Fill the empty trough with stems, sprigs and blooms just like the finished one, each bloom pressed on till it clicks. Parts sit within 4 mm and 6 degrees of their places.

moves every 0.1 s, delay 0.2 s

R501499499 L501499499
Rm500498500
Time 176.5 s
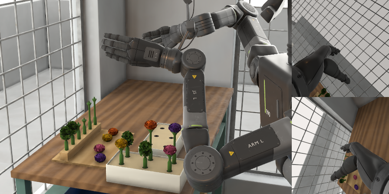C518 R498577641403517482490539592096t515488623i521606624m504606625r487607622l472604602e595562684 L483565566435496576572527563096t515512623i521394624m504394625r487393622l472396602e536629489

Ri498500500m500481499r500489501l500498501
Ri496500500m500456485r500458494l502476507
Ri495500500m502444462r502436467l506446496
Rm502457456r503447447l507438468
Ri498500500m502481467r502475452l504460454
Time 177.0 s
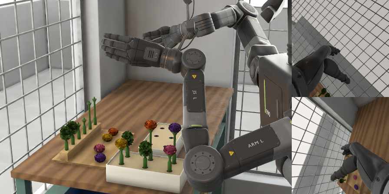C518 R498577641403517482490539591082t515488623i518606624m504563611r488565615l474579609e595562684 L483565566435497576572527563096t515512623i521394624m504394625r487393622l472396602e536629489

Rm501495486
Rm500498493l501500485
Rm500500495r500500498l501500497
R502495499l501500498e502496499 L502496499
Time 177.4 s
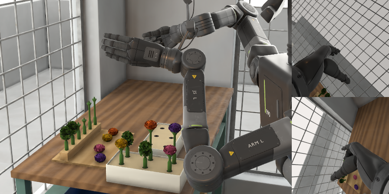C518 R498577641403517482490539591072t515488623i516605624m506543578r490540567l478539564e595562684 L483565566435496576572527563096t515512623i521394624m504394625r487393622l472396602e536629489

R503488499e505486498 L503488499e502489500
R503479499500500501500l500500498e508474496 L504479499500500501500e505480499
R503473498l500500498e508467495 L504472498e506474500
R502471499e507465495 L502471498e506472501
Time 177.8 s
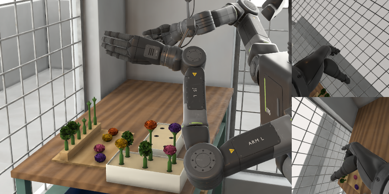C518 R498573641403517482490539591072t515488623i516605624m506544574r490540567l479539562e597557683 L483560566435496576572528563096t515512623i521394624m504394625r487393622l472396602e537624489

R501473499e506467496 L500473498e506472500
R500475499e505469497 L500476499e506474499
R500478499e503471497 L499479499e506476499
R499478499e502472497 L499479499e506476499
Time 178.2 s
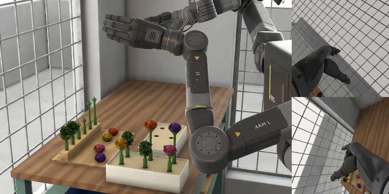C518 R499562641403517482490539591072t515488623i516605624m506544574r490540567l478539560e599543681 L484549566435496576572528563096t515512623i521394624m504394625r487393622l472396602e539613489

R499479499e502472497 L499480498e506477499
R499484498e500474498 L500484498e506480498
R500491498e499483499 L499492499e505488498
R500497499 L499498499500500499500
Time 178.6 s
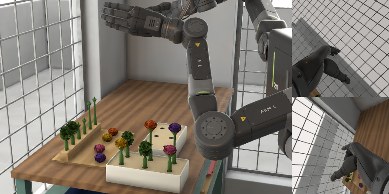C518 R498554641403517482490539591072t515488623i516605624m506544574r490540567l478539560e600532680 L483542566435496576572528563096t515512623i521394624m504394625r487393622l472396602e542605488

R500500499500500499500
hold
hold
hold
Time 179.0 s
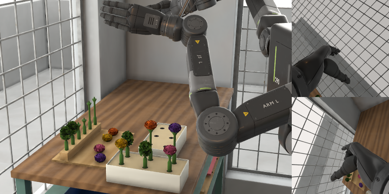C518 R498554641403518482490539591072t515488623i516605624m506544574r490540567l478539560e599530680 L483542566435497576572527563096t515512623i521394624m504394625r487393622l472396602e542603488

hold
R501500500499500500500
R500503502497500498500
R500507504494500497500
R499511506491500495500e504508506
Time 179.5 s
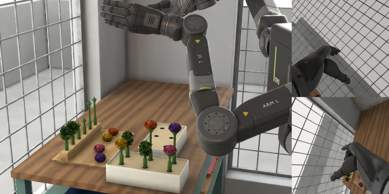C518 R498555641403518482491541591072t515488623i516605624m506544574r490540567l478539560e599531680 L483542565435497576572527563096t515512623i521394624m504394625r487393622l472396602e542603488

R499516507487501494500e505510507
R499519507483501492500e506513508
R499523506480500491500e506519511
R498524505476499491500e506521511
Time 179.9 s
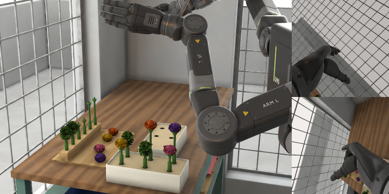C518 R498562644405522479495556582072t515488623i516605624m506544574r490540567l478539560e601535683 L483542566435497576572527563096t515512623i521394624m504394625r487393622l472396602e542603488

R498525502473499492500e506524512
R497524498469499492500e505528513
R496522494465498493500e504531512
R493519490462498494500e502533511
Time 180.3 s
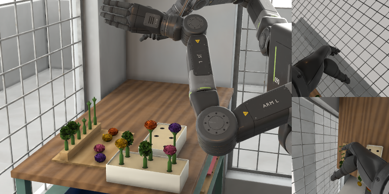C518 R497572645408523469502583556072t515488623i516605624m506544574r490540567l478539560e603544688 L483541566435497576572527563096t515512623i521394624m504394625r487393622l472396602e542603488

R491515487459498495500e499536510
R487509486457499497500e496539509
R483503486454500498500e493541507
R479499488452502499500
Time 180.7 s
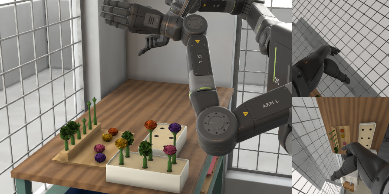C518 R493578641410508458507600504072t515488623i516605624m506544574r490540567l478539560e603558692 L483541566435497576572527563096t515512623i521394624m504394625r487393622l472396602e542603487

R475495492451504500500
R470492496451506500500e484541500
R466494501451508499500e480542496
R461498504451510497500e476539493
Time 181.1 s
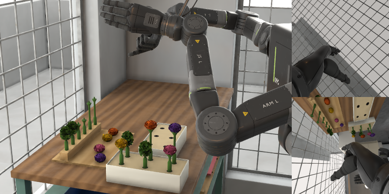C518 R483576638408482466506580440072t515488623i516605624m506544574r490540567l478539560e598574693 L483541566435497576572527563096t515512623i521394624m504394625r487393622l472396602e542603488

R458507508453512495500e474536490
R455514508456513492500e471533487
R454524506459514489500e467531483
R455532501461515485500e467528481
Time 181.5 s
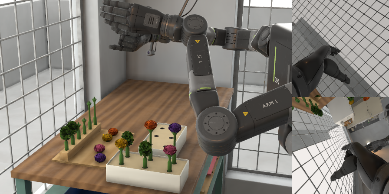C518 R466578643403475497496527404072t515488623i516605624m506544574r490540567l478539560e587589689 L483542566435497576572527563096t515512623i521394624m504394625r487393622l472396602e542603487

R457541494465514482500e466525478
R459548486469513479500
R463553478472512476500
R468556470475511474500e462512471 L502499499
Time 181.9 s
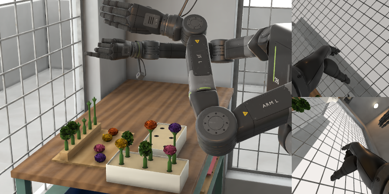C518 R447595643403503522478481404072t515488623i516605624m506544574r490540567l478539560e573599680 L483541566435497576572527563096t515512623i521394624m504394625r487393622l472396602e542603487

R472555461477511471500e461509467
R478552453480511469500e459503464
R484541451483512469500e460495463
R492529453487512472500e464491465
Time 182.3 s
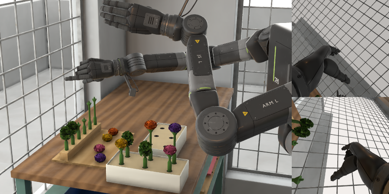C518 R435619629417547529453465419072t515488623i516605624m506544574r490540567l478539560e557602668 L483542566435497576572527563096t515512623i521394624m504394625r487393622l472396602e542603488

R498519457491511475500e468487467
R502512461494510478500e472485469
R505506465496509480500e476484470
R508503468497508482500e479484472
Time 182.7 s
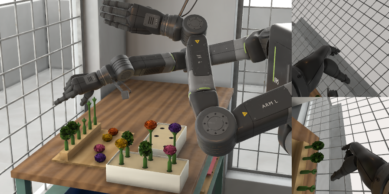C518 R434630611444577530430476433072t515488623i516605624m506544574r490540567l478539560e544597655 L483542565435497576572527563096t515512623i521394624m504394625r487393622l472396602e542603488

R509500472499508485500e483484475
R509499477500507487500e485485477
R509497480500506489500e488487480
R509496485501505491500e491489484
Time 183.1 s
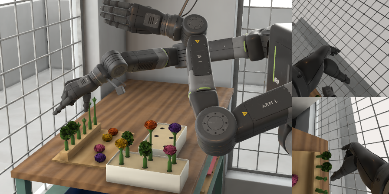C518 R437632600466588533419491442072t515488623i516605624m506544574r490540567l478539560e537591645 L483542566435497576572527563096t515512623i521394624m504394625r487393622l472396602e542603488

R508496488501504494500e493492487
R506496492501503496500e496494491
hold
R502498498500500499500
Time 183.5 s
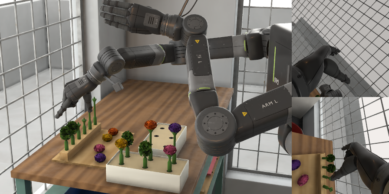C518 R441631595477590536416499446072t515488623i516605624m506544574r490540567l478539560e534588640 L483541566435497576572527563096t515512623i521394624m504394625r487393622l472396602e542603488

hold
R501498499
hold
hold
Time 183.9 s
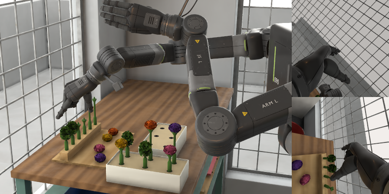C518 R441631595477591536416500446072t515488623i516605624m506544574r490540567l478539560e534587639 L483542566435497576572527563096t515512623i521394624m504394625r487393622l472396602e542603488

hold
R501498499
R502497499
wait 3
R498501500501501500500t500503501i500498501
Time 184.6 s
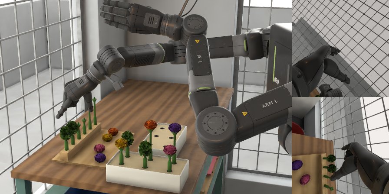C518 R441631595477591536416500446072t515488623i516605624m506544574r490540567l478539560e534587639 L483542566435497576572527563096t515512623i521394624m504394625r487393622l472396602e542603488

R495505500501503501500t500508501i499492501
R492507500501503501500t500511501i499489501
R492507501502503501500t500511501i500488501
R492506502502503501500t500512500i500487500
R493506501501503501500t500512500i500487500
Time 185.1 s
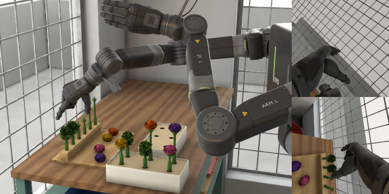C518 R438633596478590537414500449058t515497624i515596625m506544574r490540567l478539560e533588636 L483542566435497576572527563096t515512623i521394624m504394625r487393622l472396602e542603488

R492506502501503501500t500511500i500488500
R492507502502503501500t500510500i500495500
R493507501502503501500t500504500i500496500
R493508501t500503500
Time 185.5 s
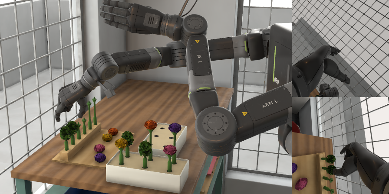C518 R435636597479589540412500453037t515510625i515581625m506544574r490540567l478539560e531589631 L483542566435497576572527563096t515512623i521394624m504394625r487393622l472396602e542603488

R496515500501501501500t500498500
R499523500t500504500i500494500m500500499r500501498l501500499
R501525499t500501500i500499500m500499500r500500499
R501520500t500504500i500496500
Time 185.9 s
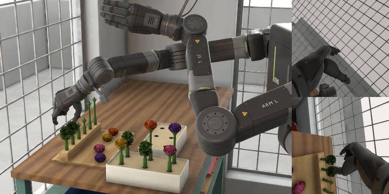C518 R432641597479588542411500455033t515513625i515578625m506544574r490540567l478539560e531592627 L483541565435497576572527563096t515512623i521394624m504394625r487393622l472396602e542603488

R501512499t500509499i501491499m500500498r500500498l500501498
R501504499t500505500i500495500m500500501r500500501l500500501
Rt500504500i500496500l500500501
R502499500i499500500m500500502
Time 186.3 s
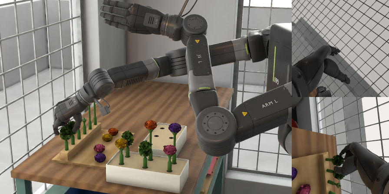C518 R432649597479588542411500455023t515520624i516571625m506543573r490540565l479539558e531594626 L483542566435497576572527563096t515512623i521394624m504394625r487393622l472396602e542603488

Rt500507499i500493499m500500499r500500499l500500499
Rt501513497i502487497m500500497r500500497l501500497
Rt501515496i502485496
Rt501514497m500500497r500500497l501501497
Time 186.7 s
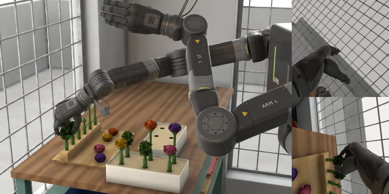C518 R432649597479588542411500455020t515522624i515570625m506543574r490540566l479539559e532594626 L483541566435497576572527563096t515512623i521394624m504394625r487393622l472396602e542603488

Rt501514497i502485496m500500497r500500497l501500497
R501491499t501514497m500500497
R501477499m500500497r500500497l500500498
R507465500500497500500
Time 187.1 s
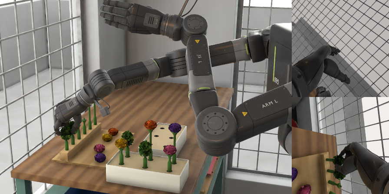C518 R432649597479588542411500455017t515524624i516568625m506543570r490540562l479539556e532594626 L483542565435497576572527563096t515512623i521394624m504394625r487393622l472396602e542603488

R517461501500492500500i501487497m500500497r500501497l500500498e504484532
R529467502500486500500e510487545
R540478503500483500500m500500497r500501498l500501498
R548489503500482500500
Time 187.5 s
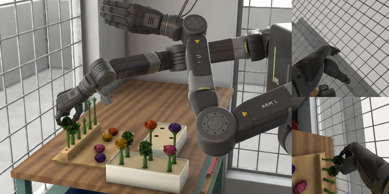C518 R436636597476588541414500449015t515525624i516566625m506543566r490540559l479540553e533589638 L483542565435497576572527563096t515512623i521394624m504394625r487393622l472396602e542603488

R550496503500481499500
R550498502500481499500m500501499r500501499l500501499
R550498502500481499500
R550498502500481499500e527494537
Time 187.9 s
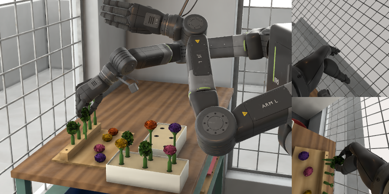C518 R453632598466588533429500429015t515525624i516566625m506543564r490541557l478541552e543589657 L483541566435497576572527563096t515512623i521394624m504394625r487393622l472396602e542603488

R550498502500480500500m500501499r499501499l500501499
R549498502500481500500
R550498502500481499500
R550498503500481499500
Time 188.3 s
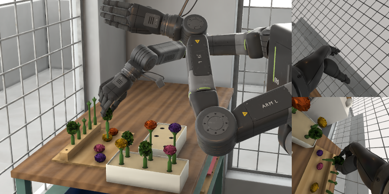C518 R472632599458588524450500413015t515525624i516566625m506545563r490542556l478542551e554587670 L483542566435497576572527563096t515512623i521394624m504394625r487393622l472396602e542603488

R549498503500480499500
R548499502500481499500t501515497i501487497r500501500
R546499502499482499500
R539503501500485499500
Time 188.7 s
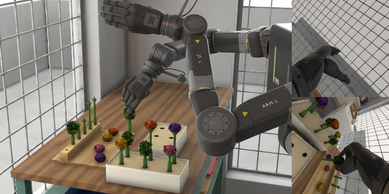C518 R491631600454588512475500403016t515525624i516566625m506545563r490542556l478542551e566585680 L483541566435497576572527563096t515512623i521394624m504394625r487393622l472396602e542603488

R526508501500489500500
R514509500500494500500t501513497i502485496
R506506500
R502501499500499499500
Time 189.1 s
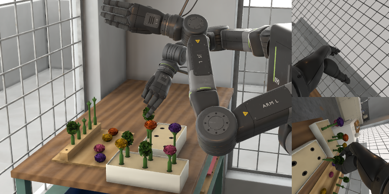C518 R505633600452588504493500400015t516526624i515567625m506545563r490543556l478542551e573584684 L483541566435497576572527563096t515512623i521394624m504394625r487393622l472396602e542603488

hold
hold
R501499499
R501501498
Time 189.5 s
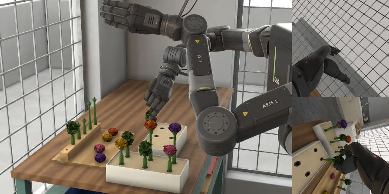C518 R505634600453588503494500400015t516526624i515566625m506545563r490543556l478542551e573584684 L483542566435497576572527563096t515512623i521394624m504394625r487393622l472396602e542603488

R501503497
R500504497
R500504498
R499504498
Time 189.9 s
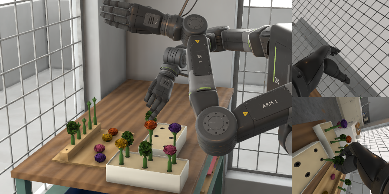C518 R505636599453588503494500400015t516526624i515566625m506545563r490543556l478542551e573585684 L483542566435497576572527563096t515512623i521394624m504394625r487393622l472396602e542603488

R498504498
R498505498
R500505499
R502505499
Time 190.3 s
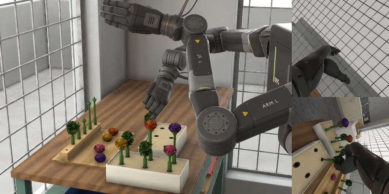C518 R504638599453588503494500400015t516526624i515566625m506545563r490543556l478542551e572586683 L483542566435497576572527563096t515512623i521394624m504394625r487393622l472396602e542603488

R502504499
R501505499
R501505499
R501505499
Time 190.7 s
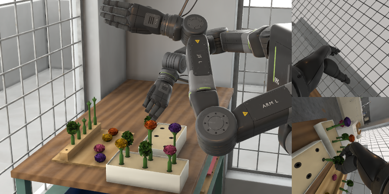C518 R504640599453588503494500400015t516526624i515566625m506545563r490543556l478542551e572587683 L483541566435497576572527563096t515512623i521394624m504394625r487393622l472396602e542603488

R501505499
R501505499
R501505499
R501504499
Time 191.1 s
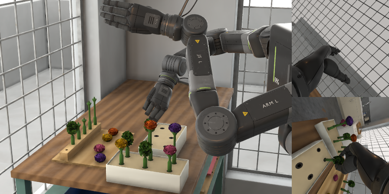C518 R504643599453588503494500400015t516526624i515566625m506545563r490543556l478542551e572588683 L483542566435497576572527563096t515512623i521394624m504394625r487393622l472396602e542603488

R501504499
R501503499
hold
hold
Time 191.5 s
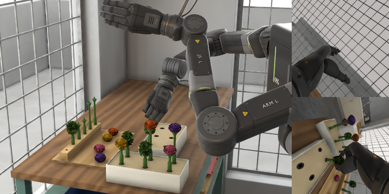C518 R504645599453588503494500400015t515526624i515566625m506545563r490543556l478542551e572588683 L483541566435497576572527563096t515512623i521394624m504394625r487393622l472396602e542603488

R501500500t501509498i502490497
R501499500t500503499i500497499
Rt500499500i500501500
R499499499t500499500i500501500
R486497501500501500500t500498500i500502500e493497497
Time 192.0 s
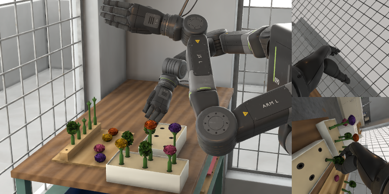C518 R504645599453588503494500400016t515525624i515567625m506545563r490543556l478542551e572588683 L483542566435497576572527563096t515512623i521394624m504394625r487393622l472396602e542603488

R471495503500504500500t500498500i500502500
R455493505500509501500t500494500i500506500m500499502r500499502l500499501
R447491505500514500500t500492500i500509500m500499506r500498504l500499503
R443489506500517500500m500500507r500499503l501498506
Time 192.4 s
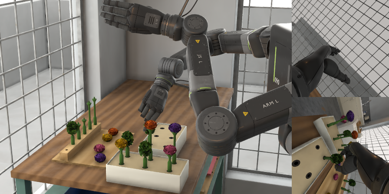C518 R497644600453588504491500400020t515523624i515569625m506545563r490543556l478542551e567588680 L483541566435497576572527563096t515512623i521394624m504394625r487393622l472396602e542603488

R443489507500518500500m500500506r500499506l501499504
R443489507500518501500t500499500m500500506r500499505e472499476
R443489507500518501500r500500504l501499503
R442488506501518501500m500500503r500500502
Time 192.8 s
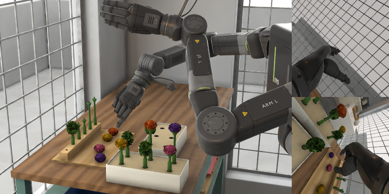C518 R474640604456589514468500405031t515515624i515578625m506544570r490541561l478540556e556589671 L483542566435497576572527563096t515512623i521394624m504394625r487393622l472396602e542603488

R442489506500518501500r500500502l501499503
R443490506500517501500m500500501l500500502
R448492506501516501500
R461498504501512501500r500500501
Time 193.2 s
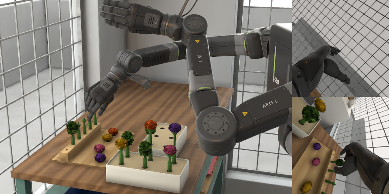C518 R451637607461589524447500416031t515515624i515578625m506544574r490541565l479539559e544589658 L483542566435497576572527563096t515512623i521394624m504394625r487393622l472396602e542603488

R476505502500507501500
R489506502500503501500
hold
hold
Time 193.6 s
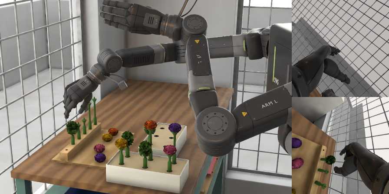C518 R436637609465589530435500424031t515515624i515578625m506544574r490540566l478539560e537589648 L483542565435497576572527563096t515512623i521394624m504394625r487393622l472396602e542603488

R501498499
hold
hold
R501511499
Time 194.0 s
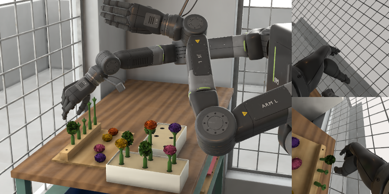C518 R436638610465589530435500424031t515515624i515578625m506544574r490540566l478539560e537589647 L483541566435497576572527563096t515512623i521394624m504394625r487393622l472396602e542603488

R501523499e498508494
R501528499
R500521499t500503500i500497500
R501513498t500505500i500495500
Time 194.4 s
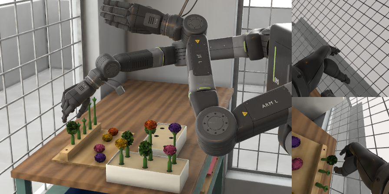C518 R436644610465589530435500424031t515515624i515578625m506544574r490540566l478539560e537592646 L483541566435497576572527563096t515512623i521394624m504394625r487393622l472396602e542603488

R502505499
R502500499t500504500i500495500
Rt500504500i500495500
Ri500495500
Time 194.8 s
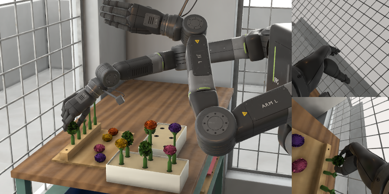C518 R436649609465589530435500424025t515519624i515574625m506544574r490540566l478539560e537594645 L483542566435497576572527563096t515512623i521394624m504394625r487393622l472396602e542603488

Rt500504500i500495500
Ri501495499r500500499
Rt501510498i502490498m500500497r500500497l501500497
Rt501515496i502485496
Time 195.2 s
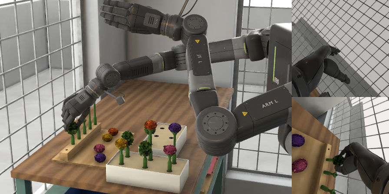C518 R436649609465588530435500424021t515521624i515571626m506544574r490540566l478539560e537594645 L483542566435497576572527563096t515512623i521394624m504394625r487393622l472396602e542603488

Rm500500497r500500497
R501492499t501516497i501484496m500500497r500500497l501500497
R501478499t501514497m500500497
R507465500500498500500m500500497r500500497
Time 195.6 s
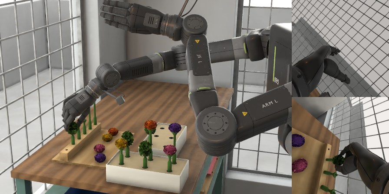C518 R436649609465589530435500424017t515524624i515569625m506544571r490540563l479539557e537593645 L483542566435497576572527563096t515512623i521394624m504394625r487393622l472396602e542603488

R520460501500493500500m500500497r500500497l500500498
R535466503500487500500
R548478504500483500500t501514497i502488497m500500497r500501497l500500498e525491543
R556490504500481500500
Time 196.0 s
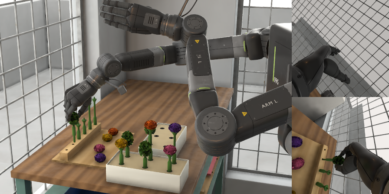C518 R440636610463588528440500420015t515525624i515566625m506544567r490540560l479539554e541588654 L483542565435497576572527563096t515512623i521394624m504394625r487393622l472396602e542603488

R559496504500481499500m500500497l500501499
R560498504500481499500
R559499504500481499500m500501498r500501499l500501499
R559498503500481499500
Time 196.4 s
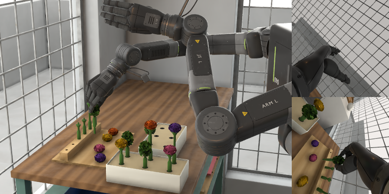C518 R461632611457588518461500408015t516526624i515567625m506544564r490541557l479540552e555587671 L483541566435497576572527563096t515512623i521394624m504394625r487393622l472396602e542603488

R559499504500481499500
R559498504500480499500r499501499l500501499e537492525
R559499504500480499500e536489522
R558498504500481499500
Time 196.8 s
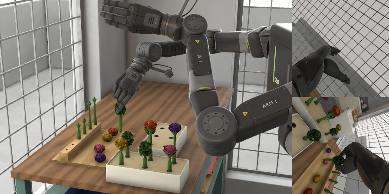C518 R484632612453588507486500401015t516526624i515567625m506545563r490542557l478541551e570585682 L483541566435497576572527563096t515512623i521394624m504394625r487393622l472396602e542603488

R558499504500481499500
R557499504499481499500
R555500503500482499500
R548503503500484499500
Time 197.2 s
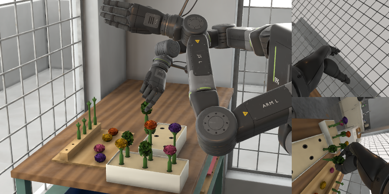C518 R507631614453588495512501401015t516526624i515567625m506545563r490542556l478542551e584581689 L483542566435497576572527563096t515512623i521394624m504394625r487393622l472396602e542603488

R533508502500488500500
R519510501499493499500
hold
R502501499
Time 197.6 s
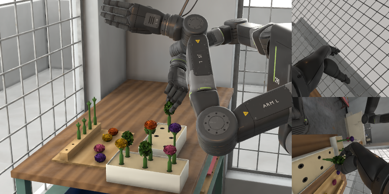C518 R523634615455588486531500405015t516526624i515567625m506545563r490542556l478542551e593578692 L483541566435497576572527563096t515512623i521394624m504394625r487393622l472396602e542603488

hold
hold
hold
hold
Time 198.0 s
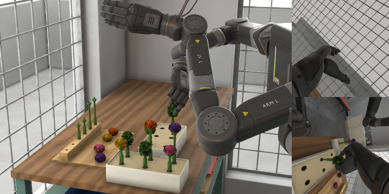C518 R525635614456589485532499405015t516526624i515567625m506545563r490542556l478542551e593578692 L483541566435497576572527563096t515512623i521394624m504394625r487393622l472396602e542603488

hold
R500499499t499512497i502487497r500501500
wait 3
R501500499
R501502499500500501500t502512497i502487496
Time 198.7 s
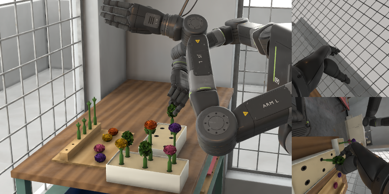C518 R524635614456589485532499405015t514526624i515567625m506545563r490543556l478542551e593578692 L483541566435497576572527563096t515512623i521394624m504394625r487393622l472396602e542603488

R501504499
R501504499499500501500
R500504499
R499504498499500500500
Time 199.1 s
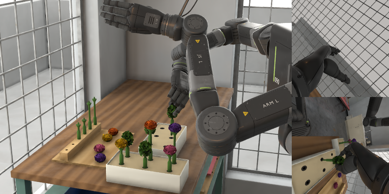C518 R524636614456588484532500405015t515526624i515566625m506545563r490543556l478542551e593578692 L483541566435497576572527563096t515512623i521394624m504394625r487393622l472396602e542603488

R499504497
R499504498
R500504499
R501505499
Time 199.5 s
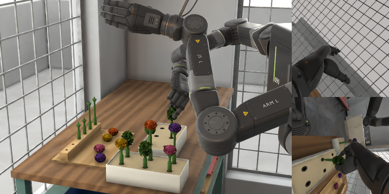C518 R524638614456588483532498405015t515526624i515566625m506545563r490543556l478542551e592579691 L483541566435497576572527563096t515512623i521394624m504394625r487393622l472396602e542603488

R501505499
R501505499
R501505499
R501505499
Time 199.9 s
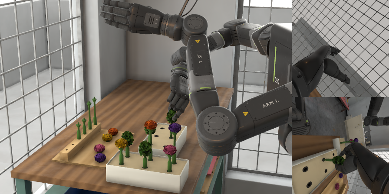C518 R524640614456588483532498405015t515526624i515566625m506545563r490543556l478542551e592579691 L483541566435497576572527563096t515512623i521394624m504394625r487393622l472396602e542603488

R500505499
R500505499
R501505499
R501505499
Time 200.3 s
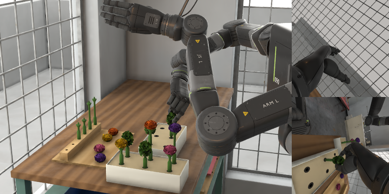C518 R524643614455588483532498405015t515526624i515566625m506545563r490543556l478542551e591580691 L483541566435497576572527563096t515512623i521394624m504394625r487393622l472396602e542603488

R501504499
R501502499
hold
hold
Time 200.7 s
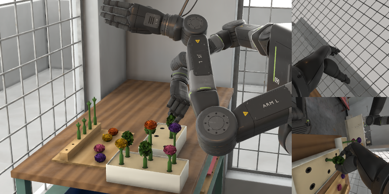C518 R524645614455588483532498405015t515526624i515566625m506545563r490543556l478542551e591581691 L483541566435497576572527563096t515512623i521394624m504394625r487393622l472396602e542603488

Rt501507499i501494499
R501499500t501500500i500499500
Rt500499500i500501500
R499498500t500498500i500501500
R492491501500502500500t500498500i500502500
R483484504500504500500t500498500i500502500
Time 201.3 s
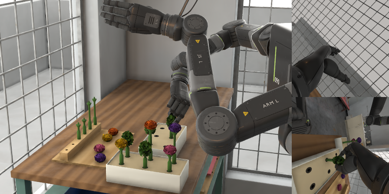C518 R524645614455588483532498405018t514524624i515568625m506545563r490543556l478542551e591580691 L483542566435497576572527563096t515512623i521394624m504394625r487393622l472396602e542603488

R473488507500510500500t500492500i500509500m500499504r500498503l500499503
R466498509501516500500i500509500m500499506r500499503
R462506510501520500500t501494500i500507500m500500507r500498507l501498506
R461509511500521500500m500500506r500500504l501499503
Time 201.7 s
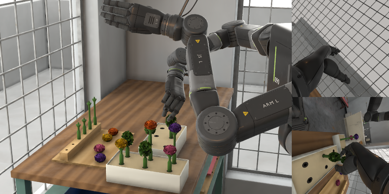C518 R516641617454588487524498403025t514519624i515574625m506544565r490542557l478541552e588582690 L483541566435497576572527563096t515512623i521394624m504394625r487393622l472396602e542603488

R462511511500521500500m500500505r500500504e484505494
R462511510501520500500m500499504r500500502l500500502
R462510510501520500500r500500502
R463511510500521500500r500500502
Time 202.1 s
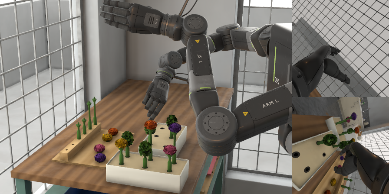C518 R500645622454589501495499400031t515515624i515578625m506544572r490542563l478540556e581584688 L483541566435497576572527563096t515512623i521394624m504394625r487393622l472396602e542603488

R462511511500521501500l501500502
R462511510501520500500r500499501
R462510510501520500500r500499501
R462511510501520500500
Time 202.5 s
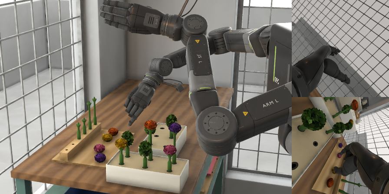C518 R485650627456589514468499405031t515515624i515578625m506543574r490541565l479539558e573588684 L483542566435497576572527563096t515512623i521394624m504394625r487393622l472396602e542603487

R464512510501520501500
R466513510501519500500
R476514507501514500500e482509485
R485514504501509500500
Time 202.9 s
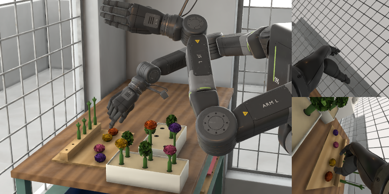C518 R470655632462589526444500417031t515515624i515578625m506543574r490541566l479539559e564593677 L483542566435497576572527563096t515512623i521394624m504394625r487393622l472396602e542603488

R494509502
R499503500500501501500
hold
hold
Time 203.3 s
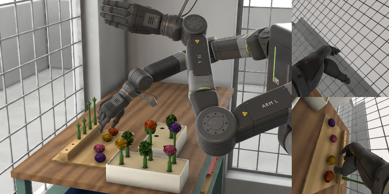C518 R464660634466589530435501424031t515515624i515578625m506543574r490541566l479539559e561595674 L483542566435497576572527563096t515512623i521394624m504394625r487393622l472396602e542603488

hold
hold
hold
hold
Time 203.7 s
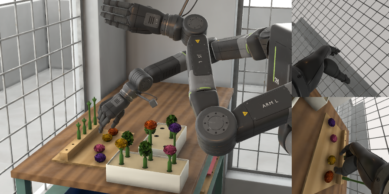C518 R464660634465589530435500424031t515515624i515578625m506543574r490541566l479539559e561595674 L483541566435497576572527563096t515512623i521394624m504394625r487393622l472396602e542603488

hold
hold
hold
hold
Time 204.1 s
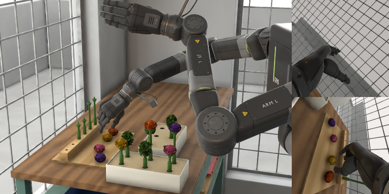C518 R464660634465589530435500424031t515515624i515578625m506543574r490541566l479539559e561595674 L483542566435497576572527563096t515512623i521394624m504394625r487393622l472396602e542603488

hold
hold
hold
R501508499
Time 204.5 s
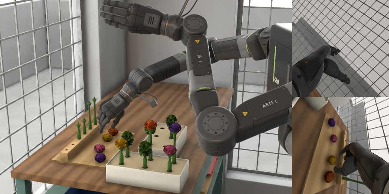C518 R464660634465589530435500424031t515515624i515578625m506543574r490541566l479539559e561595674 L483542566435497576572527563096t515512623i521394624m504394625r487393622l472396602e542603488

R502517499
R502520499
R501515500t500503500i500497500
R501508499t500505500i500495500
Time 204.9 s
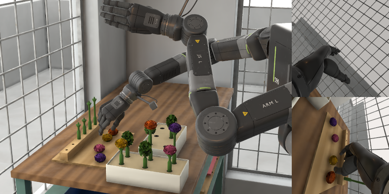C518 R464665634465589530435500424031t515515624i515578625m506543574r490541566l479539559e561598673 L483542566435497576572527563096t515512623i521394624m504394625r487393622l472396602e542603488

R501503499
Rt500504500i500495500
Rt500504500i500495500
Ri500495500
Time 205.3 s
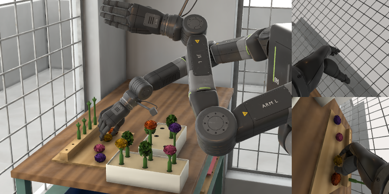C518 R464669634465589530435500424025t515519624i515574625m506543574r490541566l479539559e561599672 L483542566435497576572527563096t515512623i521394624m504394625r487393622l472396602e542603488

R501497499t500504500i500495500
R500486498t500501500i500498500
R496472497t500507499i501493499m500500499r500500499l500500499
R488460493t501512498i502488497m500500497r500500497l500500497
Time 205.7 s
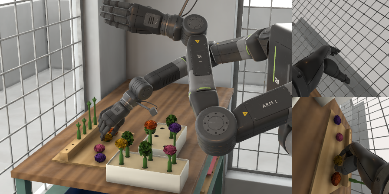C518 R464668634465589530435500424021t515521624i515570626m507543574r490541566l479539559e561598673 L483542566435497576572527563096t515512623i521394624m504394625r487393622l472396602e542603488

R480456487t501514497i502486496
R471458482t501515497i501485496m500500497r500500497
R465463480t501516497m500500497r500500497l501501498
R463469479m500500497l501501498e469489470
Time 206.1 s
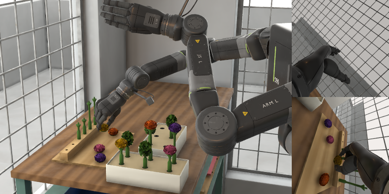C518 R458653631465589530435500424019t515522624i516568625m507543571r490540563l479539557e555594670 L483541566435497576572527563096t515512623i521394624m504394625r487393622l472396602e542603488

R465474481m500500497r500500497l501501498
R473485485m500500497l500500498
R483496490m500500497r500501497l500500498
R493502495
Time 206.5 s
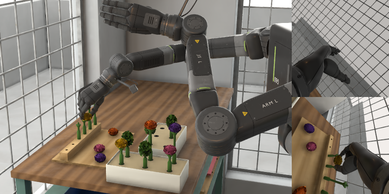C518 R443642623465589530435500424018t515523625i515568625m507543568r490541560l479540554e544590658 L483542565435497576572527563096t515512623i521394624m504394625r487393622l472396602e542603488

R498500498m500501497r500501498l500501498
R501499499
Rr500501498
hold
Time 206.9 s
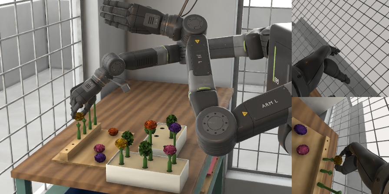C518 R440643622465589530435500424019t515523625i515568625m507544564r490541557l478541552e543591656 L483542566435497576572527563096t515512623i521394624m504394625r487393622l472396602e542603488

hold
R501499499
R500500499
R499502499
R499503498
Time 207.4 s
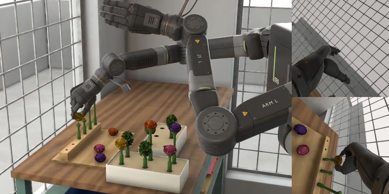C518 R440643622465589530435500424019t515523625i515568625m507544563r490542556l478541551e542591655 L483541566435497576572527563096t515512623i521394624m504394625r487393622l472396602e542603488

R499504498
R500504499
R501504499
R501504500
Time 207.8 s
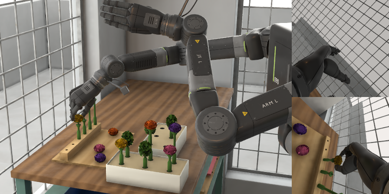C518 R439645621465589530435500424019t515523625i515568625m507544563r490542556l478541551e542592654 L483542566435497576572527563096t515512623i521394624m504394625r487393622l472396602e542603488

R501504499
R501504499
R501504499
hold
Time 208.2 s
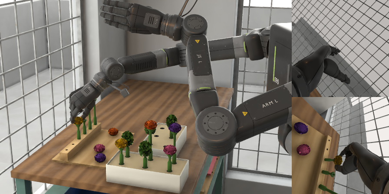C518 R439647621465589530435500424019t514523624i515568625m507544563r490542556l478541551e542593654 L483541566435497576572527563096t515512623i521394624m504394625r487393622l472396602e542603488

R501498499
hold
hold
hold
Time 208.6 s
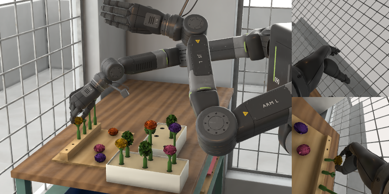C518 R439647621465589530435500424019t514523625i515568625m507544563r490542556l478541551e542593653 L483542566435497576572527563096t515512623i521394624m504394625r487393622l472396602e542603488

R502499499
hold
R502499500t501508498i501492498
R501498500t500501500i500499500
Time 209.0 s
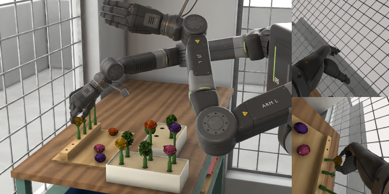C518 R439647621465589530435500424019t514523625i515568625m507544563r490542556l478541551e542593654 L483541566435497576572527563096t515512623i521394624m504394625r487393622l472396602e542603488

Rt500499500i500501500
Rt500499500i500502500
R502495499t500498500i500502500
R503489499t500497500i500502500
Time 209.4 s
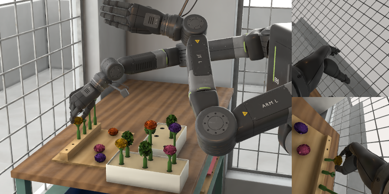C518 R439647621465589530435500424022t514521625i514570625m507544563r490542556l478541551e542593654 L483542566435497576572527563096t515512623i521394624m504394625r487393622l472396602e542603488

R503485500t500496500i500505500m500499504r500498502l500499502
R502485500t501498500m500500506r500498506l500499503
R502489499t501508500i501494500m499500511r500498510l501498508
R501493499t501514500i501488500
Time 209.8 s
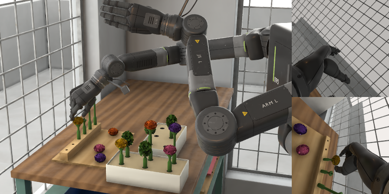C518 R440643622465589530435500424027t514518625i514575625m507543566r490540558l478540553e542591655 L483541566435497576572527563096t515512623i521394624m504394625r487393622l472396602e542603488

R501496499t501513500i501488500
Rt500503499i500497499m500500501
Rt501507498i501493498m500500498r500501499l500500499
Rt500503500i500497500m501500500r500501500l500500501
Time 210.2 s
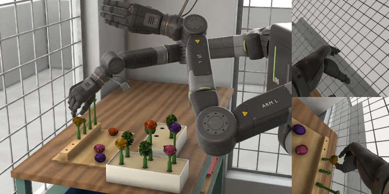C518 R440641622465589530435500424009t515530625i516564625m506544574r490540566l479539559e542590655 L483542566435497576572527563096t515512623i521394624m504394625r487393622l472396602e542603488

Rt500503500i500497500l500500499
Rt500506498i500494498m500500498r500500498l500500498
Rt500499500i500501500m499500500r500499500l500500501
R501500499t500503499i500497499l500500501
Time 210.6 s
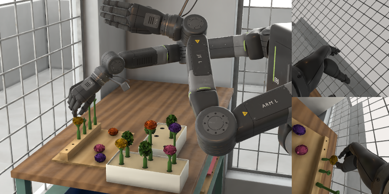C518 R440641622465589530435500424003t516534624i516559624m507544574r490541566l479539559e542590655 L483542566435497576572527563096t515512623i521394624m504394625r487393622l472396602e542603488

R501501499t499496502i499506502m500500502r500500501
R501503498t500503500i500498500m501500500r500501500l500500499
R501504498t501508498i501493498m500500497r500500497l500500497
R501504499t500499500i500500501m500500501r500500501l501500500
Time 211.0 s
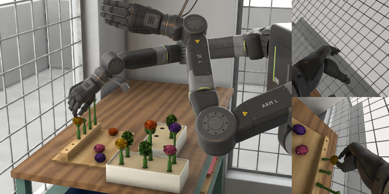C518 R439642621465589530435500424003t515534624i516561625m506544574r490540566l479539559e542591655 L483542566435497576572527563096t515512623i521394624m504394625r487393622l472396602e542603488

R501505500t500497501m500500501l500500501
R501508500t500495501i499503501m500500502
R501509500i500502500l500500501
R502509500t503498501
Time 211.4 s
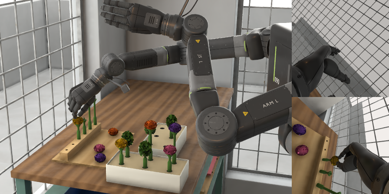C518 R439643621465589530435499424004t513533624i515561626m507544574r490540566l479539559e542592655 L483541565435497576572527563096t515512623i521394624m504394625r487393622l472396602e542603488

R502510500
R502511500t504502500i500497500
R502512500t505504500
R502514501t506505499i501495499
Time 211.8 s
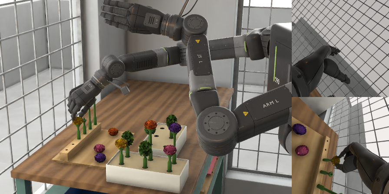C518 R439644621464588530435499424011t512528625i515564626m506544574r490540567l479539560e542592654 L483541566435497576572527563096t515512623i521394624m504394625r487393622l472396602e542603488

R502516502t507506499
R503518502t508507499i501494499
R503520502t507506499
R503521502t505509498i501490497m500500499r500500498l500500499
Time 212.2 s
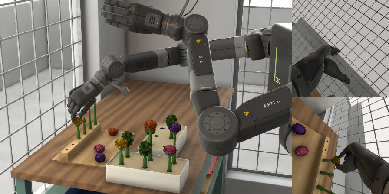C518 R439644621463588530435498424011t511529625i515565626m506544574r490540567l479539560e542593654 L484541565435497576572527563096t515512623i521394624m504394625r487393622l472396602e542603488

Rt505510498i502489497m500500497r500500497l500500498
Rl500500497
Rm500500497r500500497
Rm500500497l500501498
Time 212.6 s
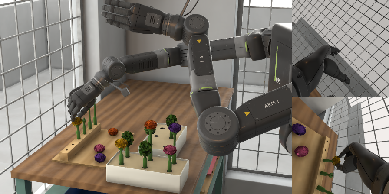C518 R439645620462588529435498424010t509529624i515565626m506544572r491540564l479539558e542593654 L484541565435496576572527563096t515512623i521394624m504394625r487393622l472396602e542603488

hold
R503516504m500500498r499501498l500501499
R503508504
R503501504
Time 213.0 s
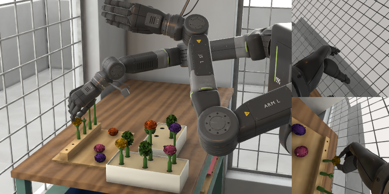C518 R439645620463588529435498424010t509529624i515565626m507544569r490540562l478540556e542593654 L484541565435497576572527563096t515512623i521394624m504394625r487393622l472396602e542603488

R502495503
R502491502t503506499i501495499
R503491500t498500500i499501500
R503492499t496496500i499505500
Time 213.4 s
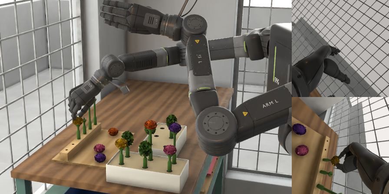C518 R439643621465589530435500424005t513533624i516560625m507544569r490541561l478540556e542592655 L482542566435497576572527563096t515512623i521394624m504394625r487393622l472396602e542603488

Rt498493501i499507501m500500501r500500501l500500501
R501499499t502490500i500510500m500500502r500500502l500500502
R501508499t504486500i500513500
R501513499t503488500i500512500m500500502r500500502
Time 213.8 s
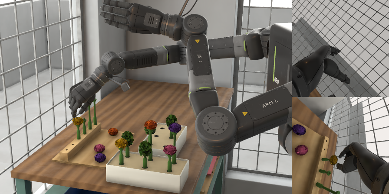C518 R439641621465589530435500424014t511527624i515567626m507544570r490541562l478540556e542591655 L483541566435497576572527563096t515512623i521394624m504394625r487393622l472396602e542603488

R501513499t502492500m500500502r500500502l501500501
R501509499t501508500i500495500m500500504r500499503l501499502
R502505499t501508500i500495500
Ri500495500
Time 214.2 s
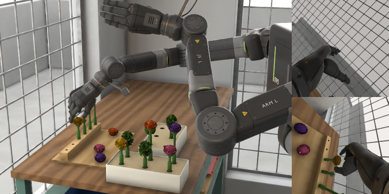C518 R439647621465589530435500424029t514517624i515577626m507544572r490541565l479540558e542594654 L483541566435497576572527563096t515512623i521394624m504394625r487393622l472396602e542603488

R501499499t500505500i500494500
Rt500499500
Rt500503499i500495499m500500499
Rt501511497i501490497m500500497r500501498l500500498
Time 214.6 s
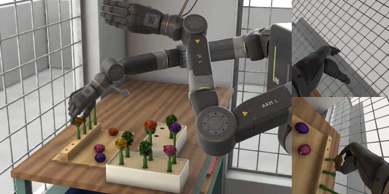C518 R439647621465589530435500424020t515523625i515571626m507544574r490540566l479539559e542594654 L483541566435497576572527563096t515512623i521394624m504394625r487393622l472396602e542603488

Rt502519495i502486496r500500497
Ri502485496m500500497l501500497
Rt501518496i502484496m500500497r500500497
Rm500500497r500500497l501501497
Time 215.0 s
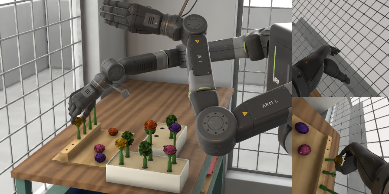C518 R439647621465589530435500424018t515524624i515570625m507544571r490540563l479539557e542594654 L483542566435497576572527563096t515512623i521394624m504394625r487393622l472396602e542603488

Rm500500497
R502498500m500500497r500500497l500500498
Rm500500497l500500498
hold
Rm500500497r500501498l500501498
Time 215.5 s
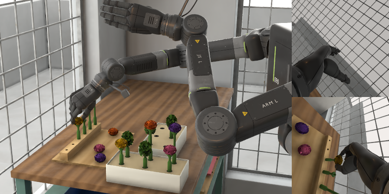C518 R440647622465589530435500424018t515525624i515570625m507544567r490540560l479540554e543594654 L483542566435497576572527563096t515512623i521394624m504394625r487393622l472396602e542603488

hold
R501498498
R501487499m500501498r500501498l500501499e498492501
R502473499e499485505
R512461498500496500500
R525460496500490500500r500502499
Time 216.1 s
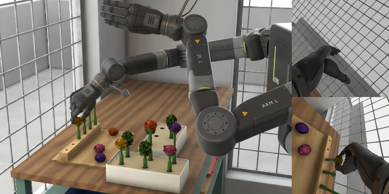C518 R439644621465589530435500424018t515525624i515570625m507545563r490541557l478541552e542591655 L483542566435497576572527563096t515512623i521394624m504394625r487393622l472396602e542603488

R540469496500485500500
R551482495500482500500
R558492495500481499500
R560495494500481499500
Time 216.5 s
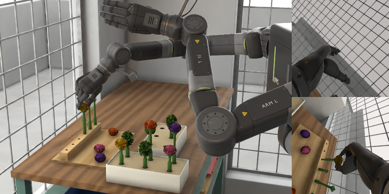C518 R450631620461589525446500416018t515525624i515570625m507545562r490543556l478542551e551587667 L483541566435497576572527563096t515512623i521394624m504394625r487393622l472396602e542603488

R559496493500481500500e535494530
R559496493500480500500
R558496493500481499500
R559497494500481499500
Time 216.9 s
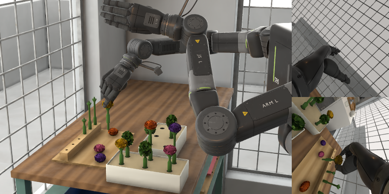C518 R473629617455588514470500405018t515525624i515570625m507545562r490543556l478542551e565585679 L483541566435497576572527563096t515512623i521394624m504394625r487393622l472396602e542603488

R559497492500481499500
R558497491500480499500
R555497484500480499500
R552498477500481499500
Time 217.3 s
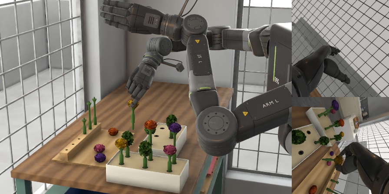C518 R496628614453588503495501400018t515525624i515570625m507545562r490543556l478542551e577583686 L483542566435497576572527563096t515512623i521394624m504394625r487393622l472396602e542603487

R544501467500481499500
R534505461500482499500
R521510466499486500500e484505492
R512514478499491500500e489506494
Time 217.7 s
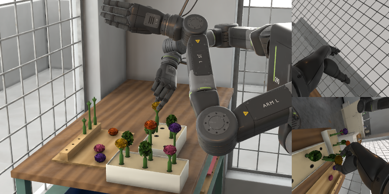C518 R514628604455589491521501402018t515525624i515570625m507545562r490543556l478542551e579583687 L483541566435497576572527563096t515512623i521394624m504394625r487393622l472396602e542603487

R505511489500495500500e494504497
hold
hold
hold
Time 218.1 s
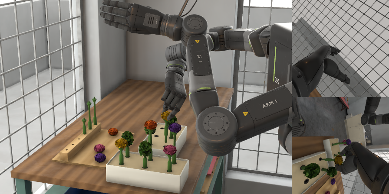C518 R518633596456589485533500405018t515525624i515570625m507545562r490543556l478542551e576585685 L483542566435497576572527563096t515512623i521394624m504394625r487393622l472396602e542603488

hold
R501499499
R501501500
R501503500
R501503500
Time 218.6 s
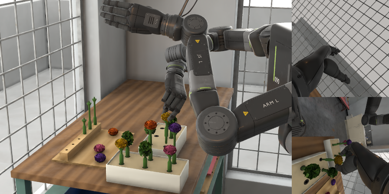C518 R519633596456589485533500406018t515525624i515570625m507545562r490543556l478542551e576585685 L483542566435497576572527563096t515512623i521394624m504394625r487393622l472396602e542603488

R501503499
R500504498
R499504497
R500504498
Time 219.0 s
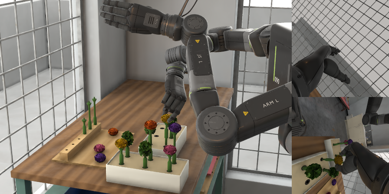C518 R518635596456589485533500406018t515525624i515570625m507545562r490543556l478542551e576585685 L483542566435497576572527563096t515512623i521394624m504394625r487393622l472396602e542603488

R501504499
R501505500
R501505499
R501505499
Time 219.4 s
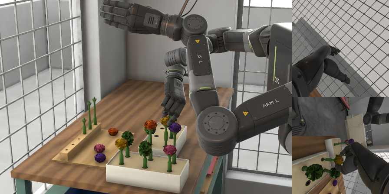C518 R518637596456589485533500405018t515525624i515570625m507545562r490543556l478542551e575586685 L483542566435497576572527563096t515512623i521394624m504394625r487393622l472396602e542603488

R501505499
R501505499
R501505499
R501505499
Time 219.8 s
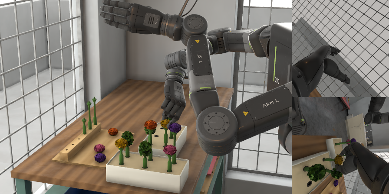C518 R518640596456589485533500406018t515525624i515570625m507545562r490543556l478542551e575587685 L483542566435497576572527563096t515512623i521394624m504394625r487393622l472396602e542603488

R501505499
R501505499
R501504499
R501502499
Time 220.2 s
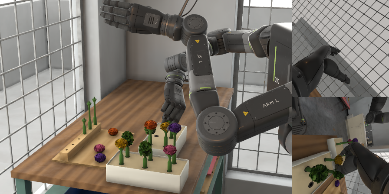C518 R518642596456589485533500406018t515525624i515570625m507545562r490543556l478542551e575588684 L483542566435497576572527563096t515512623i521394624m504394625r487393622l472396602e542603488

hold
hold
Rt501510498i502491498
Rt500501500i500499500
R501499499t500499500i500501500
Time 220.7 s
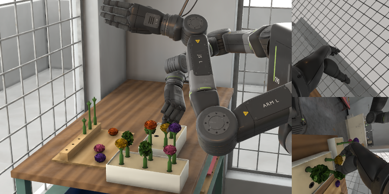C518 R518643596456589485533500406018t514525624i515570625m507545562r490543556l478542551e575588684 L483541566435497576572527563096t515512623i521394624m504394625r487393622l472396602e542603488

R501497500t500498500i500501500
R497488500500501500500t500498500i500502500
R489478501500503500500t500498500i500502500
R474477504500509500500t501493500i500506500m500499504r500499502l500499502
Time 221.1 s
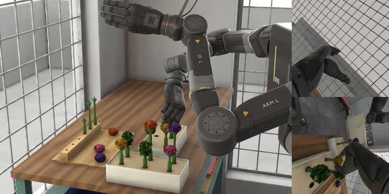C518 R518642596456589485532500405022t514522624i515573625m507545562r490543556l478542551e575588685 L483542566435497576572527563096t515512623i521394624m504394625r487393622l472396602e542603488

R460484508500514500500i500505500m500499506r500498506l500499503
R452496510500517500500m499500507r500499505l501497504
R449505510500518500500m499500506r500499503l501499505
R449511510500519500500m500500505r500498504e480504487
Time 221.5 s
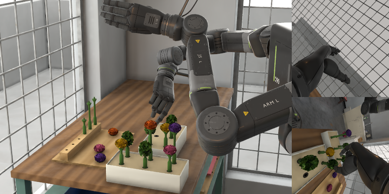C518 R504636599455589492517500401030t515516624i515578625m507544568r490541560l478540554e571587682 L483541566435497576572527563096t515512623i521394624m504394625r487393622l472396602e542603488

R450513510500519500500m500499504l500500503
R450513510500518501500
R451515510500518501500r500500502l500500502
R452519510500518501500m500500501
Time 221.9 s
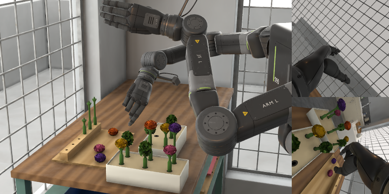C518 R483641604455589504491500400031t515515624i515578625m506543573r491539564l479539558e562590676 L483542566435497576572527563096t515512623i521394624m504394625r487393622l472396602e542603488

R454523510501518500500
R461529508501518500500r500501501
R469533505501517501500
R482531503500512501500
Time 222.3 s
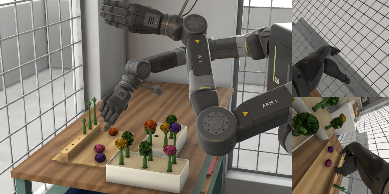C518 R465650609458590515467500405031t515515624i515578625m506543574r491540565l478539560e554595668 L483542566435497576572527563096t515512623i521394624m504394625r487393622l472396602e542603488

R492523501500507501500
R499513500
hold
hold
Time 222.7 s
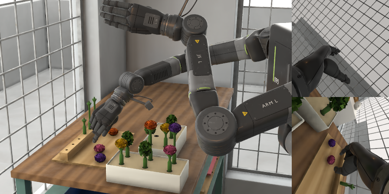C518 R460660610460589519456500410031t515515624i515578625m506543574r491540566l478539560e552599663 L483542566435497576572527563096t515512623i521394624m504394625r487393622l472396602e542603488

hold
R501509499
R501518499e498505495
R501521499501500501500
R500515499t500503500i500497500
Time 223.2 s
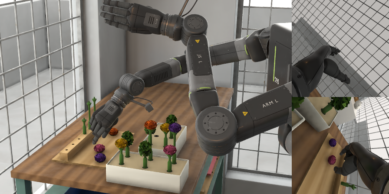C518 R460663610460589520456500410031t515515624i515578625m506543574r491540566l478539560e551601662 L483541566435497576572527563096t515512623i521394624m504394625r487393622l472396602e542603488

R501509499t500505500i500495500
R501504499
Rt500504500i500495500
Rt500504500i500495500
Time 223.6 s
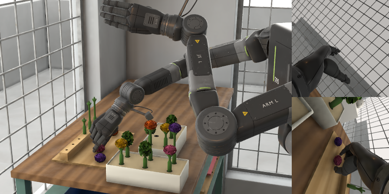C518 R459669610459589520456500410026t515518624i515575625m506543574r491540566l478539560e551602661 L483542566435497576572527563096t515512623i521394624m504394625r487393622l472396602e542603488

Rt500504500i500495500
R501496500t500504500i500495500
R499486503t500502500i500497500
R496473507500501500500t500506499i501493499m500500498r499500498l500500499
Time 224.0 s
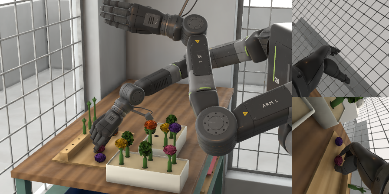C518 R459669610459589520456500410021t515522624i515571626m506543574r491540566l478539560e551602661 L483542566435497576572527563096t515512623i521394624m504394625r487393622l472396602e542603488

R489463515500507500500t501511497i502489497m500500497r500500497l501500497
R483460522500514500500t501513497i502487497m500500497
R479461528500517500500t501515497i502486497m500500497r500500497
R477464531500518500500i501486497m500500497r500500497l501500498
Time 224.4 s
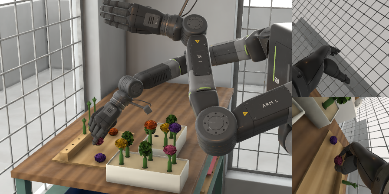C518 R456659614460589523451500413019t515523624i515569625m506543572r490540564l479540558e551597664 L483541566435497576572527563096t515512623i521394624m504394625r487393622l472396602e542603488

R476467532500518500500m500500497l500500498
R478471529500516500500i501485496m500500497r500500497l500500498
R484482523501511501500i502485496m500500497l500500498
R489493516501507501500m500500497r500500497l500501498
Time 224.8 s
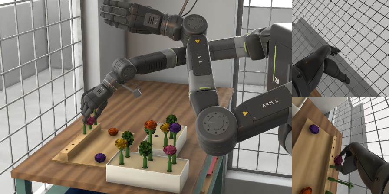C518 R447645627467589531431500427018t515523624i515569626m506543568r490540561l479540555e548592662 L483542566435497576572527563096t515512623i521394624m504394625r487393622l472396602e542603488

R495500508m500500497l500501498
hold
Rm500501498r499501499l500501498
hold
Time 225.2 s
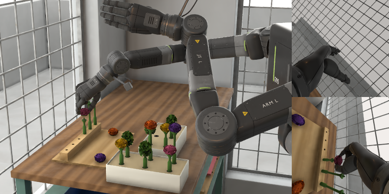C518 R443643633470589534425500434019t515523624i515569625m506544565r491540558l479540553e547592661 L483542566435497576572527563096t515512623i521394624m504394625r487393622l472396602e542603488

hold
R501499499m500501499r500501499l500501499
R501501499
R502503499
R502504499r500502499
R501504499
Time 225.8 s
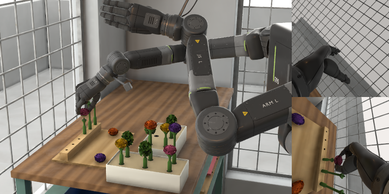C518 R443643633469589534425500433019t515523624i515569625m506545563r490542556l478542551e547592661 L483542566435497576572527563096t515512623i521394624m504394625r487393622l472396602e542603488

R501504499e498499499
R501504498
R501503499
R501503499
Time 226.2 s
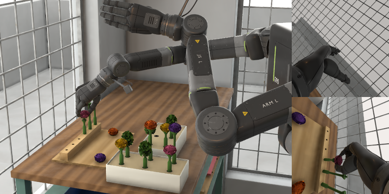C518 R443646633469589535425500433019t515523624i515569625m506545563r490543556l478542551e547592661 L483542566435497576572527563096t515512623i521394624m504394625r487393622l472396602e542603488

R502504499
R501503499
R501498499
hold
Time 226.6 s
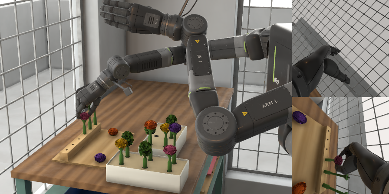C518 R443647633469589534425500433019t514523624i515569625m506545563r490543556l478542551e547593661 L483541566435497576572527563096t515512623i521394624m504394625r487393622l472396602e542603488

hold
R501499500
hold
hold
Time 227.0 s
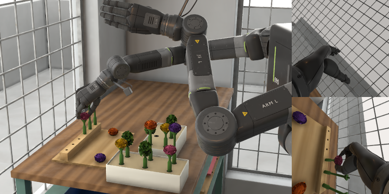C518 R443647633469589534425500433019t515523624i515569625m506545563r490543556l478542551e547593661 L483542566435497576572527563096t515512623i521394624m504394625r487393622l472396602e542603488

Ri502486497
R501498499t501507499i501493499
Rt500499500i500501500
hold
R501497500t500498500i500501500
R501491500t500498500i500502500
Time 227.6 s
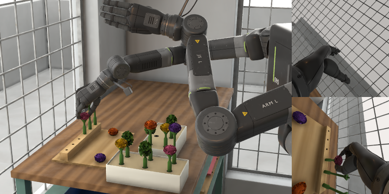C518 R443647633469589534425500433022t514521625i515571626m506545563r490543556l478542551e547593661 L483542566435497576572527563096t515512623i521394624m504394625r487393622l472396602e542603488

R501485500t500497500i500503500
R501484499t500496500i500505500m500499505r500499502l500499501
R501487499t501504500i501496500m500498512r500497510l501497509
R501492499t501511500i501488500r500497510
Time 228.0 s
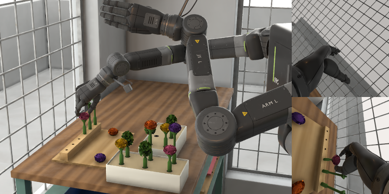C518 R443643633469589534425500433026t514519625i515574626m506545563r490543556l478542551e547591662 L483541566435497576572527563096t515512623i521394624m504394625r487393622l472396602e542603488

R501495499t501514500i501487500
R501497499t500503499i500497499
Rt500508498i500493498m500500499r500500499l500500499
Rt500503500i500498500m500501500r500500501l500500501
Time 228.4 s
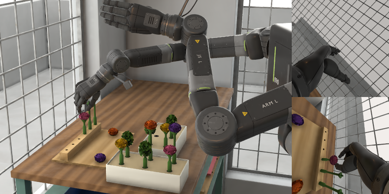C518 R443641633469589534425500433009t515530625i516563626m506543574r490540566l479539559e547591662 L483542566435497576572527563096t515512623i521394624m504394625r487393622l472396602e542603488

Rt500502500i500496500r500501500l501500500
Rt500505499i501493498m500500498r500501498l500500499
Rt500501500i500501500m500500501r499500500l501500500
R501500499t500503500i500498500m500499500r500499500l500500499
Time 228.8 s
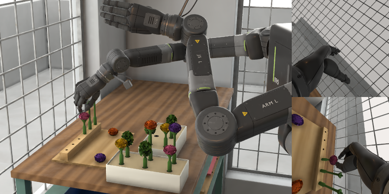C518 R443641633469589534425500433004t515532624i516559625m506544574r490541565l479539559e547590662 L483542566435497576572527563096t515512623i521394624m504394625r487393622l472396602e542603488

R501502499t501506499i501495499m500500498r500500499l500500498
R502504499t500499501i500502501m499500500r500500501l500500501
R502505499m500500501l500500501
R502506499t499495501i499506501m500500502
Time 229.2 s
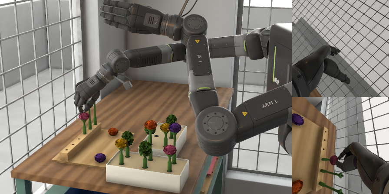C518 R443642633469589534425500433000t516537623i516556624m506544572r490540564l479539558e547591662 L483541566435497576572527563096t515512623i521394624m504394625r487393622l472396602e542603488

R501506499
R501508500
R501509500t504498501
R502510500t505498501
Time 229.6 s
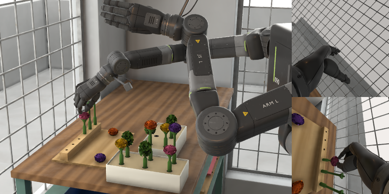C518 R443643633469588534425500433005t511533624i516561625m506544574r490540566l479539559e547592661 L483541565435497576572527563096t515512623i521394624m504394625r487393622l472396602e542603488

R502512500t507498501i500499500
R502513500t509499501
R502515500t509500501
R502516500t507507499i501495499m500500499r500500499l500500499
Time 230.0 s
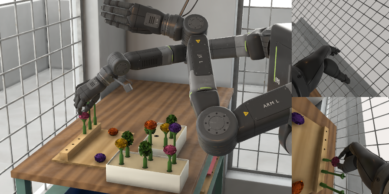C518 R443644633468588535425499433006t509532624i516561625m506544574r490540566l479539559e547592661 L483541565435497576572527563096t515512623i521394624m504394625r487393622l472396602e542603488

R502518500t507508498i501494498m500500497r500500497l500500498
R502520501t507508499l501500497
R502521501m500500497r500500497
R502521502m500500497r500501498l501501498
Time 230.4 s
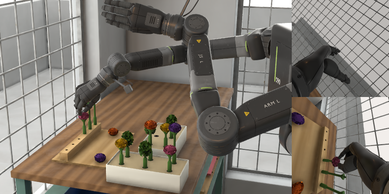C518 R443644633467588535425499433005t506533623i516561625m506544572r490540564l478539558e547593661 L484541565435496576572527563096t515512623i521394624m504394625r487393622l472396602e542603488

hold
hold
hold
hold
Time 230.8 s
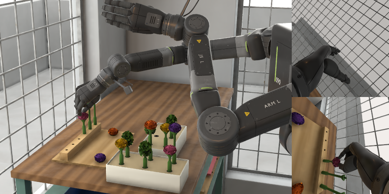C518 R443644632467588535426498433004t504533623i516560625m507544569r490541562l479540556e547593660 L484541565435496576572527563096t515512623i521394624m504394625r487393622l472396602e542603488

R503511503m500500499r500500499l500500499
R503503503
R502497503
R501493502t507504500i500496499
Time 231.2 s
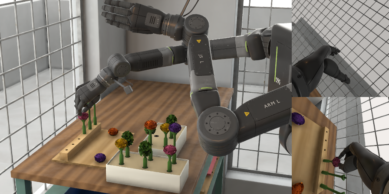C518 R443644633468588535426499433004t506534623i516560625m507544569r490541561l479540555e547593661 L483541565435497576572527563096t515512623i521394624m504394625r487393622l472396602e542603488

R502492500t500501500i500499500
R502492499t494498499i500502500
Rt495494500i500505501m500500501r500500501l500500501
R502497499t501489501i499511501m500500502r500500502l500500502
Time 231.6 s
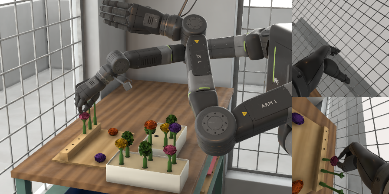C518 R443642633469589535425500433001t509535623i516558624m507544568r490541561l479540555e547591662 L483542566435497576572527563096t515512623i521394624m504394625r487393622l472396602e542603488

R502505499t506485501i499516501r500499503l500499503
R501512499t507485501i499516500m500500502r500500502
R501514499i500510500m500500502r500500502l501499503
R501511499t503508500i500495500m500500504r500500502
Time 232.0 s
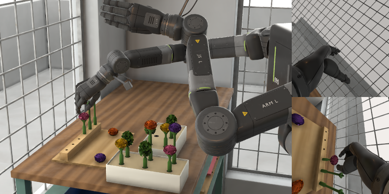C518 R443644633469589534425500433023t512521624i515574625m507544570r490540564l478539558e547592661 L483541566435497576572527563096t515512623i521394624m504394625r487393622l472396602e542603488

R501506499t502509500i500495500r500500502
Ri500495500
Rt501501500i500498500
Rt501507498i501491498m500500499r500500499l500500499
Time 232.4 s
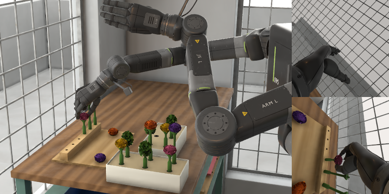C518 R443647633469589534425500433020t514524625i515573626m507544574r490540566l479539560e547594661 L483541566435497576572527563096t515512623i521394624m504394625r487393622l472396602e542603488

R501500499t502513497i502484497m500500497r500500497l500500497
Rt502518495i502482495
Ri502483496m500500497r500500497
Rm500500497r500500497l501501497
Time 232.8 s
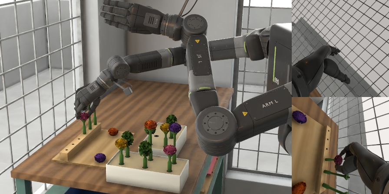C518 R443647633469589534425500433018t515524624i515571625m507544572r490540564l479539557e547594661 L483541566435497576572527563096t515512623i521394624m504394625r487393622l472396602e542603488

Rm500500497
R501492499m500500497r500500497
R501478500m500500497r500500497l500500498e499488503
R508465500500497500500
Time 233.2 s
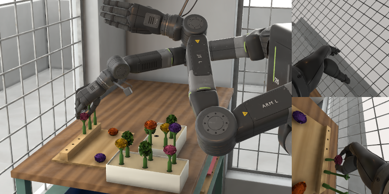C518 R443647633469589535425500433018t515525624i515571625m507544568r490540560l479540555e547594661 L483542566435497576572527563096t515512623i521394624m504394625r487393622l472396602e542603488

R521459500500491500500m500500497r500501497l500500498
R536466500500486500500
R548478501500483500500m500500497l500501499
R555491501500482500500
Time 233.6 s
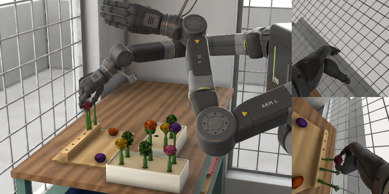C518 R450633633466589531433500426018t515525624i515571625m507544565r490541557l479540552e552587669 L483542565435497576572527563096t515512623i521394624m504394625r487393622l472396602e542603488

R558496501499481499500t500516496m500501498r499501499l500501499
R559497500499480499500
R559498500500480499500
R559498500500481500500r500502499l500501499
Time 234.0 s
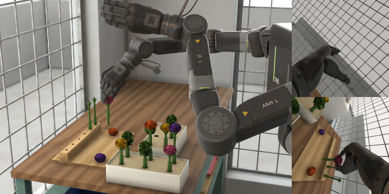C518 R472631634459589521453500411018t514525624i515571625m507545563r490542556l478541551e569585682 L483541566435497576572527563096t515512623i521394624m504394625r487393622l472396602e542603488

R558498501500481500500
R558498501500481500500
R558498501500481499500
R558498500499481499500
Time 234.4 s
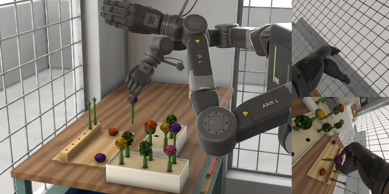C518 R494630634454588511478500402018t514525624i515571625m507545562r490543555l478542550e586580690 L483541566435497576572527563096t515512623i521394624m504394625r487393622l472396602e542603487

R558497500499480499500
R556498501500481500500
R554499501500482500500e536482503
R545503500500485499500e528489501
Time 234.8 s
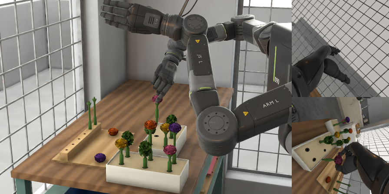C518 R517630633453589498504500400018t514525624i515571625m507545562r490543555l478542550e602572693 L483541566435497576572527563096t515512623i521394624m504394625r487393622l472396602e542603487

R531508500499489499500
R517510500500493499500
hold
hold
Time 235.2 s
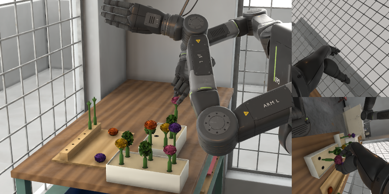C518 R530632633455589491520500402018t514525624i515571625m507545562r490543555l478542550e611569693 L483541566435497576572528563096t515512623i521394624m504394625r487393622l472396602e542603487

hold
hold
hold
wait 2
R499500499
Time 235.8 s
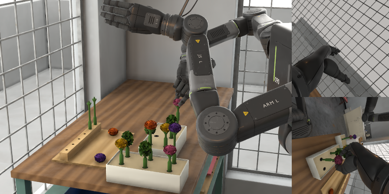C518 R531633633455589491520500402018t514525624i515571625m507545562r490543555l478542550e611569693 L483541566435497576572527563096t515512623i521394624m504394625r487393622l472396602e542603487

hold
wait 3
R501500498
R501502497
R501503497
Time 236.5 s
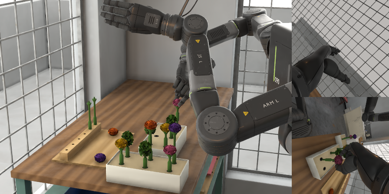C518 R530633633455589491520500402018t514525624i515571625m507545562r490543555l478542550e610569693 L483541566435497576572527563096t515512623i521394624m504394625r487393622l472396602e542603487

R500503497
R499503497
R498504497
R498504498
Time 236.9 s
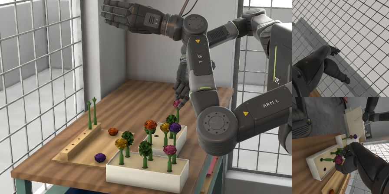C518 R530635632455589491520500402018t514525624i515571625m507545562r490543555l478542550e609570693 L483541566435497576572527563096t515512623i521394624m504394625r487393622l472396602e542603487

R499504498
R501504499
R501505499
R501505499
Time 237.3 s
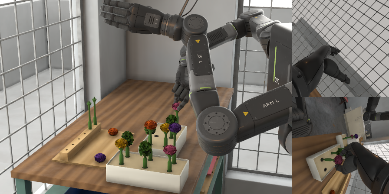C518 R530637632455589491520500402018t514525624i515571625m507545562r490543555l478542550e608570693 L483541566435497576572527563096t515512623i521394624m504394625r487393622l472396602e542603487

R500506499
R500505499
R500505499
R501505499
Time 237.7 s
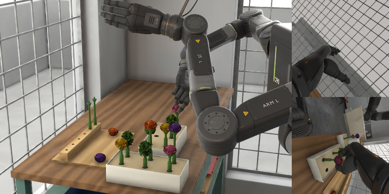C518 R530640632455589491520500402018t514525624i515571625m507545562r490543555l478542550e607571693 L483541566435497576572527563096t515512623i521394624m504394625r487393622l472396602e542603487

R501505499
R501505499
R500504499
R500503499
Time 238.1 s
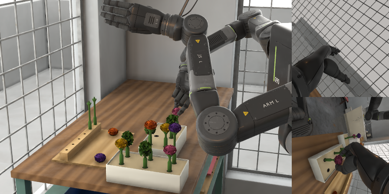C518 R530642632455589491520500402018t514525624i515571625m507545562r490543555l478542550e607571693 L483541566435497576572527563096t515512623i521394624m504394625r487393622l472396602e542603487

hold
hold
R501500499t502512498i502488498
Rt500503499i500496499
Rt500499500i500501500
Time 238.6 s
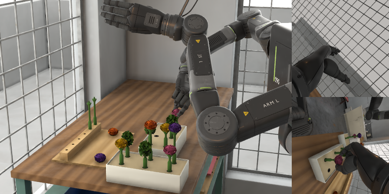C518 R530643632455589491520500402019t513525624i515572625m507545562r490543555l478542550e606571693 L483541566435497576572527563096t515512623i521394624m504394625r487393622l472396602e542603487

R498500500t500499500i500501500
R487503502500502500500t500499500i500502500
R474506505500505500500t500498500i500502500
R466508507500511500500t501492500i500506500m500499502r500499502l500499501
R463507508500516500500i500504500m500499506r500498504l500499503
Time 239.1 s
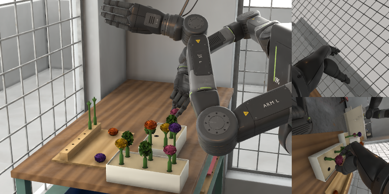C518 R525644633455589492518500402022t513523624i515574625m507545562r490543555l478542550e603573693 L483541566435497576572527563096t515512623i521394624m504394625r487393622l472396602e542603488

R463506507500519501500r500496505l501498506
R463506507500520501500t501498500m500500506r500498506l500499504
R463506507500521500500m499500506
R463506507500521500500m499500505l500500502
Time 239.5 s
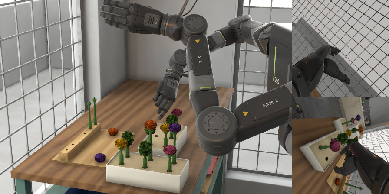C518 R510648637454589502493499400031t514515624i515578625m507544569r490540561l478540555e596578692 L483541566435497576572527563096t515512623i521394624m504394625r487393622l472396602e542603488

R462506507500521501500r500500502
R463507507500520501500m500500502r500500502
R463507507500520500500r500500502l501500502
R463507507501521500500r500500502
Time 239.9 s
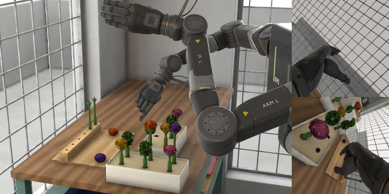C518 R495651641457589515466499406031t514515624i515578625m506544573r490540564l478540557e587582690 L483541566435497576572527563096t515512623i521394624m504394625r487393622l472396602e542603487

R463507508501521500500
R463507508500520500500l500499501
R464507508500520500500e472511485
R467509507500519501500
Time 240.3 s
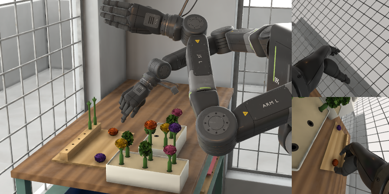C518 R480654645464589526441499419031t514515624i515578625m506544574r490540566l479540559e577588685 L483542566435497576572527563096t515512623i521394624m504394625r487393622l472396602e542603488

R475511505501514501500
R485512503501509500500
R494508501
hold
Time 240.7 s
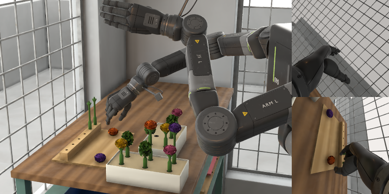C518 R469659648470589533426500433031t514515624i515578625m506544574r490540566l478539559e568592680 L483542566435497576572527563096t515512623i521394624m504394625r487393622l472396602e542603488

R501499500500500501500
hold
hold
R501508499
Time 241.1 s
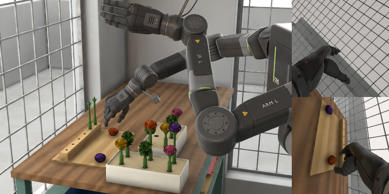C518 R469660648470589533425499434031t514515624i515578625m506544574r490540566l478539559e568593680 L483541566435497576572527563096t515512623i521394624m504394625r487393622l472396602e542603488

R501518499
R502521499
R501515499501500500500t500503500i500497500
R501508499t500505500i500495500
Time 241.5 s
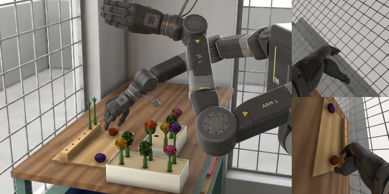C518 R469666648470589533425499434031t514515624i515578625m506544574r490540566l478539559e567595678 L483542566435497576572527563096t515512623i521394624m504394625r487393622l472396602e542603488

R501503499
Rt500504500i500495500
Rt500504500i500495500
Ri500495500
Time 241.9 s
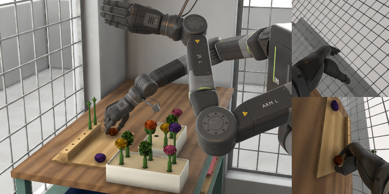C518 R469669648470589534425500433024t515520624i515573625m506544574r490540566l478539559e567596678 L483542566435497576572527563096t515512623i521394624m504394625r487393622l472396602e542603488

R501496499t500504500i500495500
R501486499t501503499
R500473499t501508498i501492498m500500497r500501498l501501498
R498459499t501512498i501488497r500500497
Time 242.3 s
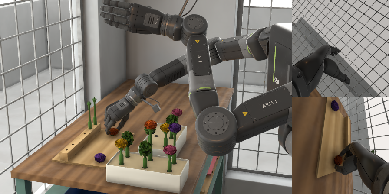C518 R469667648470589534425500433021t515522624i515571626m506544574r490540566l478539559e567596678 L483542566435497576572527563096t515512623i521394624m504394625r487393622l472396602e542603488

R496451499t501512498i502488497m500500497l501501497
R491448497t501513498i502487497m500500497r500500497
R486449497t501514497m500500497r500500497l500500498
R479453495m500500497r500500497l500500498e483485492
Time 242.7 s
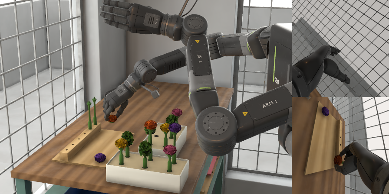C518 R467650648470589534425500434019t515523624i516569625m506544571r490540563l479540556e567590680 L483541566435497576572527563096t515512623i521394624m504394625r487393622l472396602e542603488

R472457495i501486497m500500497r500500497l500500498
R467464494t501514497m500500497l500501498
R466472494m500500497r500501497l500501498
R473485495i502486496m500500497l500501498
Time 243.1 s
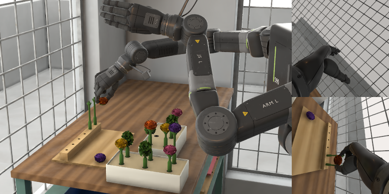C518 R456633647470589534425500433019t515523624i515569625m506544567r490540560l479540554e559585675 L483542566435497576572527563096t515512623i521394624m504394625r487393622l472396602e542603488

R482495496
R492500498m500501498r500501498l500501498
hold
hold
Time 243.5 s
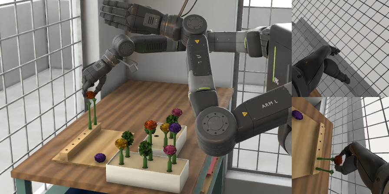C518 R447630645470589534425500433019t515523624i515569625m506544564r490541557l478541552e552585669 L483542566435497576572527563096t515512623i521394624m504394625r487393622l472396602e542603488

Rr499502499
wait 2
R501499499
R500501499
R499503500
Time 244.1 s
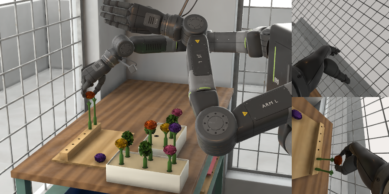C518 R447630645470589534425500433019t515523624i515569625m506545563r490543556l478542551e552585669 L483541566435497576572527563096t515512623i521394624m504394625r487393622l472396602e542603488

R499504499
R500503499
R501503499
R501504500
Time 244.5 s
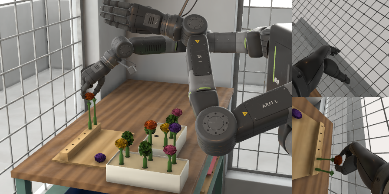C518 R446632645470589534425500433019t515523624i515569625m506545563r490543556l478542551e552585669 L483542566435497576572527563096t515512623i521394624m504394625r487393622l472396602e542603488

R501505499
R501504499
R501504499
R501504499
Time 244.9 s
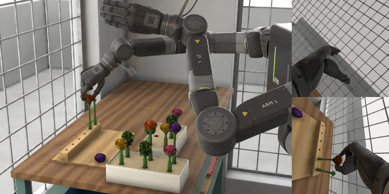C518 R446634646470589534425500433019t515523624i515569625m506545563r490543556l478542551e552586668 L483542566435497576572527563096t515512623i521394624m504394625r487393622l472396602e542603488

R502503499
R502498500
R501498500
hold
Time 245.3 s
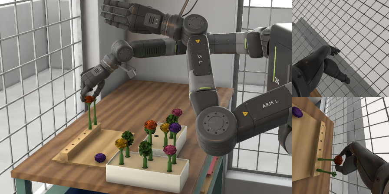C518 R446635645469589534425500433019t514523624i515569625m506545563r490543556l478542551e552587668 L483541565435497576572527563096t515512623i521394624m504394625r487393622l472396602e542603488

hold
hold
hold
R502498500t501507499i501493499
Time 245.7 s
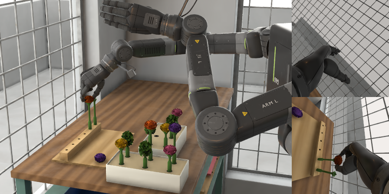C518 R446634645470589534425500433019t514523624i515569625m506545563r490543556l478542551e552587668 L483542566435497576572527563096t515512623i521394624m504394625r487393622l472396602e542603488

Rt499500500i500499500
R501498499t500499500i500501500
R501497499t500498500i500502500
R501491498t500498500i500502500
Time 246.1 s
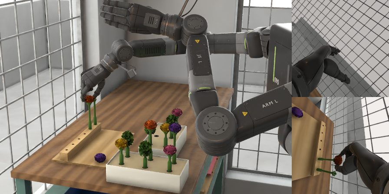C518 R446634646470589534425500433022t514521624i515570625m506545563r490543556l478542551e552587669 L483542566435497576572527563096t515512623i521394624m504394625r487393622l472396602e542603488

R502486499t500498500i500502500
R502484498t500497500i500503500m500500501
R503487499t501504500i500497500m500499511r500497510l501497509
R502490498t501510500i500491500
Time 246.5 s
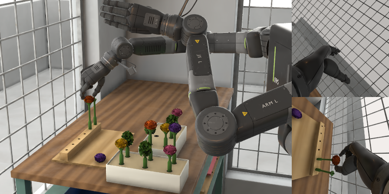C518 R447631646470589534425500434025t514519624i515573625m506545563r490543556l478542551e552585669 L483541566435497576572527563096t515512623i521394624m504394625r487393622l472396602e542603488

R501494499t501513500i501488500
Rt500502500i500498500
Rt501506499i501494499m500500499l500500499
Rt500502500i500497500m500500501l501500500
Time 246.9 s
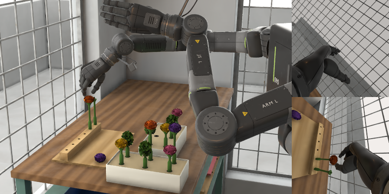C518 R447629646470589534425500434010t515529624i515564625m506544574r490540565l479539559e552584669 L483542566435497576572527563096t515512623i521394624m504394625r487393622l472396602e542603488

Rl500500501
Rt500502500m500500501l500500501
Rt500504499i501495499l500500499
Rt500501500i500499500l501500500
R502498499t500503499i500496499
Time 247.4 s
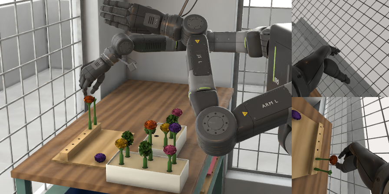C518 R447629645470589534425500433004t516533624i516559625m506543574r490540566l479539559e552584669 L483542566435497576572527563096t515512623i521394624m504394625r487393622l472396602e542603488

Rt500507498i501493498m500500497r500500498l500500498
R502498499t500500501i500502500m499500500r500500501l499500500
Rm500500501r500500501l500500501
Rl500500501
hold
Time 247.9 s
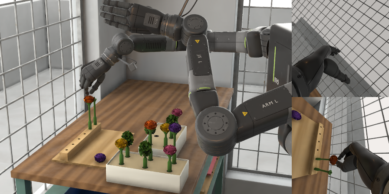C518 R447628645470589534425500433000t515536624i516557624m506543573r490540565l478539559e552584669 L483542566435497576572527563096t515512623i521394624m504394625r487393622l472396602e542603488

R501500499
R500501499
R500503498
R501504498
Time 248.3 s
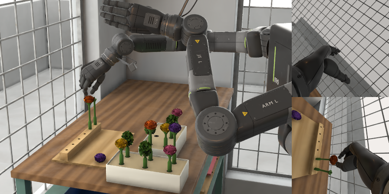C518 R447629645470589534425500434004t515533625i516561625m506544575r490540566l478539560e552585669 L483542566435497576572527563096t515512623i521394624m504394625r487393622l472396602e542603488

R501504498
R501504499
R501506500t500500499
R501508500
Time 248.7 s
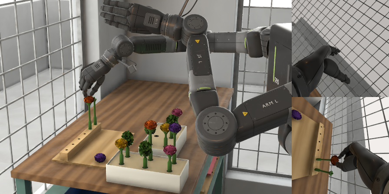C518 R447630645469589534425500433004t515533625i516561625m506544575r490540566l478539560e552585669 L483541566435497576572527563096t515512623i521394624m504394625r487393622l472396602e542603488

R502510500i500499500
R502511500t502500500
R502512500t503504499i500496499m500500499r500500499
R502514500t504507499i501493498m500500497r500500498l501500498
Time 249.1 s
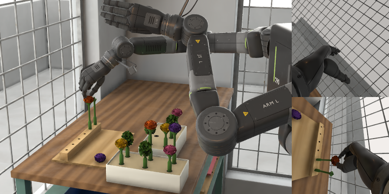C518 R447631645469589534425499433006t512532624i515563625m506544575r490540566l478539560e552586669 L483541565435497576572527563096t515512623i521394624m504394625r487393622l472396602e542603488

R502516501r500500497
R502517501t504507499m500500497r500500497l501500497
R502519501m500500497r500500497
R502521501
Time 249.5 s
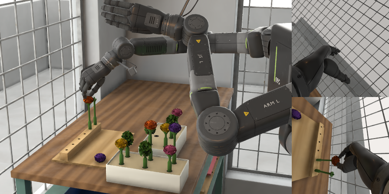C518 R447631645468588534425498434006t510533624i515563625m507544572r490540564l479539557e552586669 L484541565435497576572527563096t515512623i521394624m504394625r487393622l472396602e542603488

R502522502m500500497r500501498l500501499
hold
hold
hold
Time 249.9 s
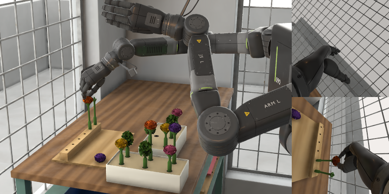C518 R446632644467588534425497434006t508533623i515563625m507544569r490541561l479540556e552587669 L484541565435496576572528563096t515512623i521394624m504394625r487393622l472396602e542603488

R503513503
R503505503
R502498503
R501493502t505505499i501494499
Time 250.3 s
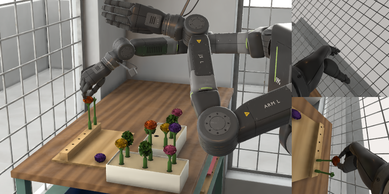C518 R447631645468588534425499433006t509533624i515563625m507544568r490541561l479540555e552587669 L483541565435497576572527563096t515512623i521394624m504394625r487393622l472396602e542603488

R501492500t500502500i500499500
R502492499t497499500i500502500
Rt496496500i500505500
R502497499t500490500i500509500m500500502r500500502l500500502
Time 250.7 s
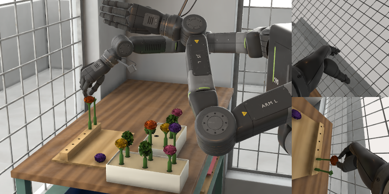C518 R447630645470589534425500433003t512535624i516561625m507544568r490541561l479540555e552585669 L483542566435497576572527563096t515512623i521394624m504394625r487393622l472396602e542603488

R501505499t503486500i500513500r500499503
R501512499t504484501i499514501m500500502
R501514499t503489501m500500504r500500502l500500502
R501510499t502506500i499497500m500500504r500500502l501499502
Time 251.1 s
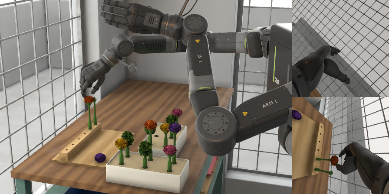C518 R447631645470589534425500433023t513521624i515574625m507544570r490540564l478540557e552586669 L483541566435497576572527563096t515512623i521394624m504394625r487393622l472396602e542603488

R501505499t501509500i500494500r500500502
R501502499t501508500i500494500
Rt500501500
Rt501505499i501493499
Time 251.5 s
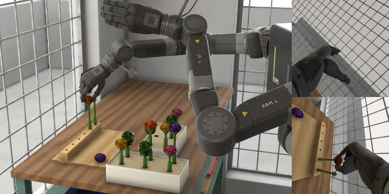C518 R447635645470589534425500433020t514524625i515573626m507544574r490540566l479539559e552588668 L483541566435497576572527563096t515512623i521394624m504394625r487393622l472396602e542603488

Rt502512497i502486497m500500497r500500497l500500498
Rt502517495i502482495
Rm500500497r500500497l501500497
Rt501517496i502483496m500500497r500500497l501501497
Rt502518496m500500497r500500497
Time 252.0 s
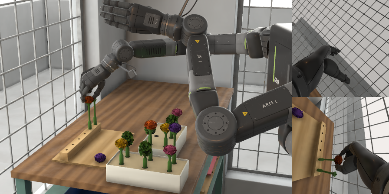C518 R447635645470589534425500433018t515525624i515571625m507544571r490540563l479539558e552588668 L483541566435497576572527563096t515512623i521394624m504394625r487393622l472396602e542603488

R502491499m500500497r500500497l500500498e500494501
R502476499m500500497r500500497l500500498e499488502
R509463497500497500500
R522459491500491500500m500500497r500501497l500501498
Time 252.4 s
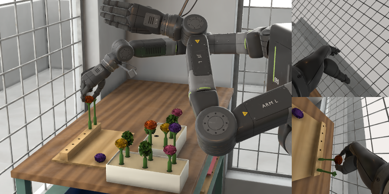C518 R447631645470589534425500434017t515525624i515571625m507544567r490540560l479540554e552585669 L483541566435497576572527563096t515512623i521394624m504394625r487393622l472396602e542603488

R537466486500485500500
R549479481500482500500
R556491479500482500500m500501498r500501499l500501499
R558496478499481500500
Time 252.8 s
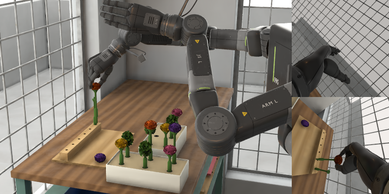C518 R459619640464589529438500422017t515525624i515571625m507544564r490541557l479540552e560581677 L483541566435497576572527563096t515512623i521394624m504394625r487393622l472396602e542603488

R558498477499481499500
R557497477500481499500r499501499l500501499
R557498477500481499500
R558497478500481499500
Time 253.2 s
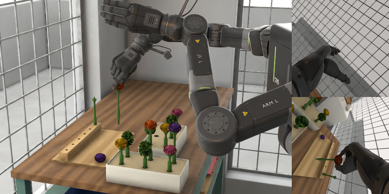C518 R481618631458589519459500409018t515525624i515571625m507545563r490541557l478542551e574580685 L483541566435497576572527563096t515512623i521394624m504394625r487393622l472396602e542603488

R557498478500481499500
R554499479500482500500
R546503482499485500500
R532508487499489499500
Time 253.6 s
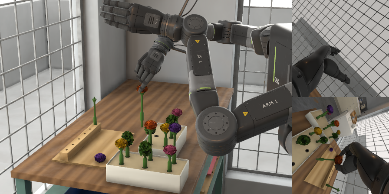C518 R503617622455589508484501401018t515525624i515571625m507545563r490542556l478542551e586578690 L483541566435497576572527563096t515512623i521394624m504394625r487393622l472396602e542603488

R518510492500493499500
hold
R502501498
hold
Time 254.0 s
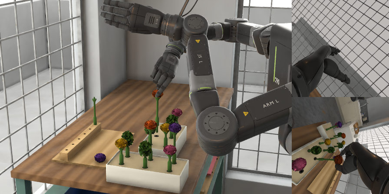C518 R512620619454589503494500400018t515525624i515571625m507545563r490542556l478542551e591577691 L483541566435497576572527563096t515512623i521394624m504394625r487393622l472396602e542603488

hold
R501499499
R500501499
R500502498
R500503498
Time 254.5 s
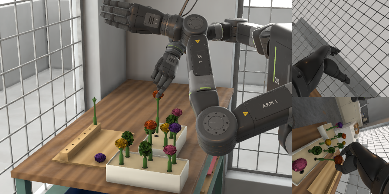C518 R512621619454589503494500400018t515525624i515571625m507545563r490542556l478542551e591577691 L483541566435497576572527563096t515512623i521394624m504394625r487393622l472396602e542603488

R500503498
R499504498
R498504498
R499505498
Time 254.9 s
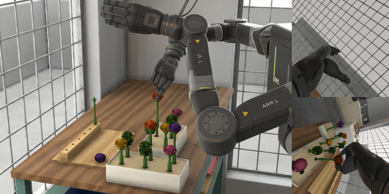C518 R511622618454589503494500400018t515525624i515571625m507545563r490542556l478542551e590578691 L483541566435497576572527563096t515512623i521394624m504394625r487393622l472396602e542603488

R500505498
R501505498
R501505499
R501505499
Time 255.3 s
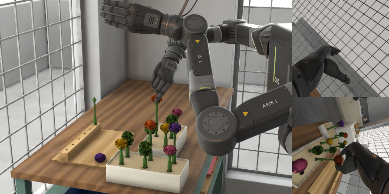C518 R510625618455589503494500400018t515525624i515571625m507545563r490542556l478542551e589578691 L483541566435497576572527563096t515512623i521394624m504394625r487393622l472396602e542603488

R501505499
R501504499
R501505499
R501505499
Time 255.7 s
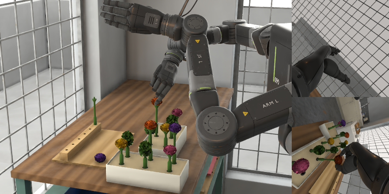C518 R510627618454589503494500400018t515525624i515571625m507545563r490542556l478542551e589579691 L483541566435497576572527563096t515512623i521394624m504394625r487393622l472396602e542603488

R501505499
R501504499
R501504499
R501503499t501517496r500501500
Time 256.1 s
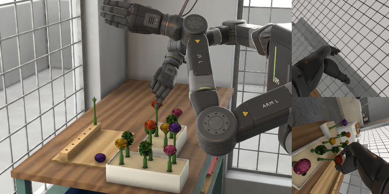C518 R511630618455589503494500400018t515525624i515571625m507545563r490542556l478542551e589579691 L483541566435497576572527563096t515512623i521394624m504394625r487393622l472396602e542603488

hold
hold
hold
R501500499t501510498i501489498
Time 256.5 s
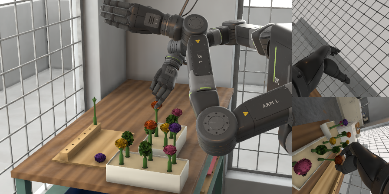C518 R511630618454589503494500400018t514525624i515571625m507545563r490543556l478542551e589579691 L483541566435497576572527563096t515512623i521394624m504394625r487393622l472396602e542603488

Rt500502500i500498500
Rt500499500i500501500
R499500500t500499500i500502500
R487500502t501498500i501502500e490500497
R471500503500499500500t501498500i501502500
R456503498500496500500t501491500i501507500m500499503r500499502l500499502
R450509491500494500500t501492500i500505500m500499507r500497504l500499503
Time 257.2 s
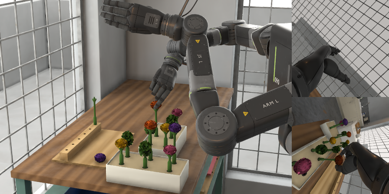C518 R507631619455589503495500400022t514523625i515574626m507545563r490543556l478542551e585580690 L483541566435497576572527563096t515512623i521394624m504394625r487393622l472396602e542603488

R450515482500493500500t501494500i500503500m500498508r500498506l501498506
R453519476500493500500m499499507r500499504l501499503
R458522469500493500500m499500505r500500502l501498504e455517467
R461524466500494501500r500500502l501499503
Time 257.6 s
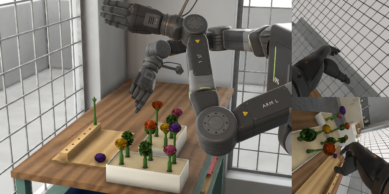C518 R488635615455589498503500400031t515515625i515579626m507543570r490540561l478540555e567587680 L483542566435497576572527563096t515512623i521394624m504394625r487393622l472396602e542603488

R464525464500494501500
R466527464500493501500r500500502l500500502
R470530467501493500500r500500502
R474532472501494500500r500500502
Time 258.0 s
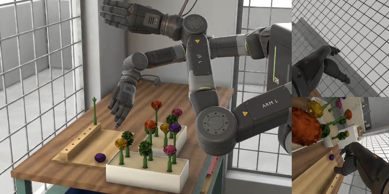C518 R472646601456590494512499401031t515515625i515579626m506543574r490540563l479539558e551595665 L483542566435497576572527563096t515512623i521394624m504394625r487393622l472396602e542603488

R483530482500496501500r500500502
R492523491500498501500
R498512497500499501500
R501504499
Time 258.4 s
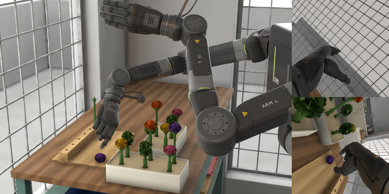C518 R462658592457590491520499402031t515515625i515579626m506543574r490540566l478539559e544602651 L483542565435497576572527564096t515512623i521394624m504394625r487393622l472396602e542603488

hold
hold
hold
R501508499
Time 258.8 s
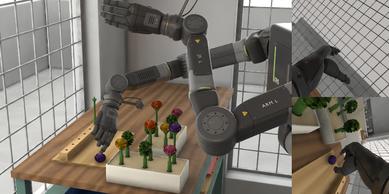C518 R462661591456589491520500402032t515515625i515579626m506543574r490540566l478539559e543602651 L483541566435497576572527563096t515512623i521394624m504394625r487393622l472396602e542603488

R501517499e499505494
R501519498
R501514499501500501500t500503500i500497500
R501509499t500505500i500495500
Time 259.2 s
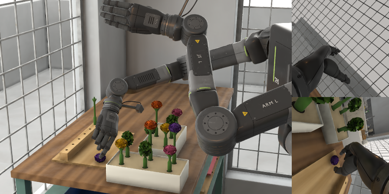C518 R462666591456589491520500402032t515515625i515579626m506543574r490540566l478539559e543604649 L483541566435497576572527563096t515512623i521394624m504394625r487393622l472396602e542603488

R501504499t500505500i500495500
Rt500505500i500494500
Rt500504500i500494500
Rt500504500i500494500
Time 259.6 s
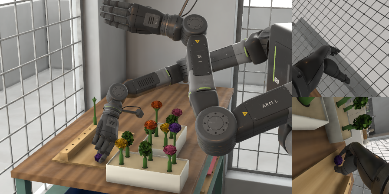C518 R462669591456589491520500402024t515520625i515574626m506543574r490540566l478539559e543605648 L483542566435497576572527563096t515512623i521394624m504394625r487393622l472396602e542603488

R501497502t500504500i500494500
R499490512500502500500t500502499i500497499
R496482524500504500500t501508498i501492498m500500499r500500498l501500499
R495476533500510500500t501513497i502487496m500500497r500500497l501500497
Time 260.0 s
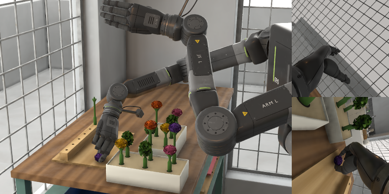C518 R462668593456589492520500402020t515522625i515570626m506543574r490540566l478539559e544605649 L483542565435497576572527563096t515512623i521394624m504394625r487393622l472396602e542603488

R495473537500516500500t501515497i502486497
R495473539500520500500m500500497r500500497
R494473538500520500500m500500497r500500497l501500498e512481526
R493473538500520500500i501486496m500500497l501500498e511480523
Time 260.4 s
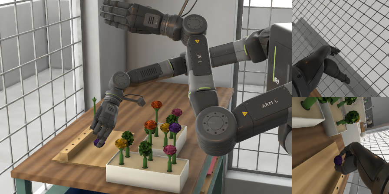C518 R459658608455589500500500400018t515523624i516569625m506543571r490540563l479539557e548600659 L483541566435497576572527563096t515512623i521394624m504394625r487393622l472396602e542603488

R493472538500520500500m500500497r500500497l500500498e510480520
R494472538500521500500m500500497l500500498
R494473537500521500500
R494473538500521500500m500500497r500501497l500501498
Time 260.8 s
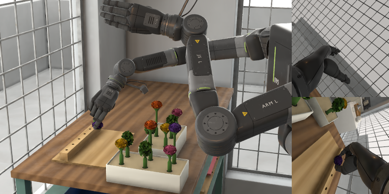C518 R456648624457589512473500404019t515523624i515569625m506543567r490540560l479539554e553592668 L483541566435497576572527563096t515512623i521394624m504394625r487393622l472396602e542603488

R493473538501520501500
R493472538501520501500
R493472537500520500500m500501498r500501499l500501499
R494473537500520500500
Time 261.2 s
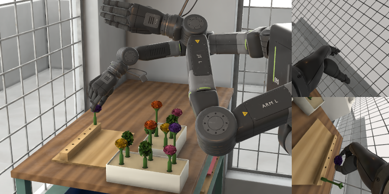C518 R454638640461589524447500415019t515523624i515569625m506543564r490541557l479540552e556586673 L483542566435497576572527563096t515512623i521394624m504394625r487393622l472396602e542603488

R494477536500519500500
R495487529500514500500r499501499l500501499e502491502
R497496520500509500500
R499500509501504500500
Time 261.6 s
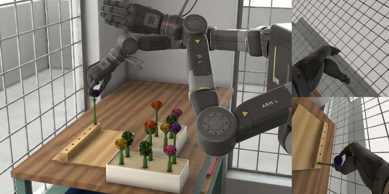C518 R451629654469589532428500431019t515523624i515569625m506544563r490541557l478541551e558582674 L483542566435497576572527563096t515512623i521394624m504394625r487393622l472396602e542603488

hold
R501499499
hold
hold
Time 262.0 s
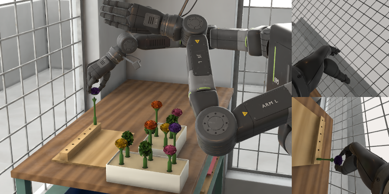C518 R451630657470589534425500434019t515523624i515569625m506544563r490542556l478542551e557581674 L483542566435497576572527563096t515512623i521394624m504394625r487393622l472396602e542603488

R501499499
R500501499
R500503498
R500504498
R500504499
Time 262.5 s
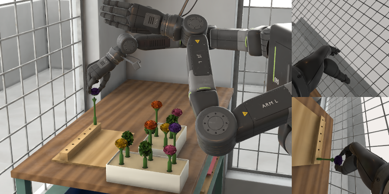C518 R451631657470589534425500434019t515523624i515569625m506544563r490542556l478542551e557582674 L483542566435497576572527563096t515512623i521394624m504394625r487393622l472396602e542603488

R501505500
R501505499
R501504499
R501504499
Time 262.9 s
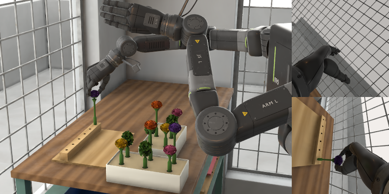C518 R450633657470589534425500434019t515523624i515569625m506544563r490542556l478542551e557583674 L483542566435497576572527563096t515512623i521394624m504394625r487393622l472396602e542603488

R502504499
R502503499
R501498499
R501498500
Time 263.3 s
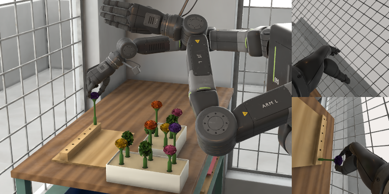C518 R450635657470589534425500434019t514523624i515569625m506544563r490542556l478542551e557583674 L483541566435497576572527563096t515512623i521394624m504394625r487393622l472396602e542603488

hold
hold
hold
hold
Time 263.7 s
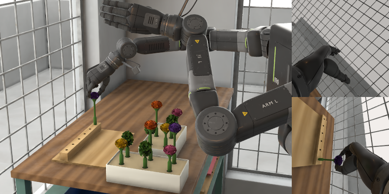C518 R450635657470589534425500434019t515523624i515569625m506544563r490542556l478542551e557583674 L483542566435497576572527563096t515512623i521394624m504394625r487393622l472396602e542603488

R501498499t501512498i501489498r500501500
Rt500504499i500496499
Rt500499500i500501500r500499500
R501497499r500499500
R501491499t500498500i500502500
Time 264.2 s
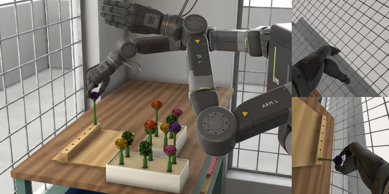C518 R450635657470589534425500434020t515522624i514569625m506544563r490543556l478542551e557583674 L483542566435497576572527563096t515512623i521394624m504394625r487393622l472396602e542603488

R501485499t500498500i500502500
R501484499t500496500i500504500
R502487500t500504500i500497500m500499512r500499510l501497509
R501491500t500510500i500491500
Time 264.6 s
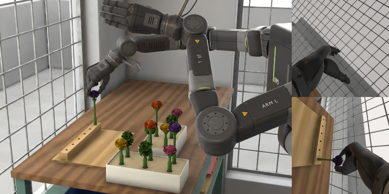C518 R450631657470589534425500434023t515520624i515572625m506544563r490541556l478542551e557582674 L483542566435497576572527563096t515512623i521394624m504394625r487393622l472396602e542603488

R501494499t501513500i501488500
Rt501503500i501497500m500501503
Rt501508498i501492498m500500499r500500499l500500499
Rt500503500i500497500m500501500r500500501l501500500
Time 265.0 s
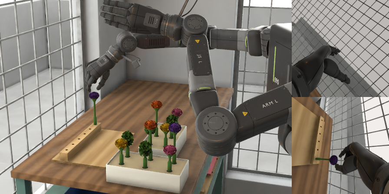C518 R450629657470589534425500434010t515529624i515564626m506543574r490540566l479539559e557581674 L483542566435497576572527563096t515512623i521394624m504394625r487393622l472396602e542603488

Rm500500501
Rt499499501i499502501m500500501r500500501l500500501
Rt500504499i501495499m500500499r500500499l500500499
R501500499t500501500i500499500m500500499r500500499l500501500
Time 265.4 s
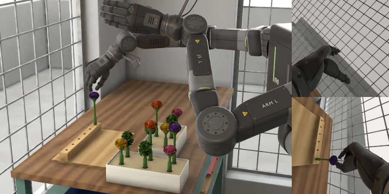C518 R450629657470589534425500434006t515532624i515561625m506544575r490540566l479539560e557581674 L483542566435497576572527563096t515512623i521394624m504394625r487393622l472396602e542603488

R501503500i500500501m499500500l500501500
R501504500i500503501m500500501r500500501l500500501
R502504499i500501500
R502504499
R502506499
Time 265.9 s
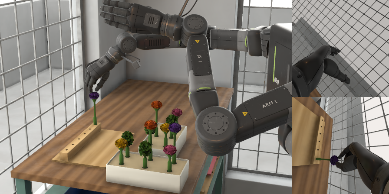C518 R450630657470589534425500434004t515533624i516561626m506544574r490540566l479539560e557582674 L483542566435497576572527563096t515512623i521394624m504394625r487393622l472396602e542603488

R501507500
R501509500t501499500
R501510500i500499499
R502512500
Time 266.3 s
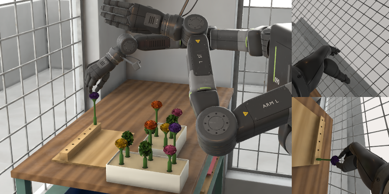C518 R450630657469589534425500434005t513533624i515562626m506544575r490540566l478539560e557582674 L483541565435497576572527563096t515512623i521394624m504394625r487393622l472396602e542603488

R502512500t504502500
R502513500t505504500i500496499
R502514501t506506500
R502516501t507507499i501494499
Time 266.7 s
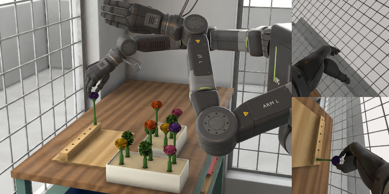C518 R450632657469589534425499434011t511528625i515565626m506544575r490540566l478539560e557583674 L483541565435497576572527563096t515512623i521394624m504394625r487393622l472396602e542603488

R503518501t508509499i501492499
R503519501t509510499
Rt510511499i501490499
R502518502t511513498i502487498
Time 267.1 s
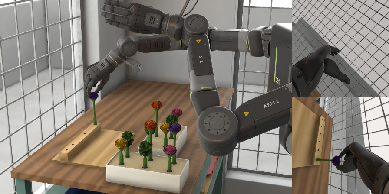C518 R450632657468588534425498434014t510527625i515567626m506544575r490540566l478539560e557583674 L484541565435497576572527563096t515512623i521394624m504394625r487393622l472396602e542603488

Rt508518497i502483497
Rt503514496i502487497
Rt501513496
Rt499512496i502488496
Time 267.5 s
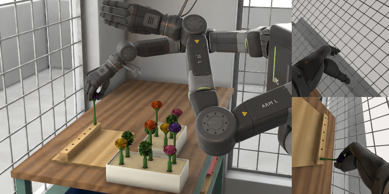C518 R450638658470589534425500434008t521531625i515563626m506544574r490540566l478539560e557585673 L482542566435497576572527563096t515512623i521394624m504394625r487393622l472396602e542603488

hold
R501498499t497512497
Rt496512497
Rt495512497m500499502
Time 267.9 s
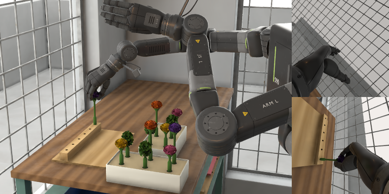C518 R450637657470589534425500434006t522532625i515562626m506544573r490540566l478539560e557585673 L483541565435497576572527563096t515512623i521394624m504394625r487393622l472396602e542603488

Rt494513496i502488496
Rt493513496m500499503
Rt493514496
R501498499t494514496
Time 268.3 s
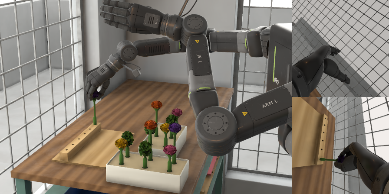C518 R450637657470589534425500434006t519531625i516562626m506543573r490540566l478539560e557585674 L483541566435497576572527563096t515512623i521394624m504394625r487393622l472396602e542603488

Rt495514495m499500504
Rt496515495i501488496
hold
Rt499516495m500500505
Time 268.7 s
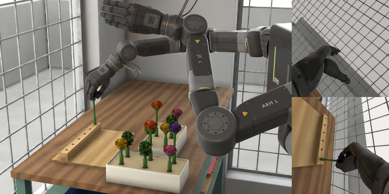C518 R450637657470589534425500434006t514531625i516561625m506543572r490540566l478539560e557585674 L483542566435497576572527563096t515512623i521394624m504394625r487393622l472396602e542603488

hold
R502498500t500511495i500494496m500501505
Rt500509496i500498497m500501506
R503498501t500508496i500499497
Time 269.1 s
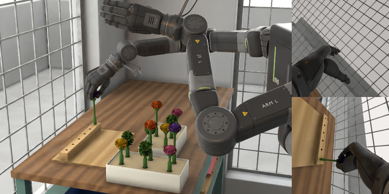C518 R450637657470589534425500434006t513531625i516561625m506543572r490540566l478539560e557585674 L483541566435497576572527563096t515512623i521394624m504394625r487393622l472396602e542603488

Rt500507497i499500498
R503499501t500503498i499500499
R502499500t500501499i499501500
Rt500499500
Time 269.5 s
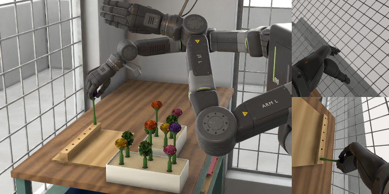C518 R451637658470589534425500434005t514534622i516563623m506544575r490540566l478539560e558584674 L483541566435497576572527563096t515512623i521394624m504394625r487393622l472396602e542603488

Rt500498501i499502501m500500502
Rt500497501
Rt501498501i500503501m500500499
Rt501502500i500499500m500500497r500500498l500500498
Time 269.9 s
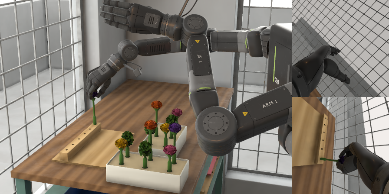C518 R451637658470589534425500434007t514532623i515565624m506543576r490540566l478539560e558584674 L483541566435497576572527563096t515512623i521394624m504394625r487393622l472396602e542603488

R501498499t501504500i501497500r500500497l501500497
Ri501496499m500500497
Rt500503500i500496500m500500497r500500497l501501497
Rt500495501i499502501m500500501r500500502l500500502
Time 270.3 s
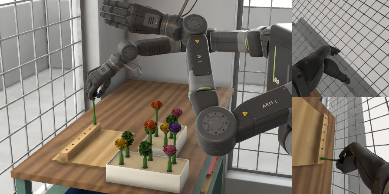C518 R451637658470589534425500434006t515533623i516564624m506544574r490540564l479539558e558584674 L483542566435497576572527563096t515512623i521394624m504394625r487393622l472396602e542603488

Rt500497501m500500501
Rt500499500i500499500m500500499r500500501l500500501
Rm500500497r500501498l500501498
Rm500500497r500500497l500500497
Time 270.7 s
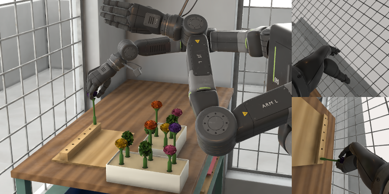C518 R451637658470589534425500434008t515531624i515565625m506544574r490540565l479539559e558584674 L483541566435497576572527563096t515512623i521394624m504394625r487393622l472396602e542603488

Rt500502500i500500499m500500498r500500497l500500498
Rt500501500i500501500
R500499499r500501500
Ri500499500r500501500
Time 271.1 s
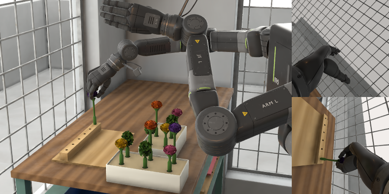C518 R451637658470589534425500434005t516533623i516562624m507544570r490540562l478539556e558584674 L483542566435497576572527563096t515512623i521394624m504394625r487393622l472396602e542603488

Rm500500499
Rt500502500r500500499
Rt500501500i499500500
Ri500501500
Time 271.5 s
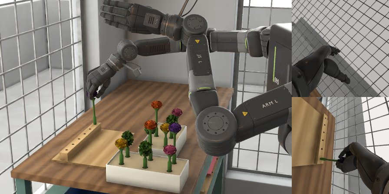C518 R451637658470589534425500434005t516533623i516562625m507544569r490541562l478540556e558584674 L483542566435497576572527563096t515512623i521394624m504394625r487393622l472396602e542603488

Rt500499500i500502500m500500501
Rt500492501i500507501m500500502r500500502l501500501
Rt499485501i499513501r500499503l500500502
Rt499483501i499514501m500500502r500499504
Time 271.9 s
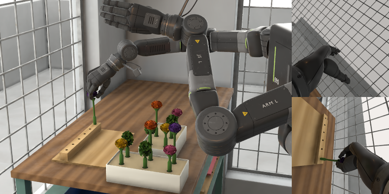C518 R451637658470589534425500434006t516533624i516564625m507544569r490541561l478539556e558584674 L483542566435497576572527563096t515512623i521394624m504394625r487393622l472396602e542603488

Rm500500502r500500502l500500502
Ri500504500m500500503r500500502
hold
Rl500500501
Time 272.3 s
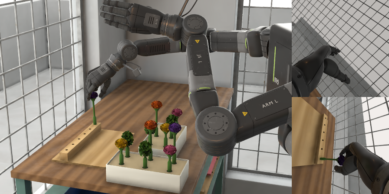C518 R451637658470589534425500434030t515516625i515578626m507544572r490540565l478539558e558584674 L483542566435497576572527563096t515512623i521394624m504394625r487393622l472396602e542603488

hold
hold
R501497500
R499493501
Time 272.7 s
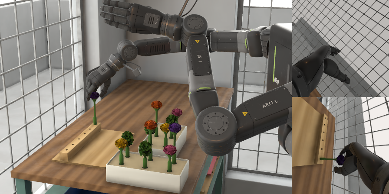C518 R451637658470589534425500434031t515515625i515578626m507544574r490540566l478539559e558584674 L483542566435497576572527563096t515512623i521394624m504394625r487393622l472396602e542603488

R497490503
R495491504
R495495504
R497497503
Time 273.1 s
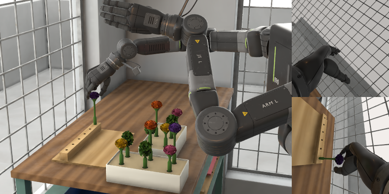C518 R450635659470589534425500434031t515515625i515578626m507544574r490540566l478539559e557584673 L483541566435497576572527563096t515512623i521394624m504394625r487393622l472396602e542603488

hold
hold
hold
R503492497496500496500t500503500i500497500
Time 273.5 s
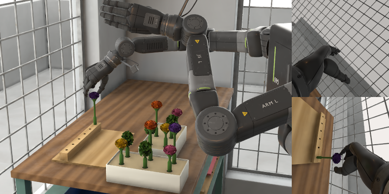C518 R448634660470589534425500434031t515515625i515578626m507544574r490540566l478539559e556584673 L483542566435497576572527563096t515512623i521394624m504394625r487393622l472396602e542603488

R504486495491500493500t501508499i501493499m500500499r500500498l501500499
R503482493489500491500t500503500i500497500m499500500r499500500l501500500
R504485493490500492500t500502500i500498500r500500501
R503489495494500495500t500505500i500494500m500500501r500500501
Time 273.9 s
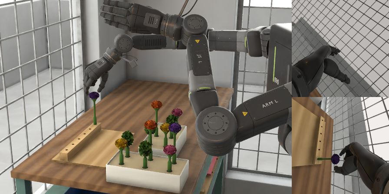C518 R450631659477594525425500434023t515520624i515573625m506544573r490540565l479539559e554583671 L483541566435497576572527563096t515512623i521394624m504394625r487393622l472396602e542603488

Rt500511500i500488500
Rt500512500i500488500
R501498500
Rt500505499i500494499m500500499r500500499
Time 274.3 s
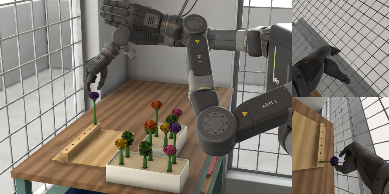C518 R450628657482596520425500433011t515528625i515564626m506544574r490540566l479539559e553582670 L483542566435497576572527563096t515512623i521394624m504394625r487393622l472396602e542603488

Rt500501500i500498500m499500500r500501500
Rt500501500i500498500
R501499499t500508498i501492498m500500499r500500499l500500499
R501501499t500501500i500499500m501500500r500499500l500499500
R501503500t500508498i501493498m500500499r500500499l500500499
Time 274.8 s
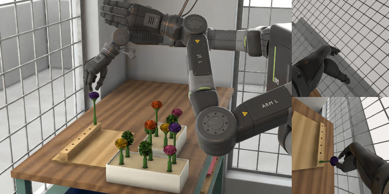C518 R450628658482596520425500434004t515532624i516559625m506544574r490541566l479539559e552582670 L483542566435497576572527563096t515512623i521394624m504394625r487393622l472396602e542603488

R502504500t500498501i499504501m500500501r500500501l500500501
R502504499t500498501
R503506499t500497501i499505501
R502507500
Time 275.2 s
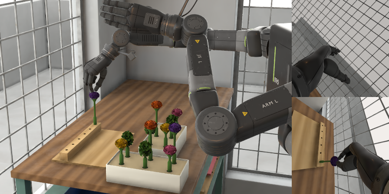C518 R450629658481596520425499434000t515537624i516556625m506544574r490540566l479539559e553583670 L483541566435497576572527563096t515512623i521394624m504394625r487393622l472396602e542603488

R502508501t501498501
R502509501
R502510500t502500500
R502511500t503502500i500497500
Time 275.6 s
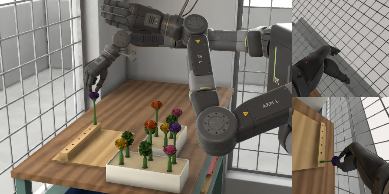C518 R450631658481596520425499434006t513532625i515563626m506544574r490540566l479539560e553583670 L483541565435497576572527563096t515512623i521394624m504394625r487393622l472396602e542603488

R503512501t504504499i501496499e500501500
R503512501t505506499i501494499
Rt505507499i501492499
Rt506509498i501491498
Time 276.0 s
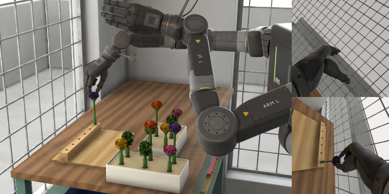C518 R450631658480596520425498434011t512529625i515565626m506544574r490540566l479539560e553583670 L483541565435497576572527563096t515512623i521394624m504394625r487393622l472396602e542603488

Rt504511497i502488497m500500499r500500499l500500499
Rt503512497m500500497r500500497l500500498
Rl500500497
Rm500500497r500500497
R502512501i502489497m500500497r500501498l500501498
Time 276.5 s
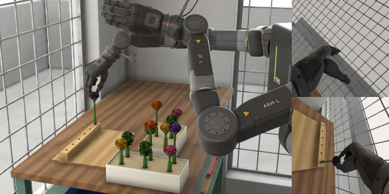C518 R450631657480596520425498434010t512530625i515564626m506544573r490540565l478539558e553583670 L483541565435497576572527563096t515512623i521394624m504394625r487393622l472396602e542603488

hold
Rr500501499
hold
hold
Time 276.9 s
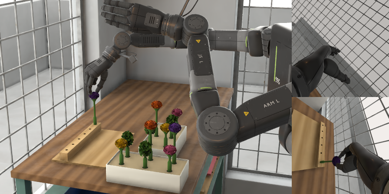C518 R450631657480596520425498434009t511530625i515564626m506544570r490541562l478540556e553583670 L483541565435497576572527563096t515512623i521394624m504394625r487393622l472396602e542603488

hold
hold
hold
hold
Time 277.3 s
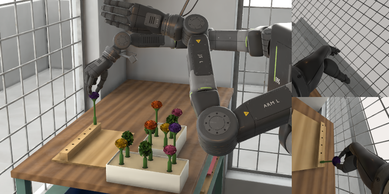C518 R450631657480596520425498434009t511530625i515564626m506544569r490541562l478540556e553583670 L483541565435497576572527563096t515512623i521394624m504394625r487393622l472396602e542603488

hold
hold
hold
hold
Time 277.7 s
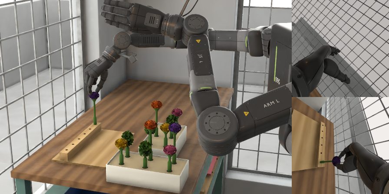C518 R450631657480596520425498434009t511530625i515564626m506544569r490541562l478540556e553583670 L483541565435497576572527563096t515512623i521394624m504394625r487393622l472396602e542603488

hold
hold
hold
R502513501
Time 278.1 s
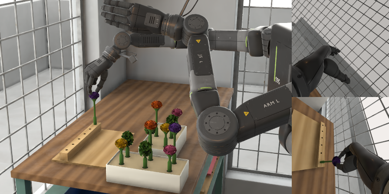C518 R450631657480596520425498434009t511530625i515564626m506544569r490541562l478540556e553583670 L483541565435497576572527563096t515512623i521394624m504394625r487393622l472396602e542603488

hold
R503514501
hold
hold
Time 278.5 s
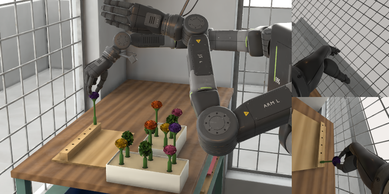C518 R450631657480596520425498434009t511530624i515564626m506544569r490541562l478540556e553583670 L483541565435497576572527563096t515512623i521394624m504394625r487393622l472396602e542603488

hold
hold
hold
hold
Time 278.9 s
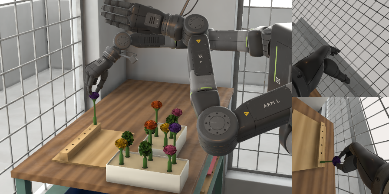C518 R450631657480596520425498434010t510530624i515564626m506544569r490541562l478540556e553583670 L483541565435497576572527563096t515512623i521394624m504394625r487393622l472396602e542603488

Rr500500499l501500499
hold
hold
hold
hold
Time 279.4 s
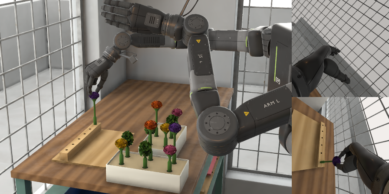C518 R450631657480596520425498434010t510530624i515564626m506544569r490541561l479540555e553583670 L483541565435497576572527563096t515512623i521394624m504394625r487393622l472396602e542603488

hold
hold
hold
hold
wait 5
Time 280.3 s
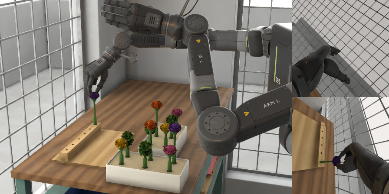C518 R450631657480596520425498434010t510530624i515564626m506544569r490541561l479540555e553583670 L483541565435497576572527563096t515512623i521394624m504394625r487393622l472396602e542603488

R501507501
R500500501
R499494500
R500490499
R501492498t502508498
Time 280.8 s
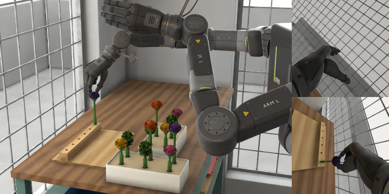C518 R450630658481596520425499434004t513533624i516561626m506544569r490541561l479540555e552582670 L483542566435497576572527563096t515512623i521394624m504394625r487393622l472396602e542603488

R502494498t501504499
Rt501502499i500498499m500500499
Rt501503499i500497499
Rt500498502i499501502m500500505r500499505l500499505
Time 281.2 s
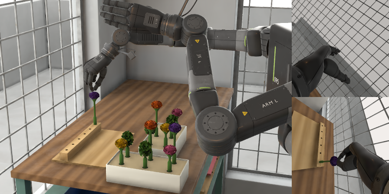C518 R450628658481596520425500434000t515540622i517554624m506544569r490541561l479540555e552581670 L483541566435497576572527563096t515512623i521394624m504394625r487393622l472396602e542603488

hold
R501499499t500499502i500500502l500499504
R501498499t500503501i500496500
Rt500504500
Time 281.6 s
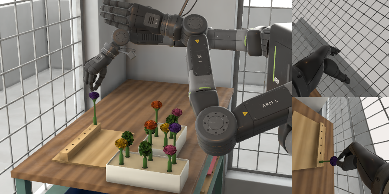C518 R450628658482596520425500434000t515538624i516555626m506544574r491540566l479539560e552581670 L483541566435497576572527563096t515512623i521394624m504394625r487393622l472396602e542603488

R502499499t501505498i501494498
Rt501512496i502487496m500500497r500500498l500500498
Rt501510496i502489496r500500497l501500497
Rt501505499i501495499m500500497
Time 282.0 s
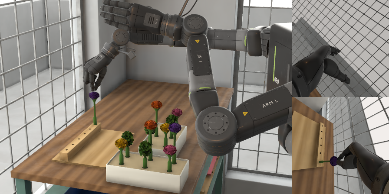C518 R450628658481596520425500434000t515541624i517552625m506544574r491540566l479539560e552581670 L483541566435497576572527563096t515512623i521394624m504394625r487393622l472396602e542603488

Rt501504499m500500497r500500497l501500497
Ri501496499m500500497r500500497
Rm500500497r499501498l500501498
hold
R501499499t500504498
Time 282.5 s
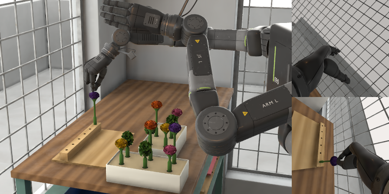C518 R450628658482596520425500434000t515541624i517552626m506544568r490540561l479540555e553581670 L483541566435497576572527563096t515512623i521394624m504394625r487393622l472396602e542603488

R501501499
R501503499
R501504500
R502507500t501508498i501493498m500500501
R502509500 L501499499
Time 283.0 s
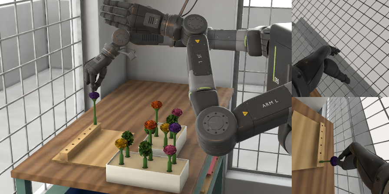C518 R450629658481596520425499434000t514540624i517551626m506544568r490541561l479540555e552582670 L483541566435497576572527563096t515512623i521394624m504394625r487393622l472396602e542603488

R503511500
R502513501i501492497
R502515501
R502517502
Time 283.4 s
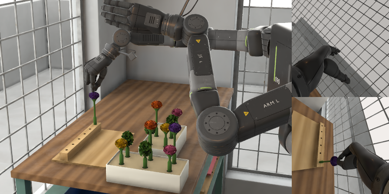C518 R450629657480596520425498434000t514541624i517552626m506544568r490541561l479540555e553582670 L483541565435497576572527563096t515512623i521394624m504394625r487393622l472396602e542603488

R503520502
R503521502
R503523502
R503524503
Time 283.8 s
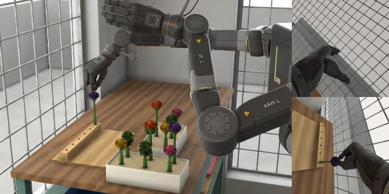C518 R450629657479596520425497434000t511540624i516553626m506544569r490541561l479540555e553583670 L484541565435497576572527563096t515512623i521394624m504394625r487393622l472396602e542603488

R503526504
R503526504
hold
hold
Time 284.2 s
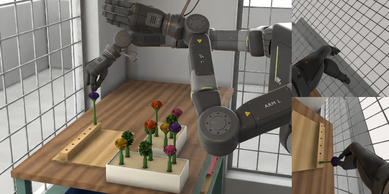C518 R450630657478596519425496434000t510540624i516553626m506544569r490541561l479540555e553583670 L484541565435496576572528563096t515512623i521394624m504394625r487393622l472396602e542603488

R502525504t505509498
R502518503t505505499i501494498m500500501r500500501l500500501
R501511502t505492500i500507500m500500503r500500502l500500502
R500503501t505479500i499521500m500500505r500499503
R499496501t504477500i498525500m500500505r500499503l500500502
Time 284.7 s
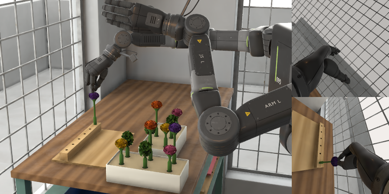C518 R450629657479596520425497434000t511540624i516553626m506544569r490541561l479540555e553583670 L484541565435496576572527563096t515512623i521394624m504394625r487393622l472396602e542603488

R500493499502500501500t504478500i499523499m500500502r500500502l500500502
R502494497504500503500t502485499i499510499m500500501r500500502
R504497496506500505500t500496500i500503500
R503499497506500505500t499501500i500499500
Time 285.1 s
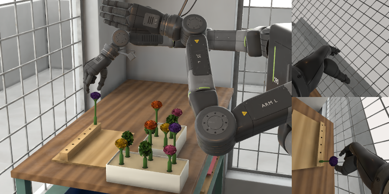C518 R450629658480596522425500434031t515516624i515578625m506544574r490540564l478540558e553582670 L482542566435497576572527563096t515512623i521394624m504394625r487393622l472396602e542603488

R502501498505500505500l501499501
R501501499505500504500t500502500
R501500498505500504500
R502500497505500504500t500501500
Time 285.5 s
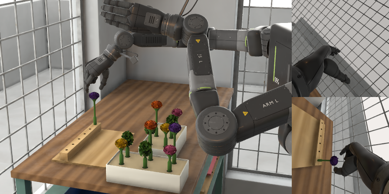C518 R450629658474592529425500434032t515514624i515579625m506544574r490540566l479539559e556582673 L483541565435497576572527563096t515512623i521394624m504394625r487393622l472396602e542603487

R502503498504500503500
R502506499
R501508499e501499500
R501509499e499501499
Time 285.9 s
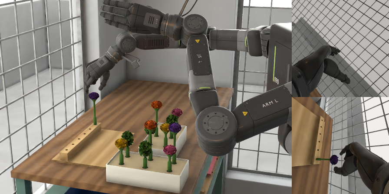C518 R450630657470589534425501434031t515515624i515578625m506544574r490540566l479539559e557583674 L483541565435497576572527563096t515512623i521394624m504394625r487393622l472396602e542603487

R501508500e500502499
R501506499t500502500i500497500
R501503499t500505500i500495500
hold
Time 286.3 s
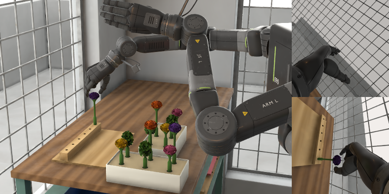C518 R450634658470589534425501434031t515515624i515578625m506544574r490540566l479539559e557583673 L483541566435497576572527563096t515512623i521394624m504394625r487393622l472396602e542603487

R501500499t500504500i500495500
Rt500504500i500495500
Ri500495500
Rt500504500i500495500
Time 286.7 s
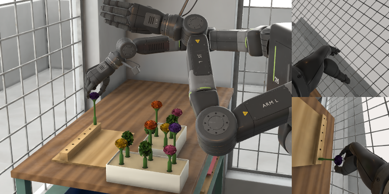C518 R450635658470589534425501434024t515520624i515573625m506544574r490540566l479539559e557583673 L483541566435497576572527563096t515512623i521394624m504394625r487393622l472396602e542603487

Rt500502500i500497500
Rt500508498i501492498m500500498r500501498l500500498
Rt501514497i502486496m500500497r500500497
R502490499t501515497i502485496m500500497l501500497
R502475499t501516496i502485496m500500497r500500497
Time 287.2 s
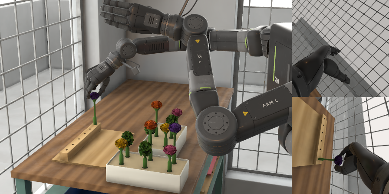C518 R450635657470589534425501434020t515522624i515570625m507544573r490540565l479539558e557583673 L483541566435497576572527563096t515512623i521394624m504394625r487393622l472396602e542603487

R509463497500497501500m500500497r500500497l501501497
R523459493500492500500t501511498i501491498m500500497
R540467489500488500500t501507499i501493499m500500497r500500497l500500498
R551479486500486500500t501508499m500500497l500500498
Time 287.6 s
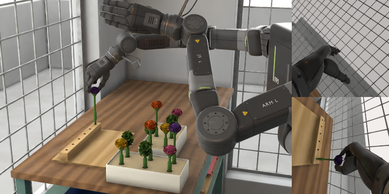C518 R452626657469589534427500432019t515523624i515569625m507544569r490540561l479540555e560580676 L483541566435497576572527563096t515512623i521394624m504394625r487393622l472396602e542603487

R558492484500485500500t501510498i501490498m500500497r500501497l500500498
R559497483499484499500t501512497i501488497m500500497l500501498
R559498482499484499500t501514497i501486497m500500497
R559498482500484499500t501515497i502485496m500501498r500501499l500501499
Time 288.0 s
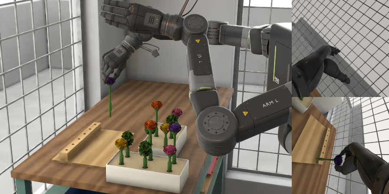C518 R472618651463589527441500419020t515522624i515569625m507544566r490540558l479540553e576578686 L483541566435497576572527563096t515512623i521394624m504394625r487393622l472396602e542603487

R560498482500484500500t502517496i503483495l500501499
R560498482500484500500t501517496m500501499r499501499
R559499483499484499500r499501499l500501499
R557499483499485499500i502484496
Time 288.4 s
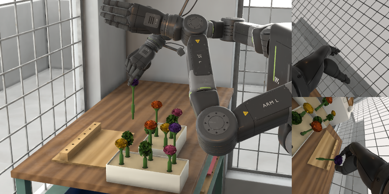C518 R494618644457588519460500408019t515523624i515568625m507545563r490541557l478541551e594575692 L483541566435497576572527563096t515512623i521394624m504394625r487393622l472396602e542603487

R547502486500487499500
R533508490500491499500e523497503
R518510494500495499500
R508506496t501514497i502487497r500501499
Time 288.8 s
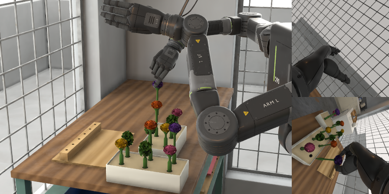C518 R515618638455589511478501402019t515523624i515569625m507545562r490542556l478542551e607571693 L483541566435497576572527563096t515512623i521394624m504394625r487393622l472396602e542603487

Rt501509498i502492498
Rt500507499i501493499r500501500
R500499499m500500501
Rl500500501
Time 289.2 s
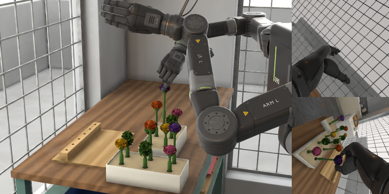C518 R518621637455589509481501402020t515522624i515569625m507545562r490543556l478542551e608572693 L483541566435497576572527563096t515512623i521394624m504394625r487393622l472396602e542603487

R500499499500499500500t501508499
hold
R500500499
R499501498
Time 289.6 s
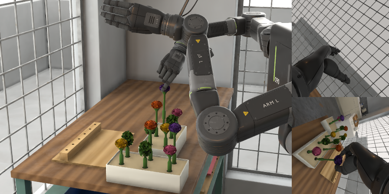C518 R517621637455589509482501402020t515522624i515569625m507545563r490543556l478542551e608572693 L483541566435497576572527563096t515512623i521394624m504394625r487393622l472396602e542603487

R498503497
R498504497
R498504498
R498504498
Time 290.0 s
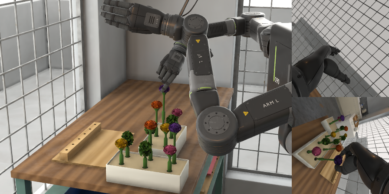C518 R517622637455589509482501402020t515522624i515569626m507545563r490543556l478542551e607572693 L483541566435497576572527563096t515512623i521394624m504394625r487393622l472396602e542603487

R498504498
R499505498
R500505499
R501507499t501510498i502490498
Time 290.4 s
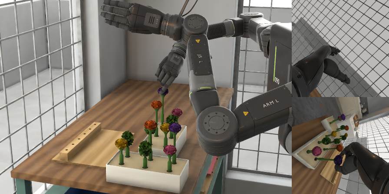C518 R516624636455589509482501402020t515522624i515569625m507545563r490543556l478542551e606572693 L483541566435497576572527563096t515512623i521394624m504394625r487393622l472396602e542603487

R500499499500500500500t502512497i502488497
R500496499t503513497i502488497l501500500
Rt501513497i501488497m500500499
hold
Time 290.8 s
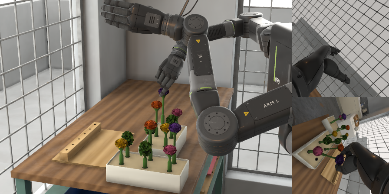C518 R515624636455589509481500402017t515525624i515567625m507545563r490543556l478542551e606572693 L483541566435497576572527563096t515512623i521394624m504394625r487393622l472396602e542603488

hold
hold
Rt501509498i502491498l500500499
R501498499t500507499i501494499
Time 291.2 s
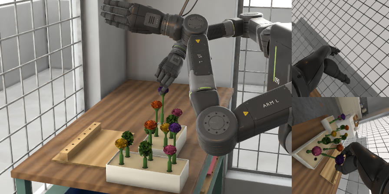C518 R516624636455589509482500402016t515525624i515567625m507545562r490543556l478542551e606572693 L483541566435497576572527563096t515512623i521394624m504394625r487393622l472396602e542603487

R502496499m500500501
R502493499t501507499l501499501
R502492499i501493498
R501493500
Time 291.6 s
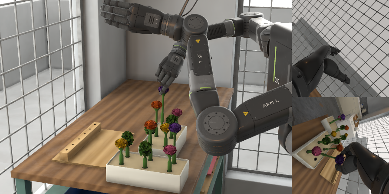C518 R516623636455589509482500402017t515525624i515567625m507545563r490543556l478542551e606572693 L483541566435497576572527563096t515512623i521394624m504394625r487393622l472396602e542603487

hold
hold
R501499499500500499500
hold
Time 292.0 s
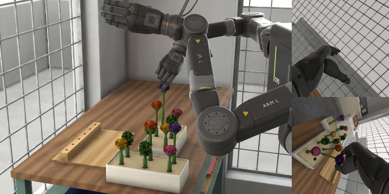C518 R516621636455589509482500402017t516525624i515567625m507545563r490543556l478541551e607572693 L483541566435497576572527563096t515512623i521394624m504394625r487393622l472396602e542603487

hold
hold
hold
R500499499
R499499498
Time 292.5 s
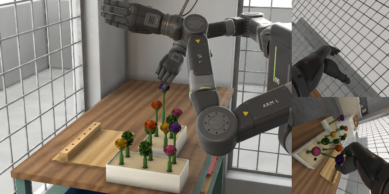C518 R516621636455589509482500402017t516525624i515567625m507545563r490543556l478541551e607572693 L483541566435497576572527563096t515512623i521394624m504394625r487393622l472396602e542603487

hold
hold
R501499499
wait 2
R500499499502498500500
R500500500505496500500
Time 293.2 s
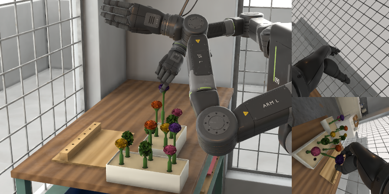C518 R516622636455589509482500402017t516525624i515567625m507545563r490543556l478541551e606572693 L483541566435497576572527563096t515512623i521394624m504394625r487393622l472396602e542603487

R499500500508493500500
R500500500511491500500
R500501500511490500500
R501501500511490500500
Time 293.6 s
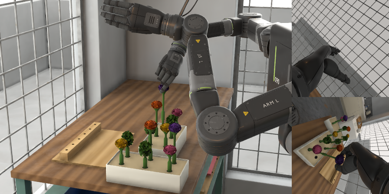C518 R516622637455588514490510401017t516525624i515567625m507545563r490543556l478541551e603573693 L483541566435497576572527563096t515512623i521394624m504394625r487393622l472396602e542603487

R501501500509493500500
R501501499507495500500
R501500499504497500500
hold
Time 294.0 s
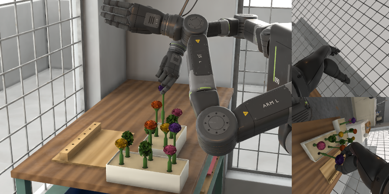C518 R516623637453586520500522403017t516525624i515567625m507545563r490543556l478541551e599573693 L483541566435497576572527563096t515512623i521394624m504394625r487393622l472396602e542603487

R501499499
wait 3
R500500499
R499501498
R499502498
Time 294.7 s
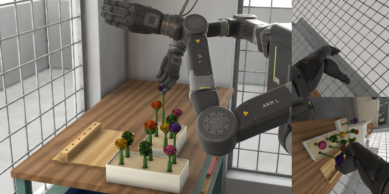C518 R516623637453586520502524403017t516525624i515567625m507545563r490543556l478541551e599574693 L483541566435497576572527563096t515512623i521394624m504394625r487393622l472396602e542603487

R499503498
R500503499
R501502499
R501502499
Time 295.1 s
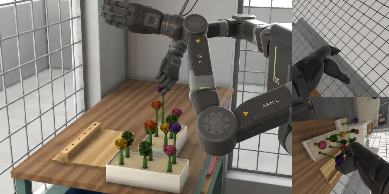C518 R515624637453586520502524403017t516525624i515567625m507545563r490543556l478541551e598574693 L483541566435497576572527563096t515512623i521394624m504394625r487393622l472396602e542603487

R501503499
R501503499
R501504499
R501505499
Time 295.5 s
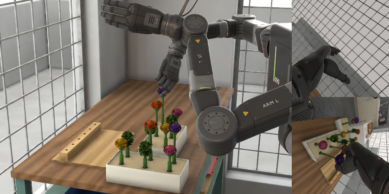C518 R515626637453586520502524403017t516525624i515567625m507545563r490543556l478541551e598574693 L483541566435497576572527563096t515512623i521394624m504394625r487393622l472396602e542603487

R500505499
R500505499
R500505499
R501505499
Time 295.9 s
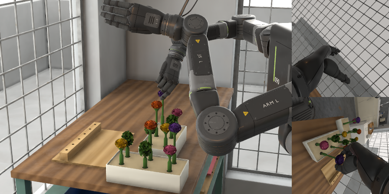C518 R515628637453586520502524403017t516525624i515567625m507545563r490543556l478541551e598574693 L483541566435497576572527563096t515512623i521394624m504394625r487393622l472396602e542603487

R501504499
R501504499
R501505499t499507499
R501504499
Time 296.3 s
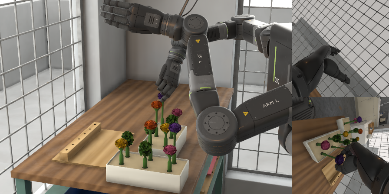C518 R515631637453586520502524403017t516525624i515567625m507545563r490543556l478541551e598574693 L483541566435497576572527563096t515512623i521394624m504394625r487393622l472396602e542603487

R501503499
hold
hold
Ri501495499
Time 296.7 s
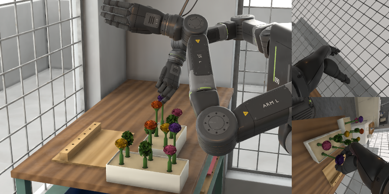C518 R515632637453586520502524403017t514524624i515567625m507545563r490543556l478541551e598575693 L483541566435497576572527563096t515512623i521394624m504394625r487393622l472396602e542603487

R500498499t500503500i500498500
Rt500499500i500501500
R501497499
R508489497t500499500i500501500
R515479495t500499500i500501500
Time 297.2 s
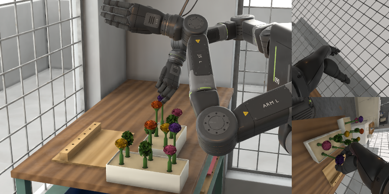C518 R515632637453586520502524403019t514523625i515568625m507545563r490543556l478541551e598575693 L483541566435497576572527563096t515512623i521394624m504394625r487393622l472396602e542603487

R523468493t500496500i500504500
R527461493t501491500i500510500m500499504r500498504l500499503
R528459492t501487500i500514500m500498507r500499504
R526464492m500498508r500497505l501497504
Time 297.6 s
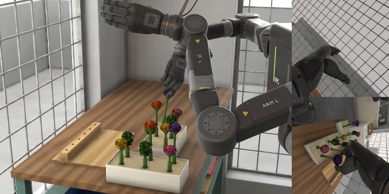C518 R523621635453586520502524403025t514519625i515573625m507545564r490542557l478541552e604572693 L483541566435497576572527563096t515512623i521394624m504394625r487393622l472396602e542603487

R521477493m500500506r500499506l501499505
R514489495m500500504
R508497497
Rr500500502l500500502
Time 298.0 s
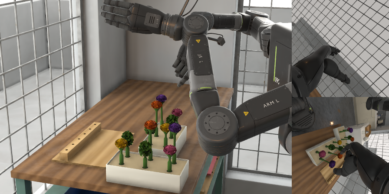C518 R532611632453586520502524403040t515509625i515584625m507544573r490540564l479539558e610570693 L483541565435497576572527563096t515512623i521394624m504394625r487393622l472396602e542603487

hold
hold
Rm500500501
hold
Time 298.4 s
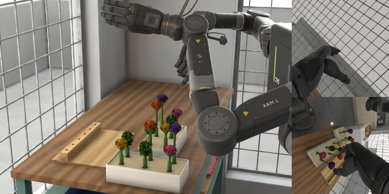C518 R532611632453586520502524403040t515509625i515584625m507543574r490540566l479539560e611570693 L483541566435497576572527563096t515512623i521394624m504394625r487393622l472396602e542603487

hold
hold
hold
hold
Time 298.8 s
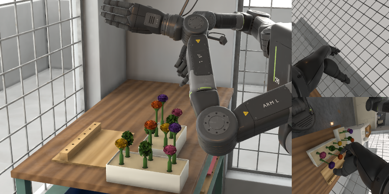C518 R532611632453586520502524403040t515509625i515584625m507543574r490540566l479539560e611570693 L483541566435497576572527563096t515512623i521394624m504394625r487393622l472396602e542603487

Ri500501500
hold
hold
hold
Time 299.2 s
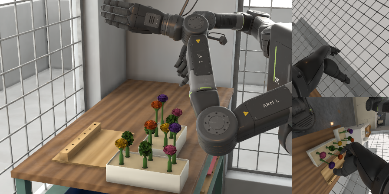C518 R532611632453586520502524403040t515509625i515584625m507543574r490540566l479539560e611570693 L483541566435497576572527563096t515512623i521394624m504394625r487393622l472396602e542603487

hold
hold
hold
hold
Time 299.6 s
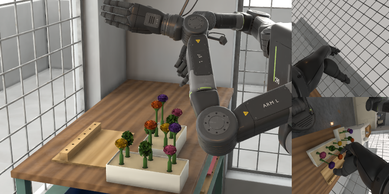C518 R532611632453586520502524403040t515509625i515584625m507543574r490540566l479539560e611570693 L483541566435497576572527563096t515512623i521394624m504394625r487393622l472396602e542603487

done
